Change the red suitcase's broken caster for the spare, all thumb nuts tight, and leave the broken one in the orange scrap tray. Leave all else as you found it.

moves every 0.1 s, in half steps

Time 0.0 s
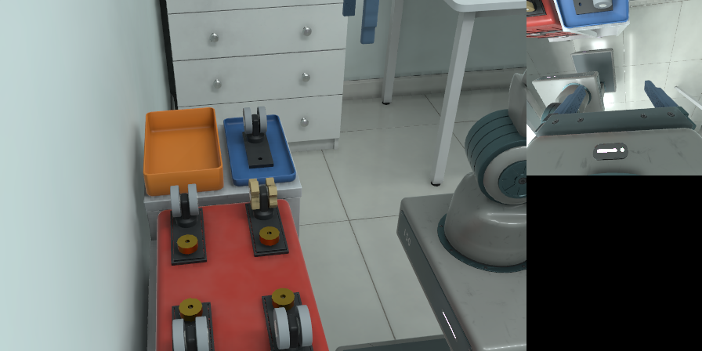C536 R534600489499600500487500599110e608537442

R500500500500500500495
R493504486500512500500
R483512463502532499490
R470522438502554499500
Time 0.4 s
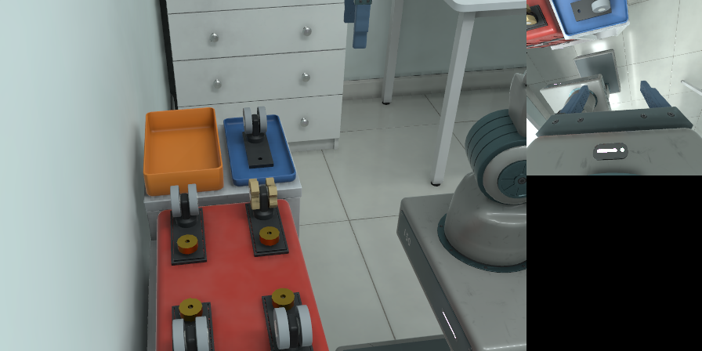C536 R532601484500600500502500600095e608537441

R459528417500572500490
R453532404500584500500
R451534399500588500490
R451534399500590500500
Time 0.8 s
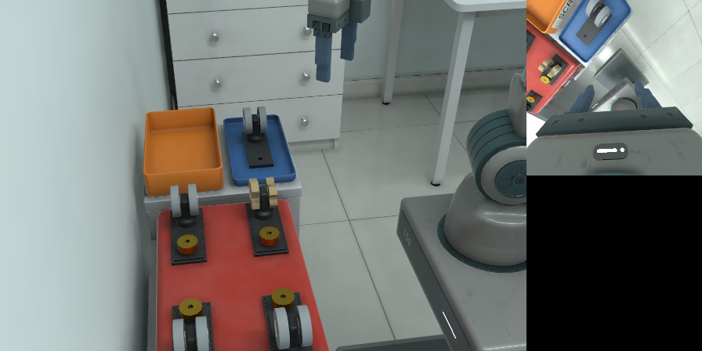C536 R522608463501600501558499581075e605537438

R451534399499590503490
R450534397499590503500
R450534397499590503491
R448534397499592503500
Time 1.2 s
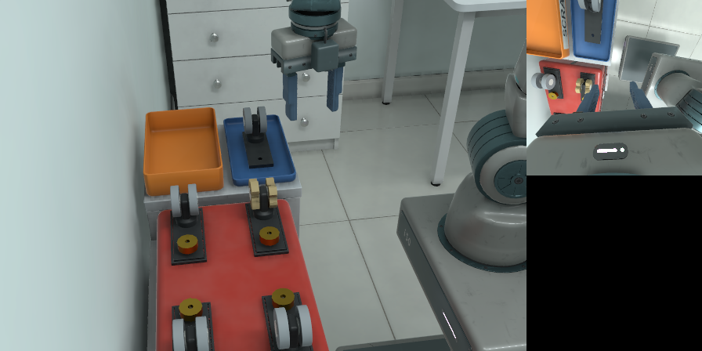C536 R512615442500600501596500529056e598536436

R448534397499592503490
R448534397498590501500
R448534397500590500493
R453544406501582502500
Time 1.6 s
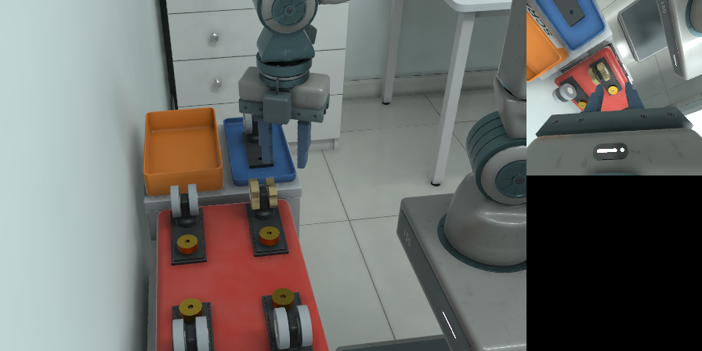C536 R501623420501600501594499465039e584535436

R460560419499570503500
R473568446499548503500
R488566477
R499546496498506501500
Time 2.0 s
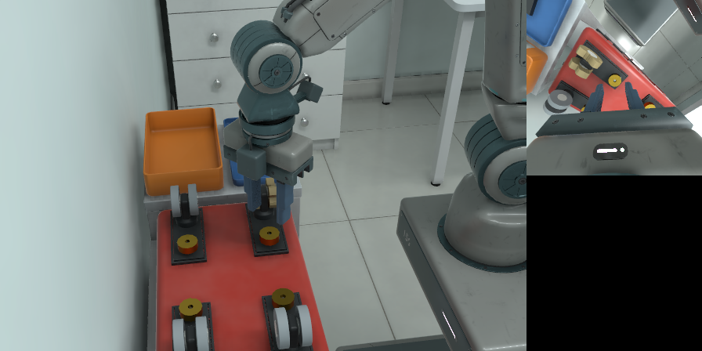C536 R497636411500600500580500441039e571536435

R501520502
hold
R500500500
hold
R499508498
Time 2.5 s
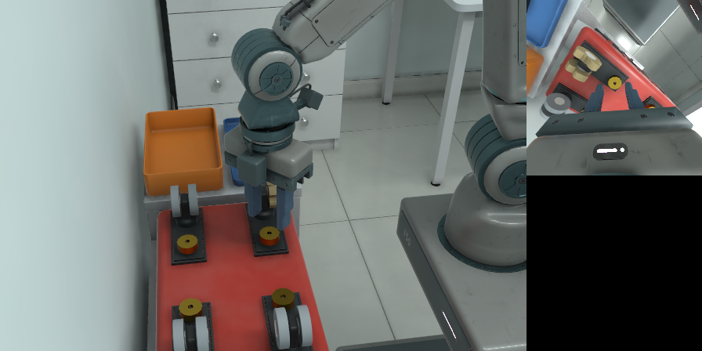C536 R497638411500600500580500440039e570537435

R501522496
R501534496
R501536497
R500528500
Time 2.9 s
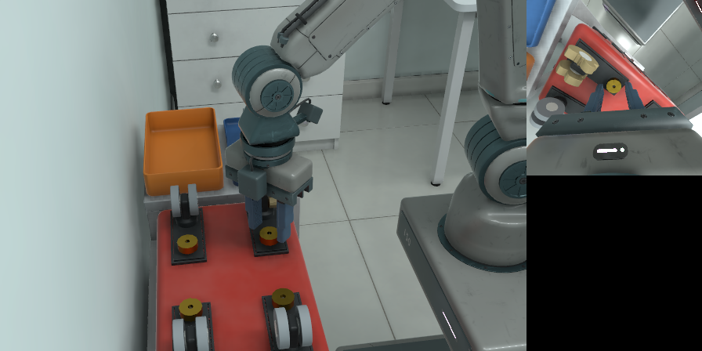C536 R497644410500600500580499440039e566537435

R500518500
R500510500
hold
hold
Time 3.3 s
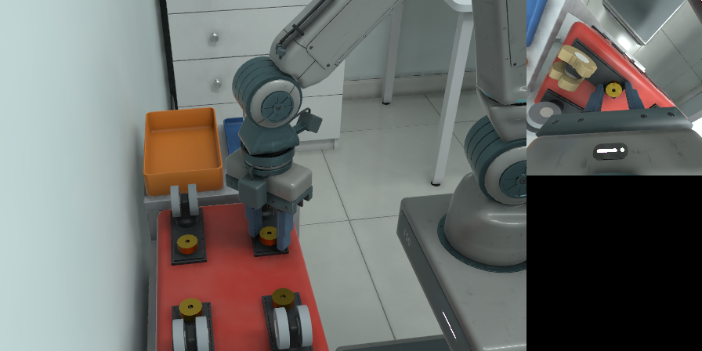C536 R497646410500600500580500440039e565538435

R500498500500500500461
hold
hold
hold
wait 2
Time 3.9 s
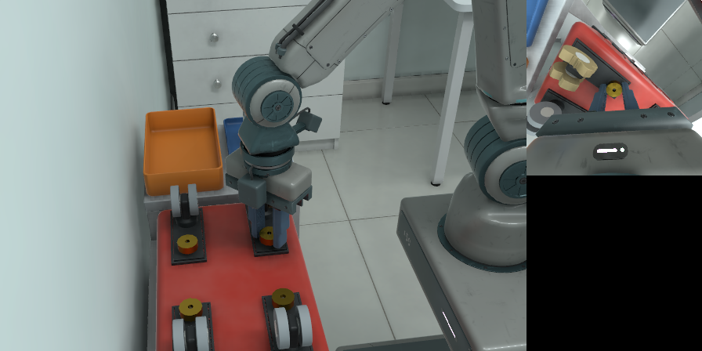C536 R497646410500600500580500440027e565538435

R500500500500454500500
R500500500500406500500
R500500500500384500500
R500500500500382500500
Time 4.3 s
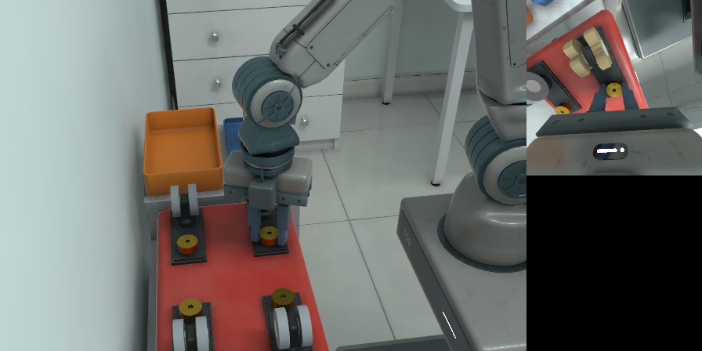C536 R497646410500600500599500489027e565538435

R500500500500382500500
R500500500500382500500
R500500500500384500500
R500498500500384500500
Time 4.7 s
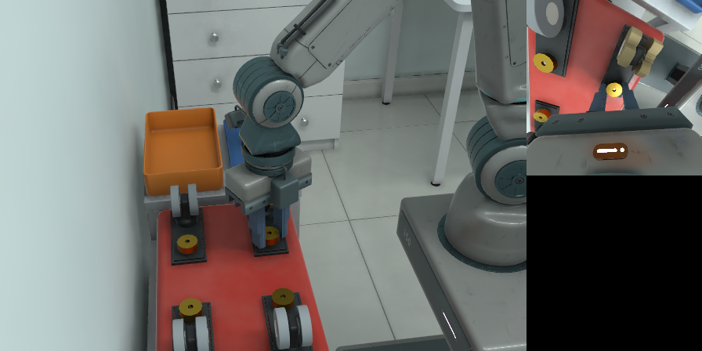C536 R497646410500600500574500567027e565538436

R500498500499382498500
R499498498499382498500
R499498498500384500500
R499498498500384500500
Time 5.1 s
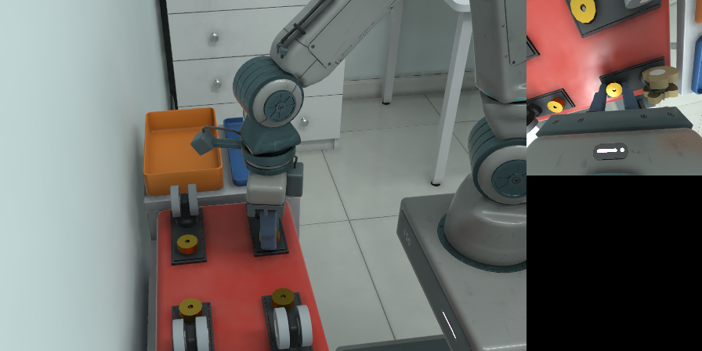C536 R497646410500600500499500600027e564538437

R499498498500382500500e494502515
R499498498500382500500
R499498498499384498500
R499498498499384498500
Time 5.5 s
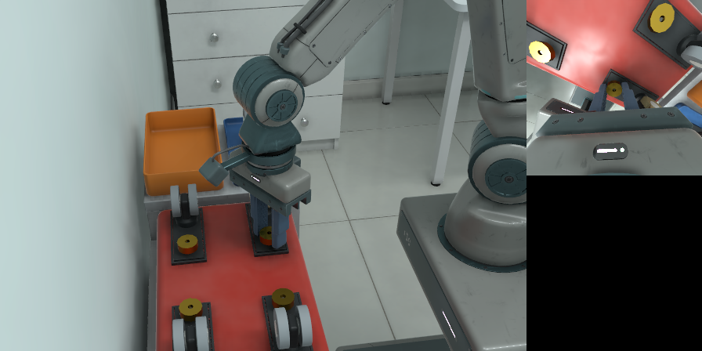C536 R497646411500600500424500565027e563538440

R499498498500384500500
R499498496500382500500
R499498496499382498500
R499498496499382498500
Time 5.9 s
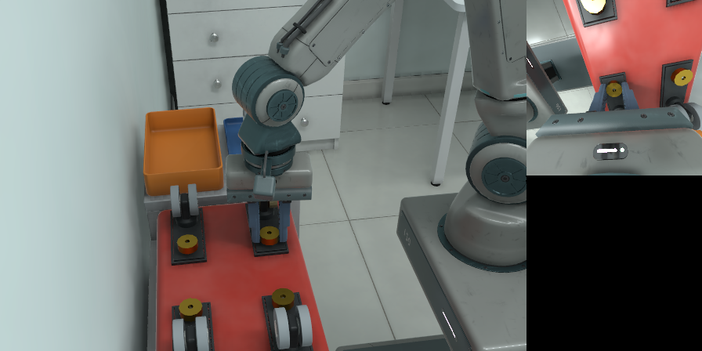C536 R497646411500600501401500487027e563538442

R501498496497384499500
R501498497497384499500
R501498497499384498500
R501498497500390500500
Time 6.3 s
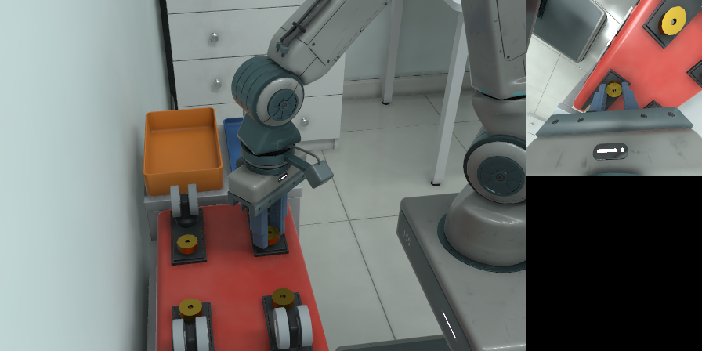C536 R497646411500600500444500417027e562539445

R501498497499430498500
R501498497499472498500
hold
hold
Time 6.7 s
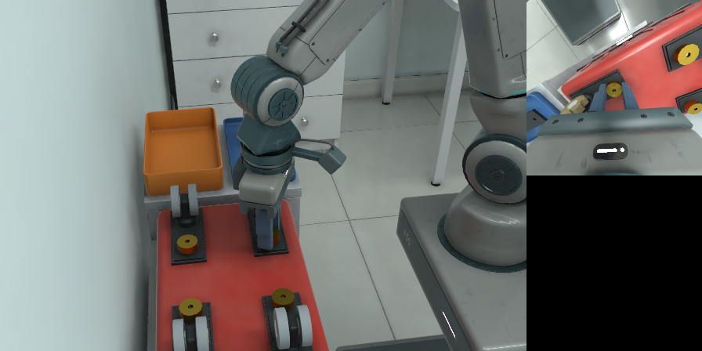C536 R497646411500600500473500404027e561539446

R501498497500502500512
hold
hold
hold
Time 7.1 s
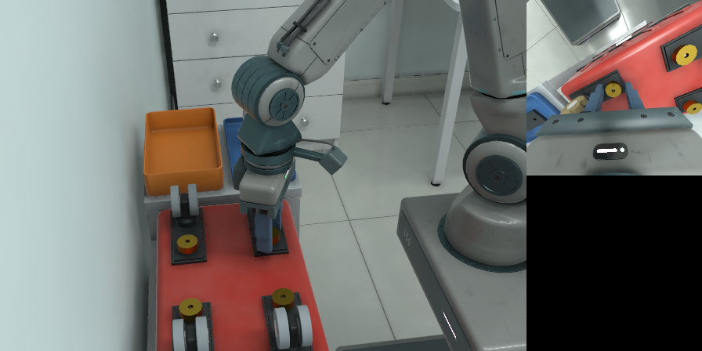C536 R497646410500600500473500404039e561539446

R500500500500508500500
R500500500500548500500
R500500500500590500500
R500500500500612500500
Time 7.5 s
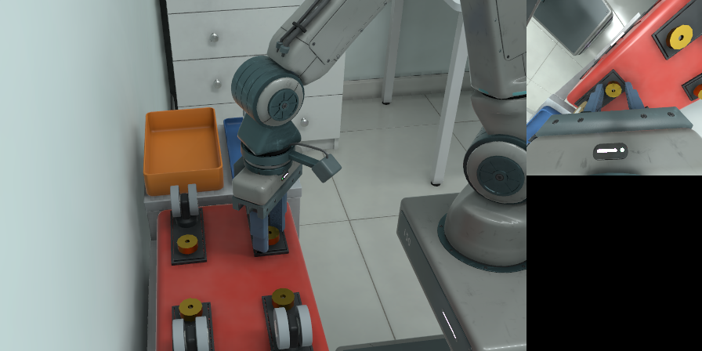C536 R497646410500600500443500418039e562539444

R500500500500618500500
R501500502500618500500
R501500502500618500500
R500500500500618500500
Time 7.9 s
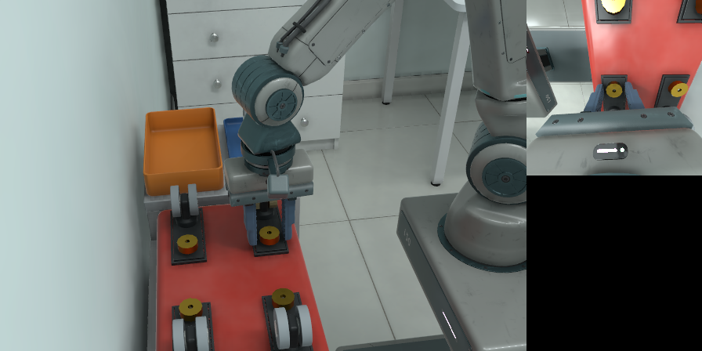C536 R497646410500600500402500478039e563538441

R500500500500618500500
R500500500500618500500
R500500500500618500500
R500500500500618500500e499500498
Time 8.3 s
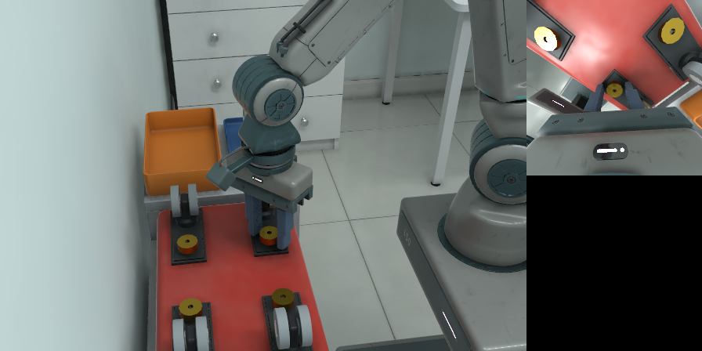C536 R497646410500600500427500568039e564538439

R500500500502618499500
R499500503500618500500
R500500500500618500500
R500500500500618500500
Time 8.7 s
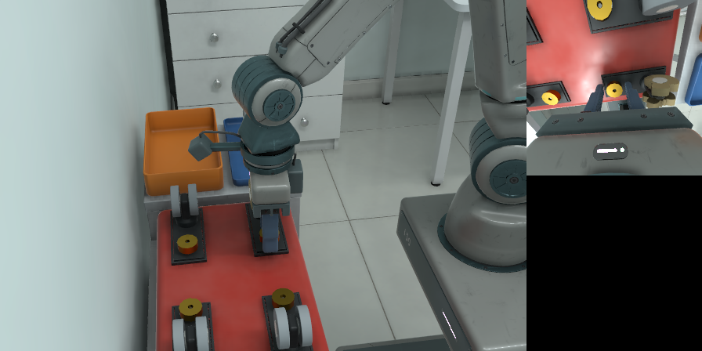C536 R497646410500600500503500600039e564538438

R500500500500618500500
R500500500500618500500
R500500500500618500500
R500500500500618500500
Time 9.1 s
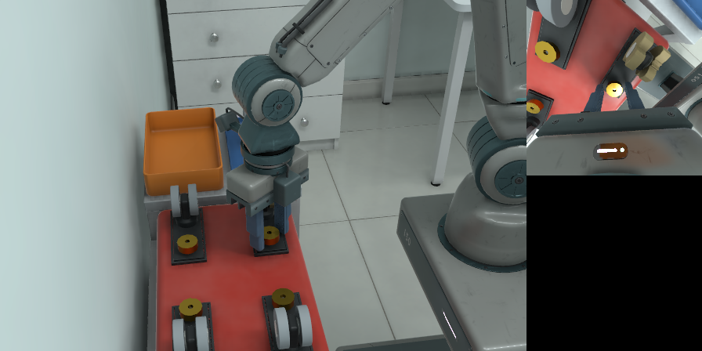C536 R497646410500600500578500563039e564538436

R500500500503616501500
R501500502503616501500
R498500501500618500500
R500500500498618501500
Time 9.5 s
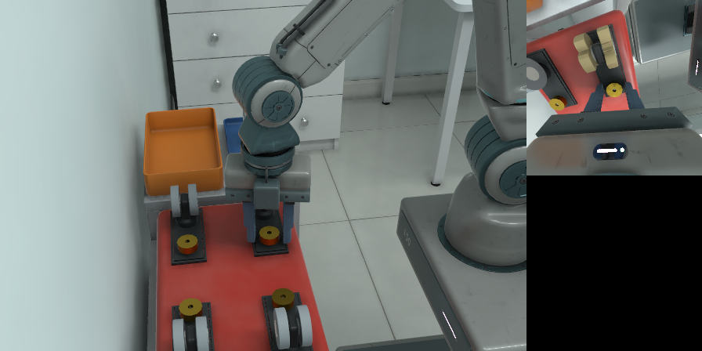C536 R497646410500600500599500483039e565538435

R500500500500612500500
R500500500500582500500
R500500500500548500461
R500500500500520500500
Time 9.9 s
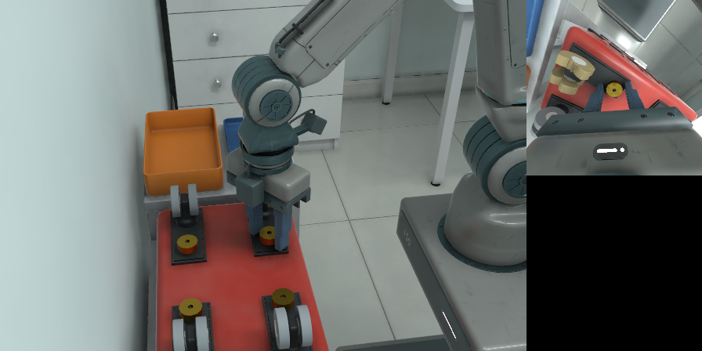C536 R497646410500600499572499430034e565538434

hold
hold
R500500500500492500500
R500500500500452500500
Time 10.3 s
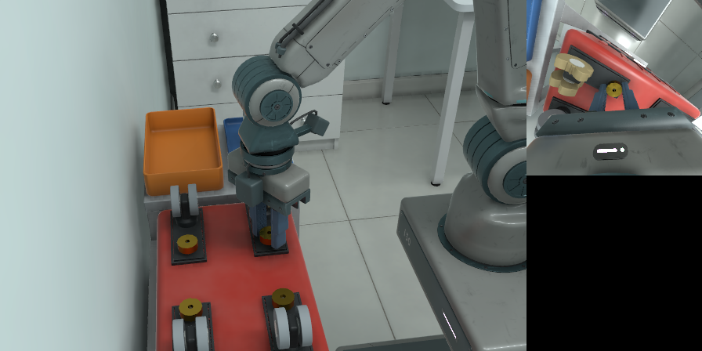C536 R497646410500600500571499430027e565538434

R500500500500410500500
R500500500500388500500
R500498500500384500500e498500511
R500498500500384500500
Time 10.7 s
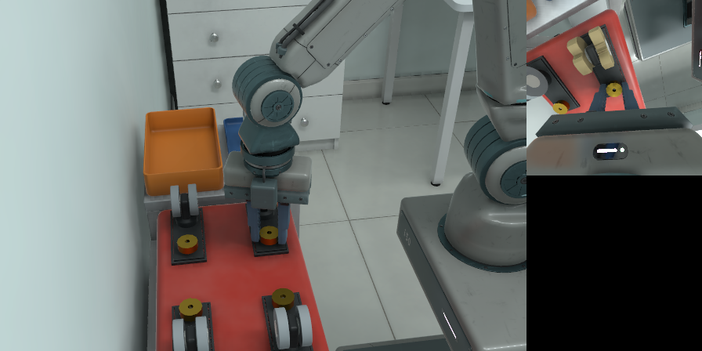C536 R497646410500600500600500495027e565538435

R498498501500384500500
R498498501500382500500
R498498501500382500500
R498498501500384500500
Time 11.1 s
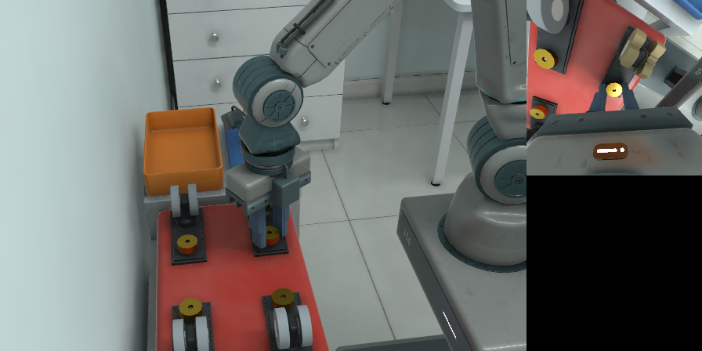C536 R497646410500600500570500572027e564538437

R498498501500384500500
R498498501500384500500
R498498501499384498500
R497498499499384498500
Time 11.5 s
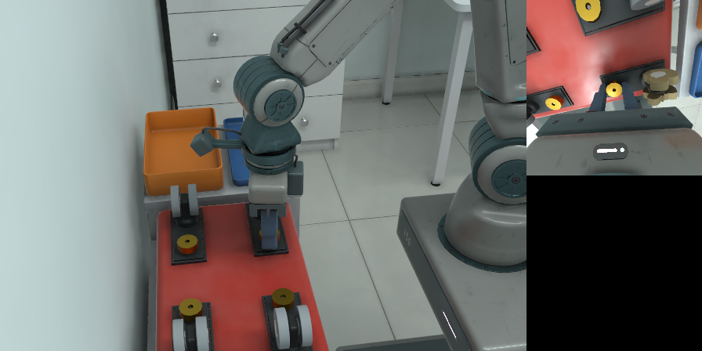C536 R497646410500600500493500600027e564538438

R497498499500382500500
R497498499500382500500
R497498499500384500500e496502514
R497498499498384501500
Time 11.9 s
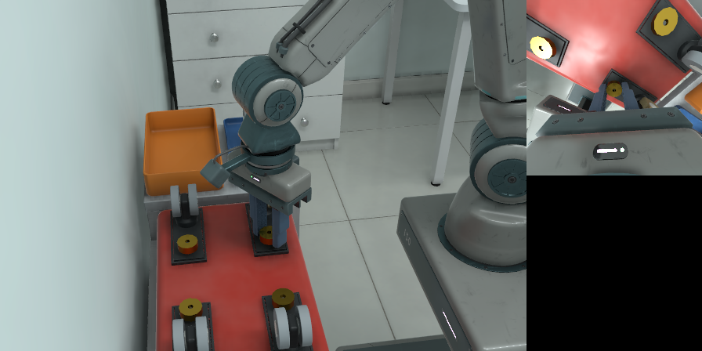C536 R497646411500600501421500561027e564538439

R497498499498384501500
R499498498500382500500
R499498498500382500500
R499498498499384498500
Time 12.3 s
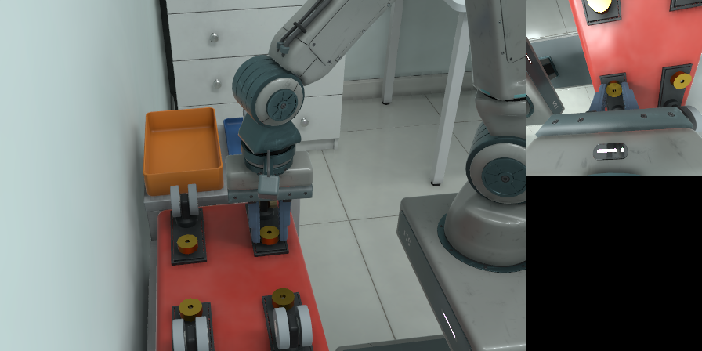C536 R497646411500600500402500481027e563538442

R499498498499384498500
R499498498499384498500
R499498498499390498500
R499498498500430500500e493504517
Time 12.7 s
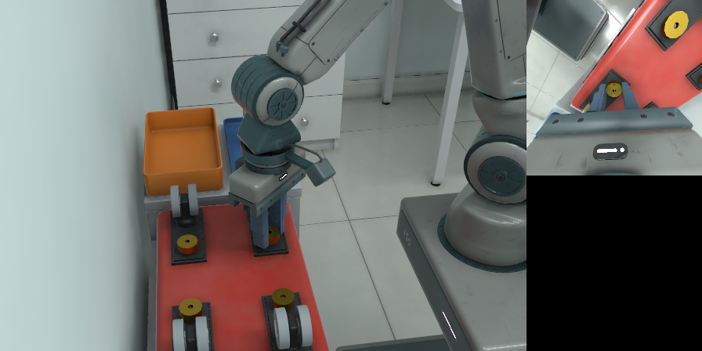C536 R497646411500600500447500415027e562539444

R499498498500472500500
hold
hold
R499498498500502500512
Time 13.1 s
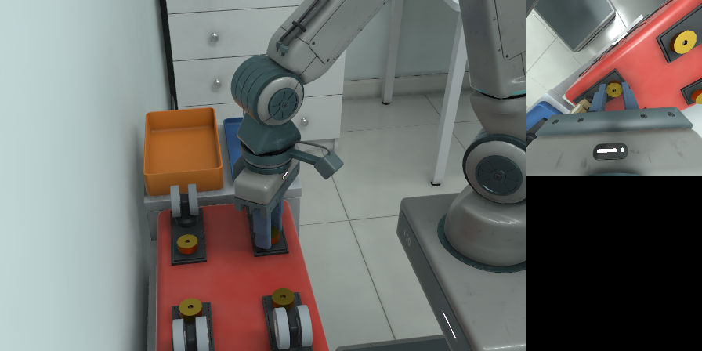C536 R497646411500600500458500409027e561539446

hold
hold
hold
R501500502500508500500
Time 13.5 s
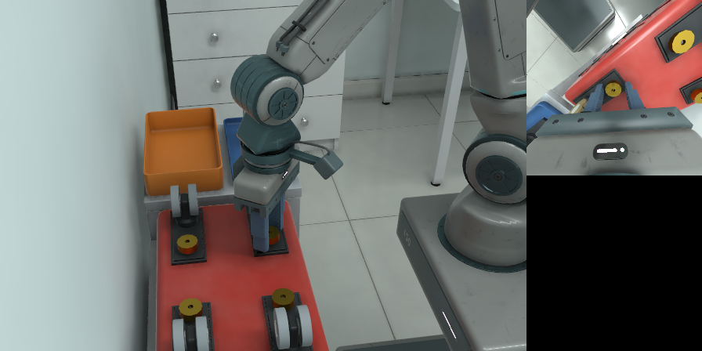C536 R497646410500600500458500409039e561539446

R501500502500546500500
R502500499500590500500
R502500499500612500500
R500500500500616500500
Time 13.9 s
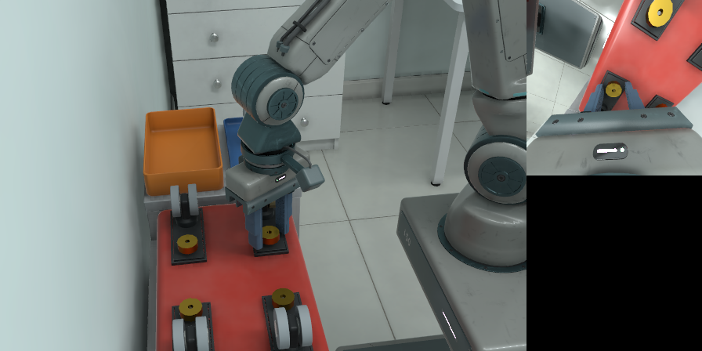C536 R497646410500600500418500443039e563538443

R499500503500616500500
R500500500500616500500
R500500500500616500500
R500500500500616500500
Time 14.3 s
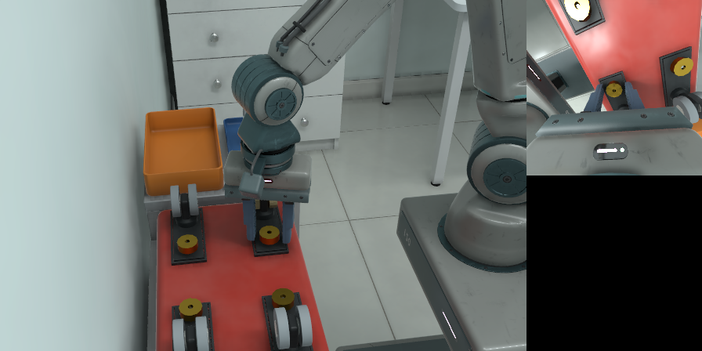C536 R497646410500600500403500524039e563538440

R500500500500616500500
R500500500500616500500
R500500500500616500500
R500500500500616500500
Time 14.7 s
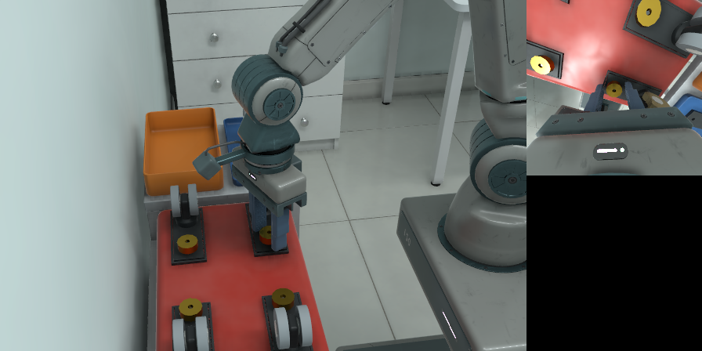C536 R497646410500600500453500588039e564538438

R500500500500616500500
R500500500500616500500
R500500500500616500500
R500500500500616500500
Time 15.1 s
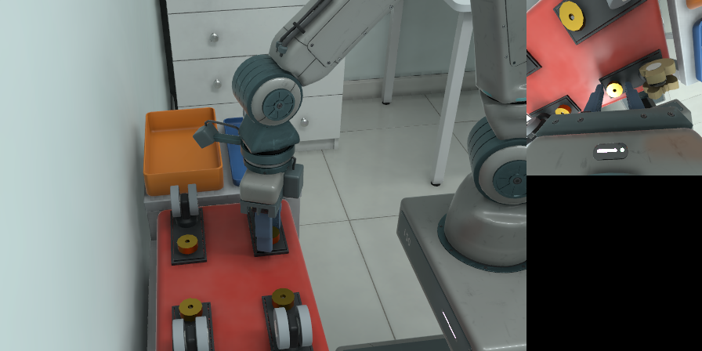C536 R497646410500600500535500594039e565538437

R500500500502616499500
R501500502502616499500
R501500502500616500500
R500500500501616502500
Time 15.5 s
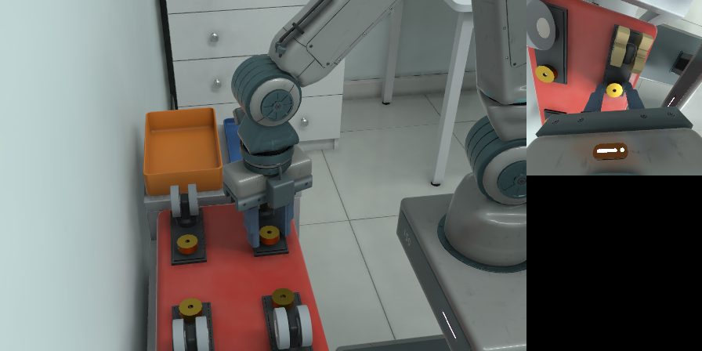C536 R497646411500600500593500537039e565538435

R500500500501616502500
R500500500500610500500e499500503
R500500500500580500500
R498500501500546500461
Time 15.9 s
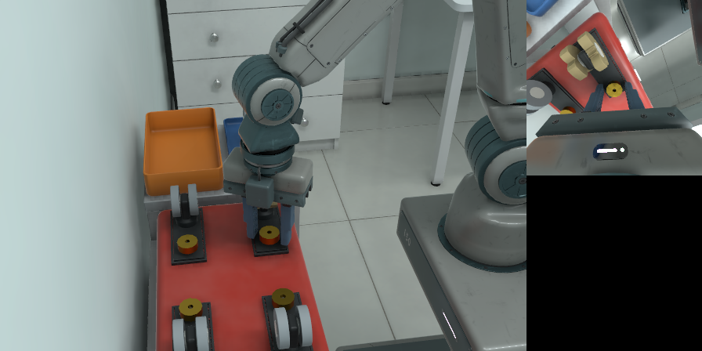C536 R497646411500600500593500464039e565538435

R500500500500520500500
hold
hold
R500500500500492500500
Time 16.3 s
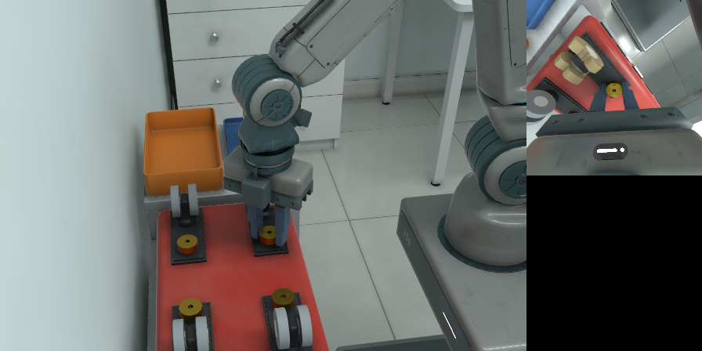C536 R497646410500600500590500456027e565538435

R500500500500454500500
R500500500500410500500
R500500500500388500500
R500500500500384500500
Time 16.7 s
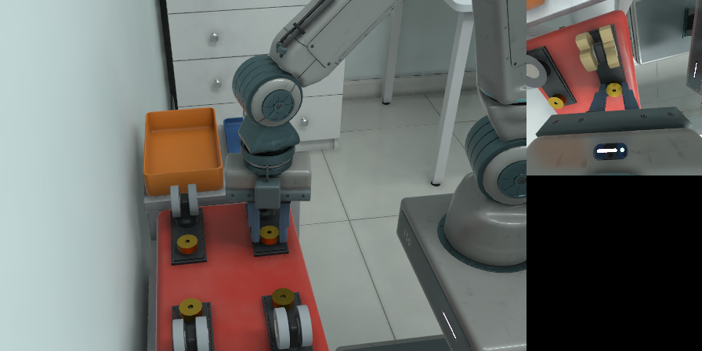C536 R497646410500600500600500507027e565538436

R498500501500382500500
R498500501499382498500
R498500501499384498500
R498500501500384500500
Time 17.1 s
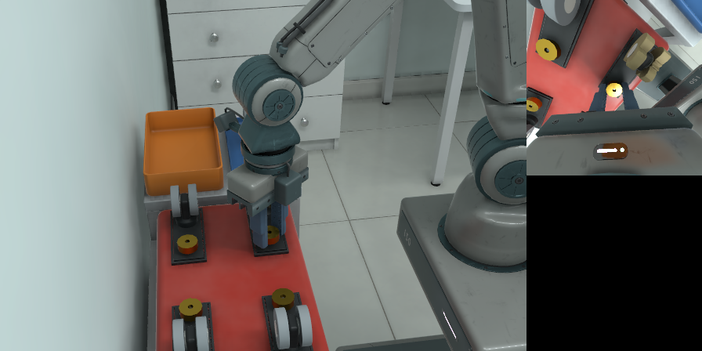C536 R497646410500600500560500580027e565538437

R498500501500382500500
R498500501500382500500
R498500501500384500500
R498500501500384500500
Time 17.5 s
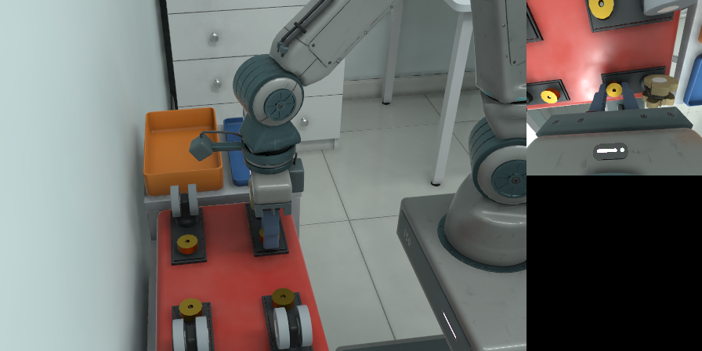C536 R497646410500600500491500600027e564538438

R498500501500382500500e494502515
R497500499499382498500
R497500499499384498500
R497498499500384500500
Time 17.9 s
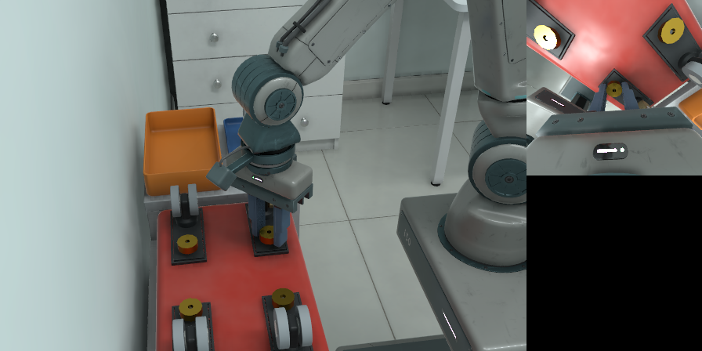C536 R497646411500600500413500550027e563538440

R497498499500382500500
R499498498500382500500
R499498498500384500500
R499498498499384498500
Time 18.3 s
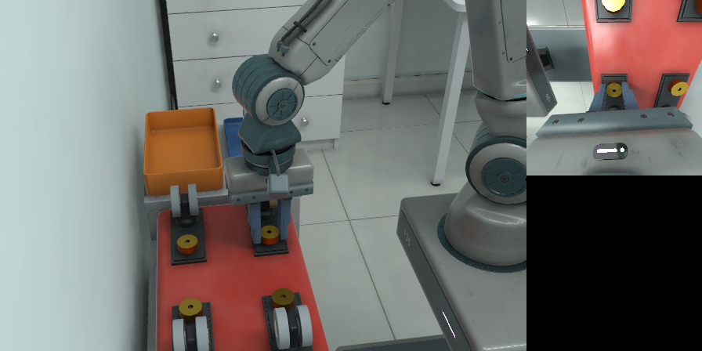C536 R497646411500600500402500478027e563538442

R499498498499382498500
R499498498499382498500
R499498498500384500500
R499498498500392500500e491504524
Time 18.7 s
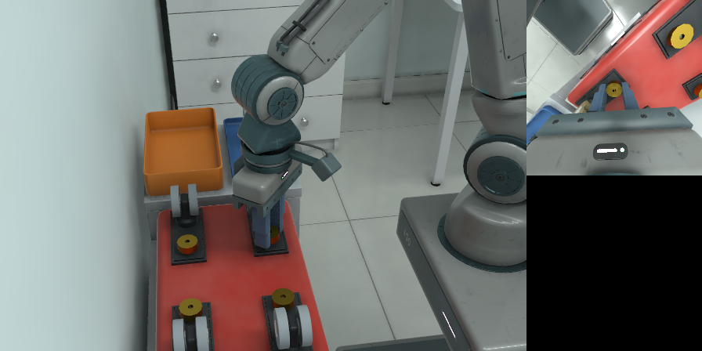C536 R497646411500600500461500408027e562539444

R500498500500430500500
R500498500500472500500
hold
hold
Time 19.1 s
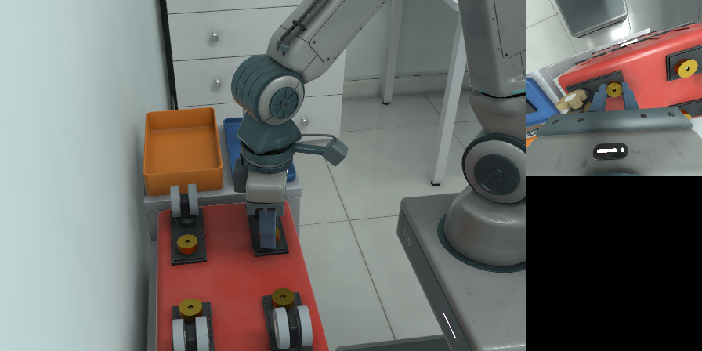C536 R497646411500600500491500400027e561539447

R499498498500500500512
hold
R500500500
hold
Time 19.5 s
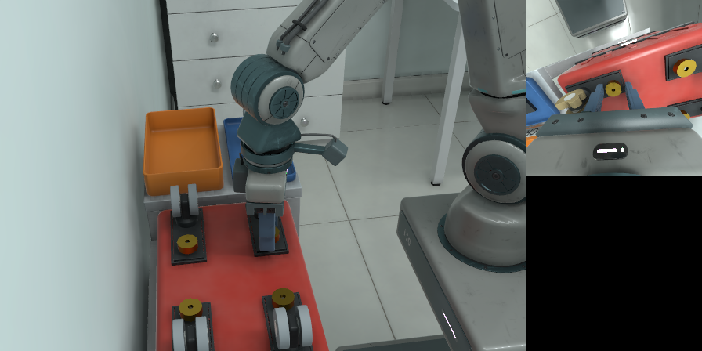C536 R497646410500600500491500400039e561539447

R501500502500508500500
R500500500500548500500
R500500500500592500500
R500500500500614500500
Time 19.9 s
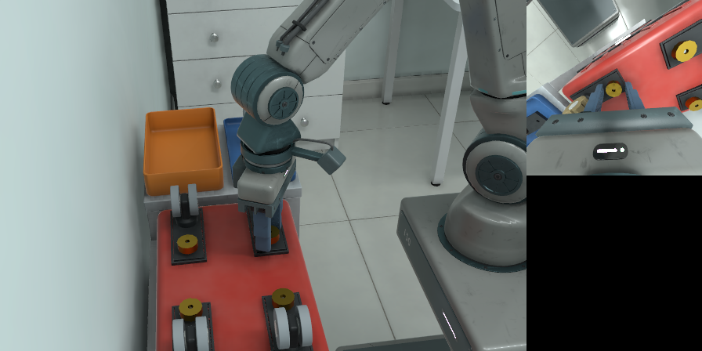C536 R497646410500600500459500409039e562539445

R500500500500618500500
R502500499500618500500
R500500500500618500500
R500498500500618500500
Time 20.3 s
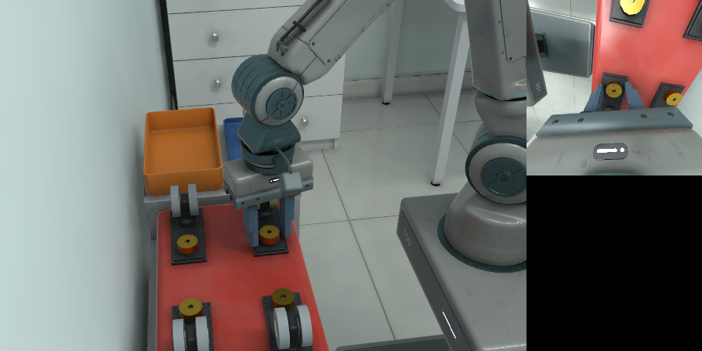C536 R497646410500600500404500471039e563538442

R500500500500618500500
R500500500500618500500
R501500502500618500500
R500500500500618500500
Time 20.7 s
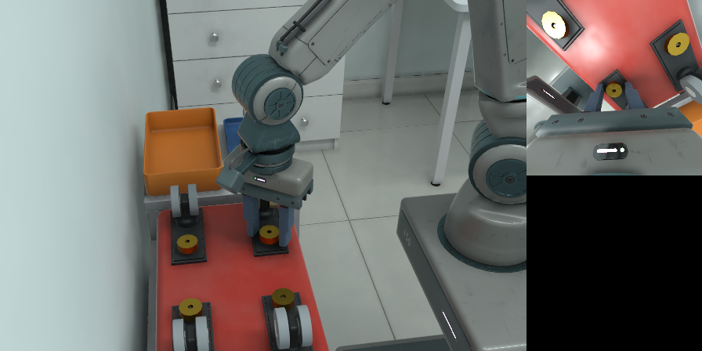C536 R497646410500600500415500553039e564538439

R500500500500618500500
R500500500500618500500
R500500500500618500500
R500500500500618500500
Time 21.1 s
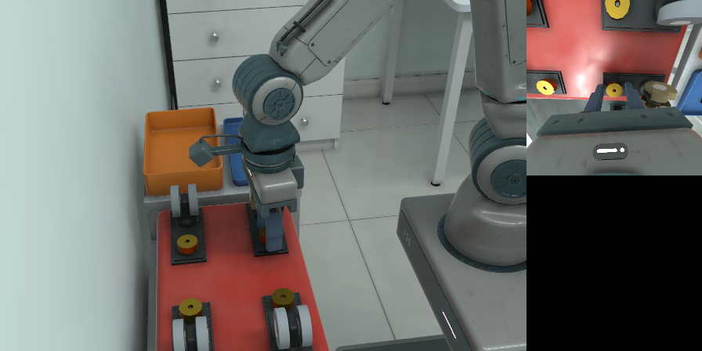C536 R497646410500600500485500599039e564538437

R498500501500618500500
R501500502500618500500
R500500500500618500500
R500500500500618500500
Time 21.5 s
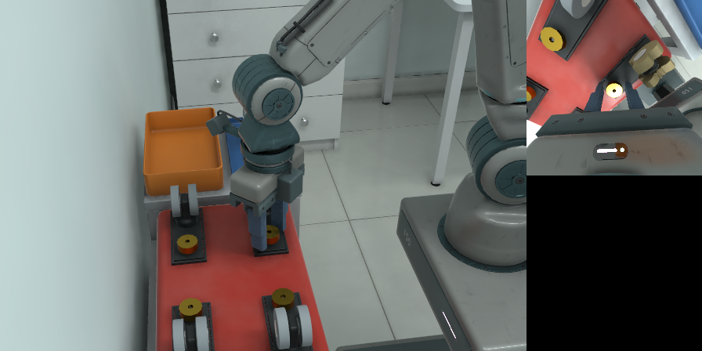C536 R497646410500600500565500576039e565538436

R500500500500618500500
R500500500500618500500e501500502
R500500500500620500500
R501500502500620500500
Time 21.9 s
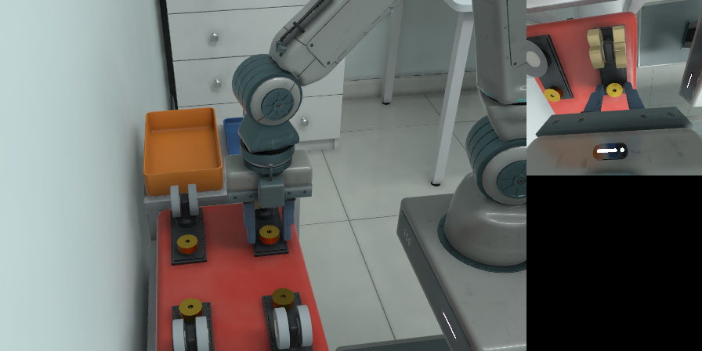C536 R497646411500600500600500500039e565538436

R500500500500612500500
R500500500500582500500
R500500500500546500461
R500500500502520499500
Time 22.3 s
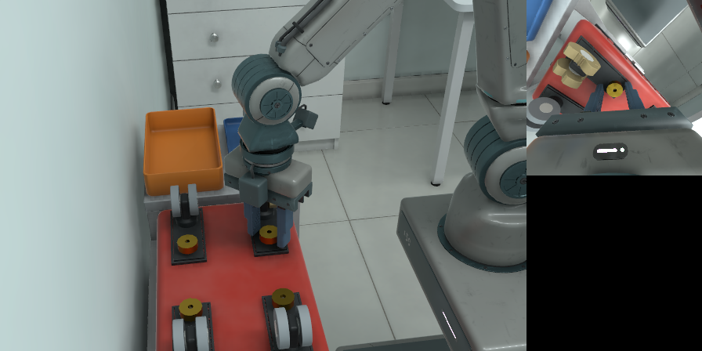C536 R497646410500600499583500444034e565538435

hold
hold
R498500501501492502500
R498500501500452500500
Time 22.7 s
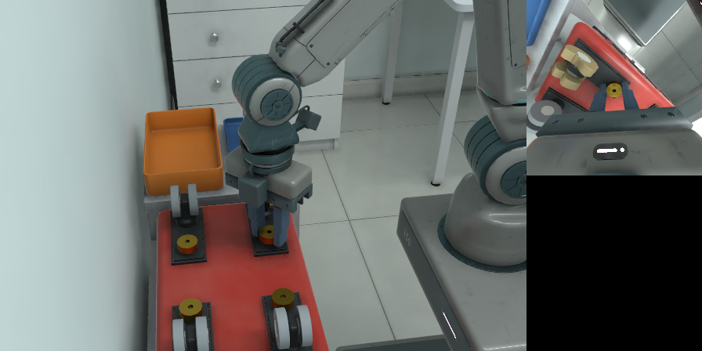C536 R497646410500600500582500442027e565538435

R498500501500408500500
R498500501498386501500
R498500501500382500500
R498498501500382500500
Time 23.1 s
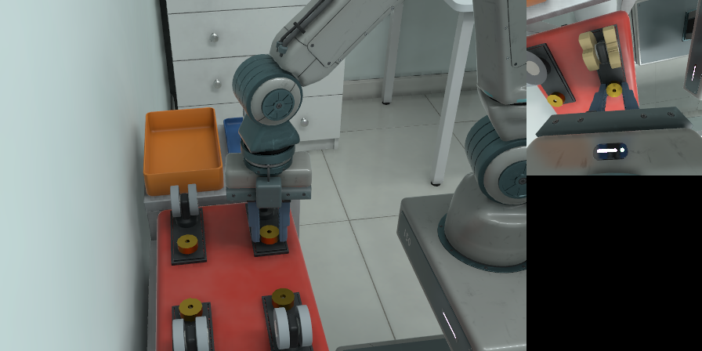C536 R497646410500600500599500512027e565538435

R498498501500382500500
R498498501500382500500
R498500501499380498500
R498498501499380498500
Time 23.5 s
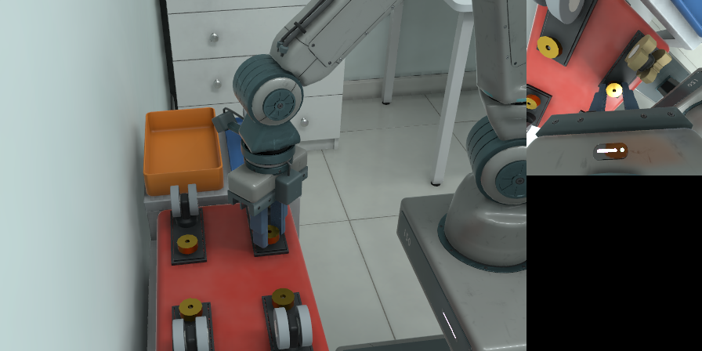C536 R497646410500600500557500582027e565538436

R498498501500382500500
R498498501500382500500e496500512
R498498501500382500500
R498498501500382500500
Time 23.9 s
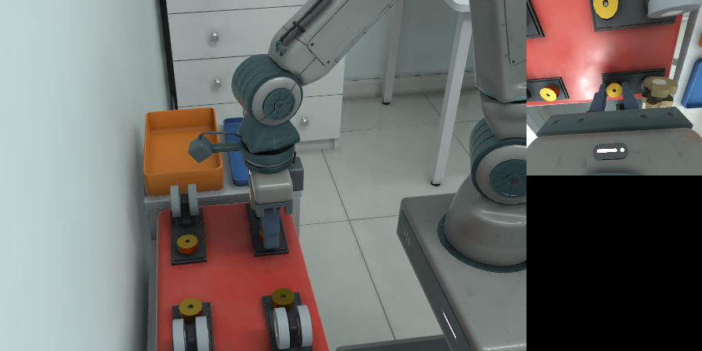C536 R497646410500600500476500597027e564538438

R498498501500382500500
R498498501500382500500
R498498501500384500500
R498498501500384500500
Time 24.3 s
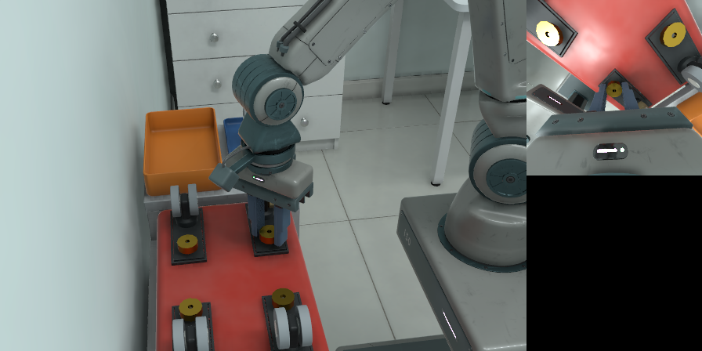C536 R497646410500600500416500555027e564538439

R498498501499382498500
R498498501499382498500
R498498501500382500500
R498498501500384500500e494504519
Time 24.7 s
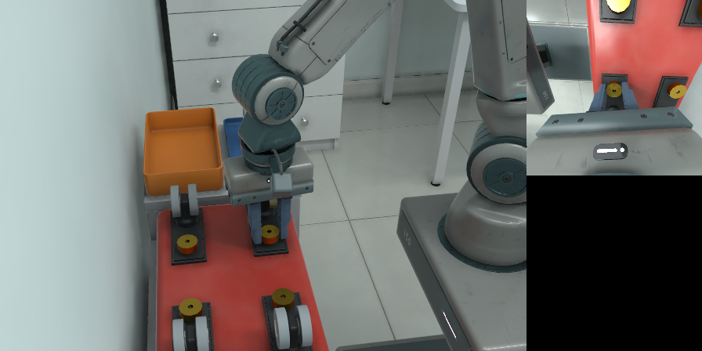C536 R497646410500600500407500463027e563538441

R498498501500384500500
R498498501500382500500
R498498501500390500500
R498498501500430500500
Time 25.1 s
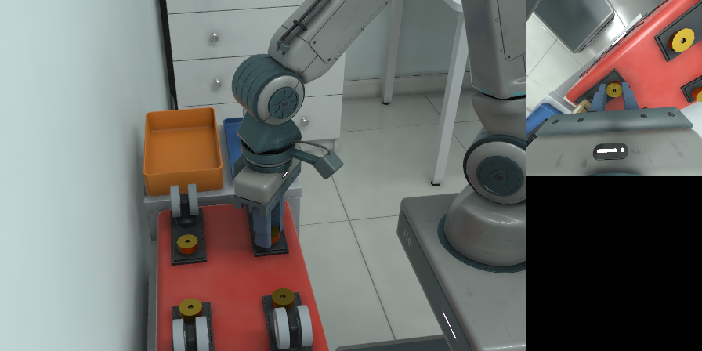C536 R497646411500600500464500407027e562539445

R498498501500472500500
hold
hold
R498498501500502500512
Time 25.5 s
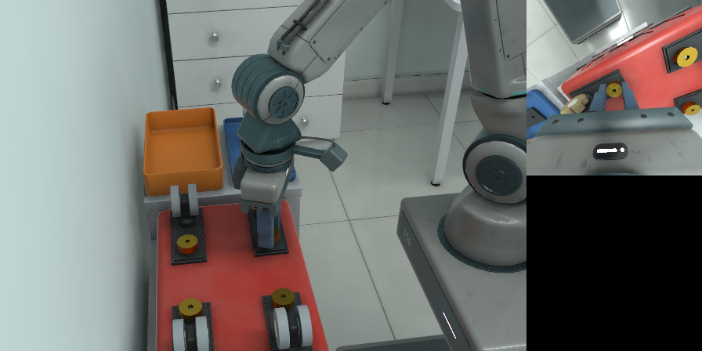C536 R497646411500600500476500403027e562539446

hold
hold
R502500499
R502500499500508500500
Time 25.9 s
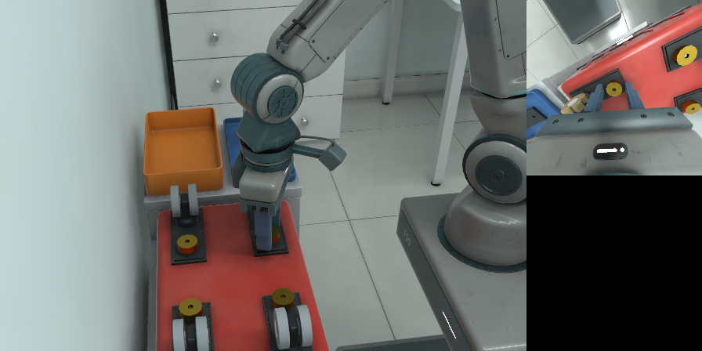C536 R497645411500600500475500403039e562539446

R500500500500548500500
R500500500500592500500
R499500498500614500500
R500500500500616500500
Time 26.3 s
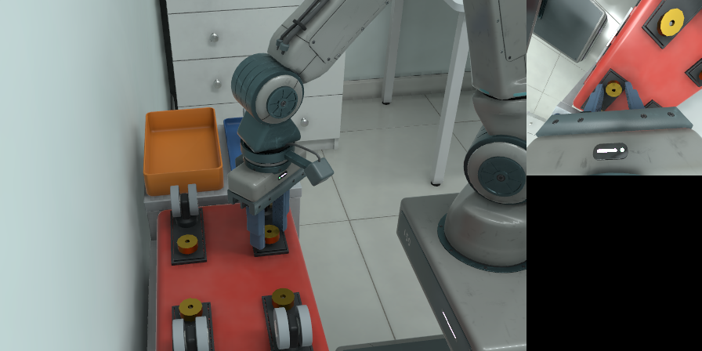C536 R497645410500600500429500430039e563538443

R500500500500618500500
R501500502500618500500
R500500500500618500500
R500500500500618500500
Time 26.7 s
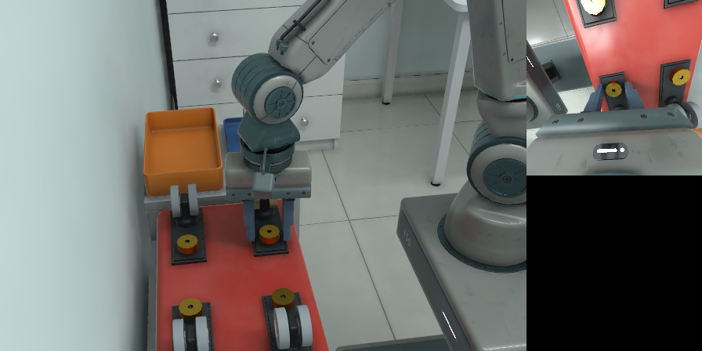C536 R497645410500600500400500508039e564538440

R500500500500618500500
R500500500500618500500
R500500500500618500500
R500500500500618500500
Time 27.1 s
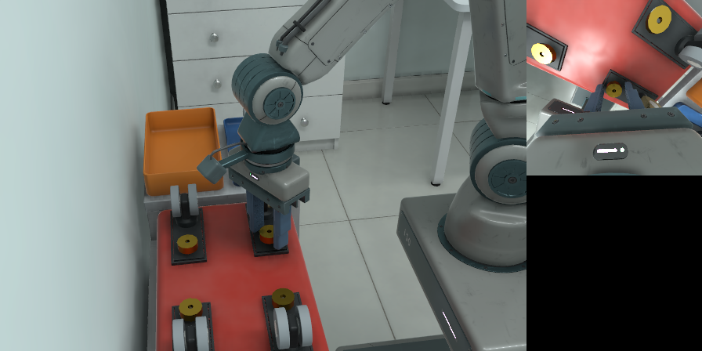C536 R497645410500600500441500580039e564538438

R501500502500618500500
R501500502500618500500
R500500500500618500500
R500500500500620500500
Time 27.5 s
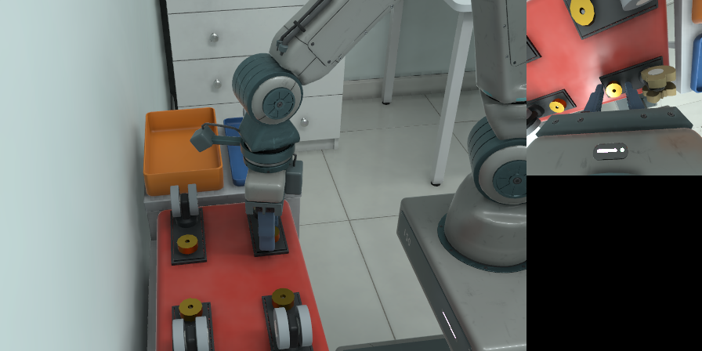C536 R497645410500600500522500598039e565538437

R500500500500620500500
R500500500500618500500
R500500500500618500500
R500500500500618500500
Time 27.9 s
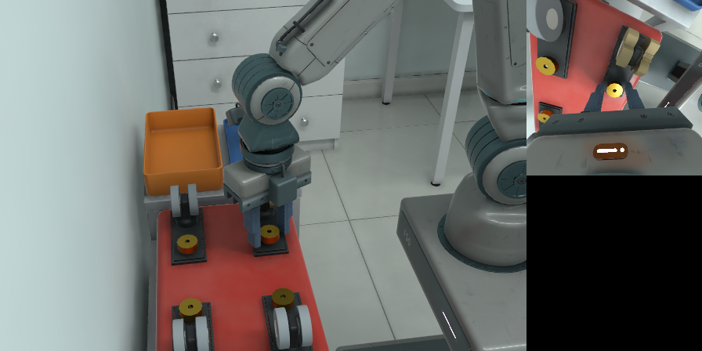C536 R497645410500600500588500547039e565538435

R500500500500618500500e499500503
R500500500500618500500
R500500500500618500500
R500500500500612500500
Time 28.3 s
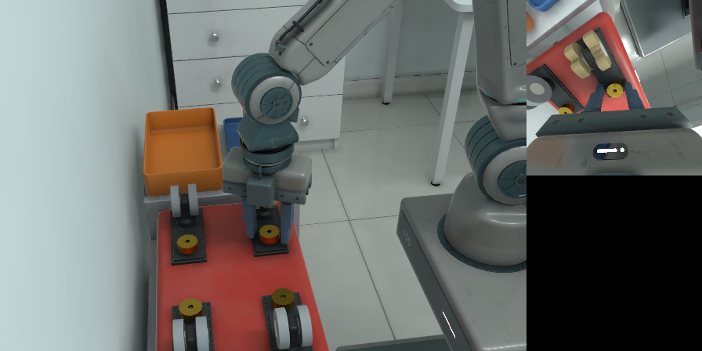C536 R497645410500600500593500464039e565538435

R500500500502582499500
R500500500502546499461
R500500500501520502500
hold
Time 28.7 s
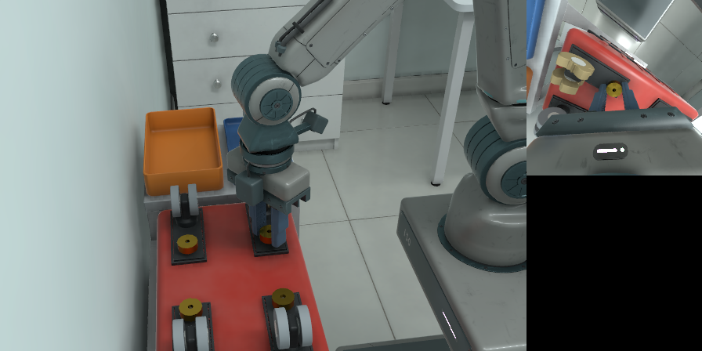C536 R497645410500600500571500430027e565538435

hold
R501500502500492500500
R501500502500452500500
R501500502500410500500
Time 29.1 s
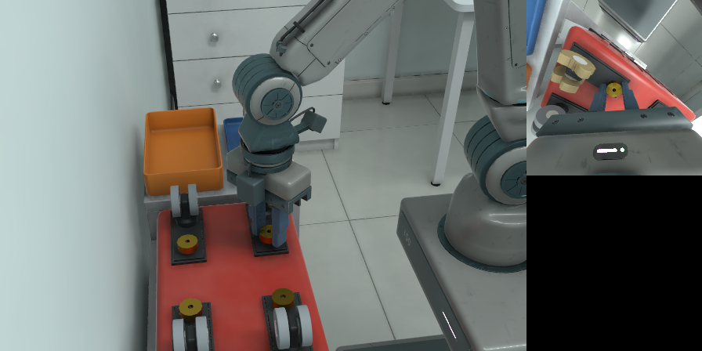C536 R497645410500600500579500439027e565538435

R501500502500386500500
R499500503500382500500
R499500503500382500500
R498500501500382500500
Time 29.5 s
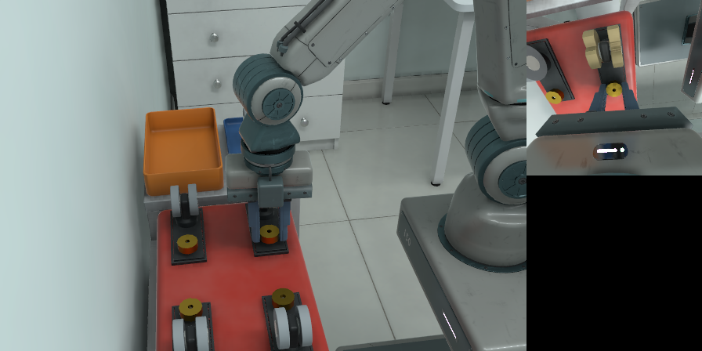C536 R497645410500600500599500517027e565538435

R498500501500380500500
R498500501500380500500
R498500501500380500500
R498500501500380500500
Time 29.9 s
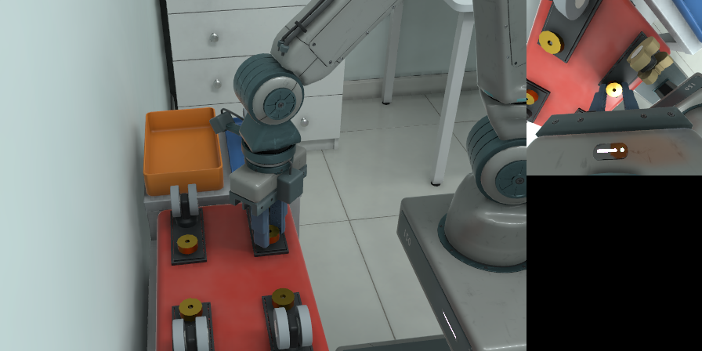C536 R497645410500600500552500585027e565538436

R498500501500382500500
R498498501500382500500e494502513
R498500501500380500500
R498500501500380500500
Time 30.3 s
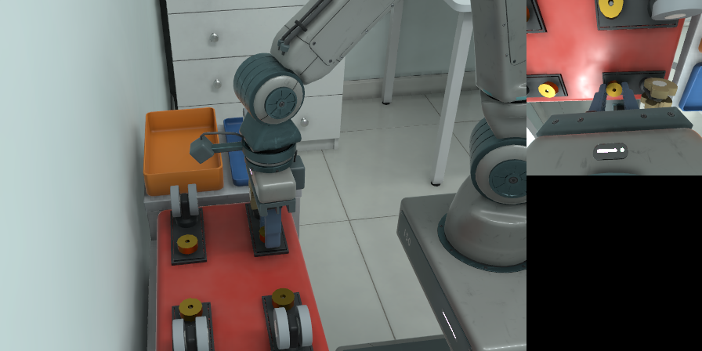C536 R497645411500600500470500596027e565538438

R497498499500382500500
R497498499500382500500
R497498499500382500500
R497498499500382500500
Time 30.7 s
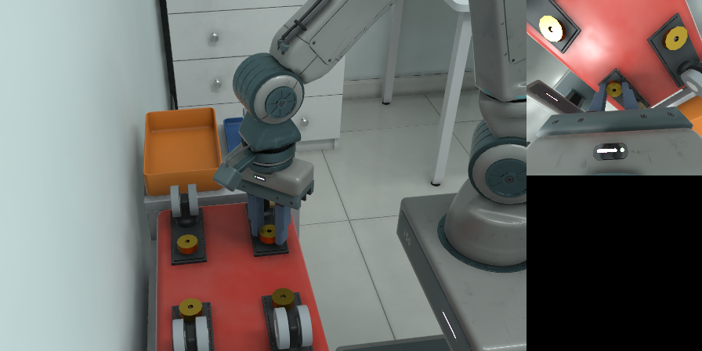C536 R497645411500600500413500550027e564538440

R497498499500382500500
R497496499500382500500
R497494499500382500500
R499492498500382500500
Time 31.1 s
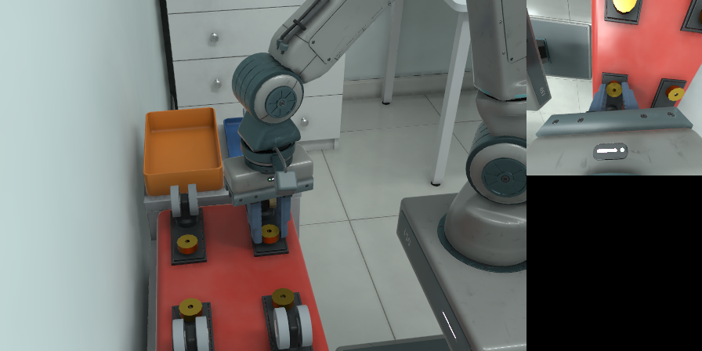C536 R497645411500600500409500458027e564538441

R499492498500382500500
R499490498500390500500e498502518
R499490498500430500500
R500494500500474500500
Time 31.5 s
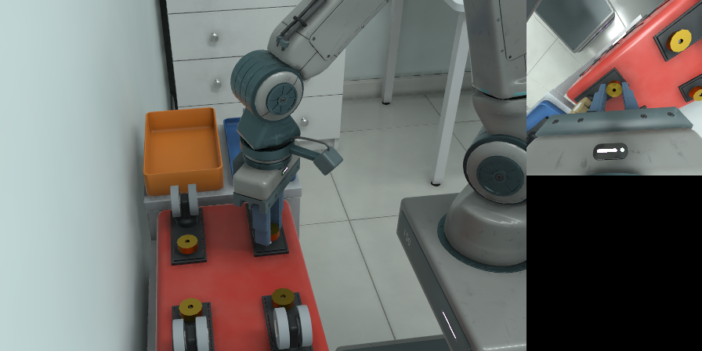C536 R497644410500600500460500409027e563538444

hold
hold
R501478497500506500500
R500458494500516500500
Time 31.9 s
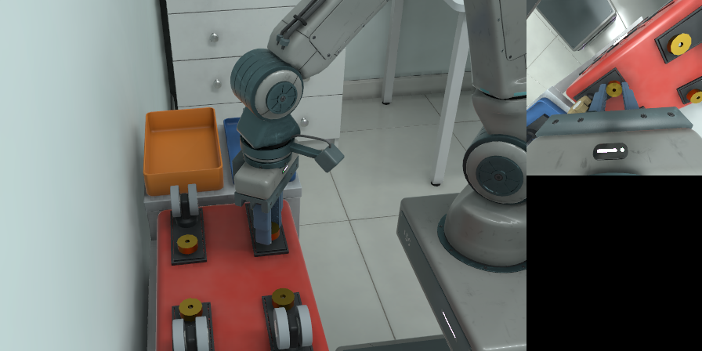C536 R497643410500600500460500408027e564538444

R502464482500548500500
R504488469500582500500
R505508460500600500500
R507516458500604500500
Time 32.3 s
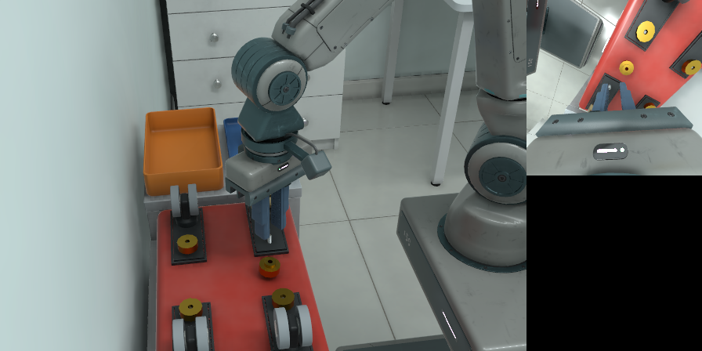C536 R498639405500600500421500439004e566538440

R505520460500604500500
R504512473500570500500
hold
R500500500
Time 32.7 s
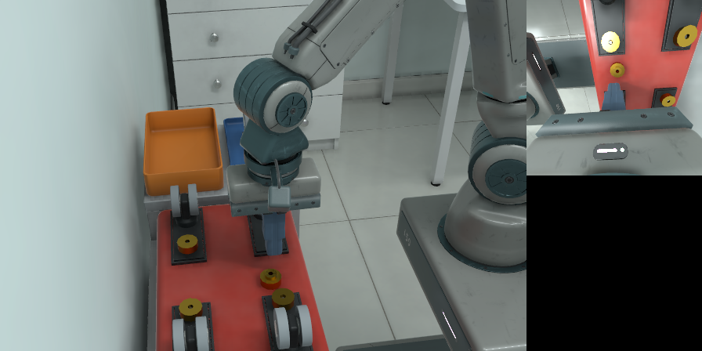C536 R499641399500600500401500485000e563538439

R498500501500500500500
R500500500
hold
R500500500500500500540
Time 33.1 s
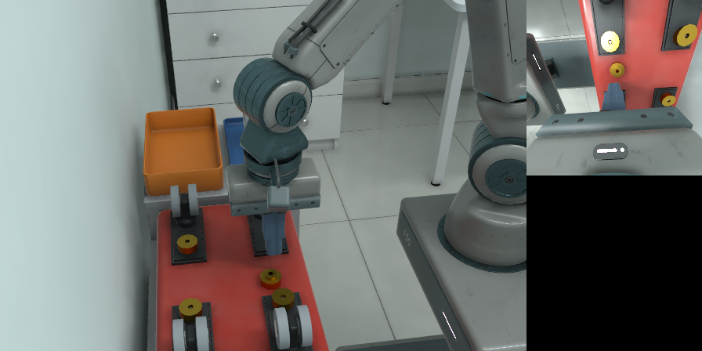C536 R499641399500600500401500485000e563538439

R500500500500510500540
R500498500500524500533
R501496497500550500500
R502496495500576500500
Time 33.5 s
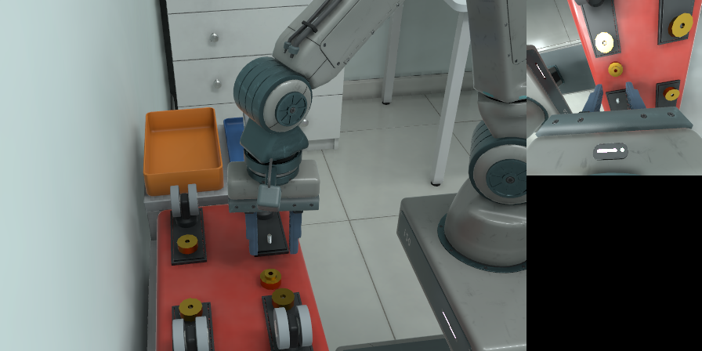C536 R499641399500600500400500503042e563538438

R504498494500594500500
R504498494500600500500
R502498493501602497500
R501498489504604494500
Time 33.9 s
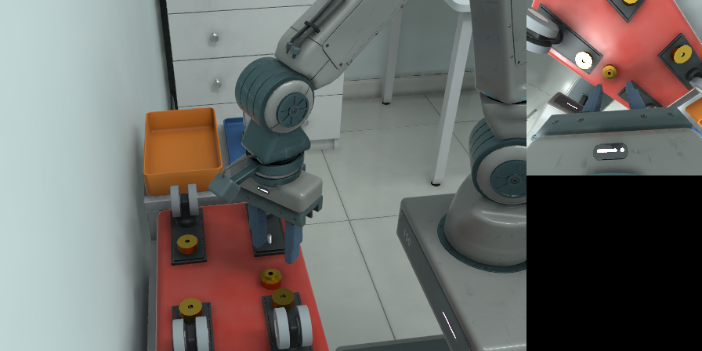C536 R499641397501600500426500567042e564538436

R501498489509604484500
R501498489512602473500
R501500489509602463500
R500500487503602459500
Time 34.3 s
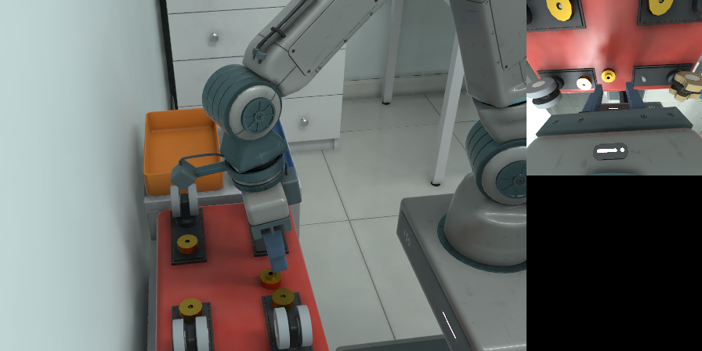C536 R499640395519598501492501600042e554541435

R498500488494602458500e446522521
R496500489486602458500e464516529
R497502491478602461500e484508535
R498504488472598467500
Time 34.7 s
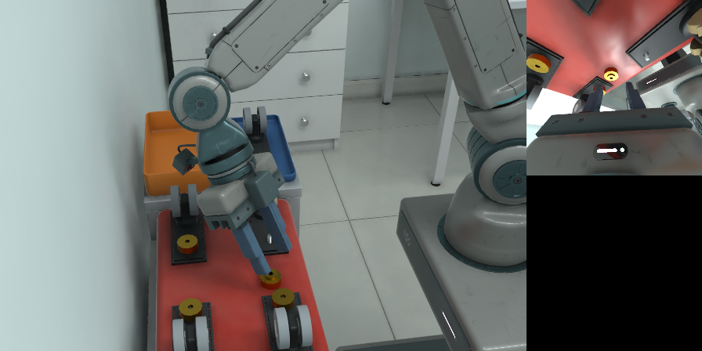C536 R499640392538587470562500579042e546545440

R497506491469582472500
R496506495467560477500
R497506497471534484500
R497506499480514492500
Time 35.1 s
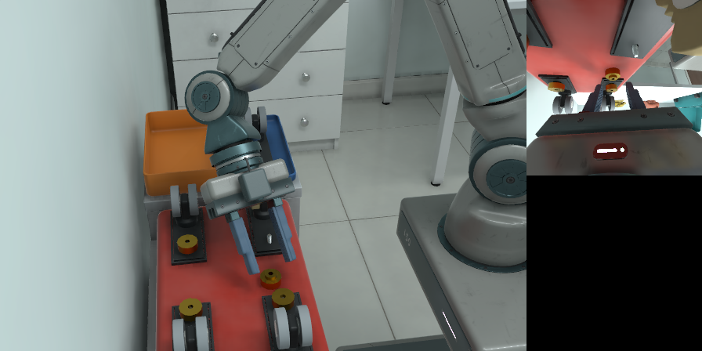C536 R498642391530570436590500543042e546545447

R499504498490502495500
hold
hold
hold
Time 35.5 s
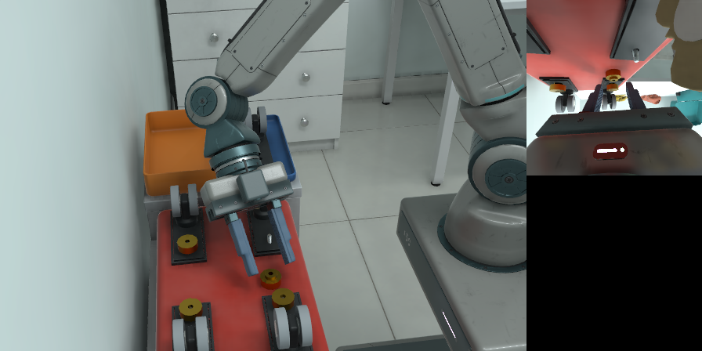C536 R498642391531567432591500542042e544546448

R502508499501498502497
R502516499500496500497
R500520500
R498518501
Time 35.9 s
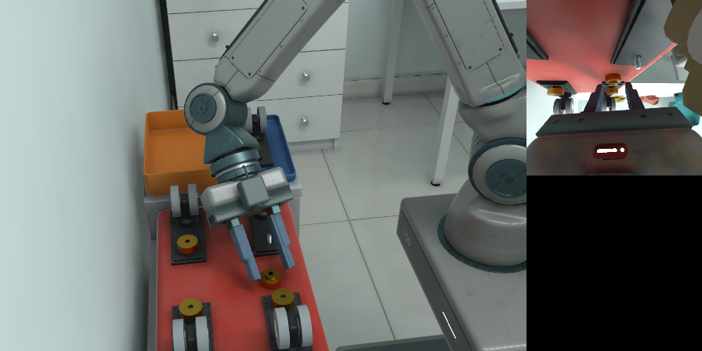C536 R498645391533567433590500543039e542547449

R500514500
R502510499
hold
hold
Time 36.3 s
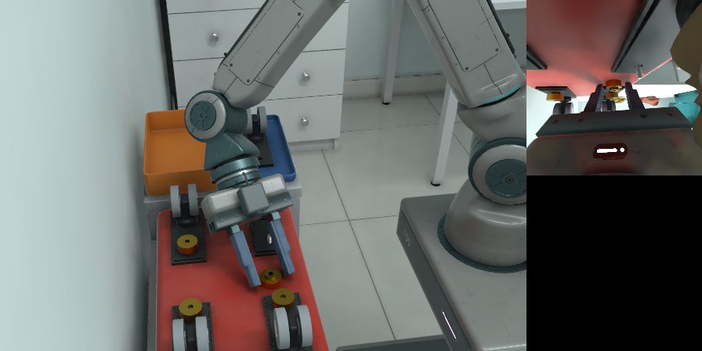C536 R498647391533567433590500543039e541548449

R498500501501500502461
hold
R500500500500500500500
hold
hold
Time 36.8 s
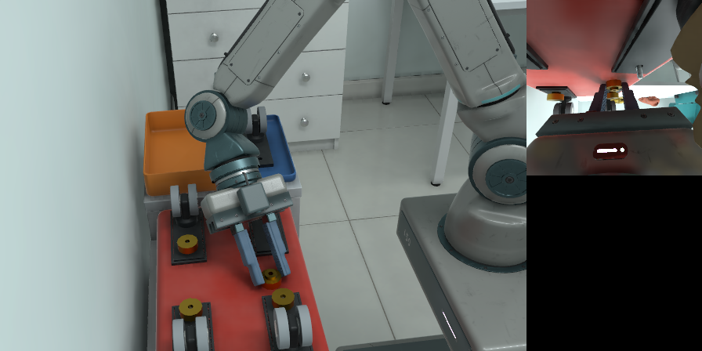C536 R498647391532567433590500543027e541548449

hold
R500490500
R500482500503500501500
R496480501511504507500
R490482501520508510500
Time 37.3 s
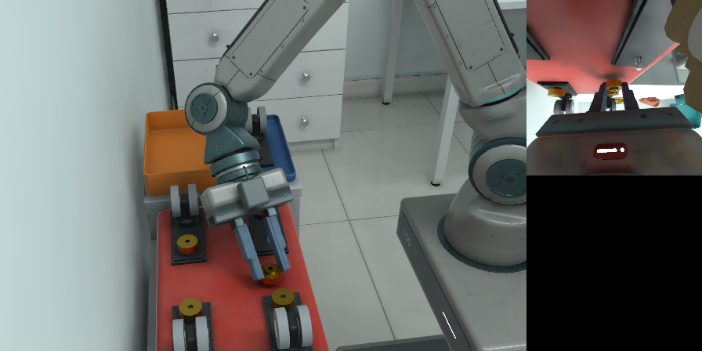C536 R498644391530570435591500543027e544546448

R484486501534512514500
R479492501544514517500
R475498500551516519500
R471500501555518519500
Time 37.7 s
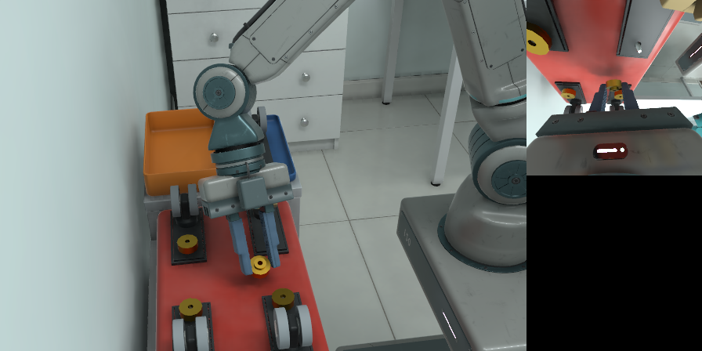C536 R494643391516588456594499533027e553541439

R471502501559520518500
R471502501558520516500
R471502501558518514500
R476502504559516512500
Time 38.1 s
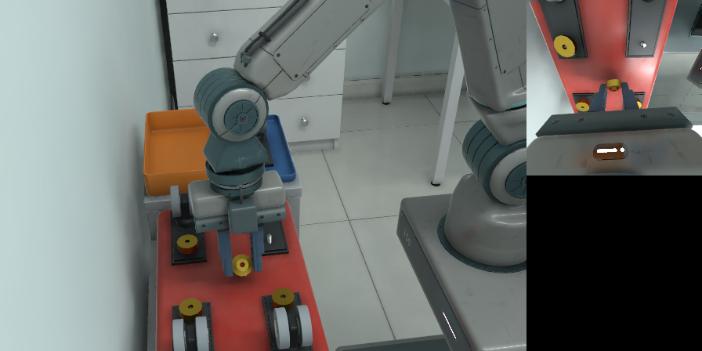C536 R488643391501600495598500520027e554541430

R484504503561512511500
R489504504563508510500
R495506504562504508500
R499506503558502508500e460534438
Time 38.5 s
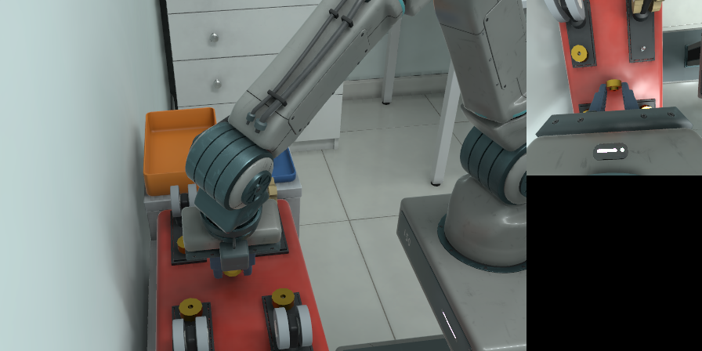C536 R485644392495592538599500513027e548546417

R499506504551500506500
R499506504542500505500
R501506502528500503500
R500504500518500502500
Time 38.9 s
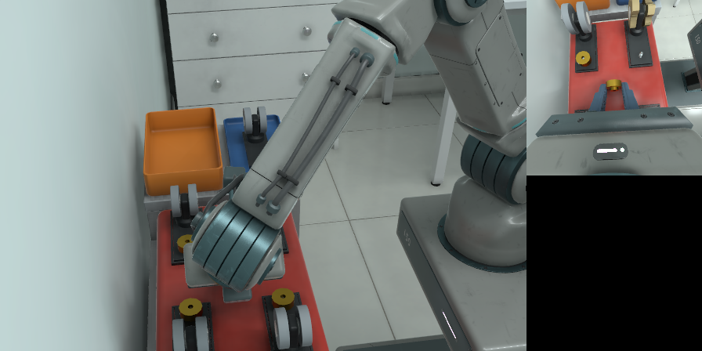C536 R485645392491577564599500513027e542552407

hold
hold
hold
R503506501
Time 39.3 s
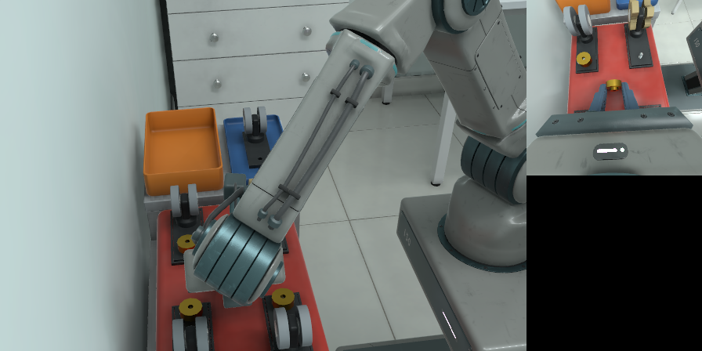C536 R485645393491574566599500513027e541553406

R503512501
R500512500
R500508500
hold
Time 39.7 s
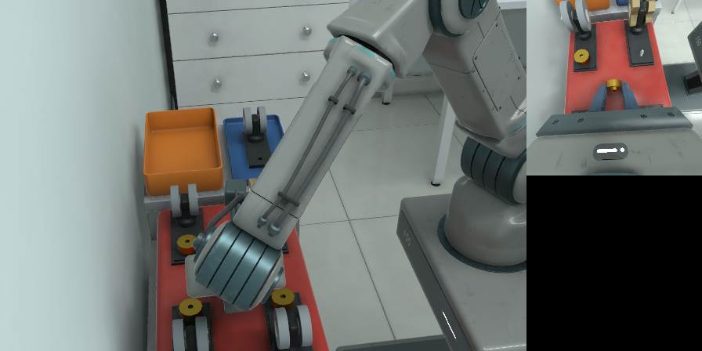C536 R485648393491574566599500513027e541554405

hold
hold
R500500500500500500519
hold
hold
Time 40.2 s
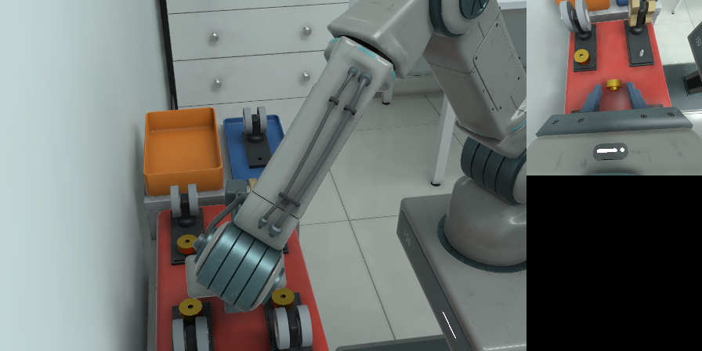C536 R485648393491574566599500513046e541554405

hold
R500498500497500499500
R500494500493500498500
R501490502482500498500
R501492502469500496500
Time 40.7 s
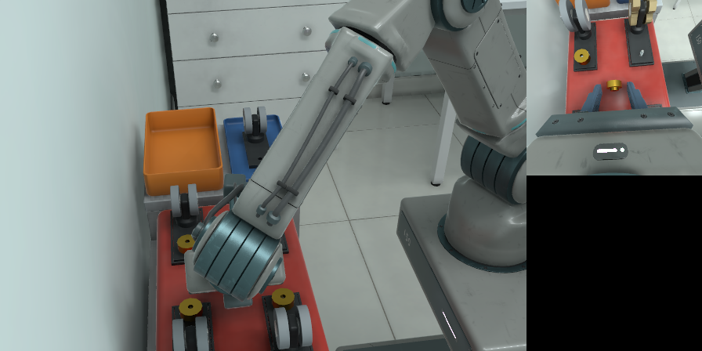C536 R485647392492578562599500513046e542552408

R501494502456500496500
R500496500447500493500
R500496500442500492500
R499498503438502492500
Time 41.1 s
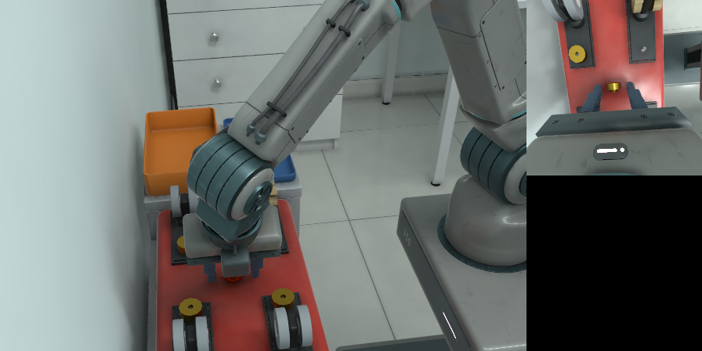C536 R485646393496595530599500513046e548545420

R501498502438502492500
R499498503438500492500
R498498501438500492500
R501500502438500492500
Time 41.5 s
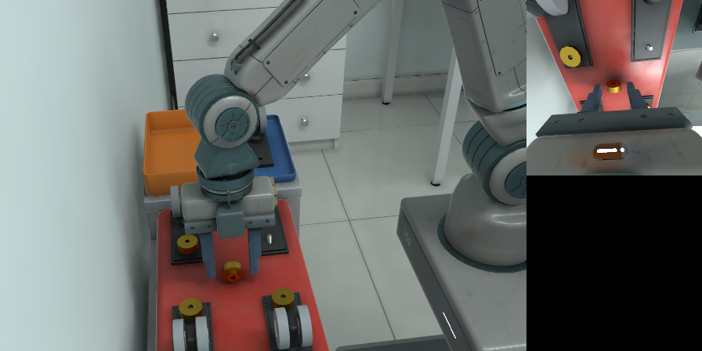C536 R485645393502599486599500513046e552542433

R501500502438500492500
R501502502439500493500
R498502501443500494500
R500502500451500493500e468520560
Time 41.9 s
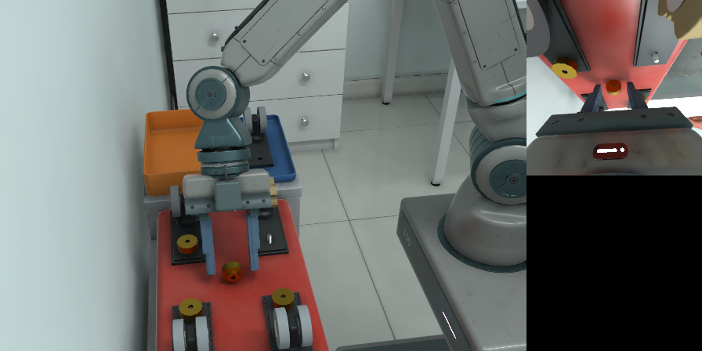C536 R485645393507584446599500513046e548544444

R499502498462500494500
R500500500473500496500
R501500497485500499500
hold
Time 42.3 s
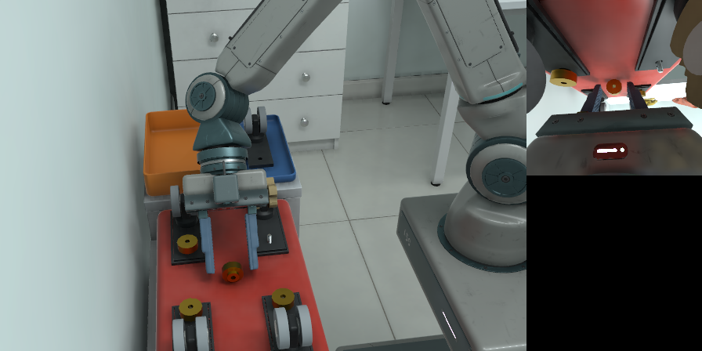C536 R484646393509571430599500513046e544547452

hold
hold
R500502500500500500496
R500504500500500500460
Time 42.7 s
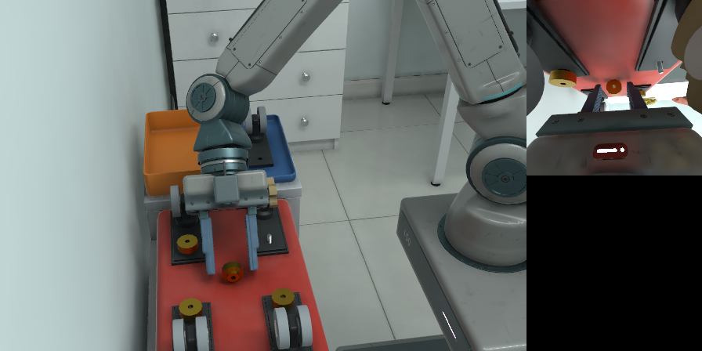C536 R484646393509571430599501513042e544547452

R500504500502500499460
R500504500502500499490
R500504500500500500490
R501504502500500500490
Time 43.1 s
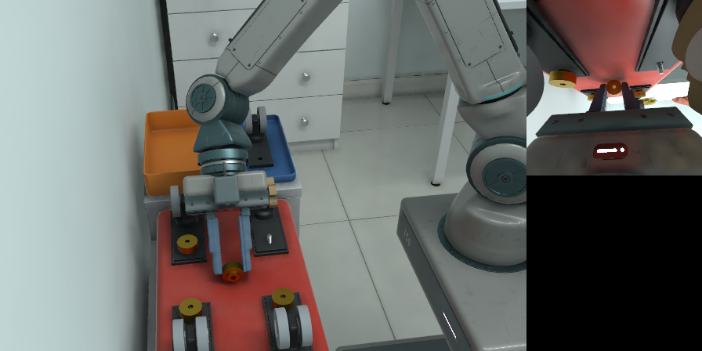C536 R484646393509571430599500513027e543547452

hold
hold
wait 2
R500498500504500499500
R500492500511500501500
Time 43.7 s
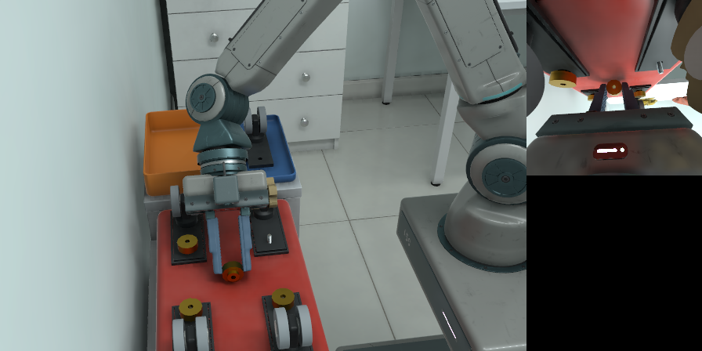C536 R484646393509572431599500513027e544547452

R500490500520500504500
R502492499533500504500
R501496502546500505500
R499498503557498506500
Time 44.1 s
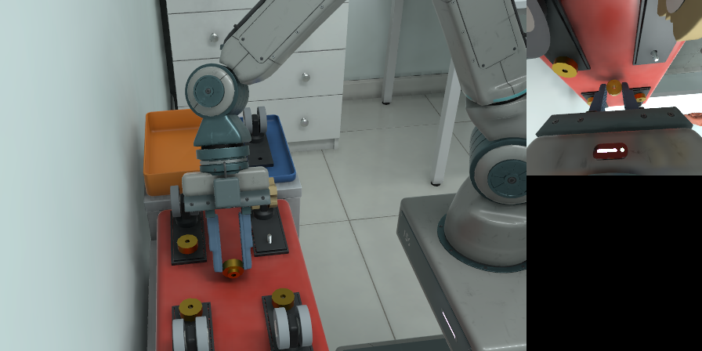C536 R485644394506588452599500513027e549543444

R500498500562498508500
R500498500565500510500
R501498502566500509500
R499498503566500509500
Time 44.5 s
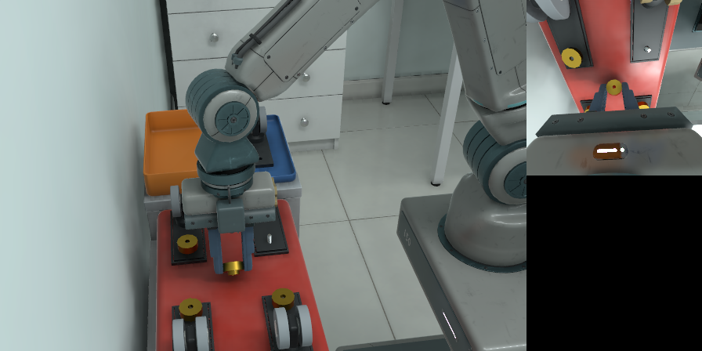C536 R485644394501600497599500513027e553542432

R498502501566500509500
R500502500566500509500
R501502502566500509500
R501504502566500507500
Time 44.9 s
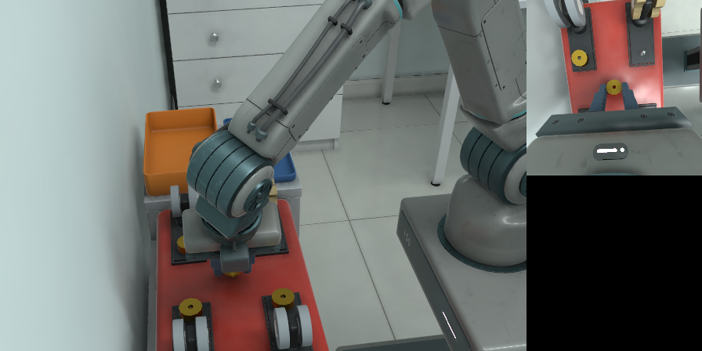C536 R485644394494590543599501513027e548546419

R500504500560500507500e458540434
R500504500549500507500
R501504502533500504500
R501502502520500502500
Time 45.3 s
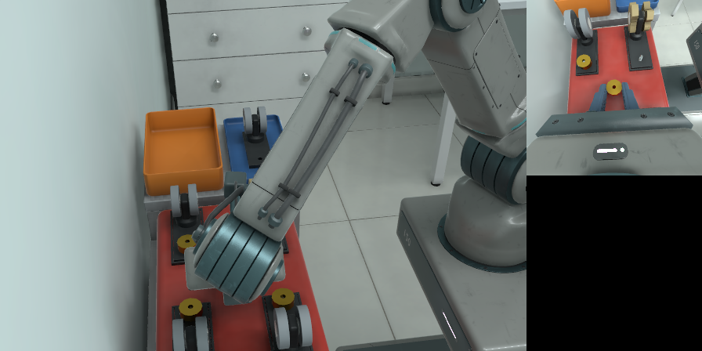C536 R485645394491573568599500513027e541553407

R501502502511500501500
hold
hold
hold
R500504500
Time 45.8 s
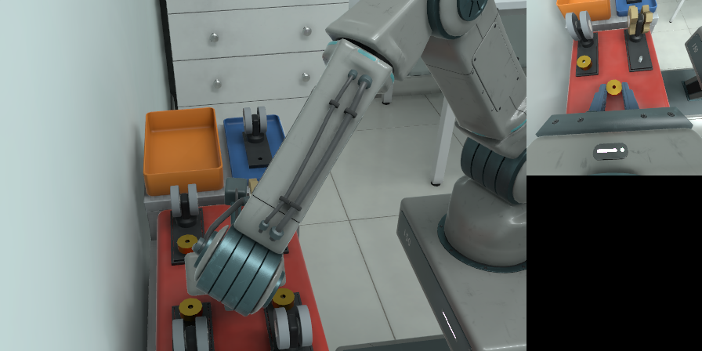C536 R485645394491570571599500513027e540554405

R500508500
R500510500
hold
R503502501
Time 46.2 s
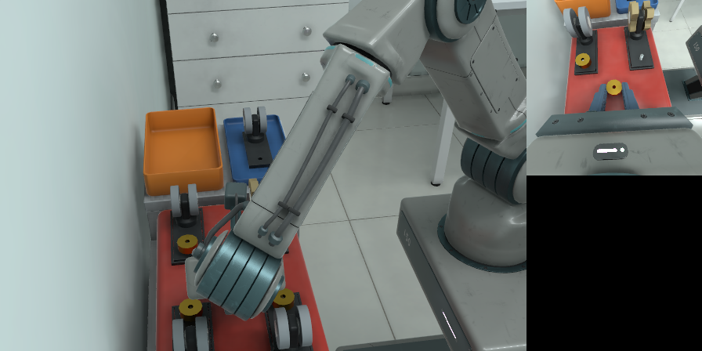C536 R485647394491570570599500513027e539555405

hold
R500500500
hold
R500500500500500500519
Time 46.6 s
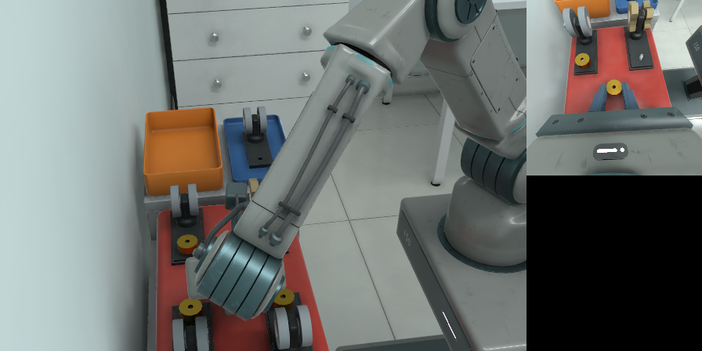C536 R485647394491570570599500513027e539555405

hold
hold
hold
R501496502497500499500
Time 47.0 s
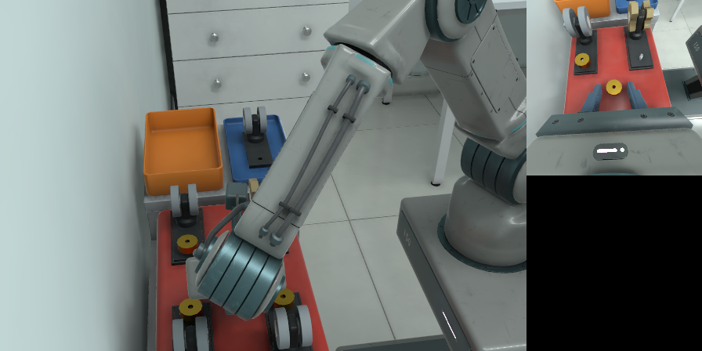C536 R485647394491570570599500513046e539555405

R500472506491500499500
R502446518480500498504
R518432547465500495500
R537434576451500493506
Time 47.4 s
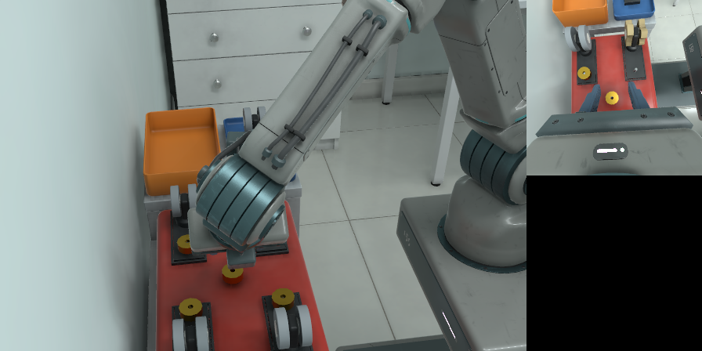C536 R487636400493583556599500513056e547547414

R549440595445500493500
R549456601442500492500
R530492602442500492500
R510528592447500493500
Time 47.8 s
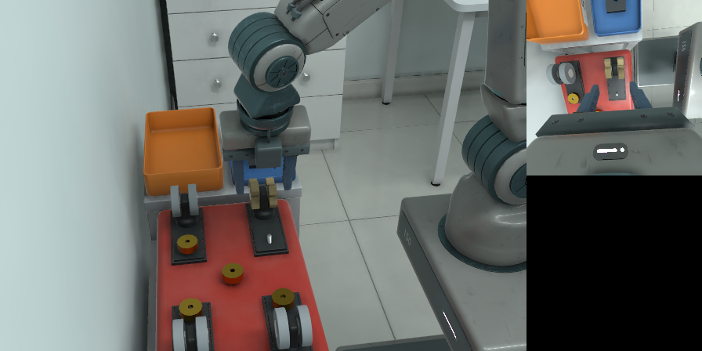C536 R495631422497598518599501513056e572536433

R499554558458500493500
R499562522471500495500
R501546502
R502522499496500499460
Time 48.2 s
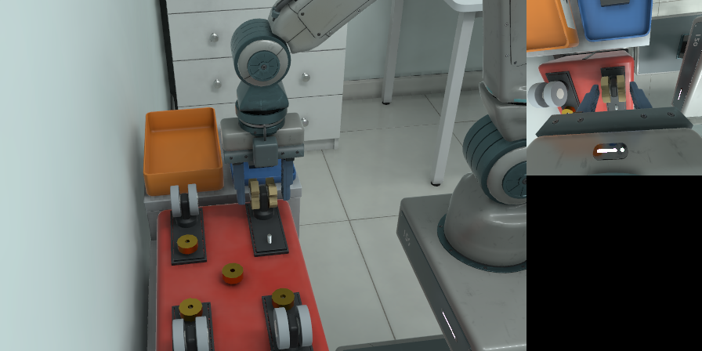C536 R495641426500600500599500513056e569537436

R500506500500500500460
R500502500500500500460
R500502500500500500490
R500500500500500500490
R500502500502500499490
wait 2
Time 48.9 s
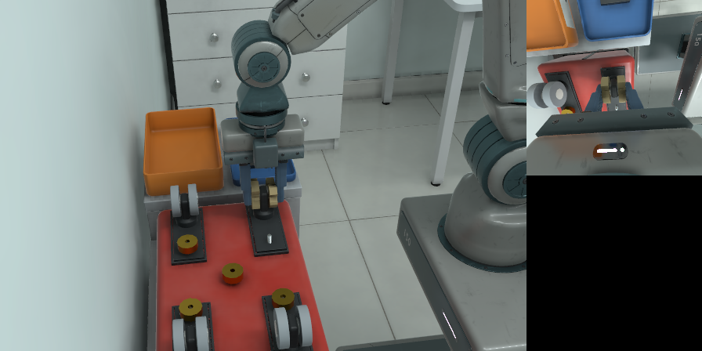C536 R495641426500600500599500513037e569537436

hold
hold
R500476500
R499448503
R490418508
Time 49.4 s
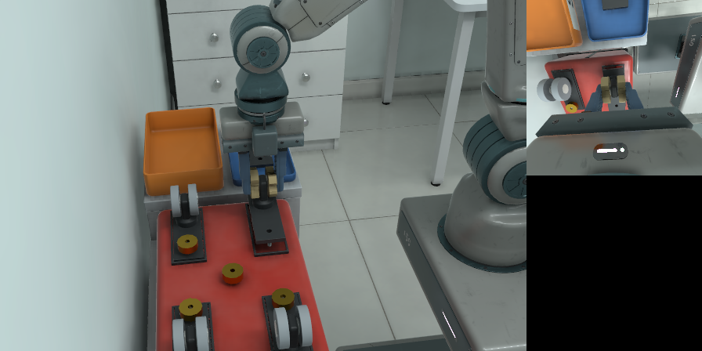C536 R495634427500600500599500513037e571536436

R479410520
R451430542
R429464564
R414490576
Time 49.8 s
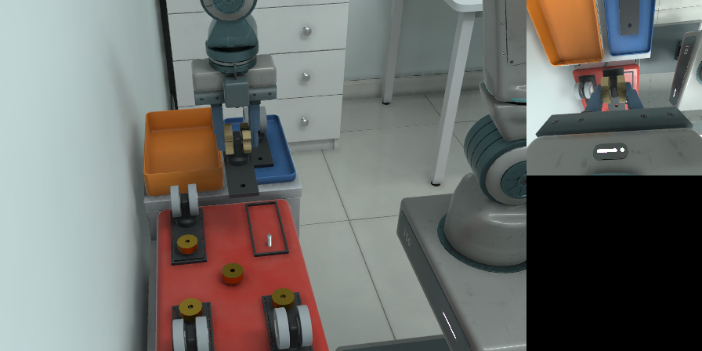C536 R483622437500600500599500513037e569537437

R413496578
R414500576
R419506572
R443524551
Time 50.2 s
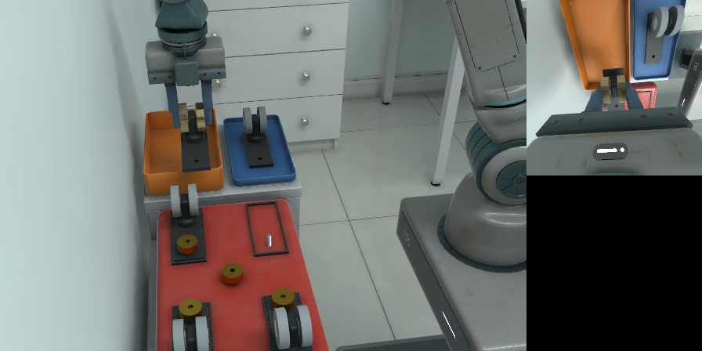C536 R466623452500600500599500514037e552542441

R471538527
R490528508
hold
R500500500
hold
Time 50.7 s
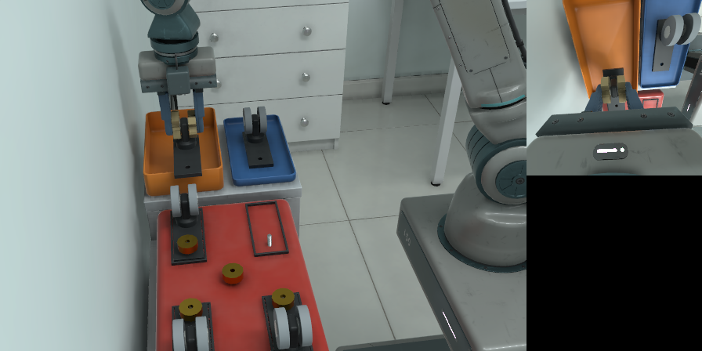C536 R463628454500600500599500513037e547544442

R499502503
R496518518500498500500
R490536533
R491554530498498501500
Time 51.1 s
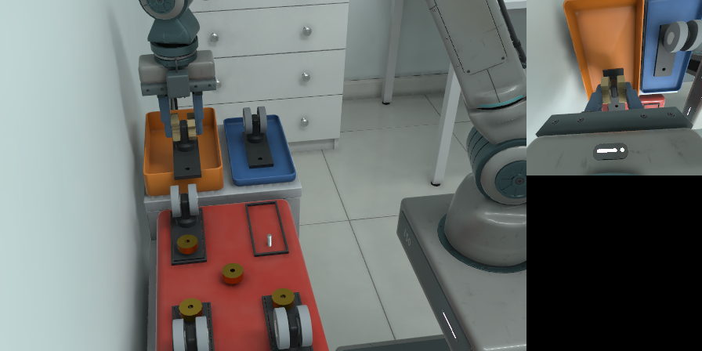C536 R462631457500600499599500515037e545545443

R496566518
R499556504
R501536497
R501520497
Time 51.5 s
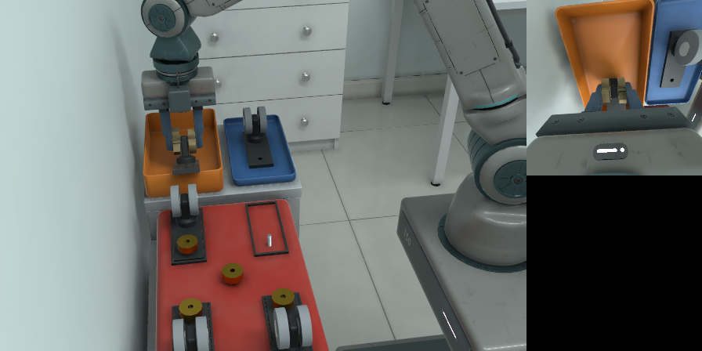C536 R462639460499600499599501514037e541547445

hold
hold
R502506499
R501496502
R500488506504500499500
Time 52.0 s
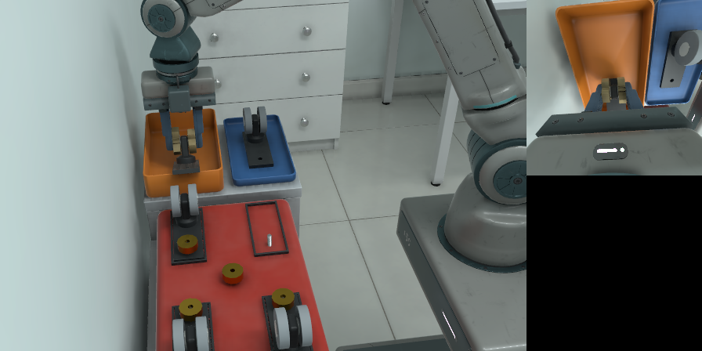C536 R462639460499600499599501515037e542547445

R497482510506500500500
R494486521511500501500
R493494530520500502500
R495502535531500504500
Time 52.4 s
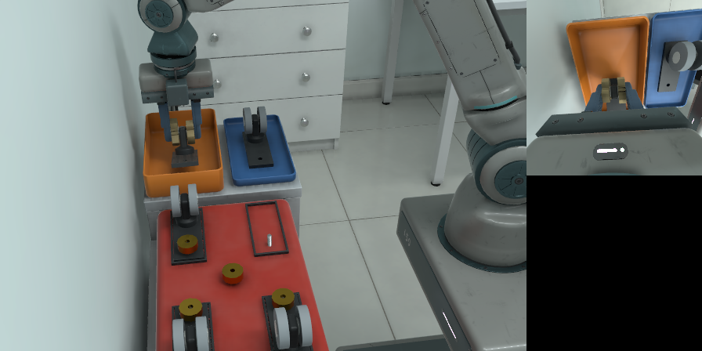C536 R461636464499600508599500515037e542547444

R495506534540500505500
R494506527542500507500
R496506518541500507500
R497504510531502504500
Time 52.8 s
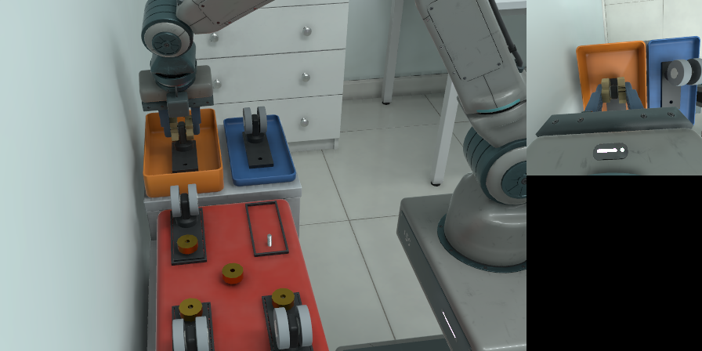C536 R459638470495593536599500514037e542547437

R499504504520502502500
R499504503511500501500
hold
hold
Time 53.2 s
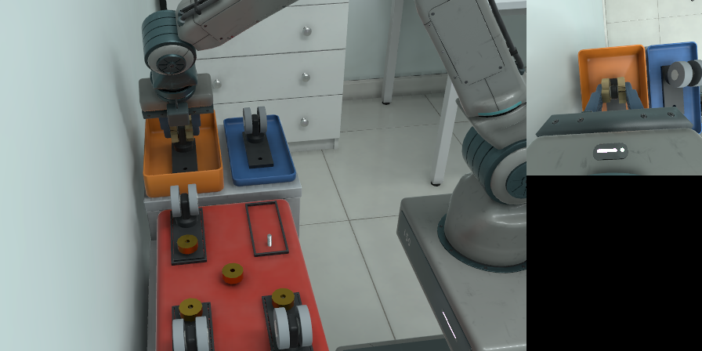C536 R459638471494589545599500514037e541547434

hold
R502504499
R502510499
R500512500
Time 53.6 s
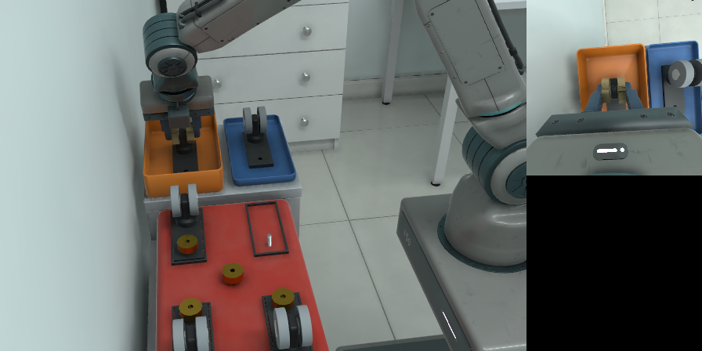C536 R459640471494589545599500514037e541547434

R500508500
R500504500
hold
hold
R500504500500500500515
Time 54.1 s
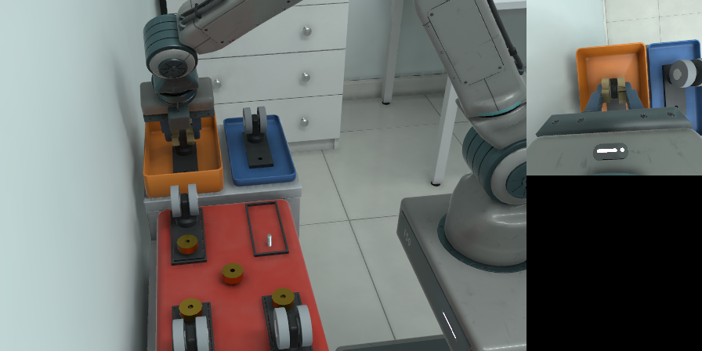C536 R459640470494589544599500514037e540548434

hold
hold
hold
R500488500497500499500
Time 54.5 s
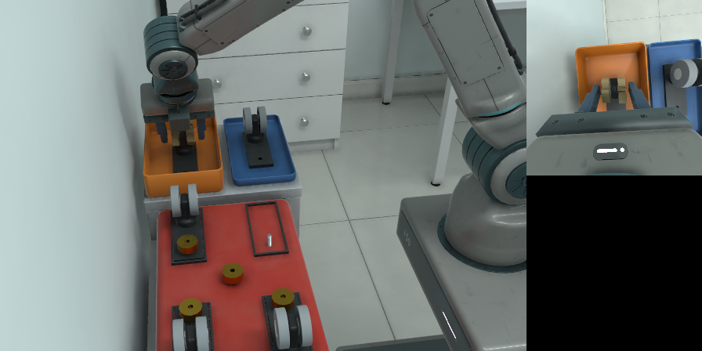C536 R459641470494590544599500514052e540548434

R500466500493500498500
R501438502485500499500
R503414503476500498500
R519410506469500496500
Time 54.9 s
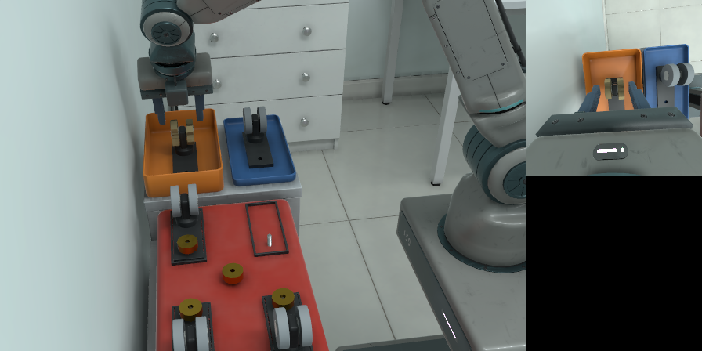C536 R460629471495594535599500514052e544545438

R551424512466502495500
R579456520465502495503
R596494522465500495500
R601522523471500495500
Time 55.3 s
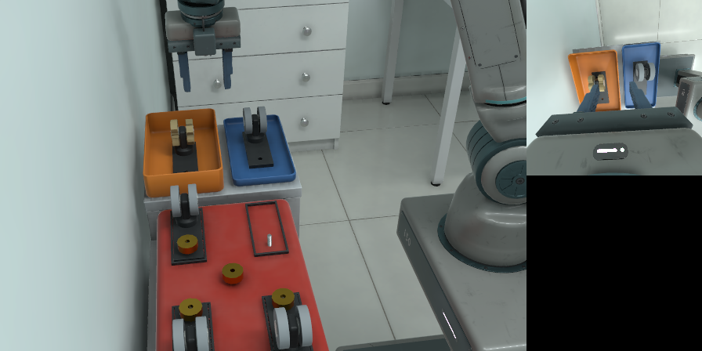C536 R474619474498599510599500514055e557540443

R598532521480500496500
R580538517489500498500
R548546511
R521540506
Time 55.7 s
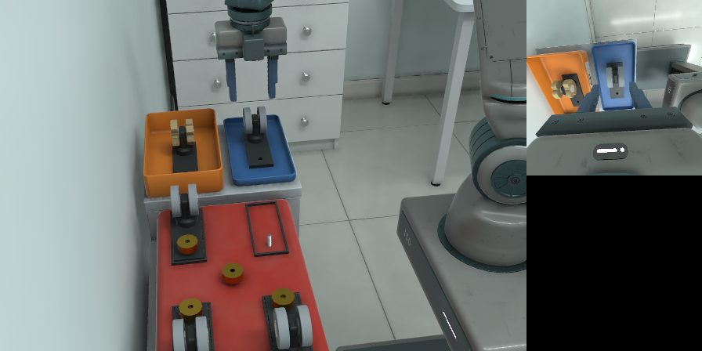C536 R490627478500600500599500514055e565538444

R507520502
hold
hold
hold
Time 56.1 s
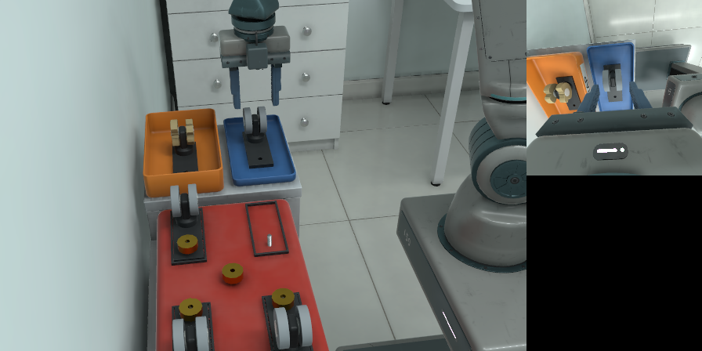C536 R491630478500600501599500514055e565538444

R496520499498500501497
R493538498498500501497
R496548499
R500544500
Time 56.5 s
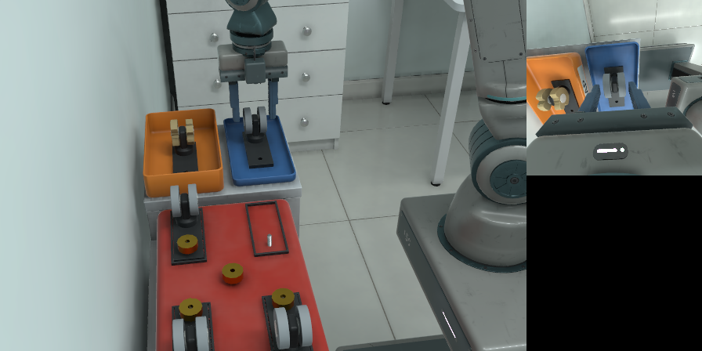C536 R490637478500600500599500514052e562539445

R502532499
R500518500
hold
hold
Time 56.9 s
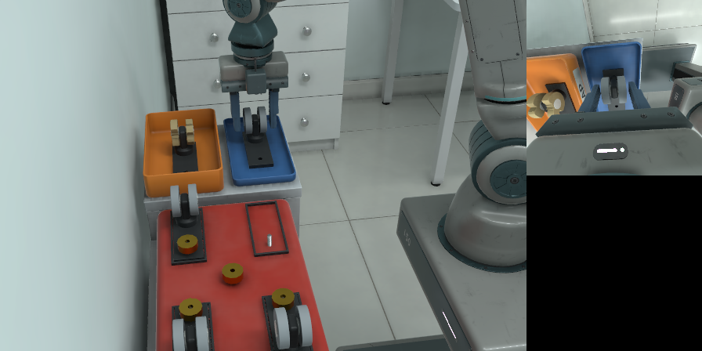C536 R490641478500600500599500514052e560539446

R500500500500500500460
R500500500500500500460
R500500500500500500460
R500500500500500500490
R500500500500500500490
R500500500500500500490
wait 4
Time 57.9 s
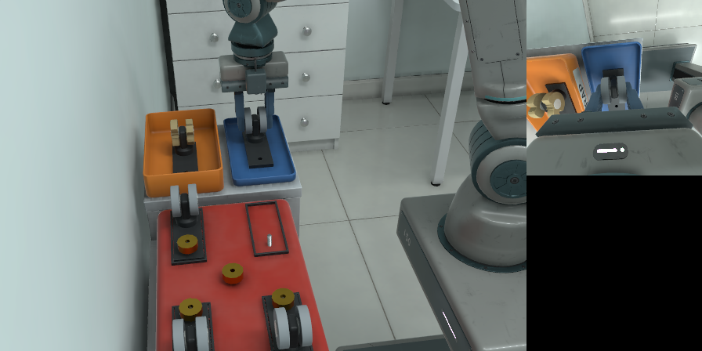C536 R490641478500600500599500514037e560539446

R499476498
R501456491
R504458456
R506476420
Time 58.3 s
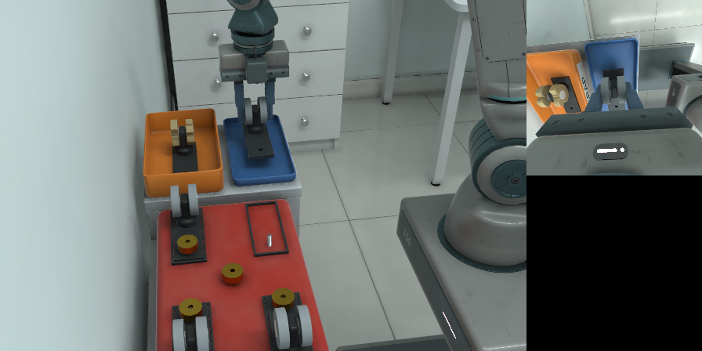C536 R491634475500600500599500514037e564538444

R507490398
R510496393
R509500391500500500500
R509500389
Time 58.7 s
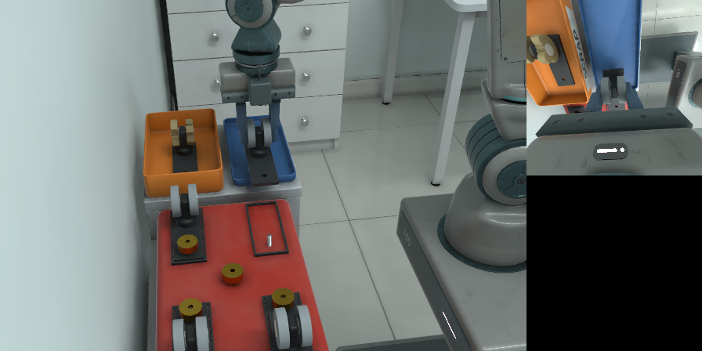C536 R493633452500600500599500514037e571537440

R509500391
R509500397
R508508419
R505512446
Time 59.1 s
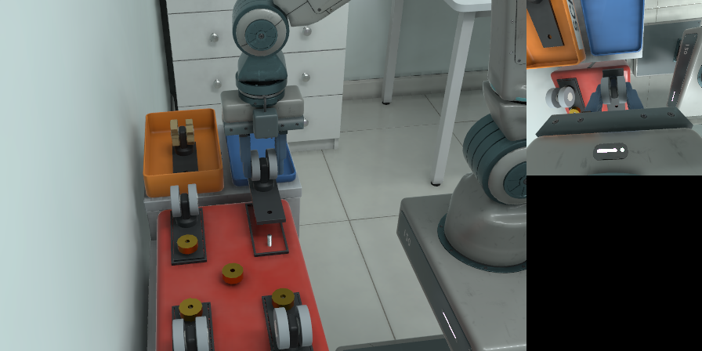C536 R495634432500600500599500514037e573536437

R502510474
hold
R500500500
hold
R500500500
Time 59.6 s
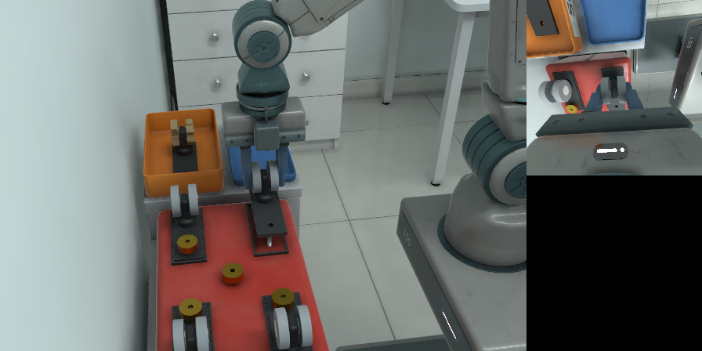C536 R495635428500600500599500514037e573536436

R498500494
R496504489
R496510489
R499514496
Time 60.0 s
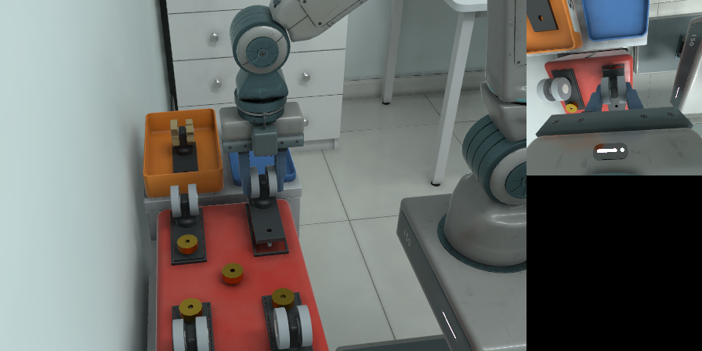C536 R494637426500600500599500514037e571536436

R500516500
R500518500
R500518500
R502514499
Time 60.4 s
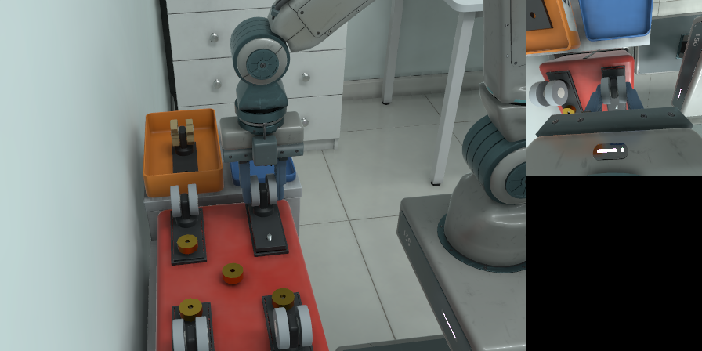C536 R495641426500600500599500514037e569537436

R500512500
R500510500
hold
hold
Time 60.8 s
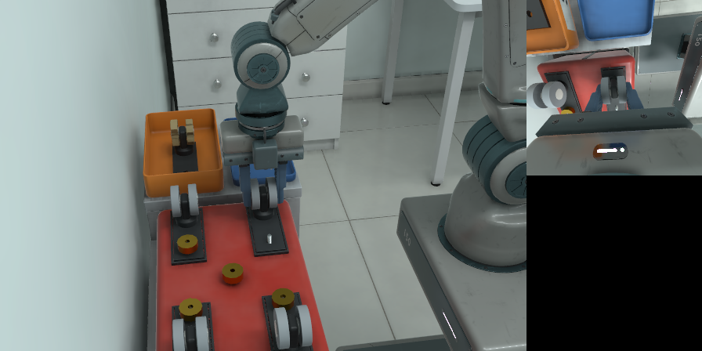C536 R495642426500600500599500514037e569537436

R501504502500500500516
hold
hold
hold
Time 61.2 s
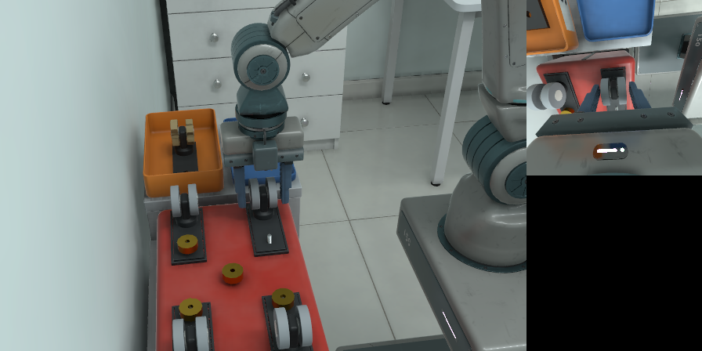C536 R495642427500600500599500514053e568537436

R500486500
R500460500
R499428498500498500500
R499400496500494500500
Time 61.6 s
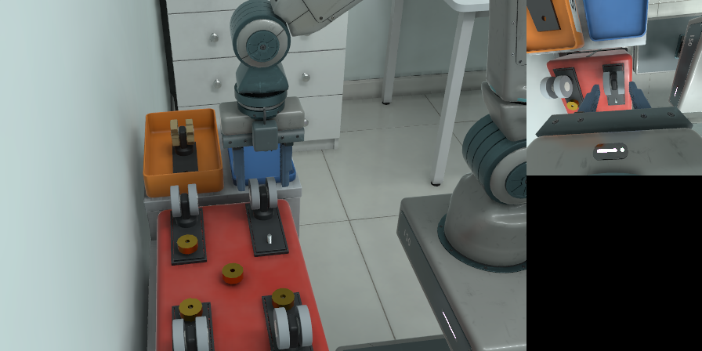C536 R495632426500600500599500515053e572536436

R495402485500468500497
R489428468500428500500
R484466455502398499500
R483498451501388497500
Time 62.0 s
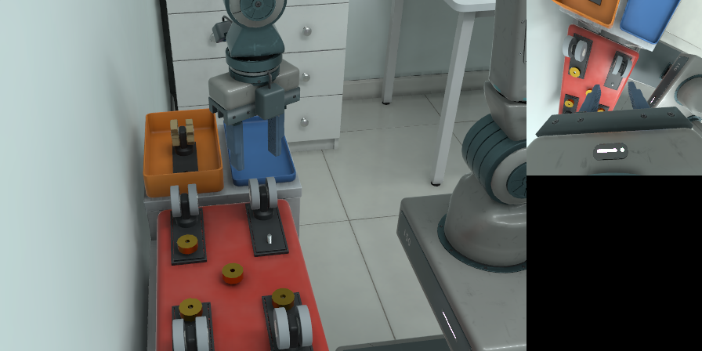C536 R493619419500600500577500564050e576536436

R483518451499386498496
R483528451498384501500
R485532450500384500500
R485534450500384500500
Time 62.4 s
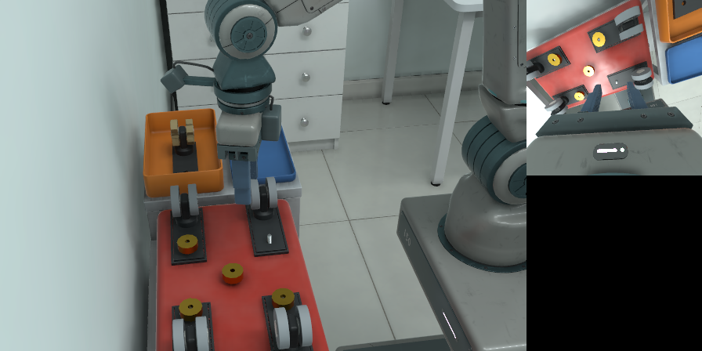C536 R489625409500600500504500600046e569537434

R483534451499384498496
R483532451499386498500
R483532451500386500497
R485536450498386501500e459512497
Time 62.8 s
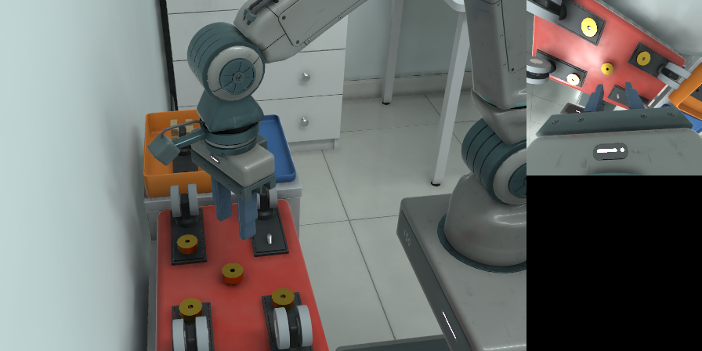C536 R486632398500600500428500570039e561539431

R489544461498408501500
R492554477500444500500
R497546491500474500500
R501524496
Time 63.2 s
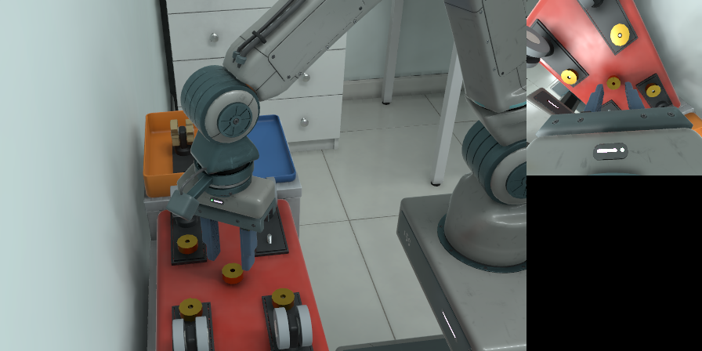C536 R484642394500600500408500539039e553542430

hold
hold
hold
R501520502
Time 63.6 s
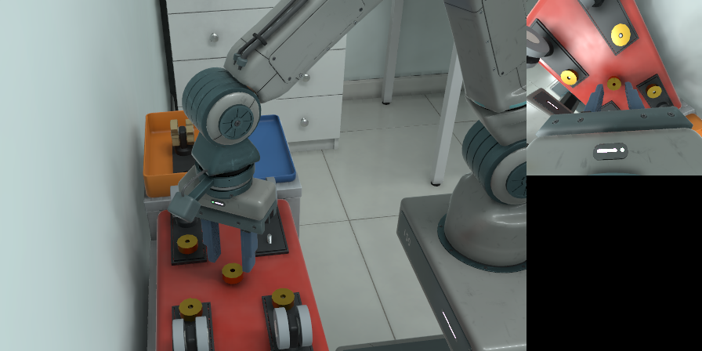C536 R485642394500600500408500539039e553542430

R503538501
R500536500
R500518500
hold
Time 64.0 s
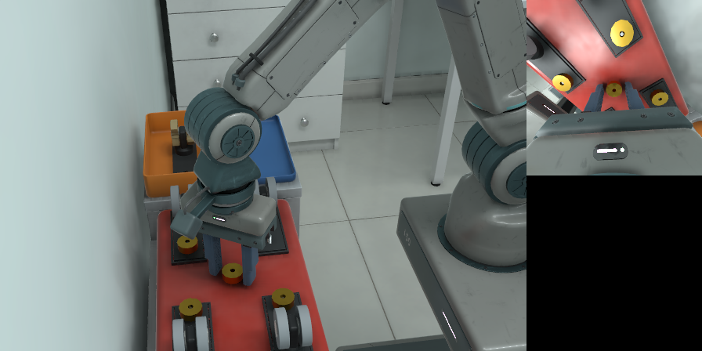C536 R485648394500600500408500539039e550543430

hold
R500500500500500500461
hold
hold
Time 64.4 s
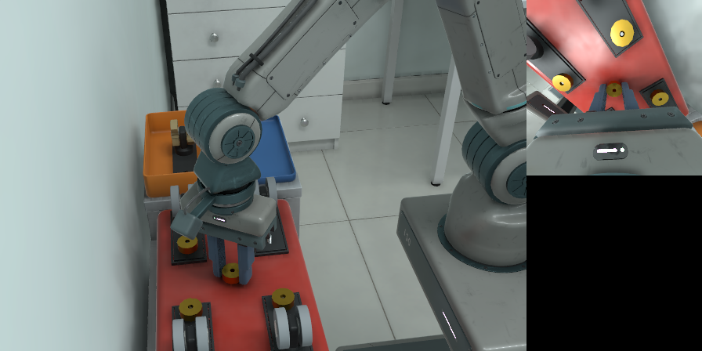C536 R485648394500600500408500539027e550543430

hold
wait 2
R503478501500496500500
R504458505500484500500
R512460517500454500500
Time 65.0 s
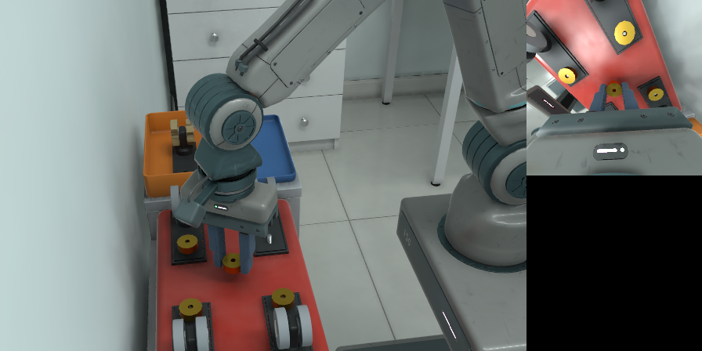C536 R485642394500600500405500531027e552542430

R520478529500422500500
R525490536500404500500
R527492535499400498500
R524496534499398498500
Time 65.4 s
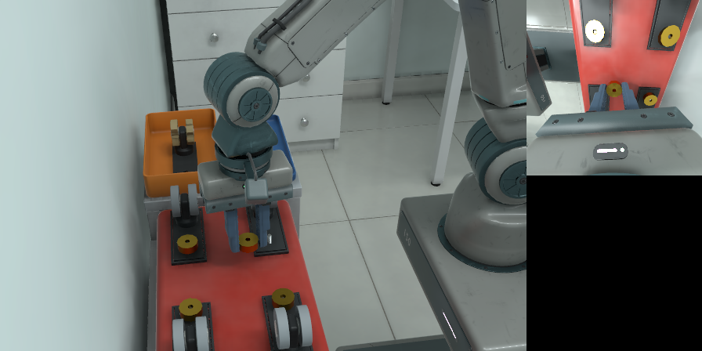C536 R490640402500600500407500464027e559539434

R525496536500398500500
R525496536500400500500
R524496532500406500500
R519504525500424500500
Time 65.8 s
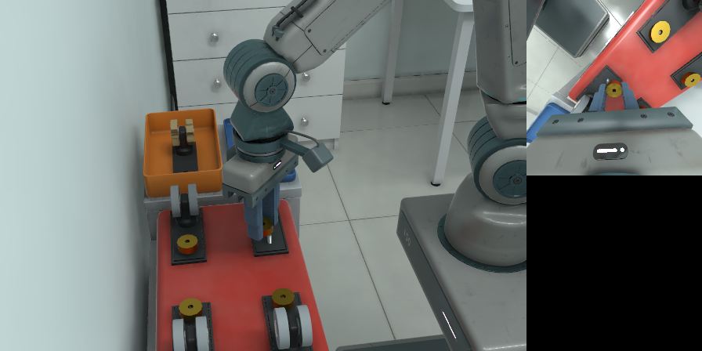C536 R495640409500600500452500413027e566538437

R515512520500444500500
R508510510500470500500
hold
R500500500500498500500
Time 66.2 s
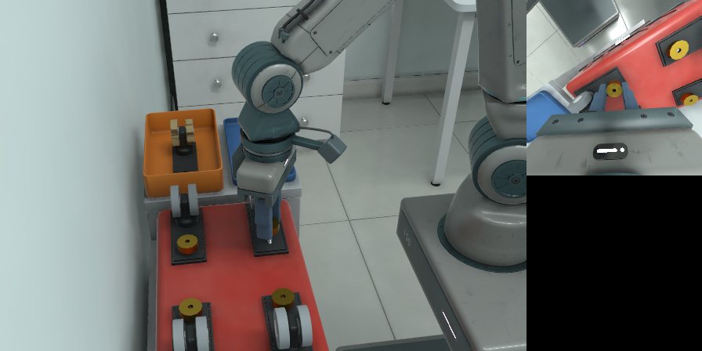C536 R497642410500600500469500405027e567537437

hold
hold
R500502500
R502506499
R502510499
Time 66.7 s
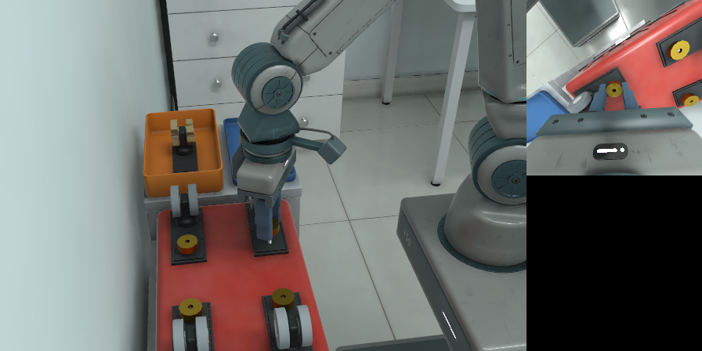C536 R497642410500600500469500405027e567537437

R500512500
R500514500
R500512500500504500500
R500508500500522500500
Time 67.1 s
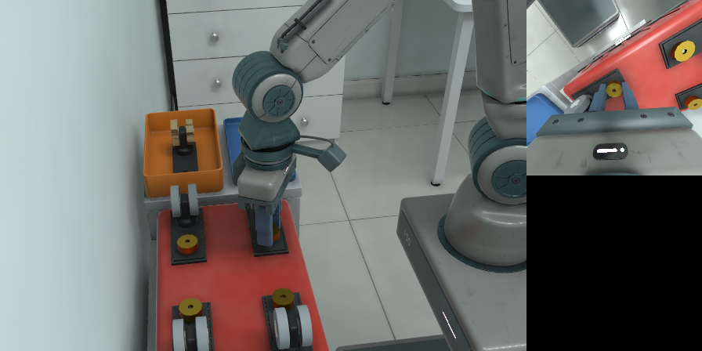C536 R497645410500600500468500405027e565538437

R500506500500546500500
R500504500500576500500
R498504501500600500500
R498504501500610500500
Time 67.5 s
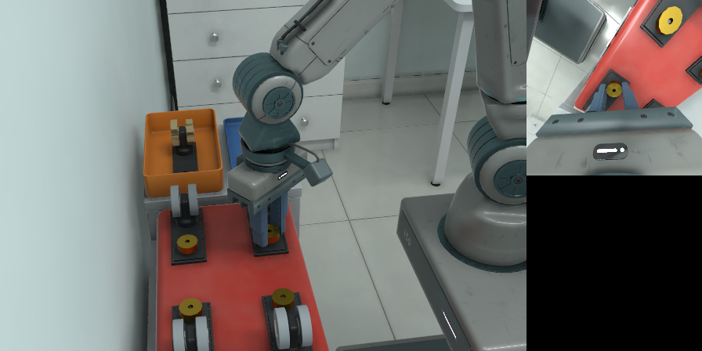C536 R497645410500600500427500432027e565538436

R498504501500612500500
R498504501500614500500
R498504501500614500500
R498504501500614500500
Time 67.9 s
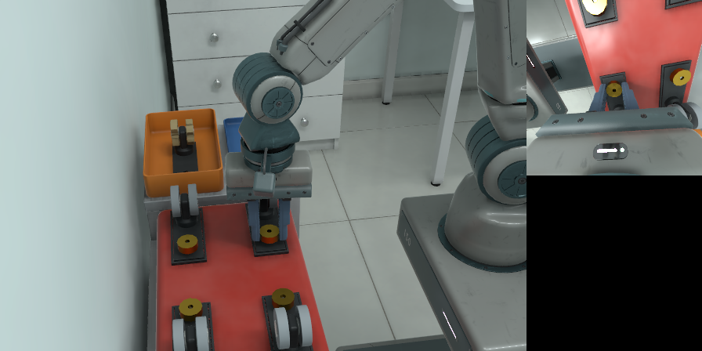C536 R497645410500600500400500506027e565538435

R498504501500614500500
R498504501500614500500
R498504501500614500500
R498504501500614500500
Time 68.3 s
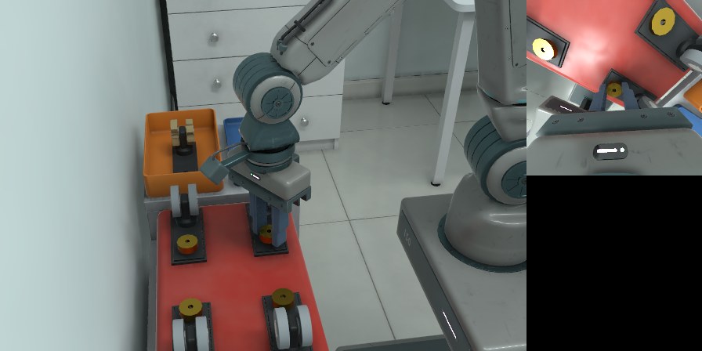C536 R497645410500600499436500577027e566538434

R498504501502612499500
R498504501502612499500
R498504501501614502500
R498504501501614502500
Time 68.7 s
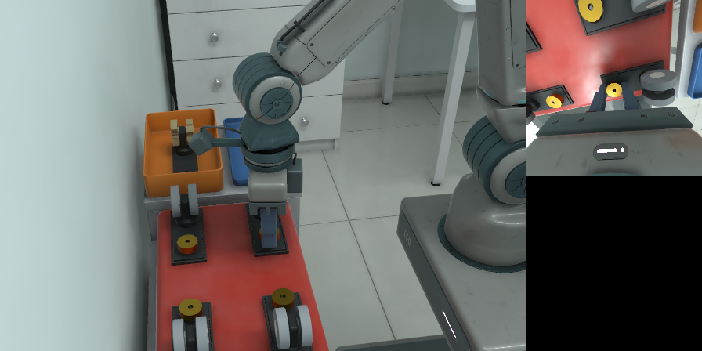C536 R497645410500600500512500599027e566538433

R498504501500614500500
R498504501500614500500
R498504501503614501500
R498504501502614499500
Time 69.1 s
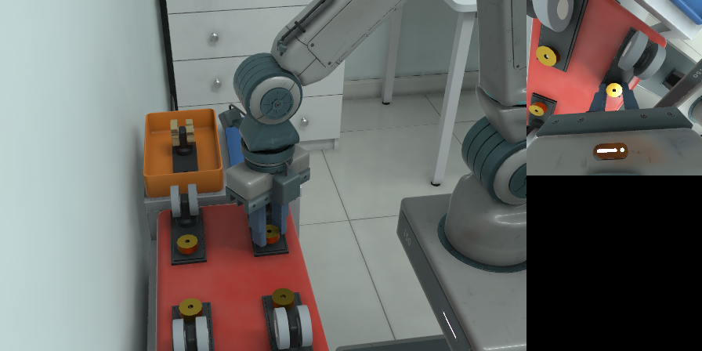C536 R497645410500600500581500559027e566538433

R498504501500614500500
R498504501500614500500
R498504501501612502500
R498504501501612502500
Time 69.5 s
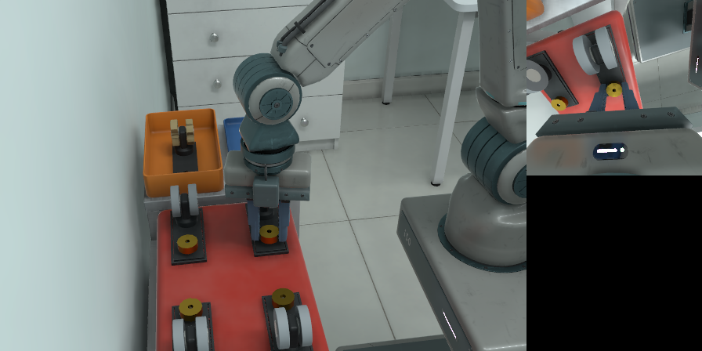C536 R497645410500600500600500492027e566538432

R498504501500606500500
R498504501500570500500
hold
hold
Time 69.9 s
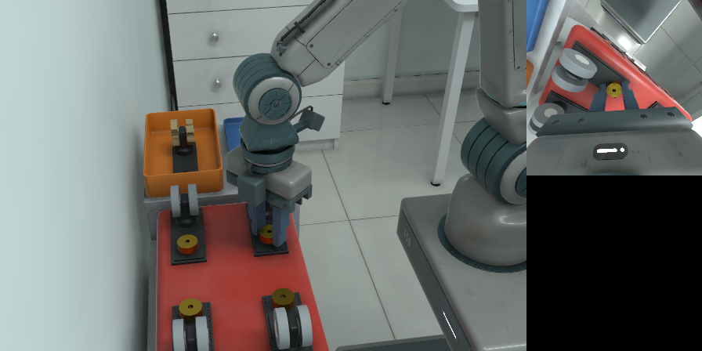C536 R497645410500600500577500436027e566538431

hold
R498504501500500500512
hold
hold
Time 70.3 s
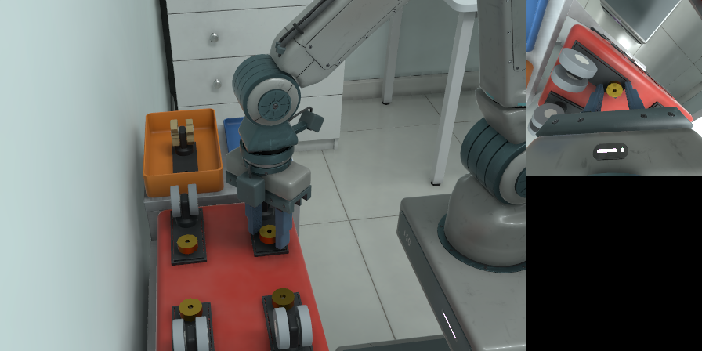C536 R497646410500600500577500436039e566538431

hold
R500500500500474500500
R500500500500430500500
R500500500500396500500
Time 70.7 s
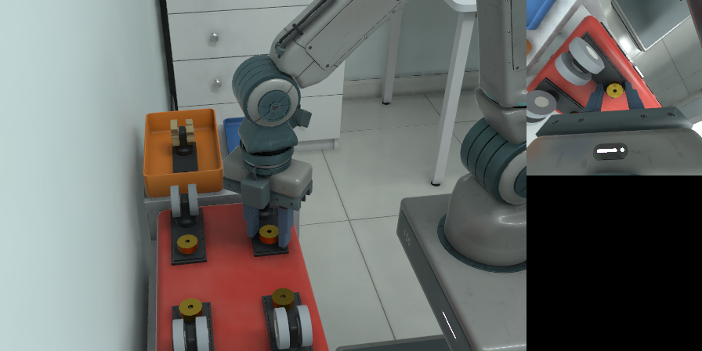C536 R497646410500600500593500464039e566538431

R500498500500384500500
R500498500500382500500
R501500502500382500500
R500500500500382500500
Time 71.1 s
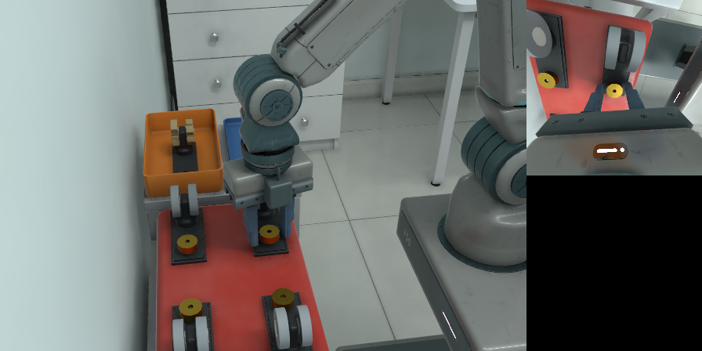C536 R497646411500600500588500547039e566538432

R500500500499382498500
R500498500499380498500
R500500500500382500500
R500500500500382500500
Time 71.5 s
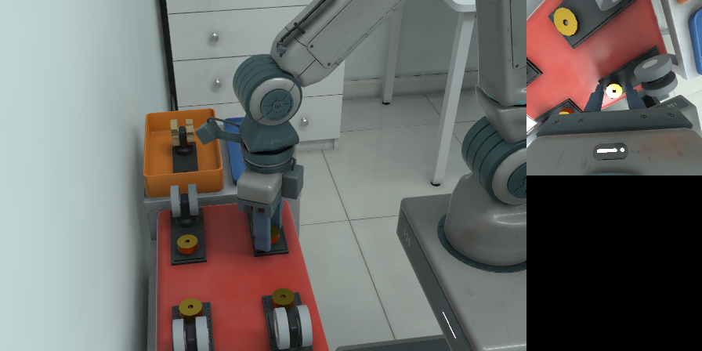C536 R497646410500600500522500597039e566538433

R500500500500382500500
R498500501499382498500
R500500500499382498500
R500500500500382500500
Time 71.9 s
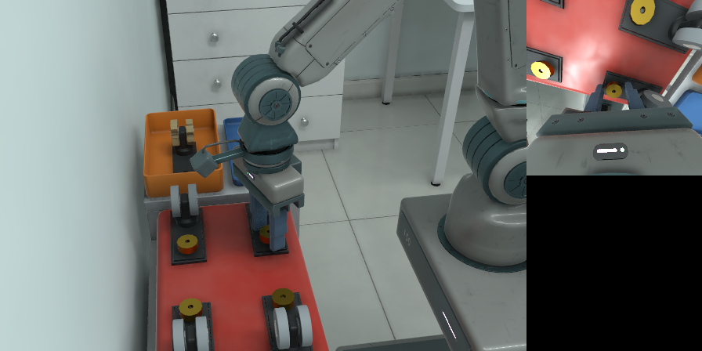C536 R497646410500600500441500581039e565538434

R501498502500382500500
R500498500500382500500
R500500500500382500500
R502500499500380500500
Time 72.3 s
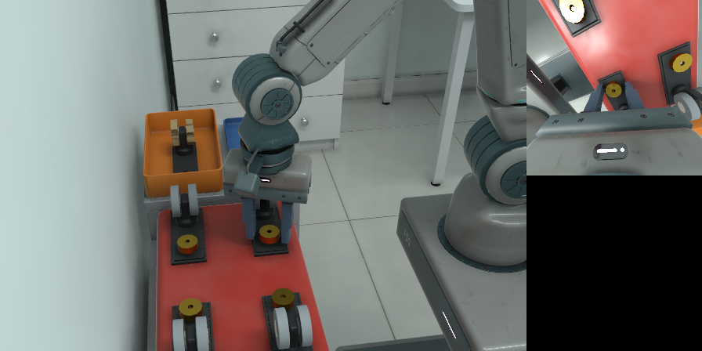C536 R497646410500600500400500508039e565538435

R500500500500382500500
R500500500499382498500
R500500500499382498500
R500500500500382500500
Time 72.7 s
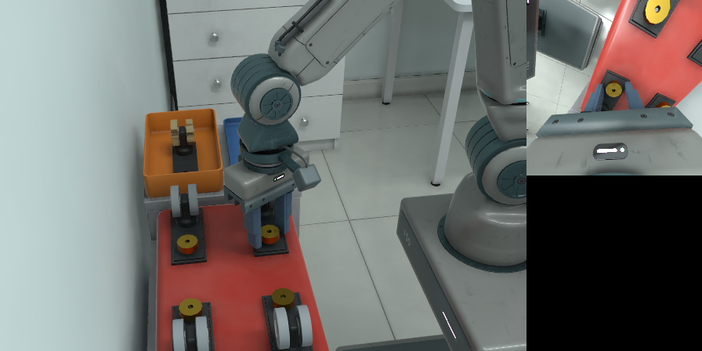C536 R497645410500600500429500430039e565538436

R500498500500382500500
R500500500500400500500e498500511
R500500500500436500500
R501500502500470500461
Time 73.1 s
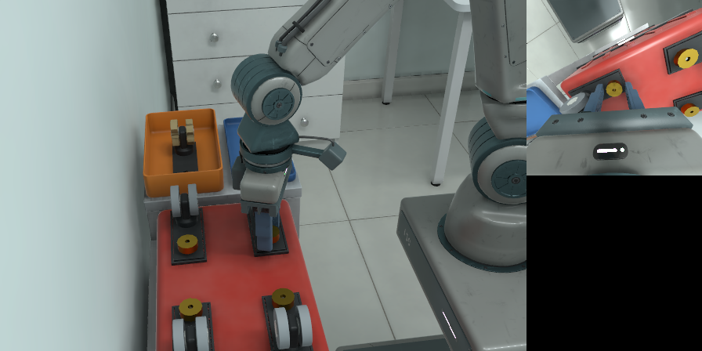C536 R497645411500600500481500402039e564538437

R500500500500488500500
R500500500
hold
R500500500500526500500
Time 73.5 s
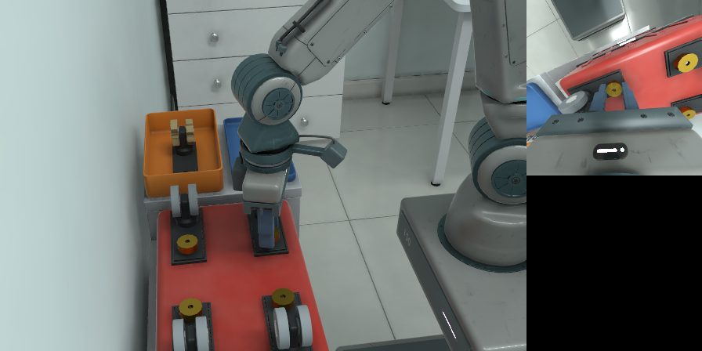C536 R497645410500600500483500402027e564538437

R500500500500572500500
R500500500500604500500
R500500500500616500500
R500500500500618500500
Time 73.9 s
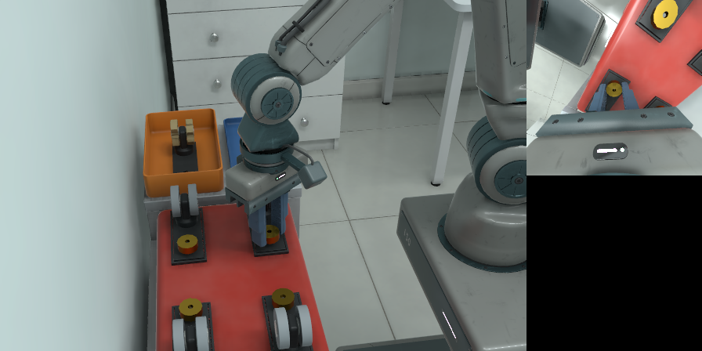C536 R497645411501600500421500439027e565538436

R500500500501618502500
R499500498501616502500
R497500499500616500500
R497500499500616500500
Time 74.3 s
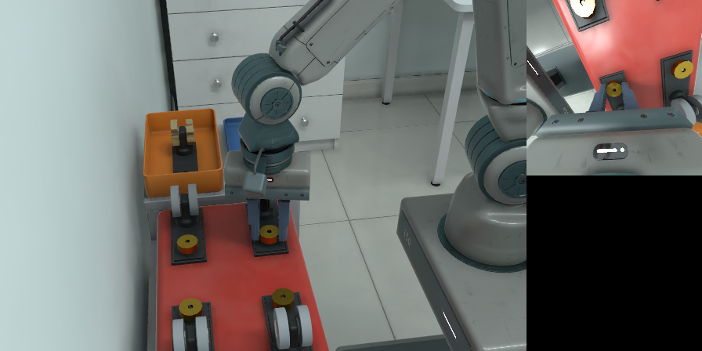C536 R497645411501600500402501518027e565538435

R497500499501618502500
R497500499501618502500
R497500499501618502500
R497500499501616502500
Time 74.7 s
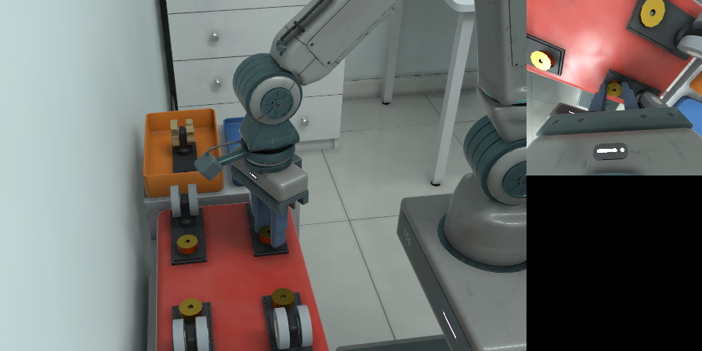C536 R497645410500600499449501586027e565538434

R496500499501616502500
R496500501503618501500
R496500501503618501500
R496500501503618501500
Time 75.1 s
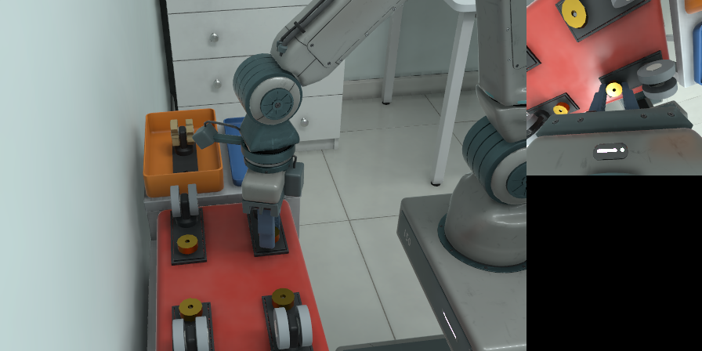C536 R497646410500600500531500595027e566538433

R496500501501618502500
R496500501503618501500
R496500501503616501500
R496500501501616502500
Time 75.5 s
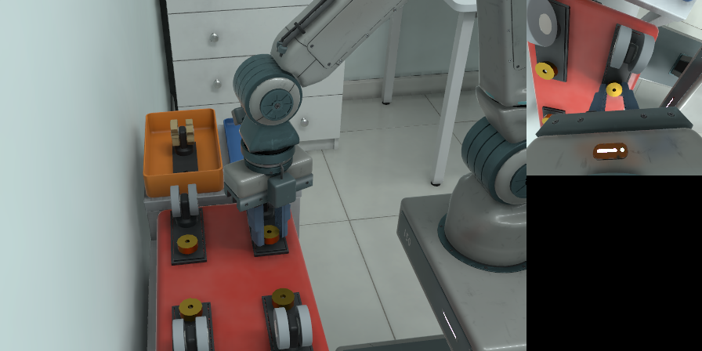C536 R497646410500600500592500540027e566538432

R497500503501618502500
R499500503503618501500
R499500503503618501500
R499500503501592502500
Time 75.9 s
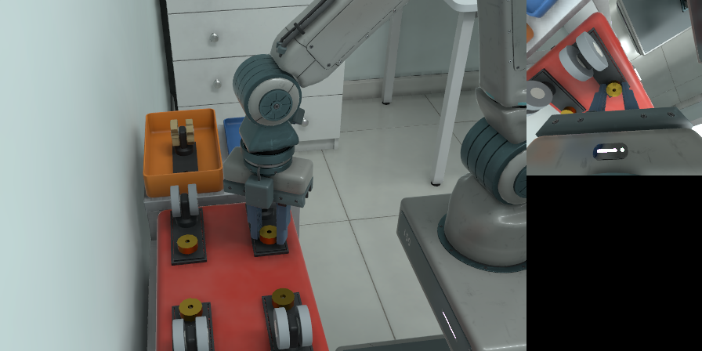C536 R497646410500600500591500458027e566538431

R499500503500546500500
hold
hold
R499500503500500500512
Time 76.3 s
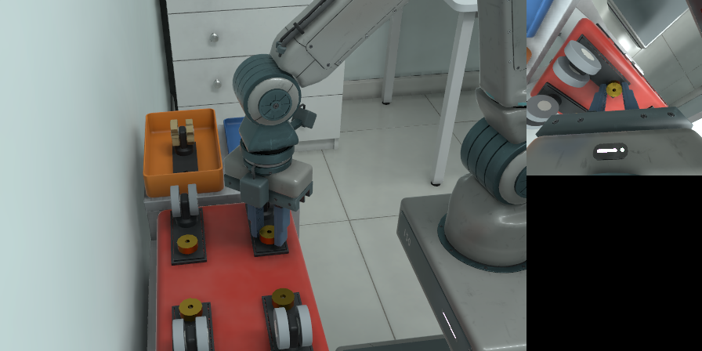C536 R497646410500600500586500448027e566538431

hold
hold
hold
R500500500502492499500
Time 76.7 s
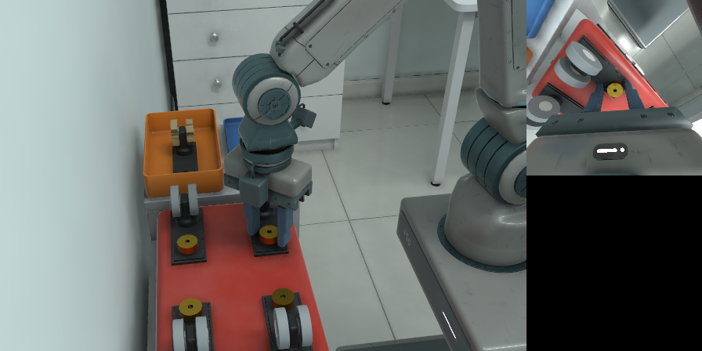C536 R497646411500600500586500448039e566538431

R500500500500452500500
R500500500500410500500
R500500500500388500500
R500500500500384500500
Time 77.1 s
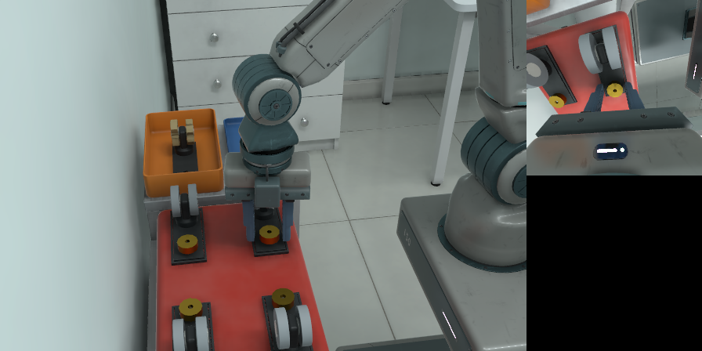C536 R497646410500600500600500510039e566538432

R500500500500384500500
R500500500500384500500
R500500500499384498500
R500500500499384498500
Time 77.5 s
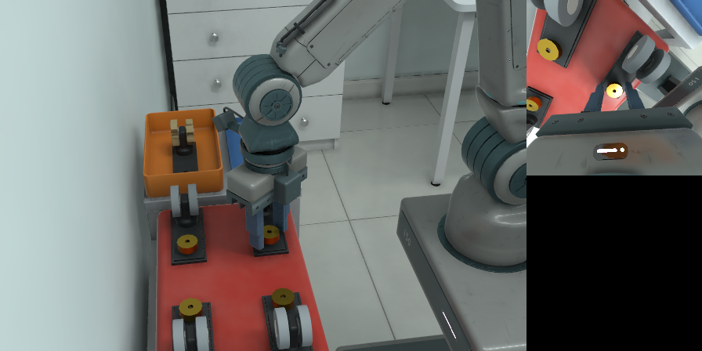C536 R497646411500600500559500581039e566538433

R500500500500384500500
R500500500500384500500
R500500500499384498500
R500500500499386498500
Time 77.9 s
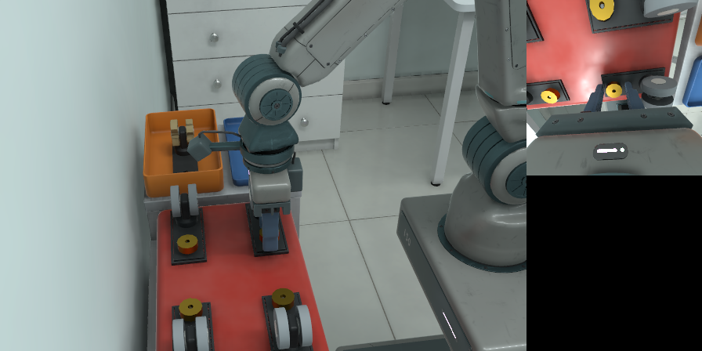C536 R497646410500600500479500598039e565538433

R500500500500384500500
R500498500500384500500
R500500500500384500500
R500500500500384500500
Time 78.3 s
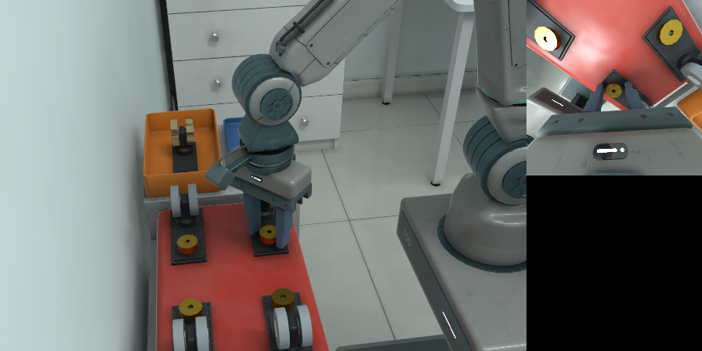C536 R497646410500600500413500550039e565538434

R501500502500384500500
R500500500500384500500
R500500500499384498500
R500500500499384498500
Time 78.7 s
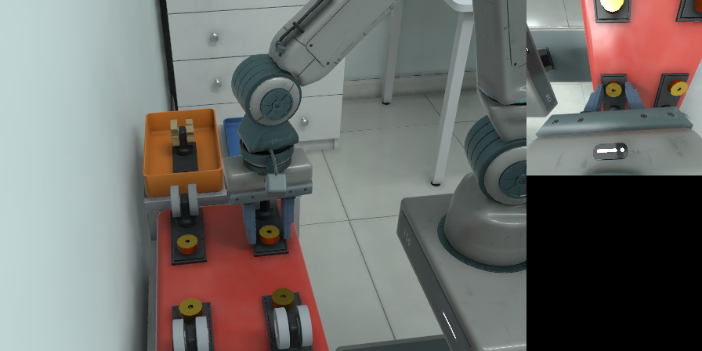C536 R497646410500600500405500469039e565538435

R500500500500384500500
R500500500500390500500
R500500500500420500500
R500500500500454500461
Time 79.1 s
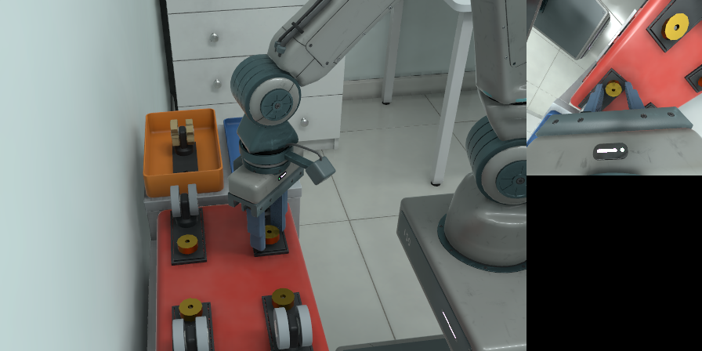C536 R497646410500600500445500416037e564538436

R502500499500480500500
R500498500
hold
R500498500500508500500
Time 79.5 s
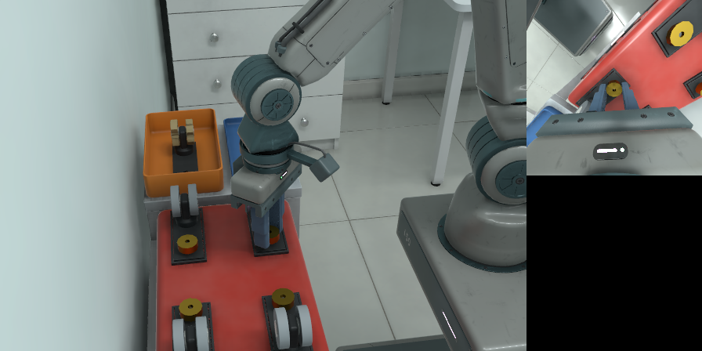C536 R497646411500600500449500414027e565538436

R500498500500548500500
R500498500500590500500
R500498500500612500500
R499498498501616502500
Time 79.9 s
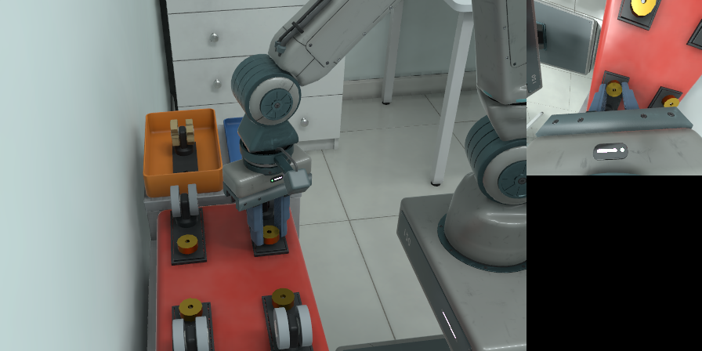C536 R497646411501600500408500461027e565538435

R499498498501618502500
R499500498501618502500
R497500499501618502500
R497498499501618502500
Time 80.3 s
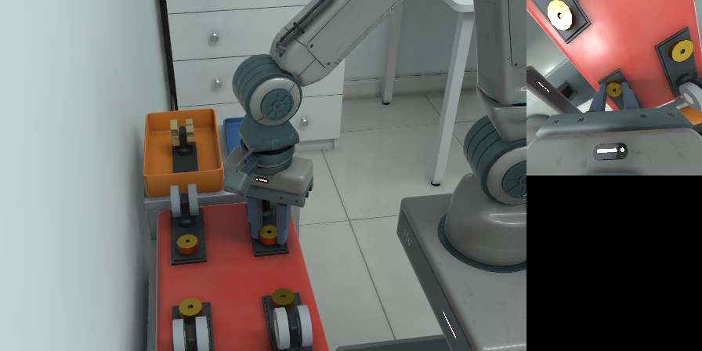C536 R497646411501600500410500544027e565538434

R497498499501618502500
R497500499501616502500
R496500499501616502500
R496500499501618502500
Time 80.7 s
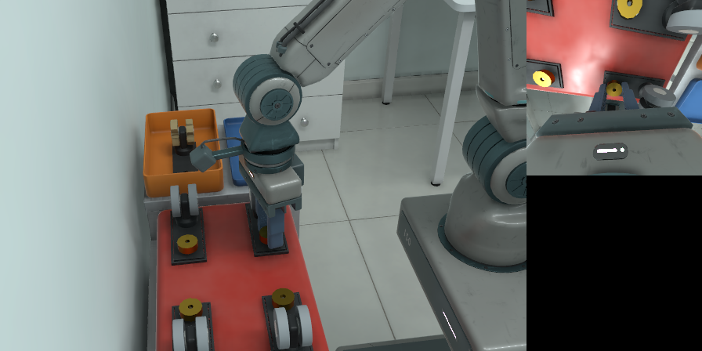C536 R497646410501600499473501596027e565538433

R496500499501618502500
R496500499503618501500
R496500501503618501500
R496500501503618501500
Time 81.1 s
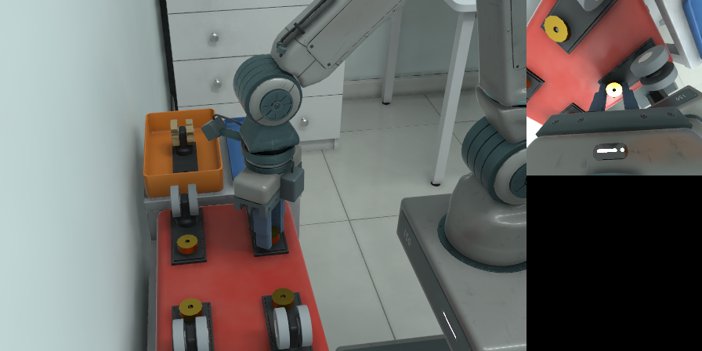C536 R497646410500600499555500584027e566538433

R496500501503616501500
R496500501503616501500e499500503
R497500503503618501500
R497500503501618502500
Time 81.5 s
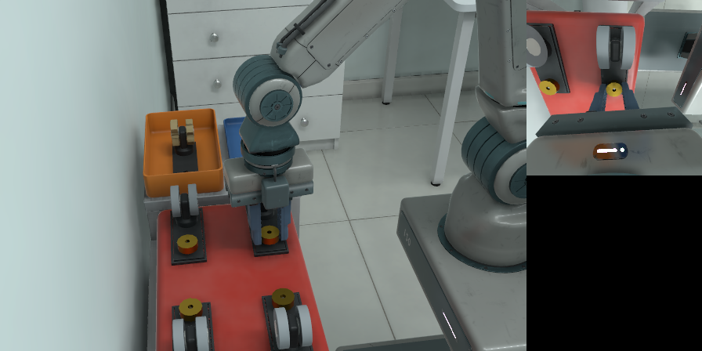C536 R497646410500600500599500514027e566538432

R497500503501618502500
R499500503503618501500
R499500503503618501500
R499500503503610501500
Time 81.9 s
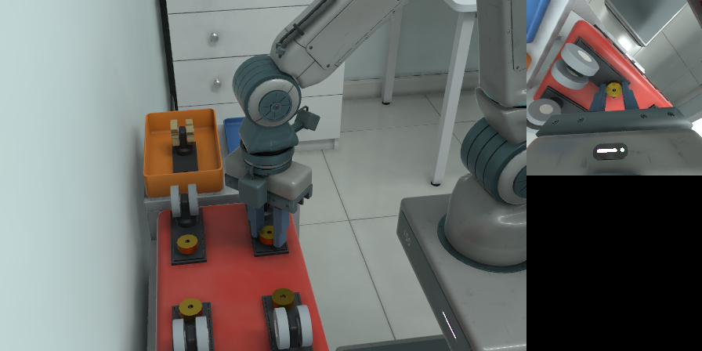C536 R497646410500600500576500435027e566538432

R499500503500570500500
hold
R501498502503504501500
hold
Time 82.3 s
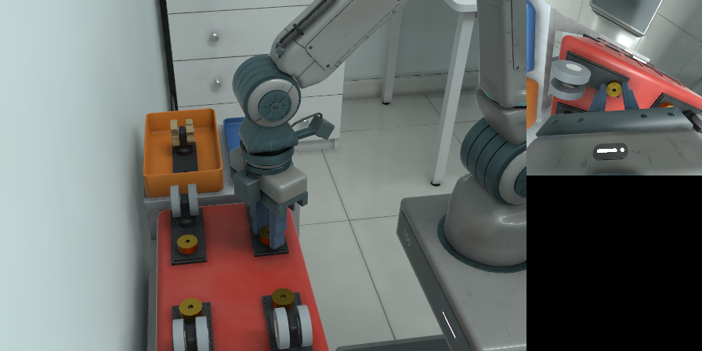C536 R497646410500600500561500421027e566538431

hold
R501500502500500500512
hold
hold
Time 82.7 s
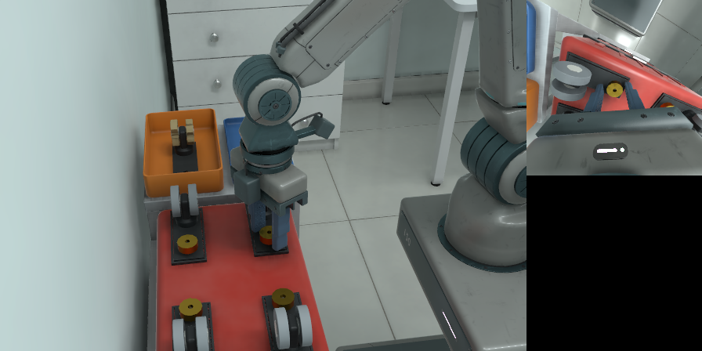C536 R497646411500600500560500420039e566538431

hold
R500498500500490500500
R500498500500452500500
R500500500500410500500
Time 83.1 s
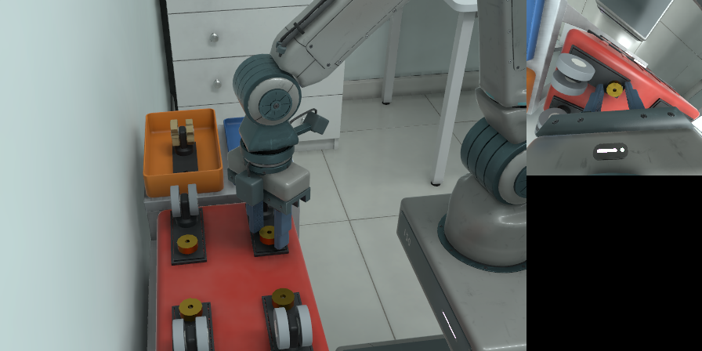C536 R497646410500600500577500436039e566538431

R500500500500386500500
R500500500500382500500
R498500501500382500500
R500500500500380500500
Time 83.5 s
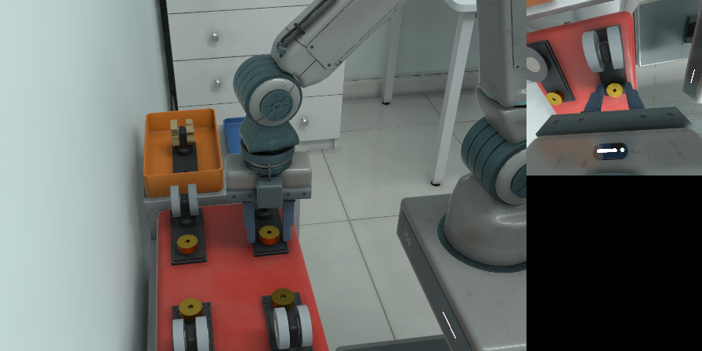C536 R497646410500600500599500516039e566538432

R500500500500380500500
R500500500499382498500
R500500500499382498500
R500500500500382500500
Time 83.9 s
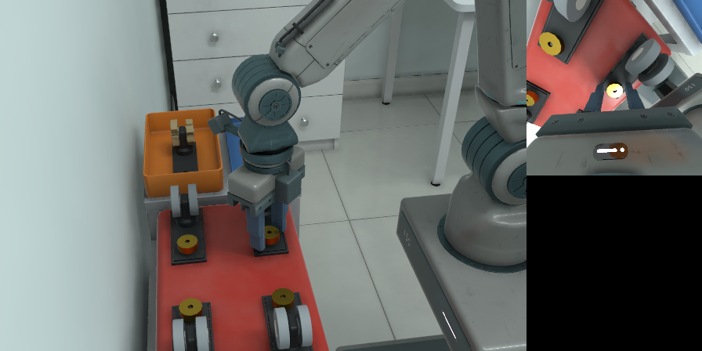C536 R497646410500600500552500585039e566538433

R500500500500382500500
R501500502500382500500
R500500500500380500500
R500500500500380500500
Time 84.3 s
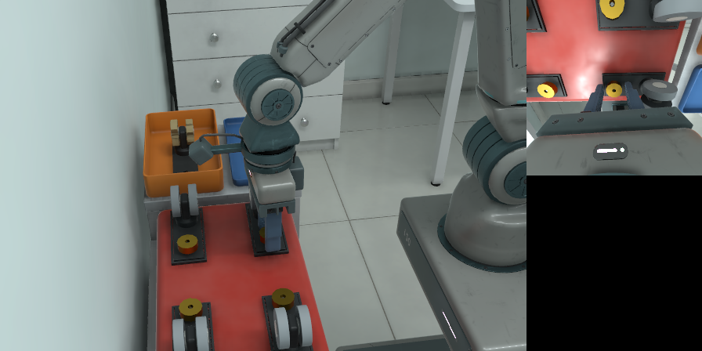C536 R497646410500600500469500595039e566538434

R500500500500382500500
R500500500499382498500
R500498500500382500500
R500500500500382500500
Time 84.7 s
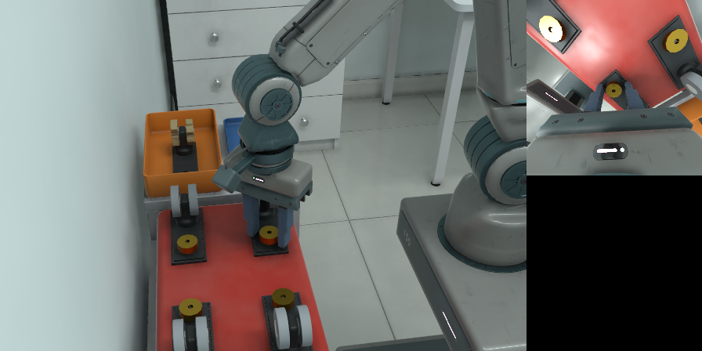C536 R497646410500600500408500539039e565538435

R501500502500382500500
R500500500500382500500
R500500500500380500500
R500500500500380500500
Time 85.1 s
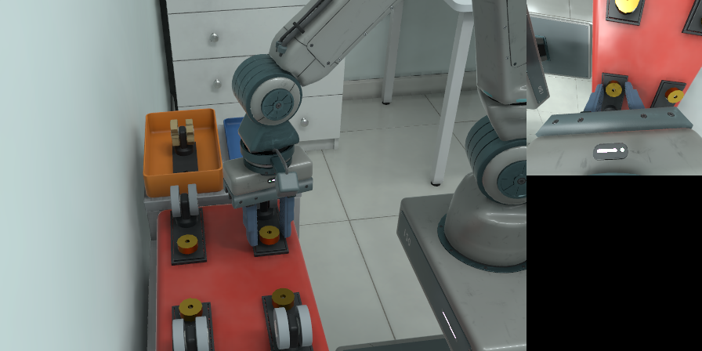C536 R497646410500600500411500455039e565538436

R500500500500382500500
R500500500500388500500
R500500500500418500500
R500500500500454500461
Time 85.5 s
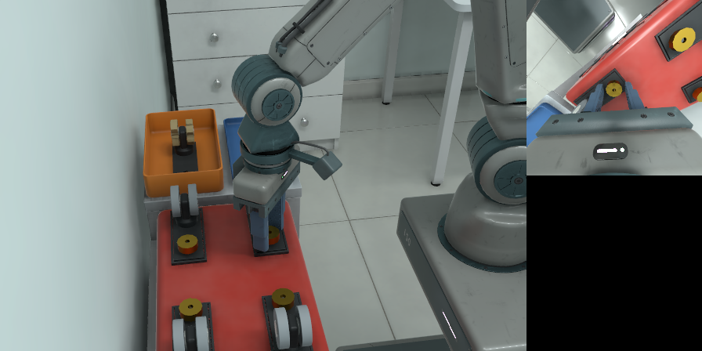C536 R497646410500600500459500409039e564538437

R500500500500480500500
hold
hold
R500500500500508500500
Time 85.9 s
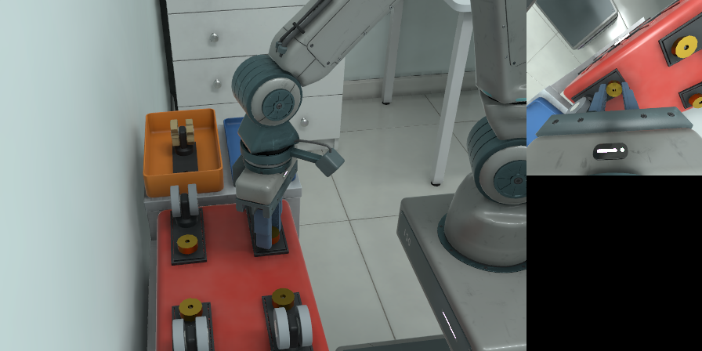C536 R497646411500600500464500407027e564538437

R500500500500548500500
R500500500500592500500
R500500500500612500500
R500500500500616500500
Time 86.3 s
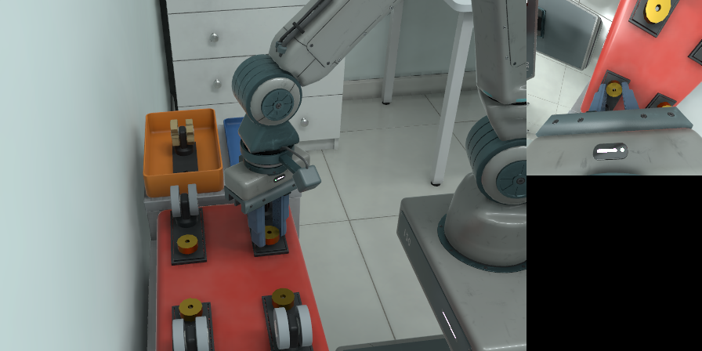C536 R497646411500600500415500447027e565538436

R500500500500618500500
R499500498500618500500
R497500499500618500500
R497500499501618502500
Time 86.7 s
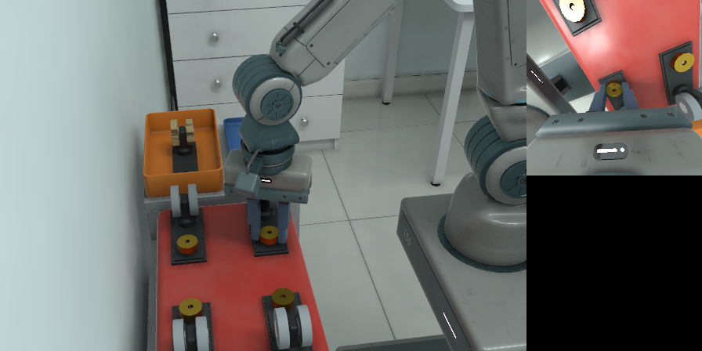C536 R497646411500600499404500529027e565538435

R497500499501618502500
R497500499500618500500
R497500499500616500500
R497500499501616502500
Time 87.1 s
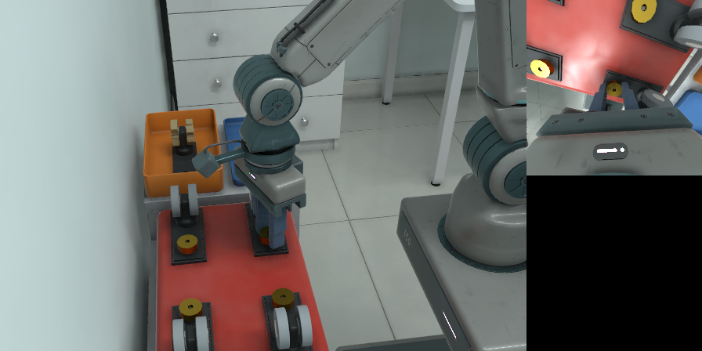C536 R497646410500600499458501591027e565538434

R496500499501618502500
R496500501500618500500
R496500501503618501500
R496500501503618501500
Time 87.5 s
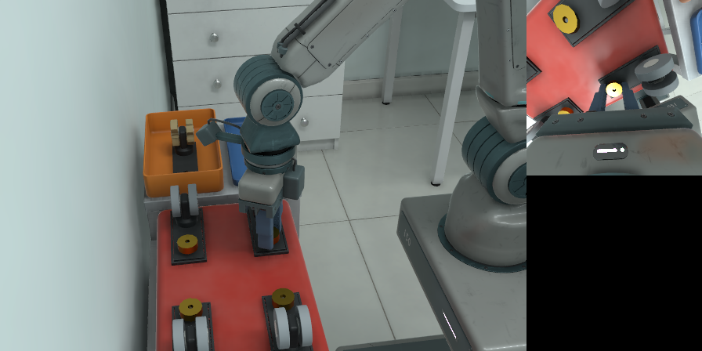C536 R497646410500600500541500591027e566538433

R496500501501618502500
R496500501501618502500
R496500501500618500500
R497500503502618499500
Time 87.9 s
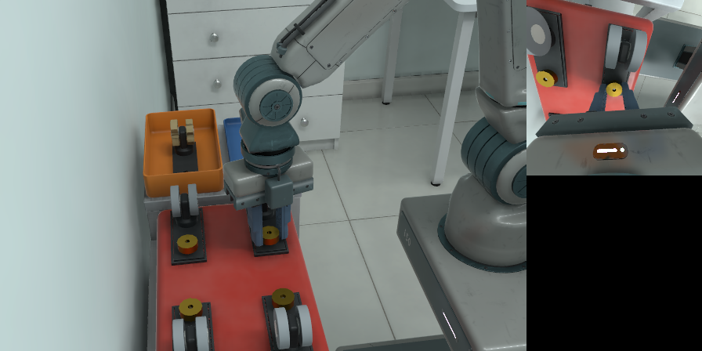C536 R497646410500600499596500529027e566538432

R499500503503618501500
R499500503503618501500
R499500503501618502500
R499500503501610502500
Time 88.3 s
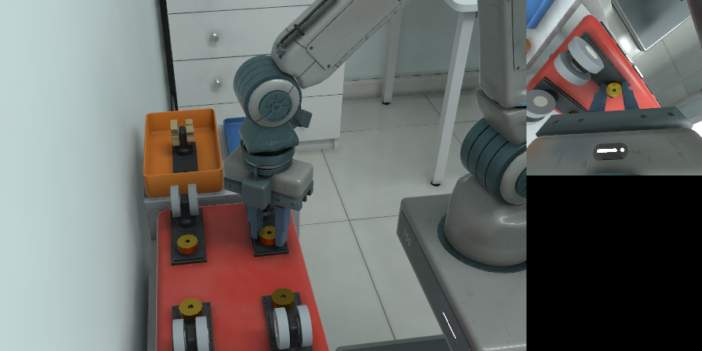C536 R497646410500600500585500447027e566538431

R499500503502570499500
hold
hold
R499500503501500502500
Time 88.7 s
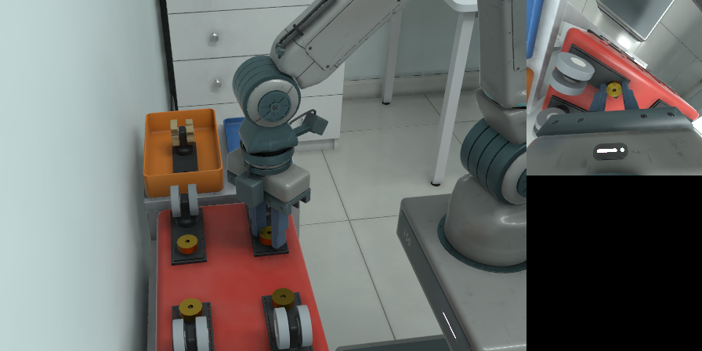C536 R497646410500600500572500430027e566538431

hold
hold
R499500503500498500512
hold
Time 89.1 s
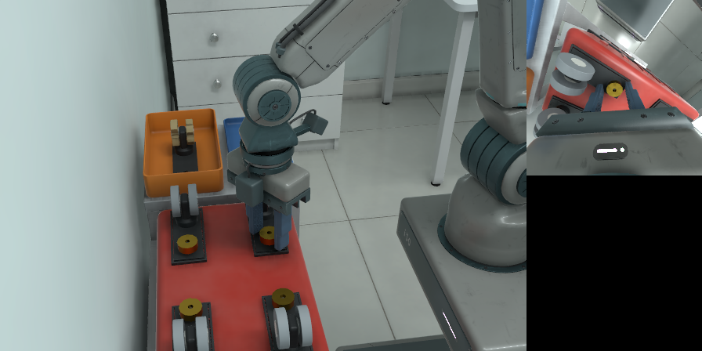C536 R497646410500600499572499430039e566538431

hold
hold
R500500500502492499500
R500500500500452500500
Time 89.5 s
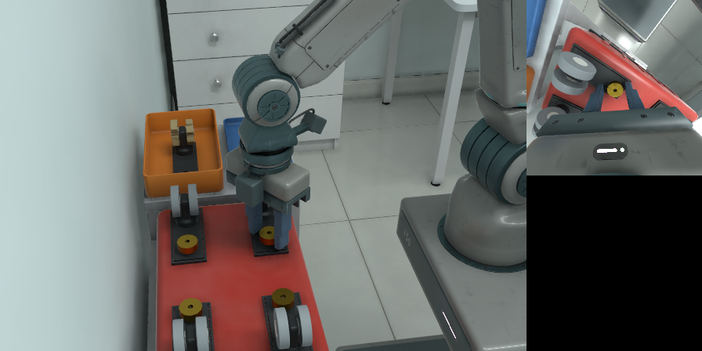C536 R497646411500600500576500435039e566538431

R500500500500410500500
R502500499500388500500
R500500500500382500500
R500500500500382500500
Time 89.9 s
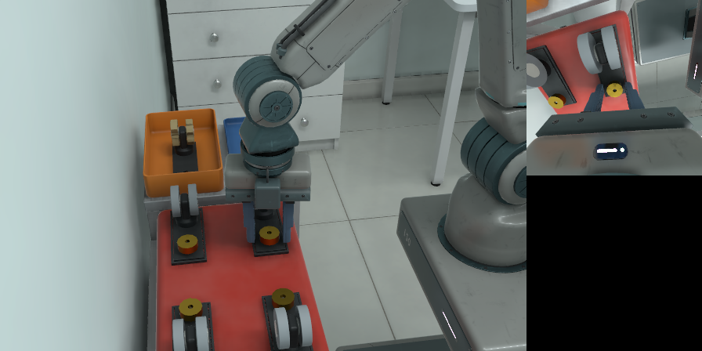C536 R497646411500600500600500509039e566538431

R500498500499382498500
R500500500499382498500
R500500500500382500500
R500500500500382500500
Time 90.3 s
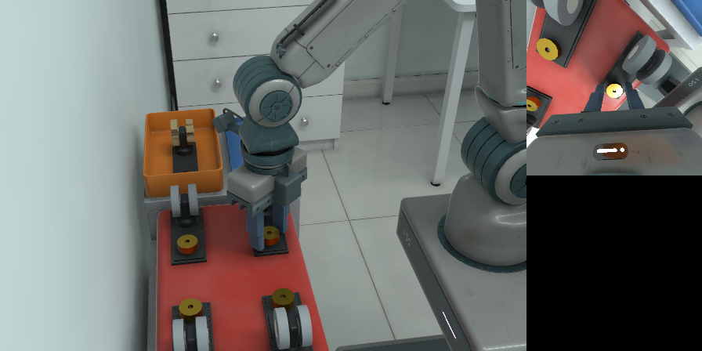C536 R497646410500600500558500581039e566538432

R500500500500382500500
R498500501499382498500
R500500500499382498500
R500500500500382500500
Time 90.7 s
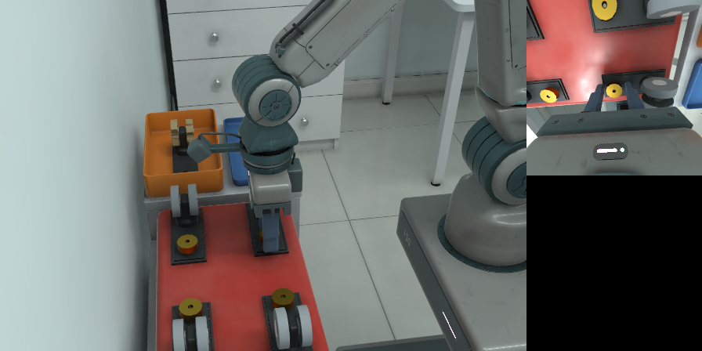C536 R497646410500600500477500597039e565538433

R500500500500384500500e498500511
R502500499500382500500
R501500502500382500500
R500500500500382500500
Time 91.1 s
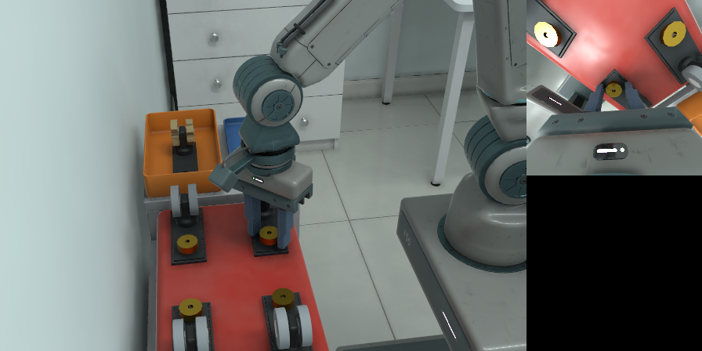C536 R497646410500600500411500546039e565538435

R500498500499382498500
R500500500499382498500
R500500500500384500500
R500500500500382500500
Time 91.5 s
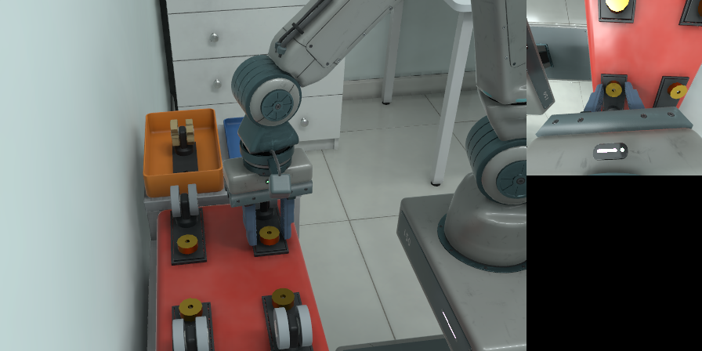C536 R497646410500600500407500464039e565538436

R500500500500382500500
R500500500500382500500
R500500500500388500500
R500500500500418500500
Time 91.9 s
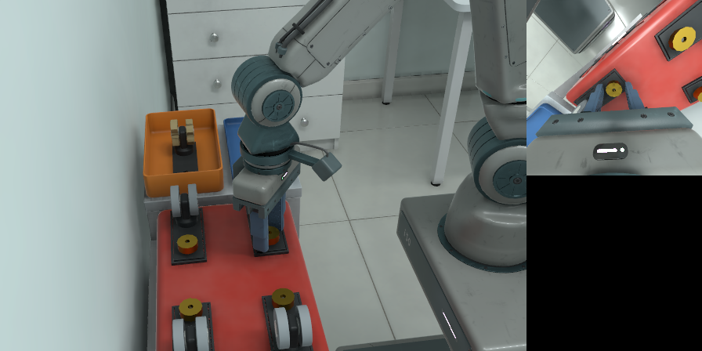C536 R497646410500600500462500407039e564538437

R500500500500454500461
R500500500500480500500
hold
hold
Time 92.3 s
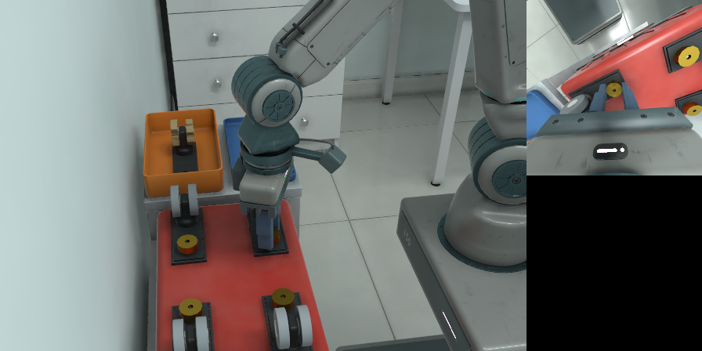C536 R497646410500600500475500403027e564538437

R500500500500508500500
R500500500500548500500
R500500500500592500500
R500500500500614500500
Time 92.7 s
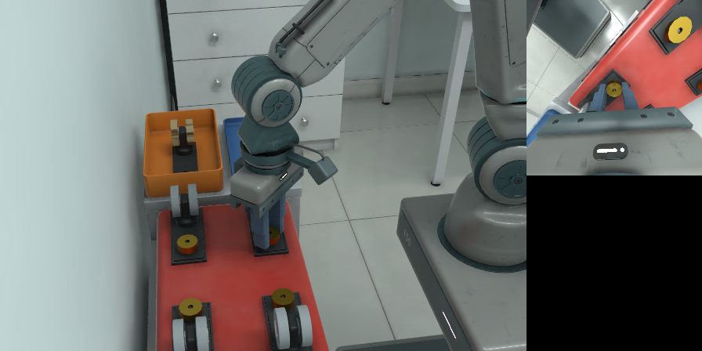C536 R497646411500600500437500423027e564538437

R500500500500616500500
R500500500500616500500
R500500500501618502500
R497500499501618502500
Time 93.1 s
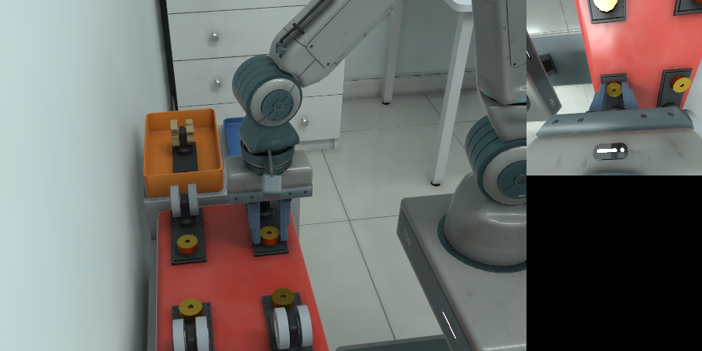C536 R497646411500600500400500497027e565538436

R497500499500618500500
R497500499501618502500
R497500499501616502500
R497500499501616502500
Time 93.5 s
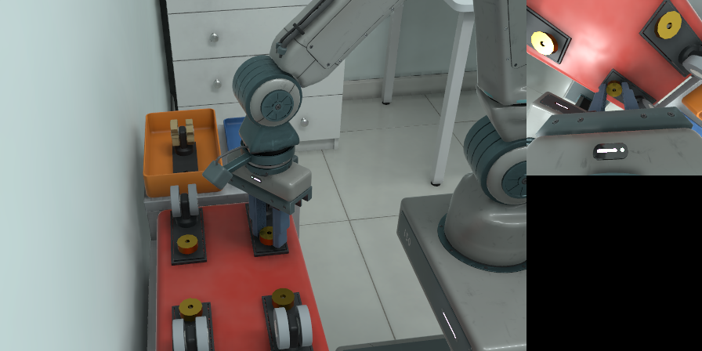C536 R497646411500600500431500572027e565538434

R497500499501618502500
R498500501501618502500
R496500501501618502500
R496500501503618501500
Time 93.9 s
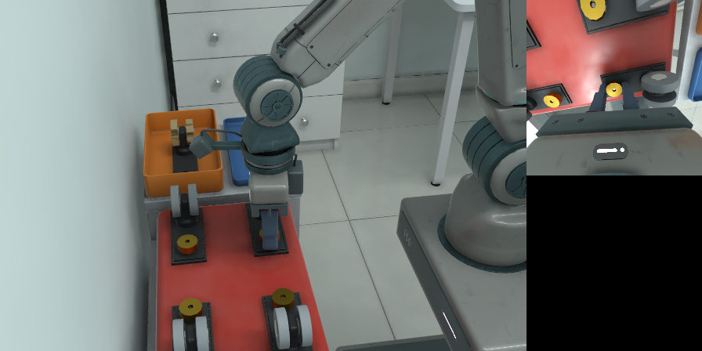C536 R497646410500600499509501600027e565538433

R496500501503618501500
R496500501503616501500
R496500501501616502500
R496500501501618502500
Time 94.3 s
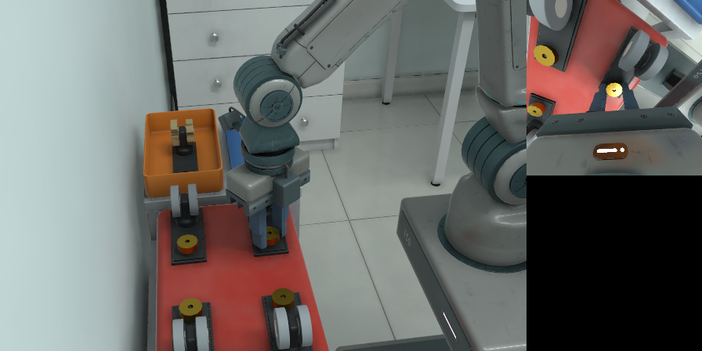C536 R497646410500600499581500559027e566538432

R496500501503618501500
R499500503503618501500
R499500503503618501500
R499500503501618502500
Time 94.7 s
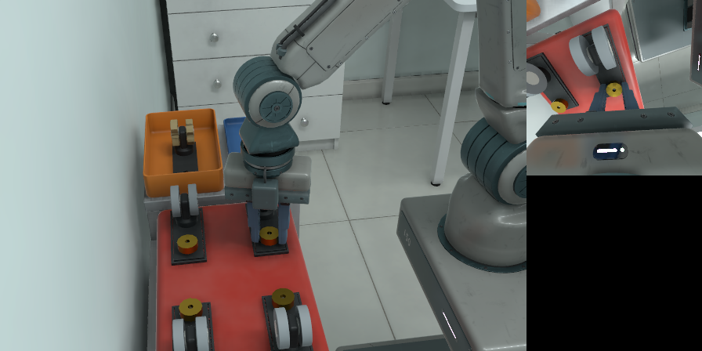C536 R497646410500600500598500478027e566538431

R499500503501610502500
R499500503500572500500
R498500501500530500500
hold
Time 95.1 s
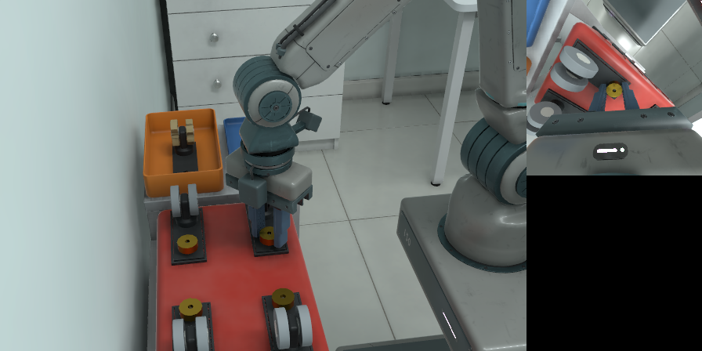C536 R497646410500600500580500441028e566538431

hold
R498500501500502500511
hold
hold
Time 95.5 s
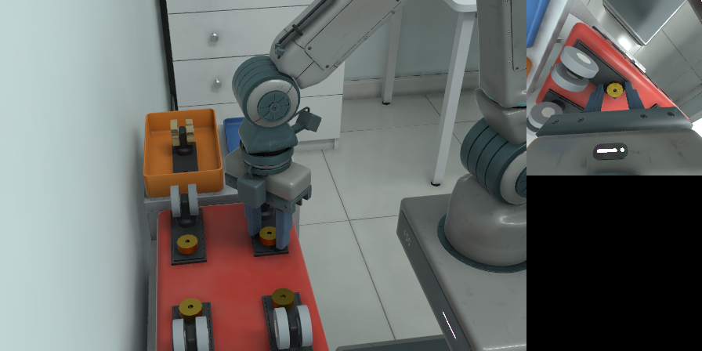C536 R497646411500600500580500440039e566538431

hold
R500496500
R500476500
R500448500
R500420500
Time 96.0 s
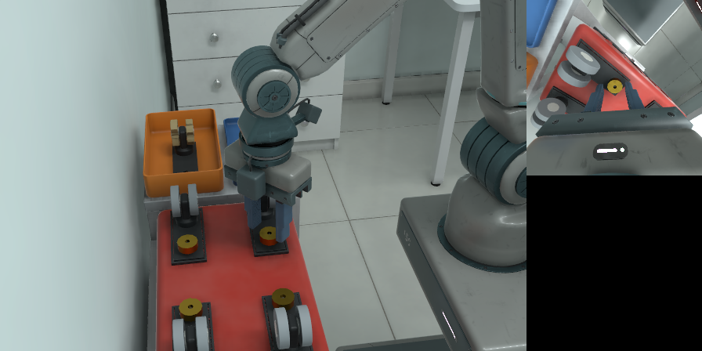C536 R497643411500600500580500440039e569537432

R503402501500500500522
R523400507
R544410512500500500532
R551432514
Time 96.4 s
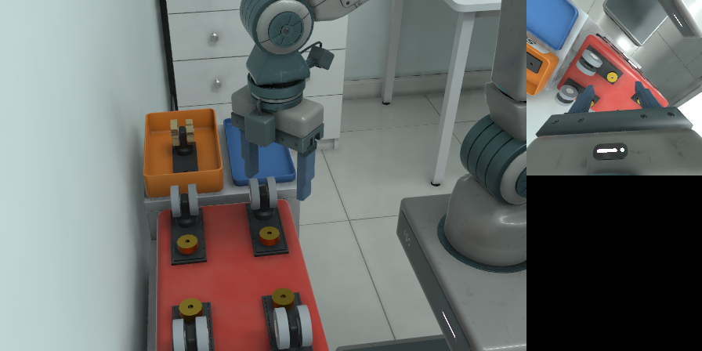C536 R501621412500600500580500440079e581535436

R544454512
R525478506
R510492503
hold
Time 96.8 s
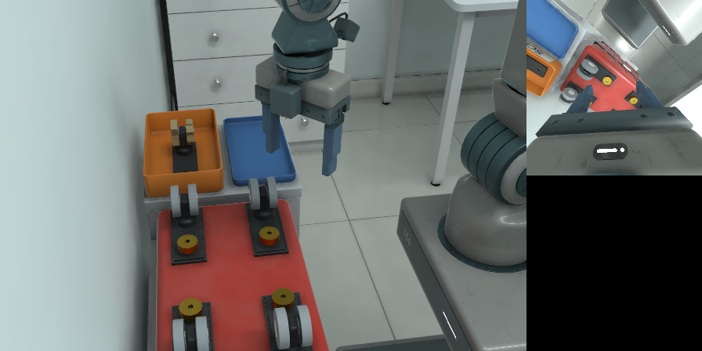C536 R508615413500600500580500440079e589535438

hold
hold
hold
hold
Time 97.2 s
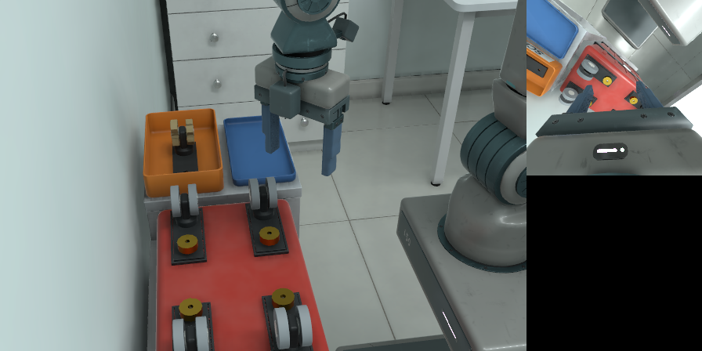C536 R507615414500600500580500440079e589535438

hold
hold
hold
hold
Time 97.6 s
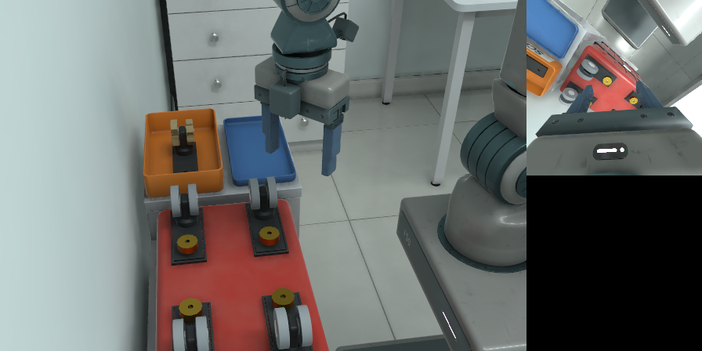C536 R507615414500600500580500440079e589535438

done
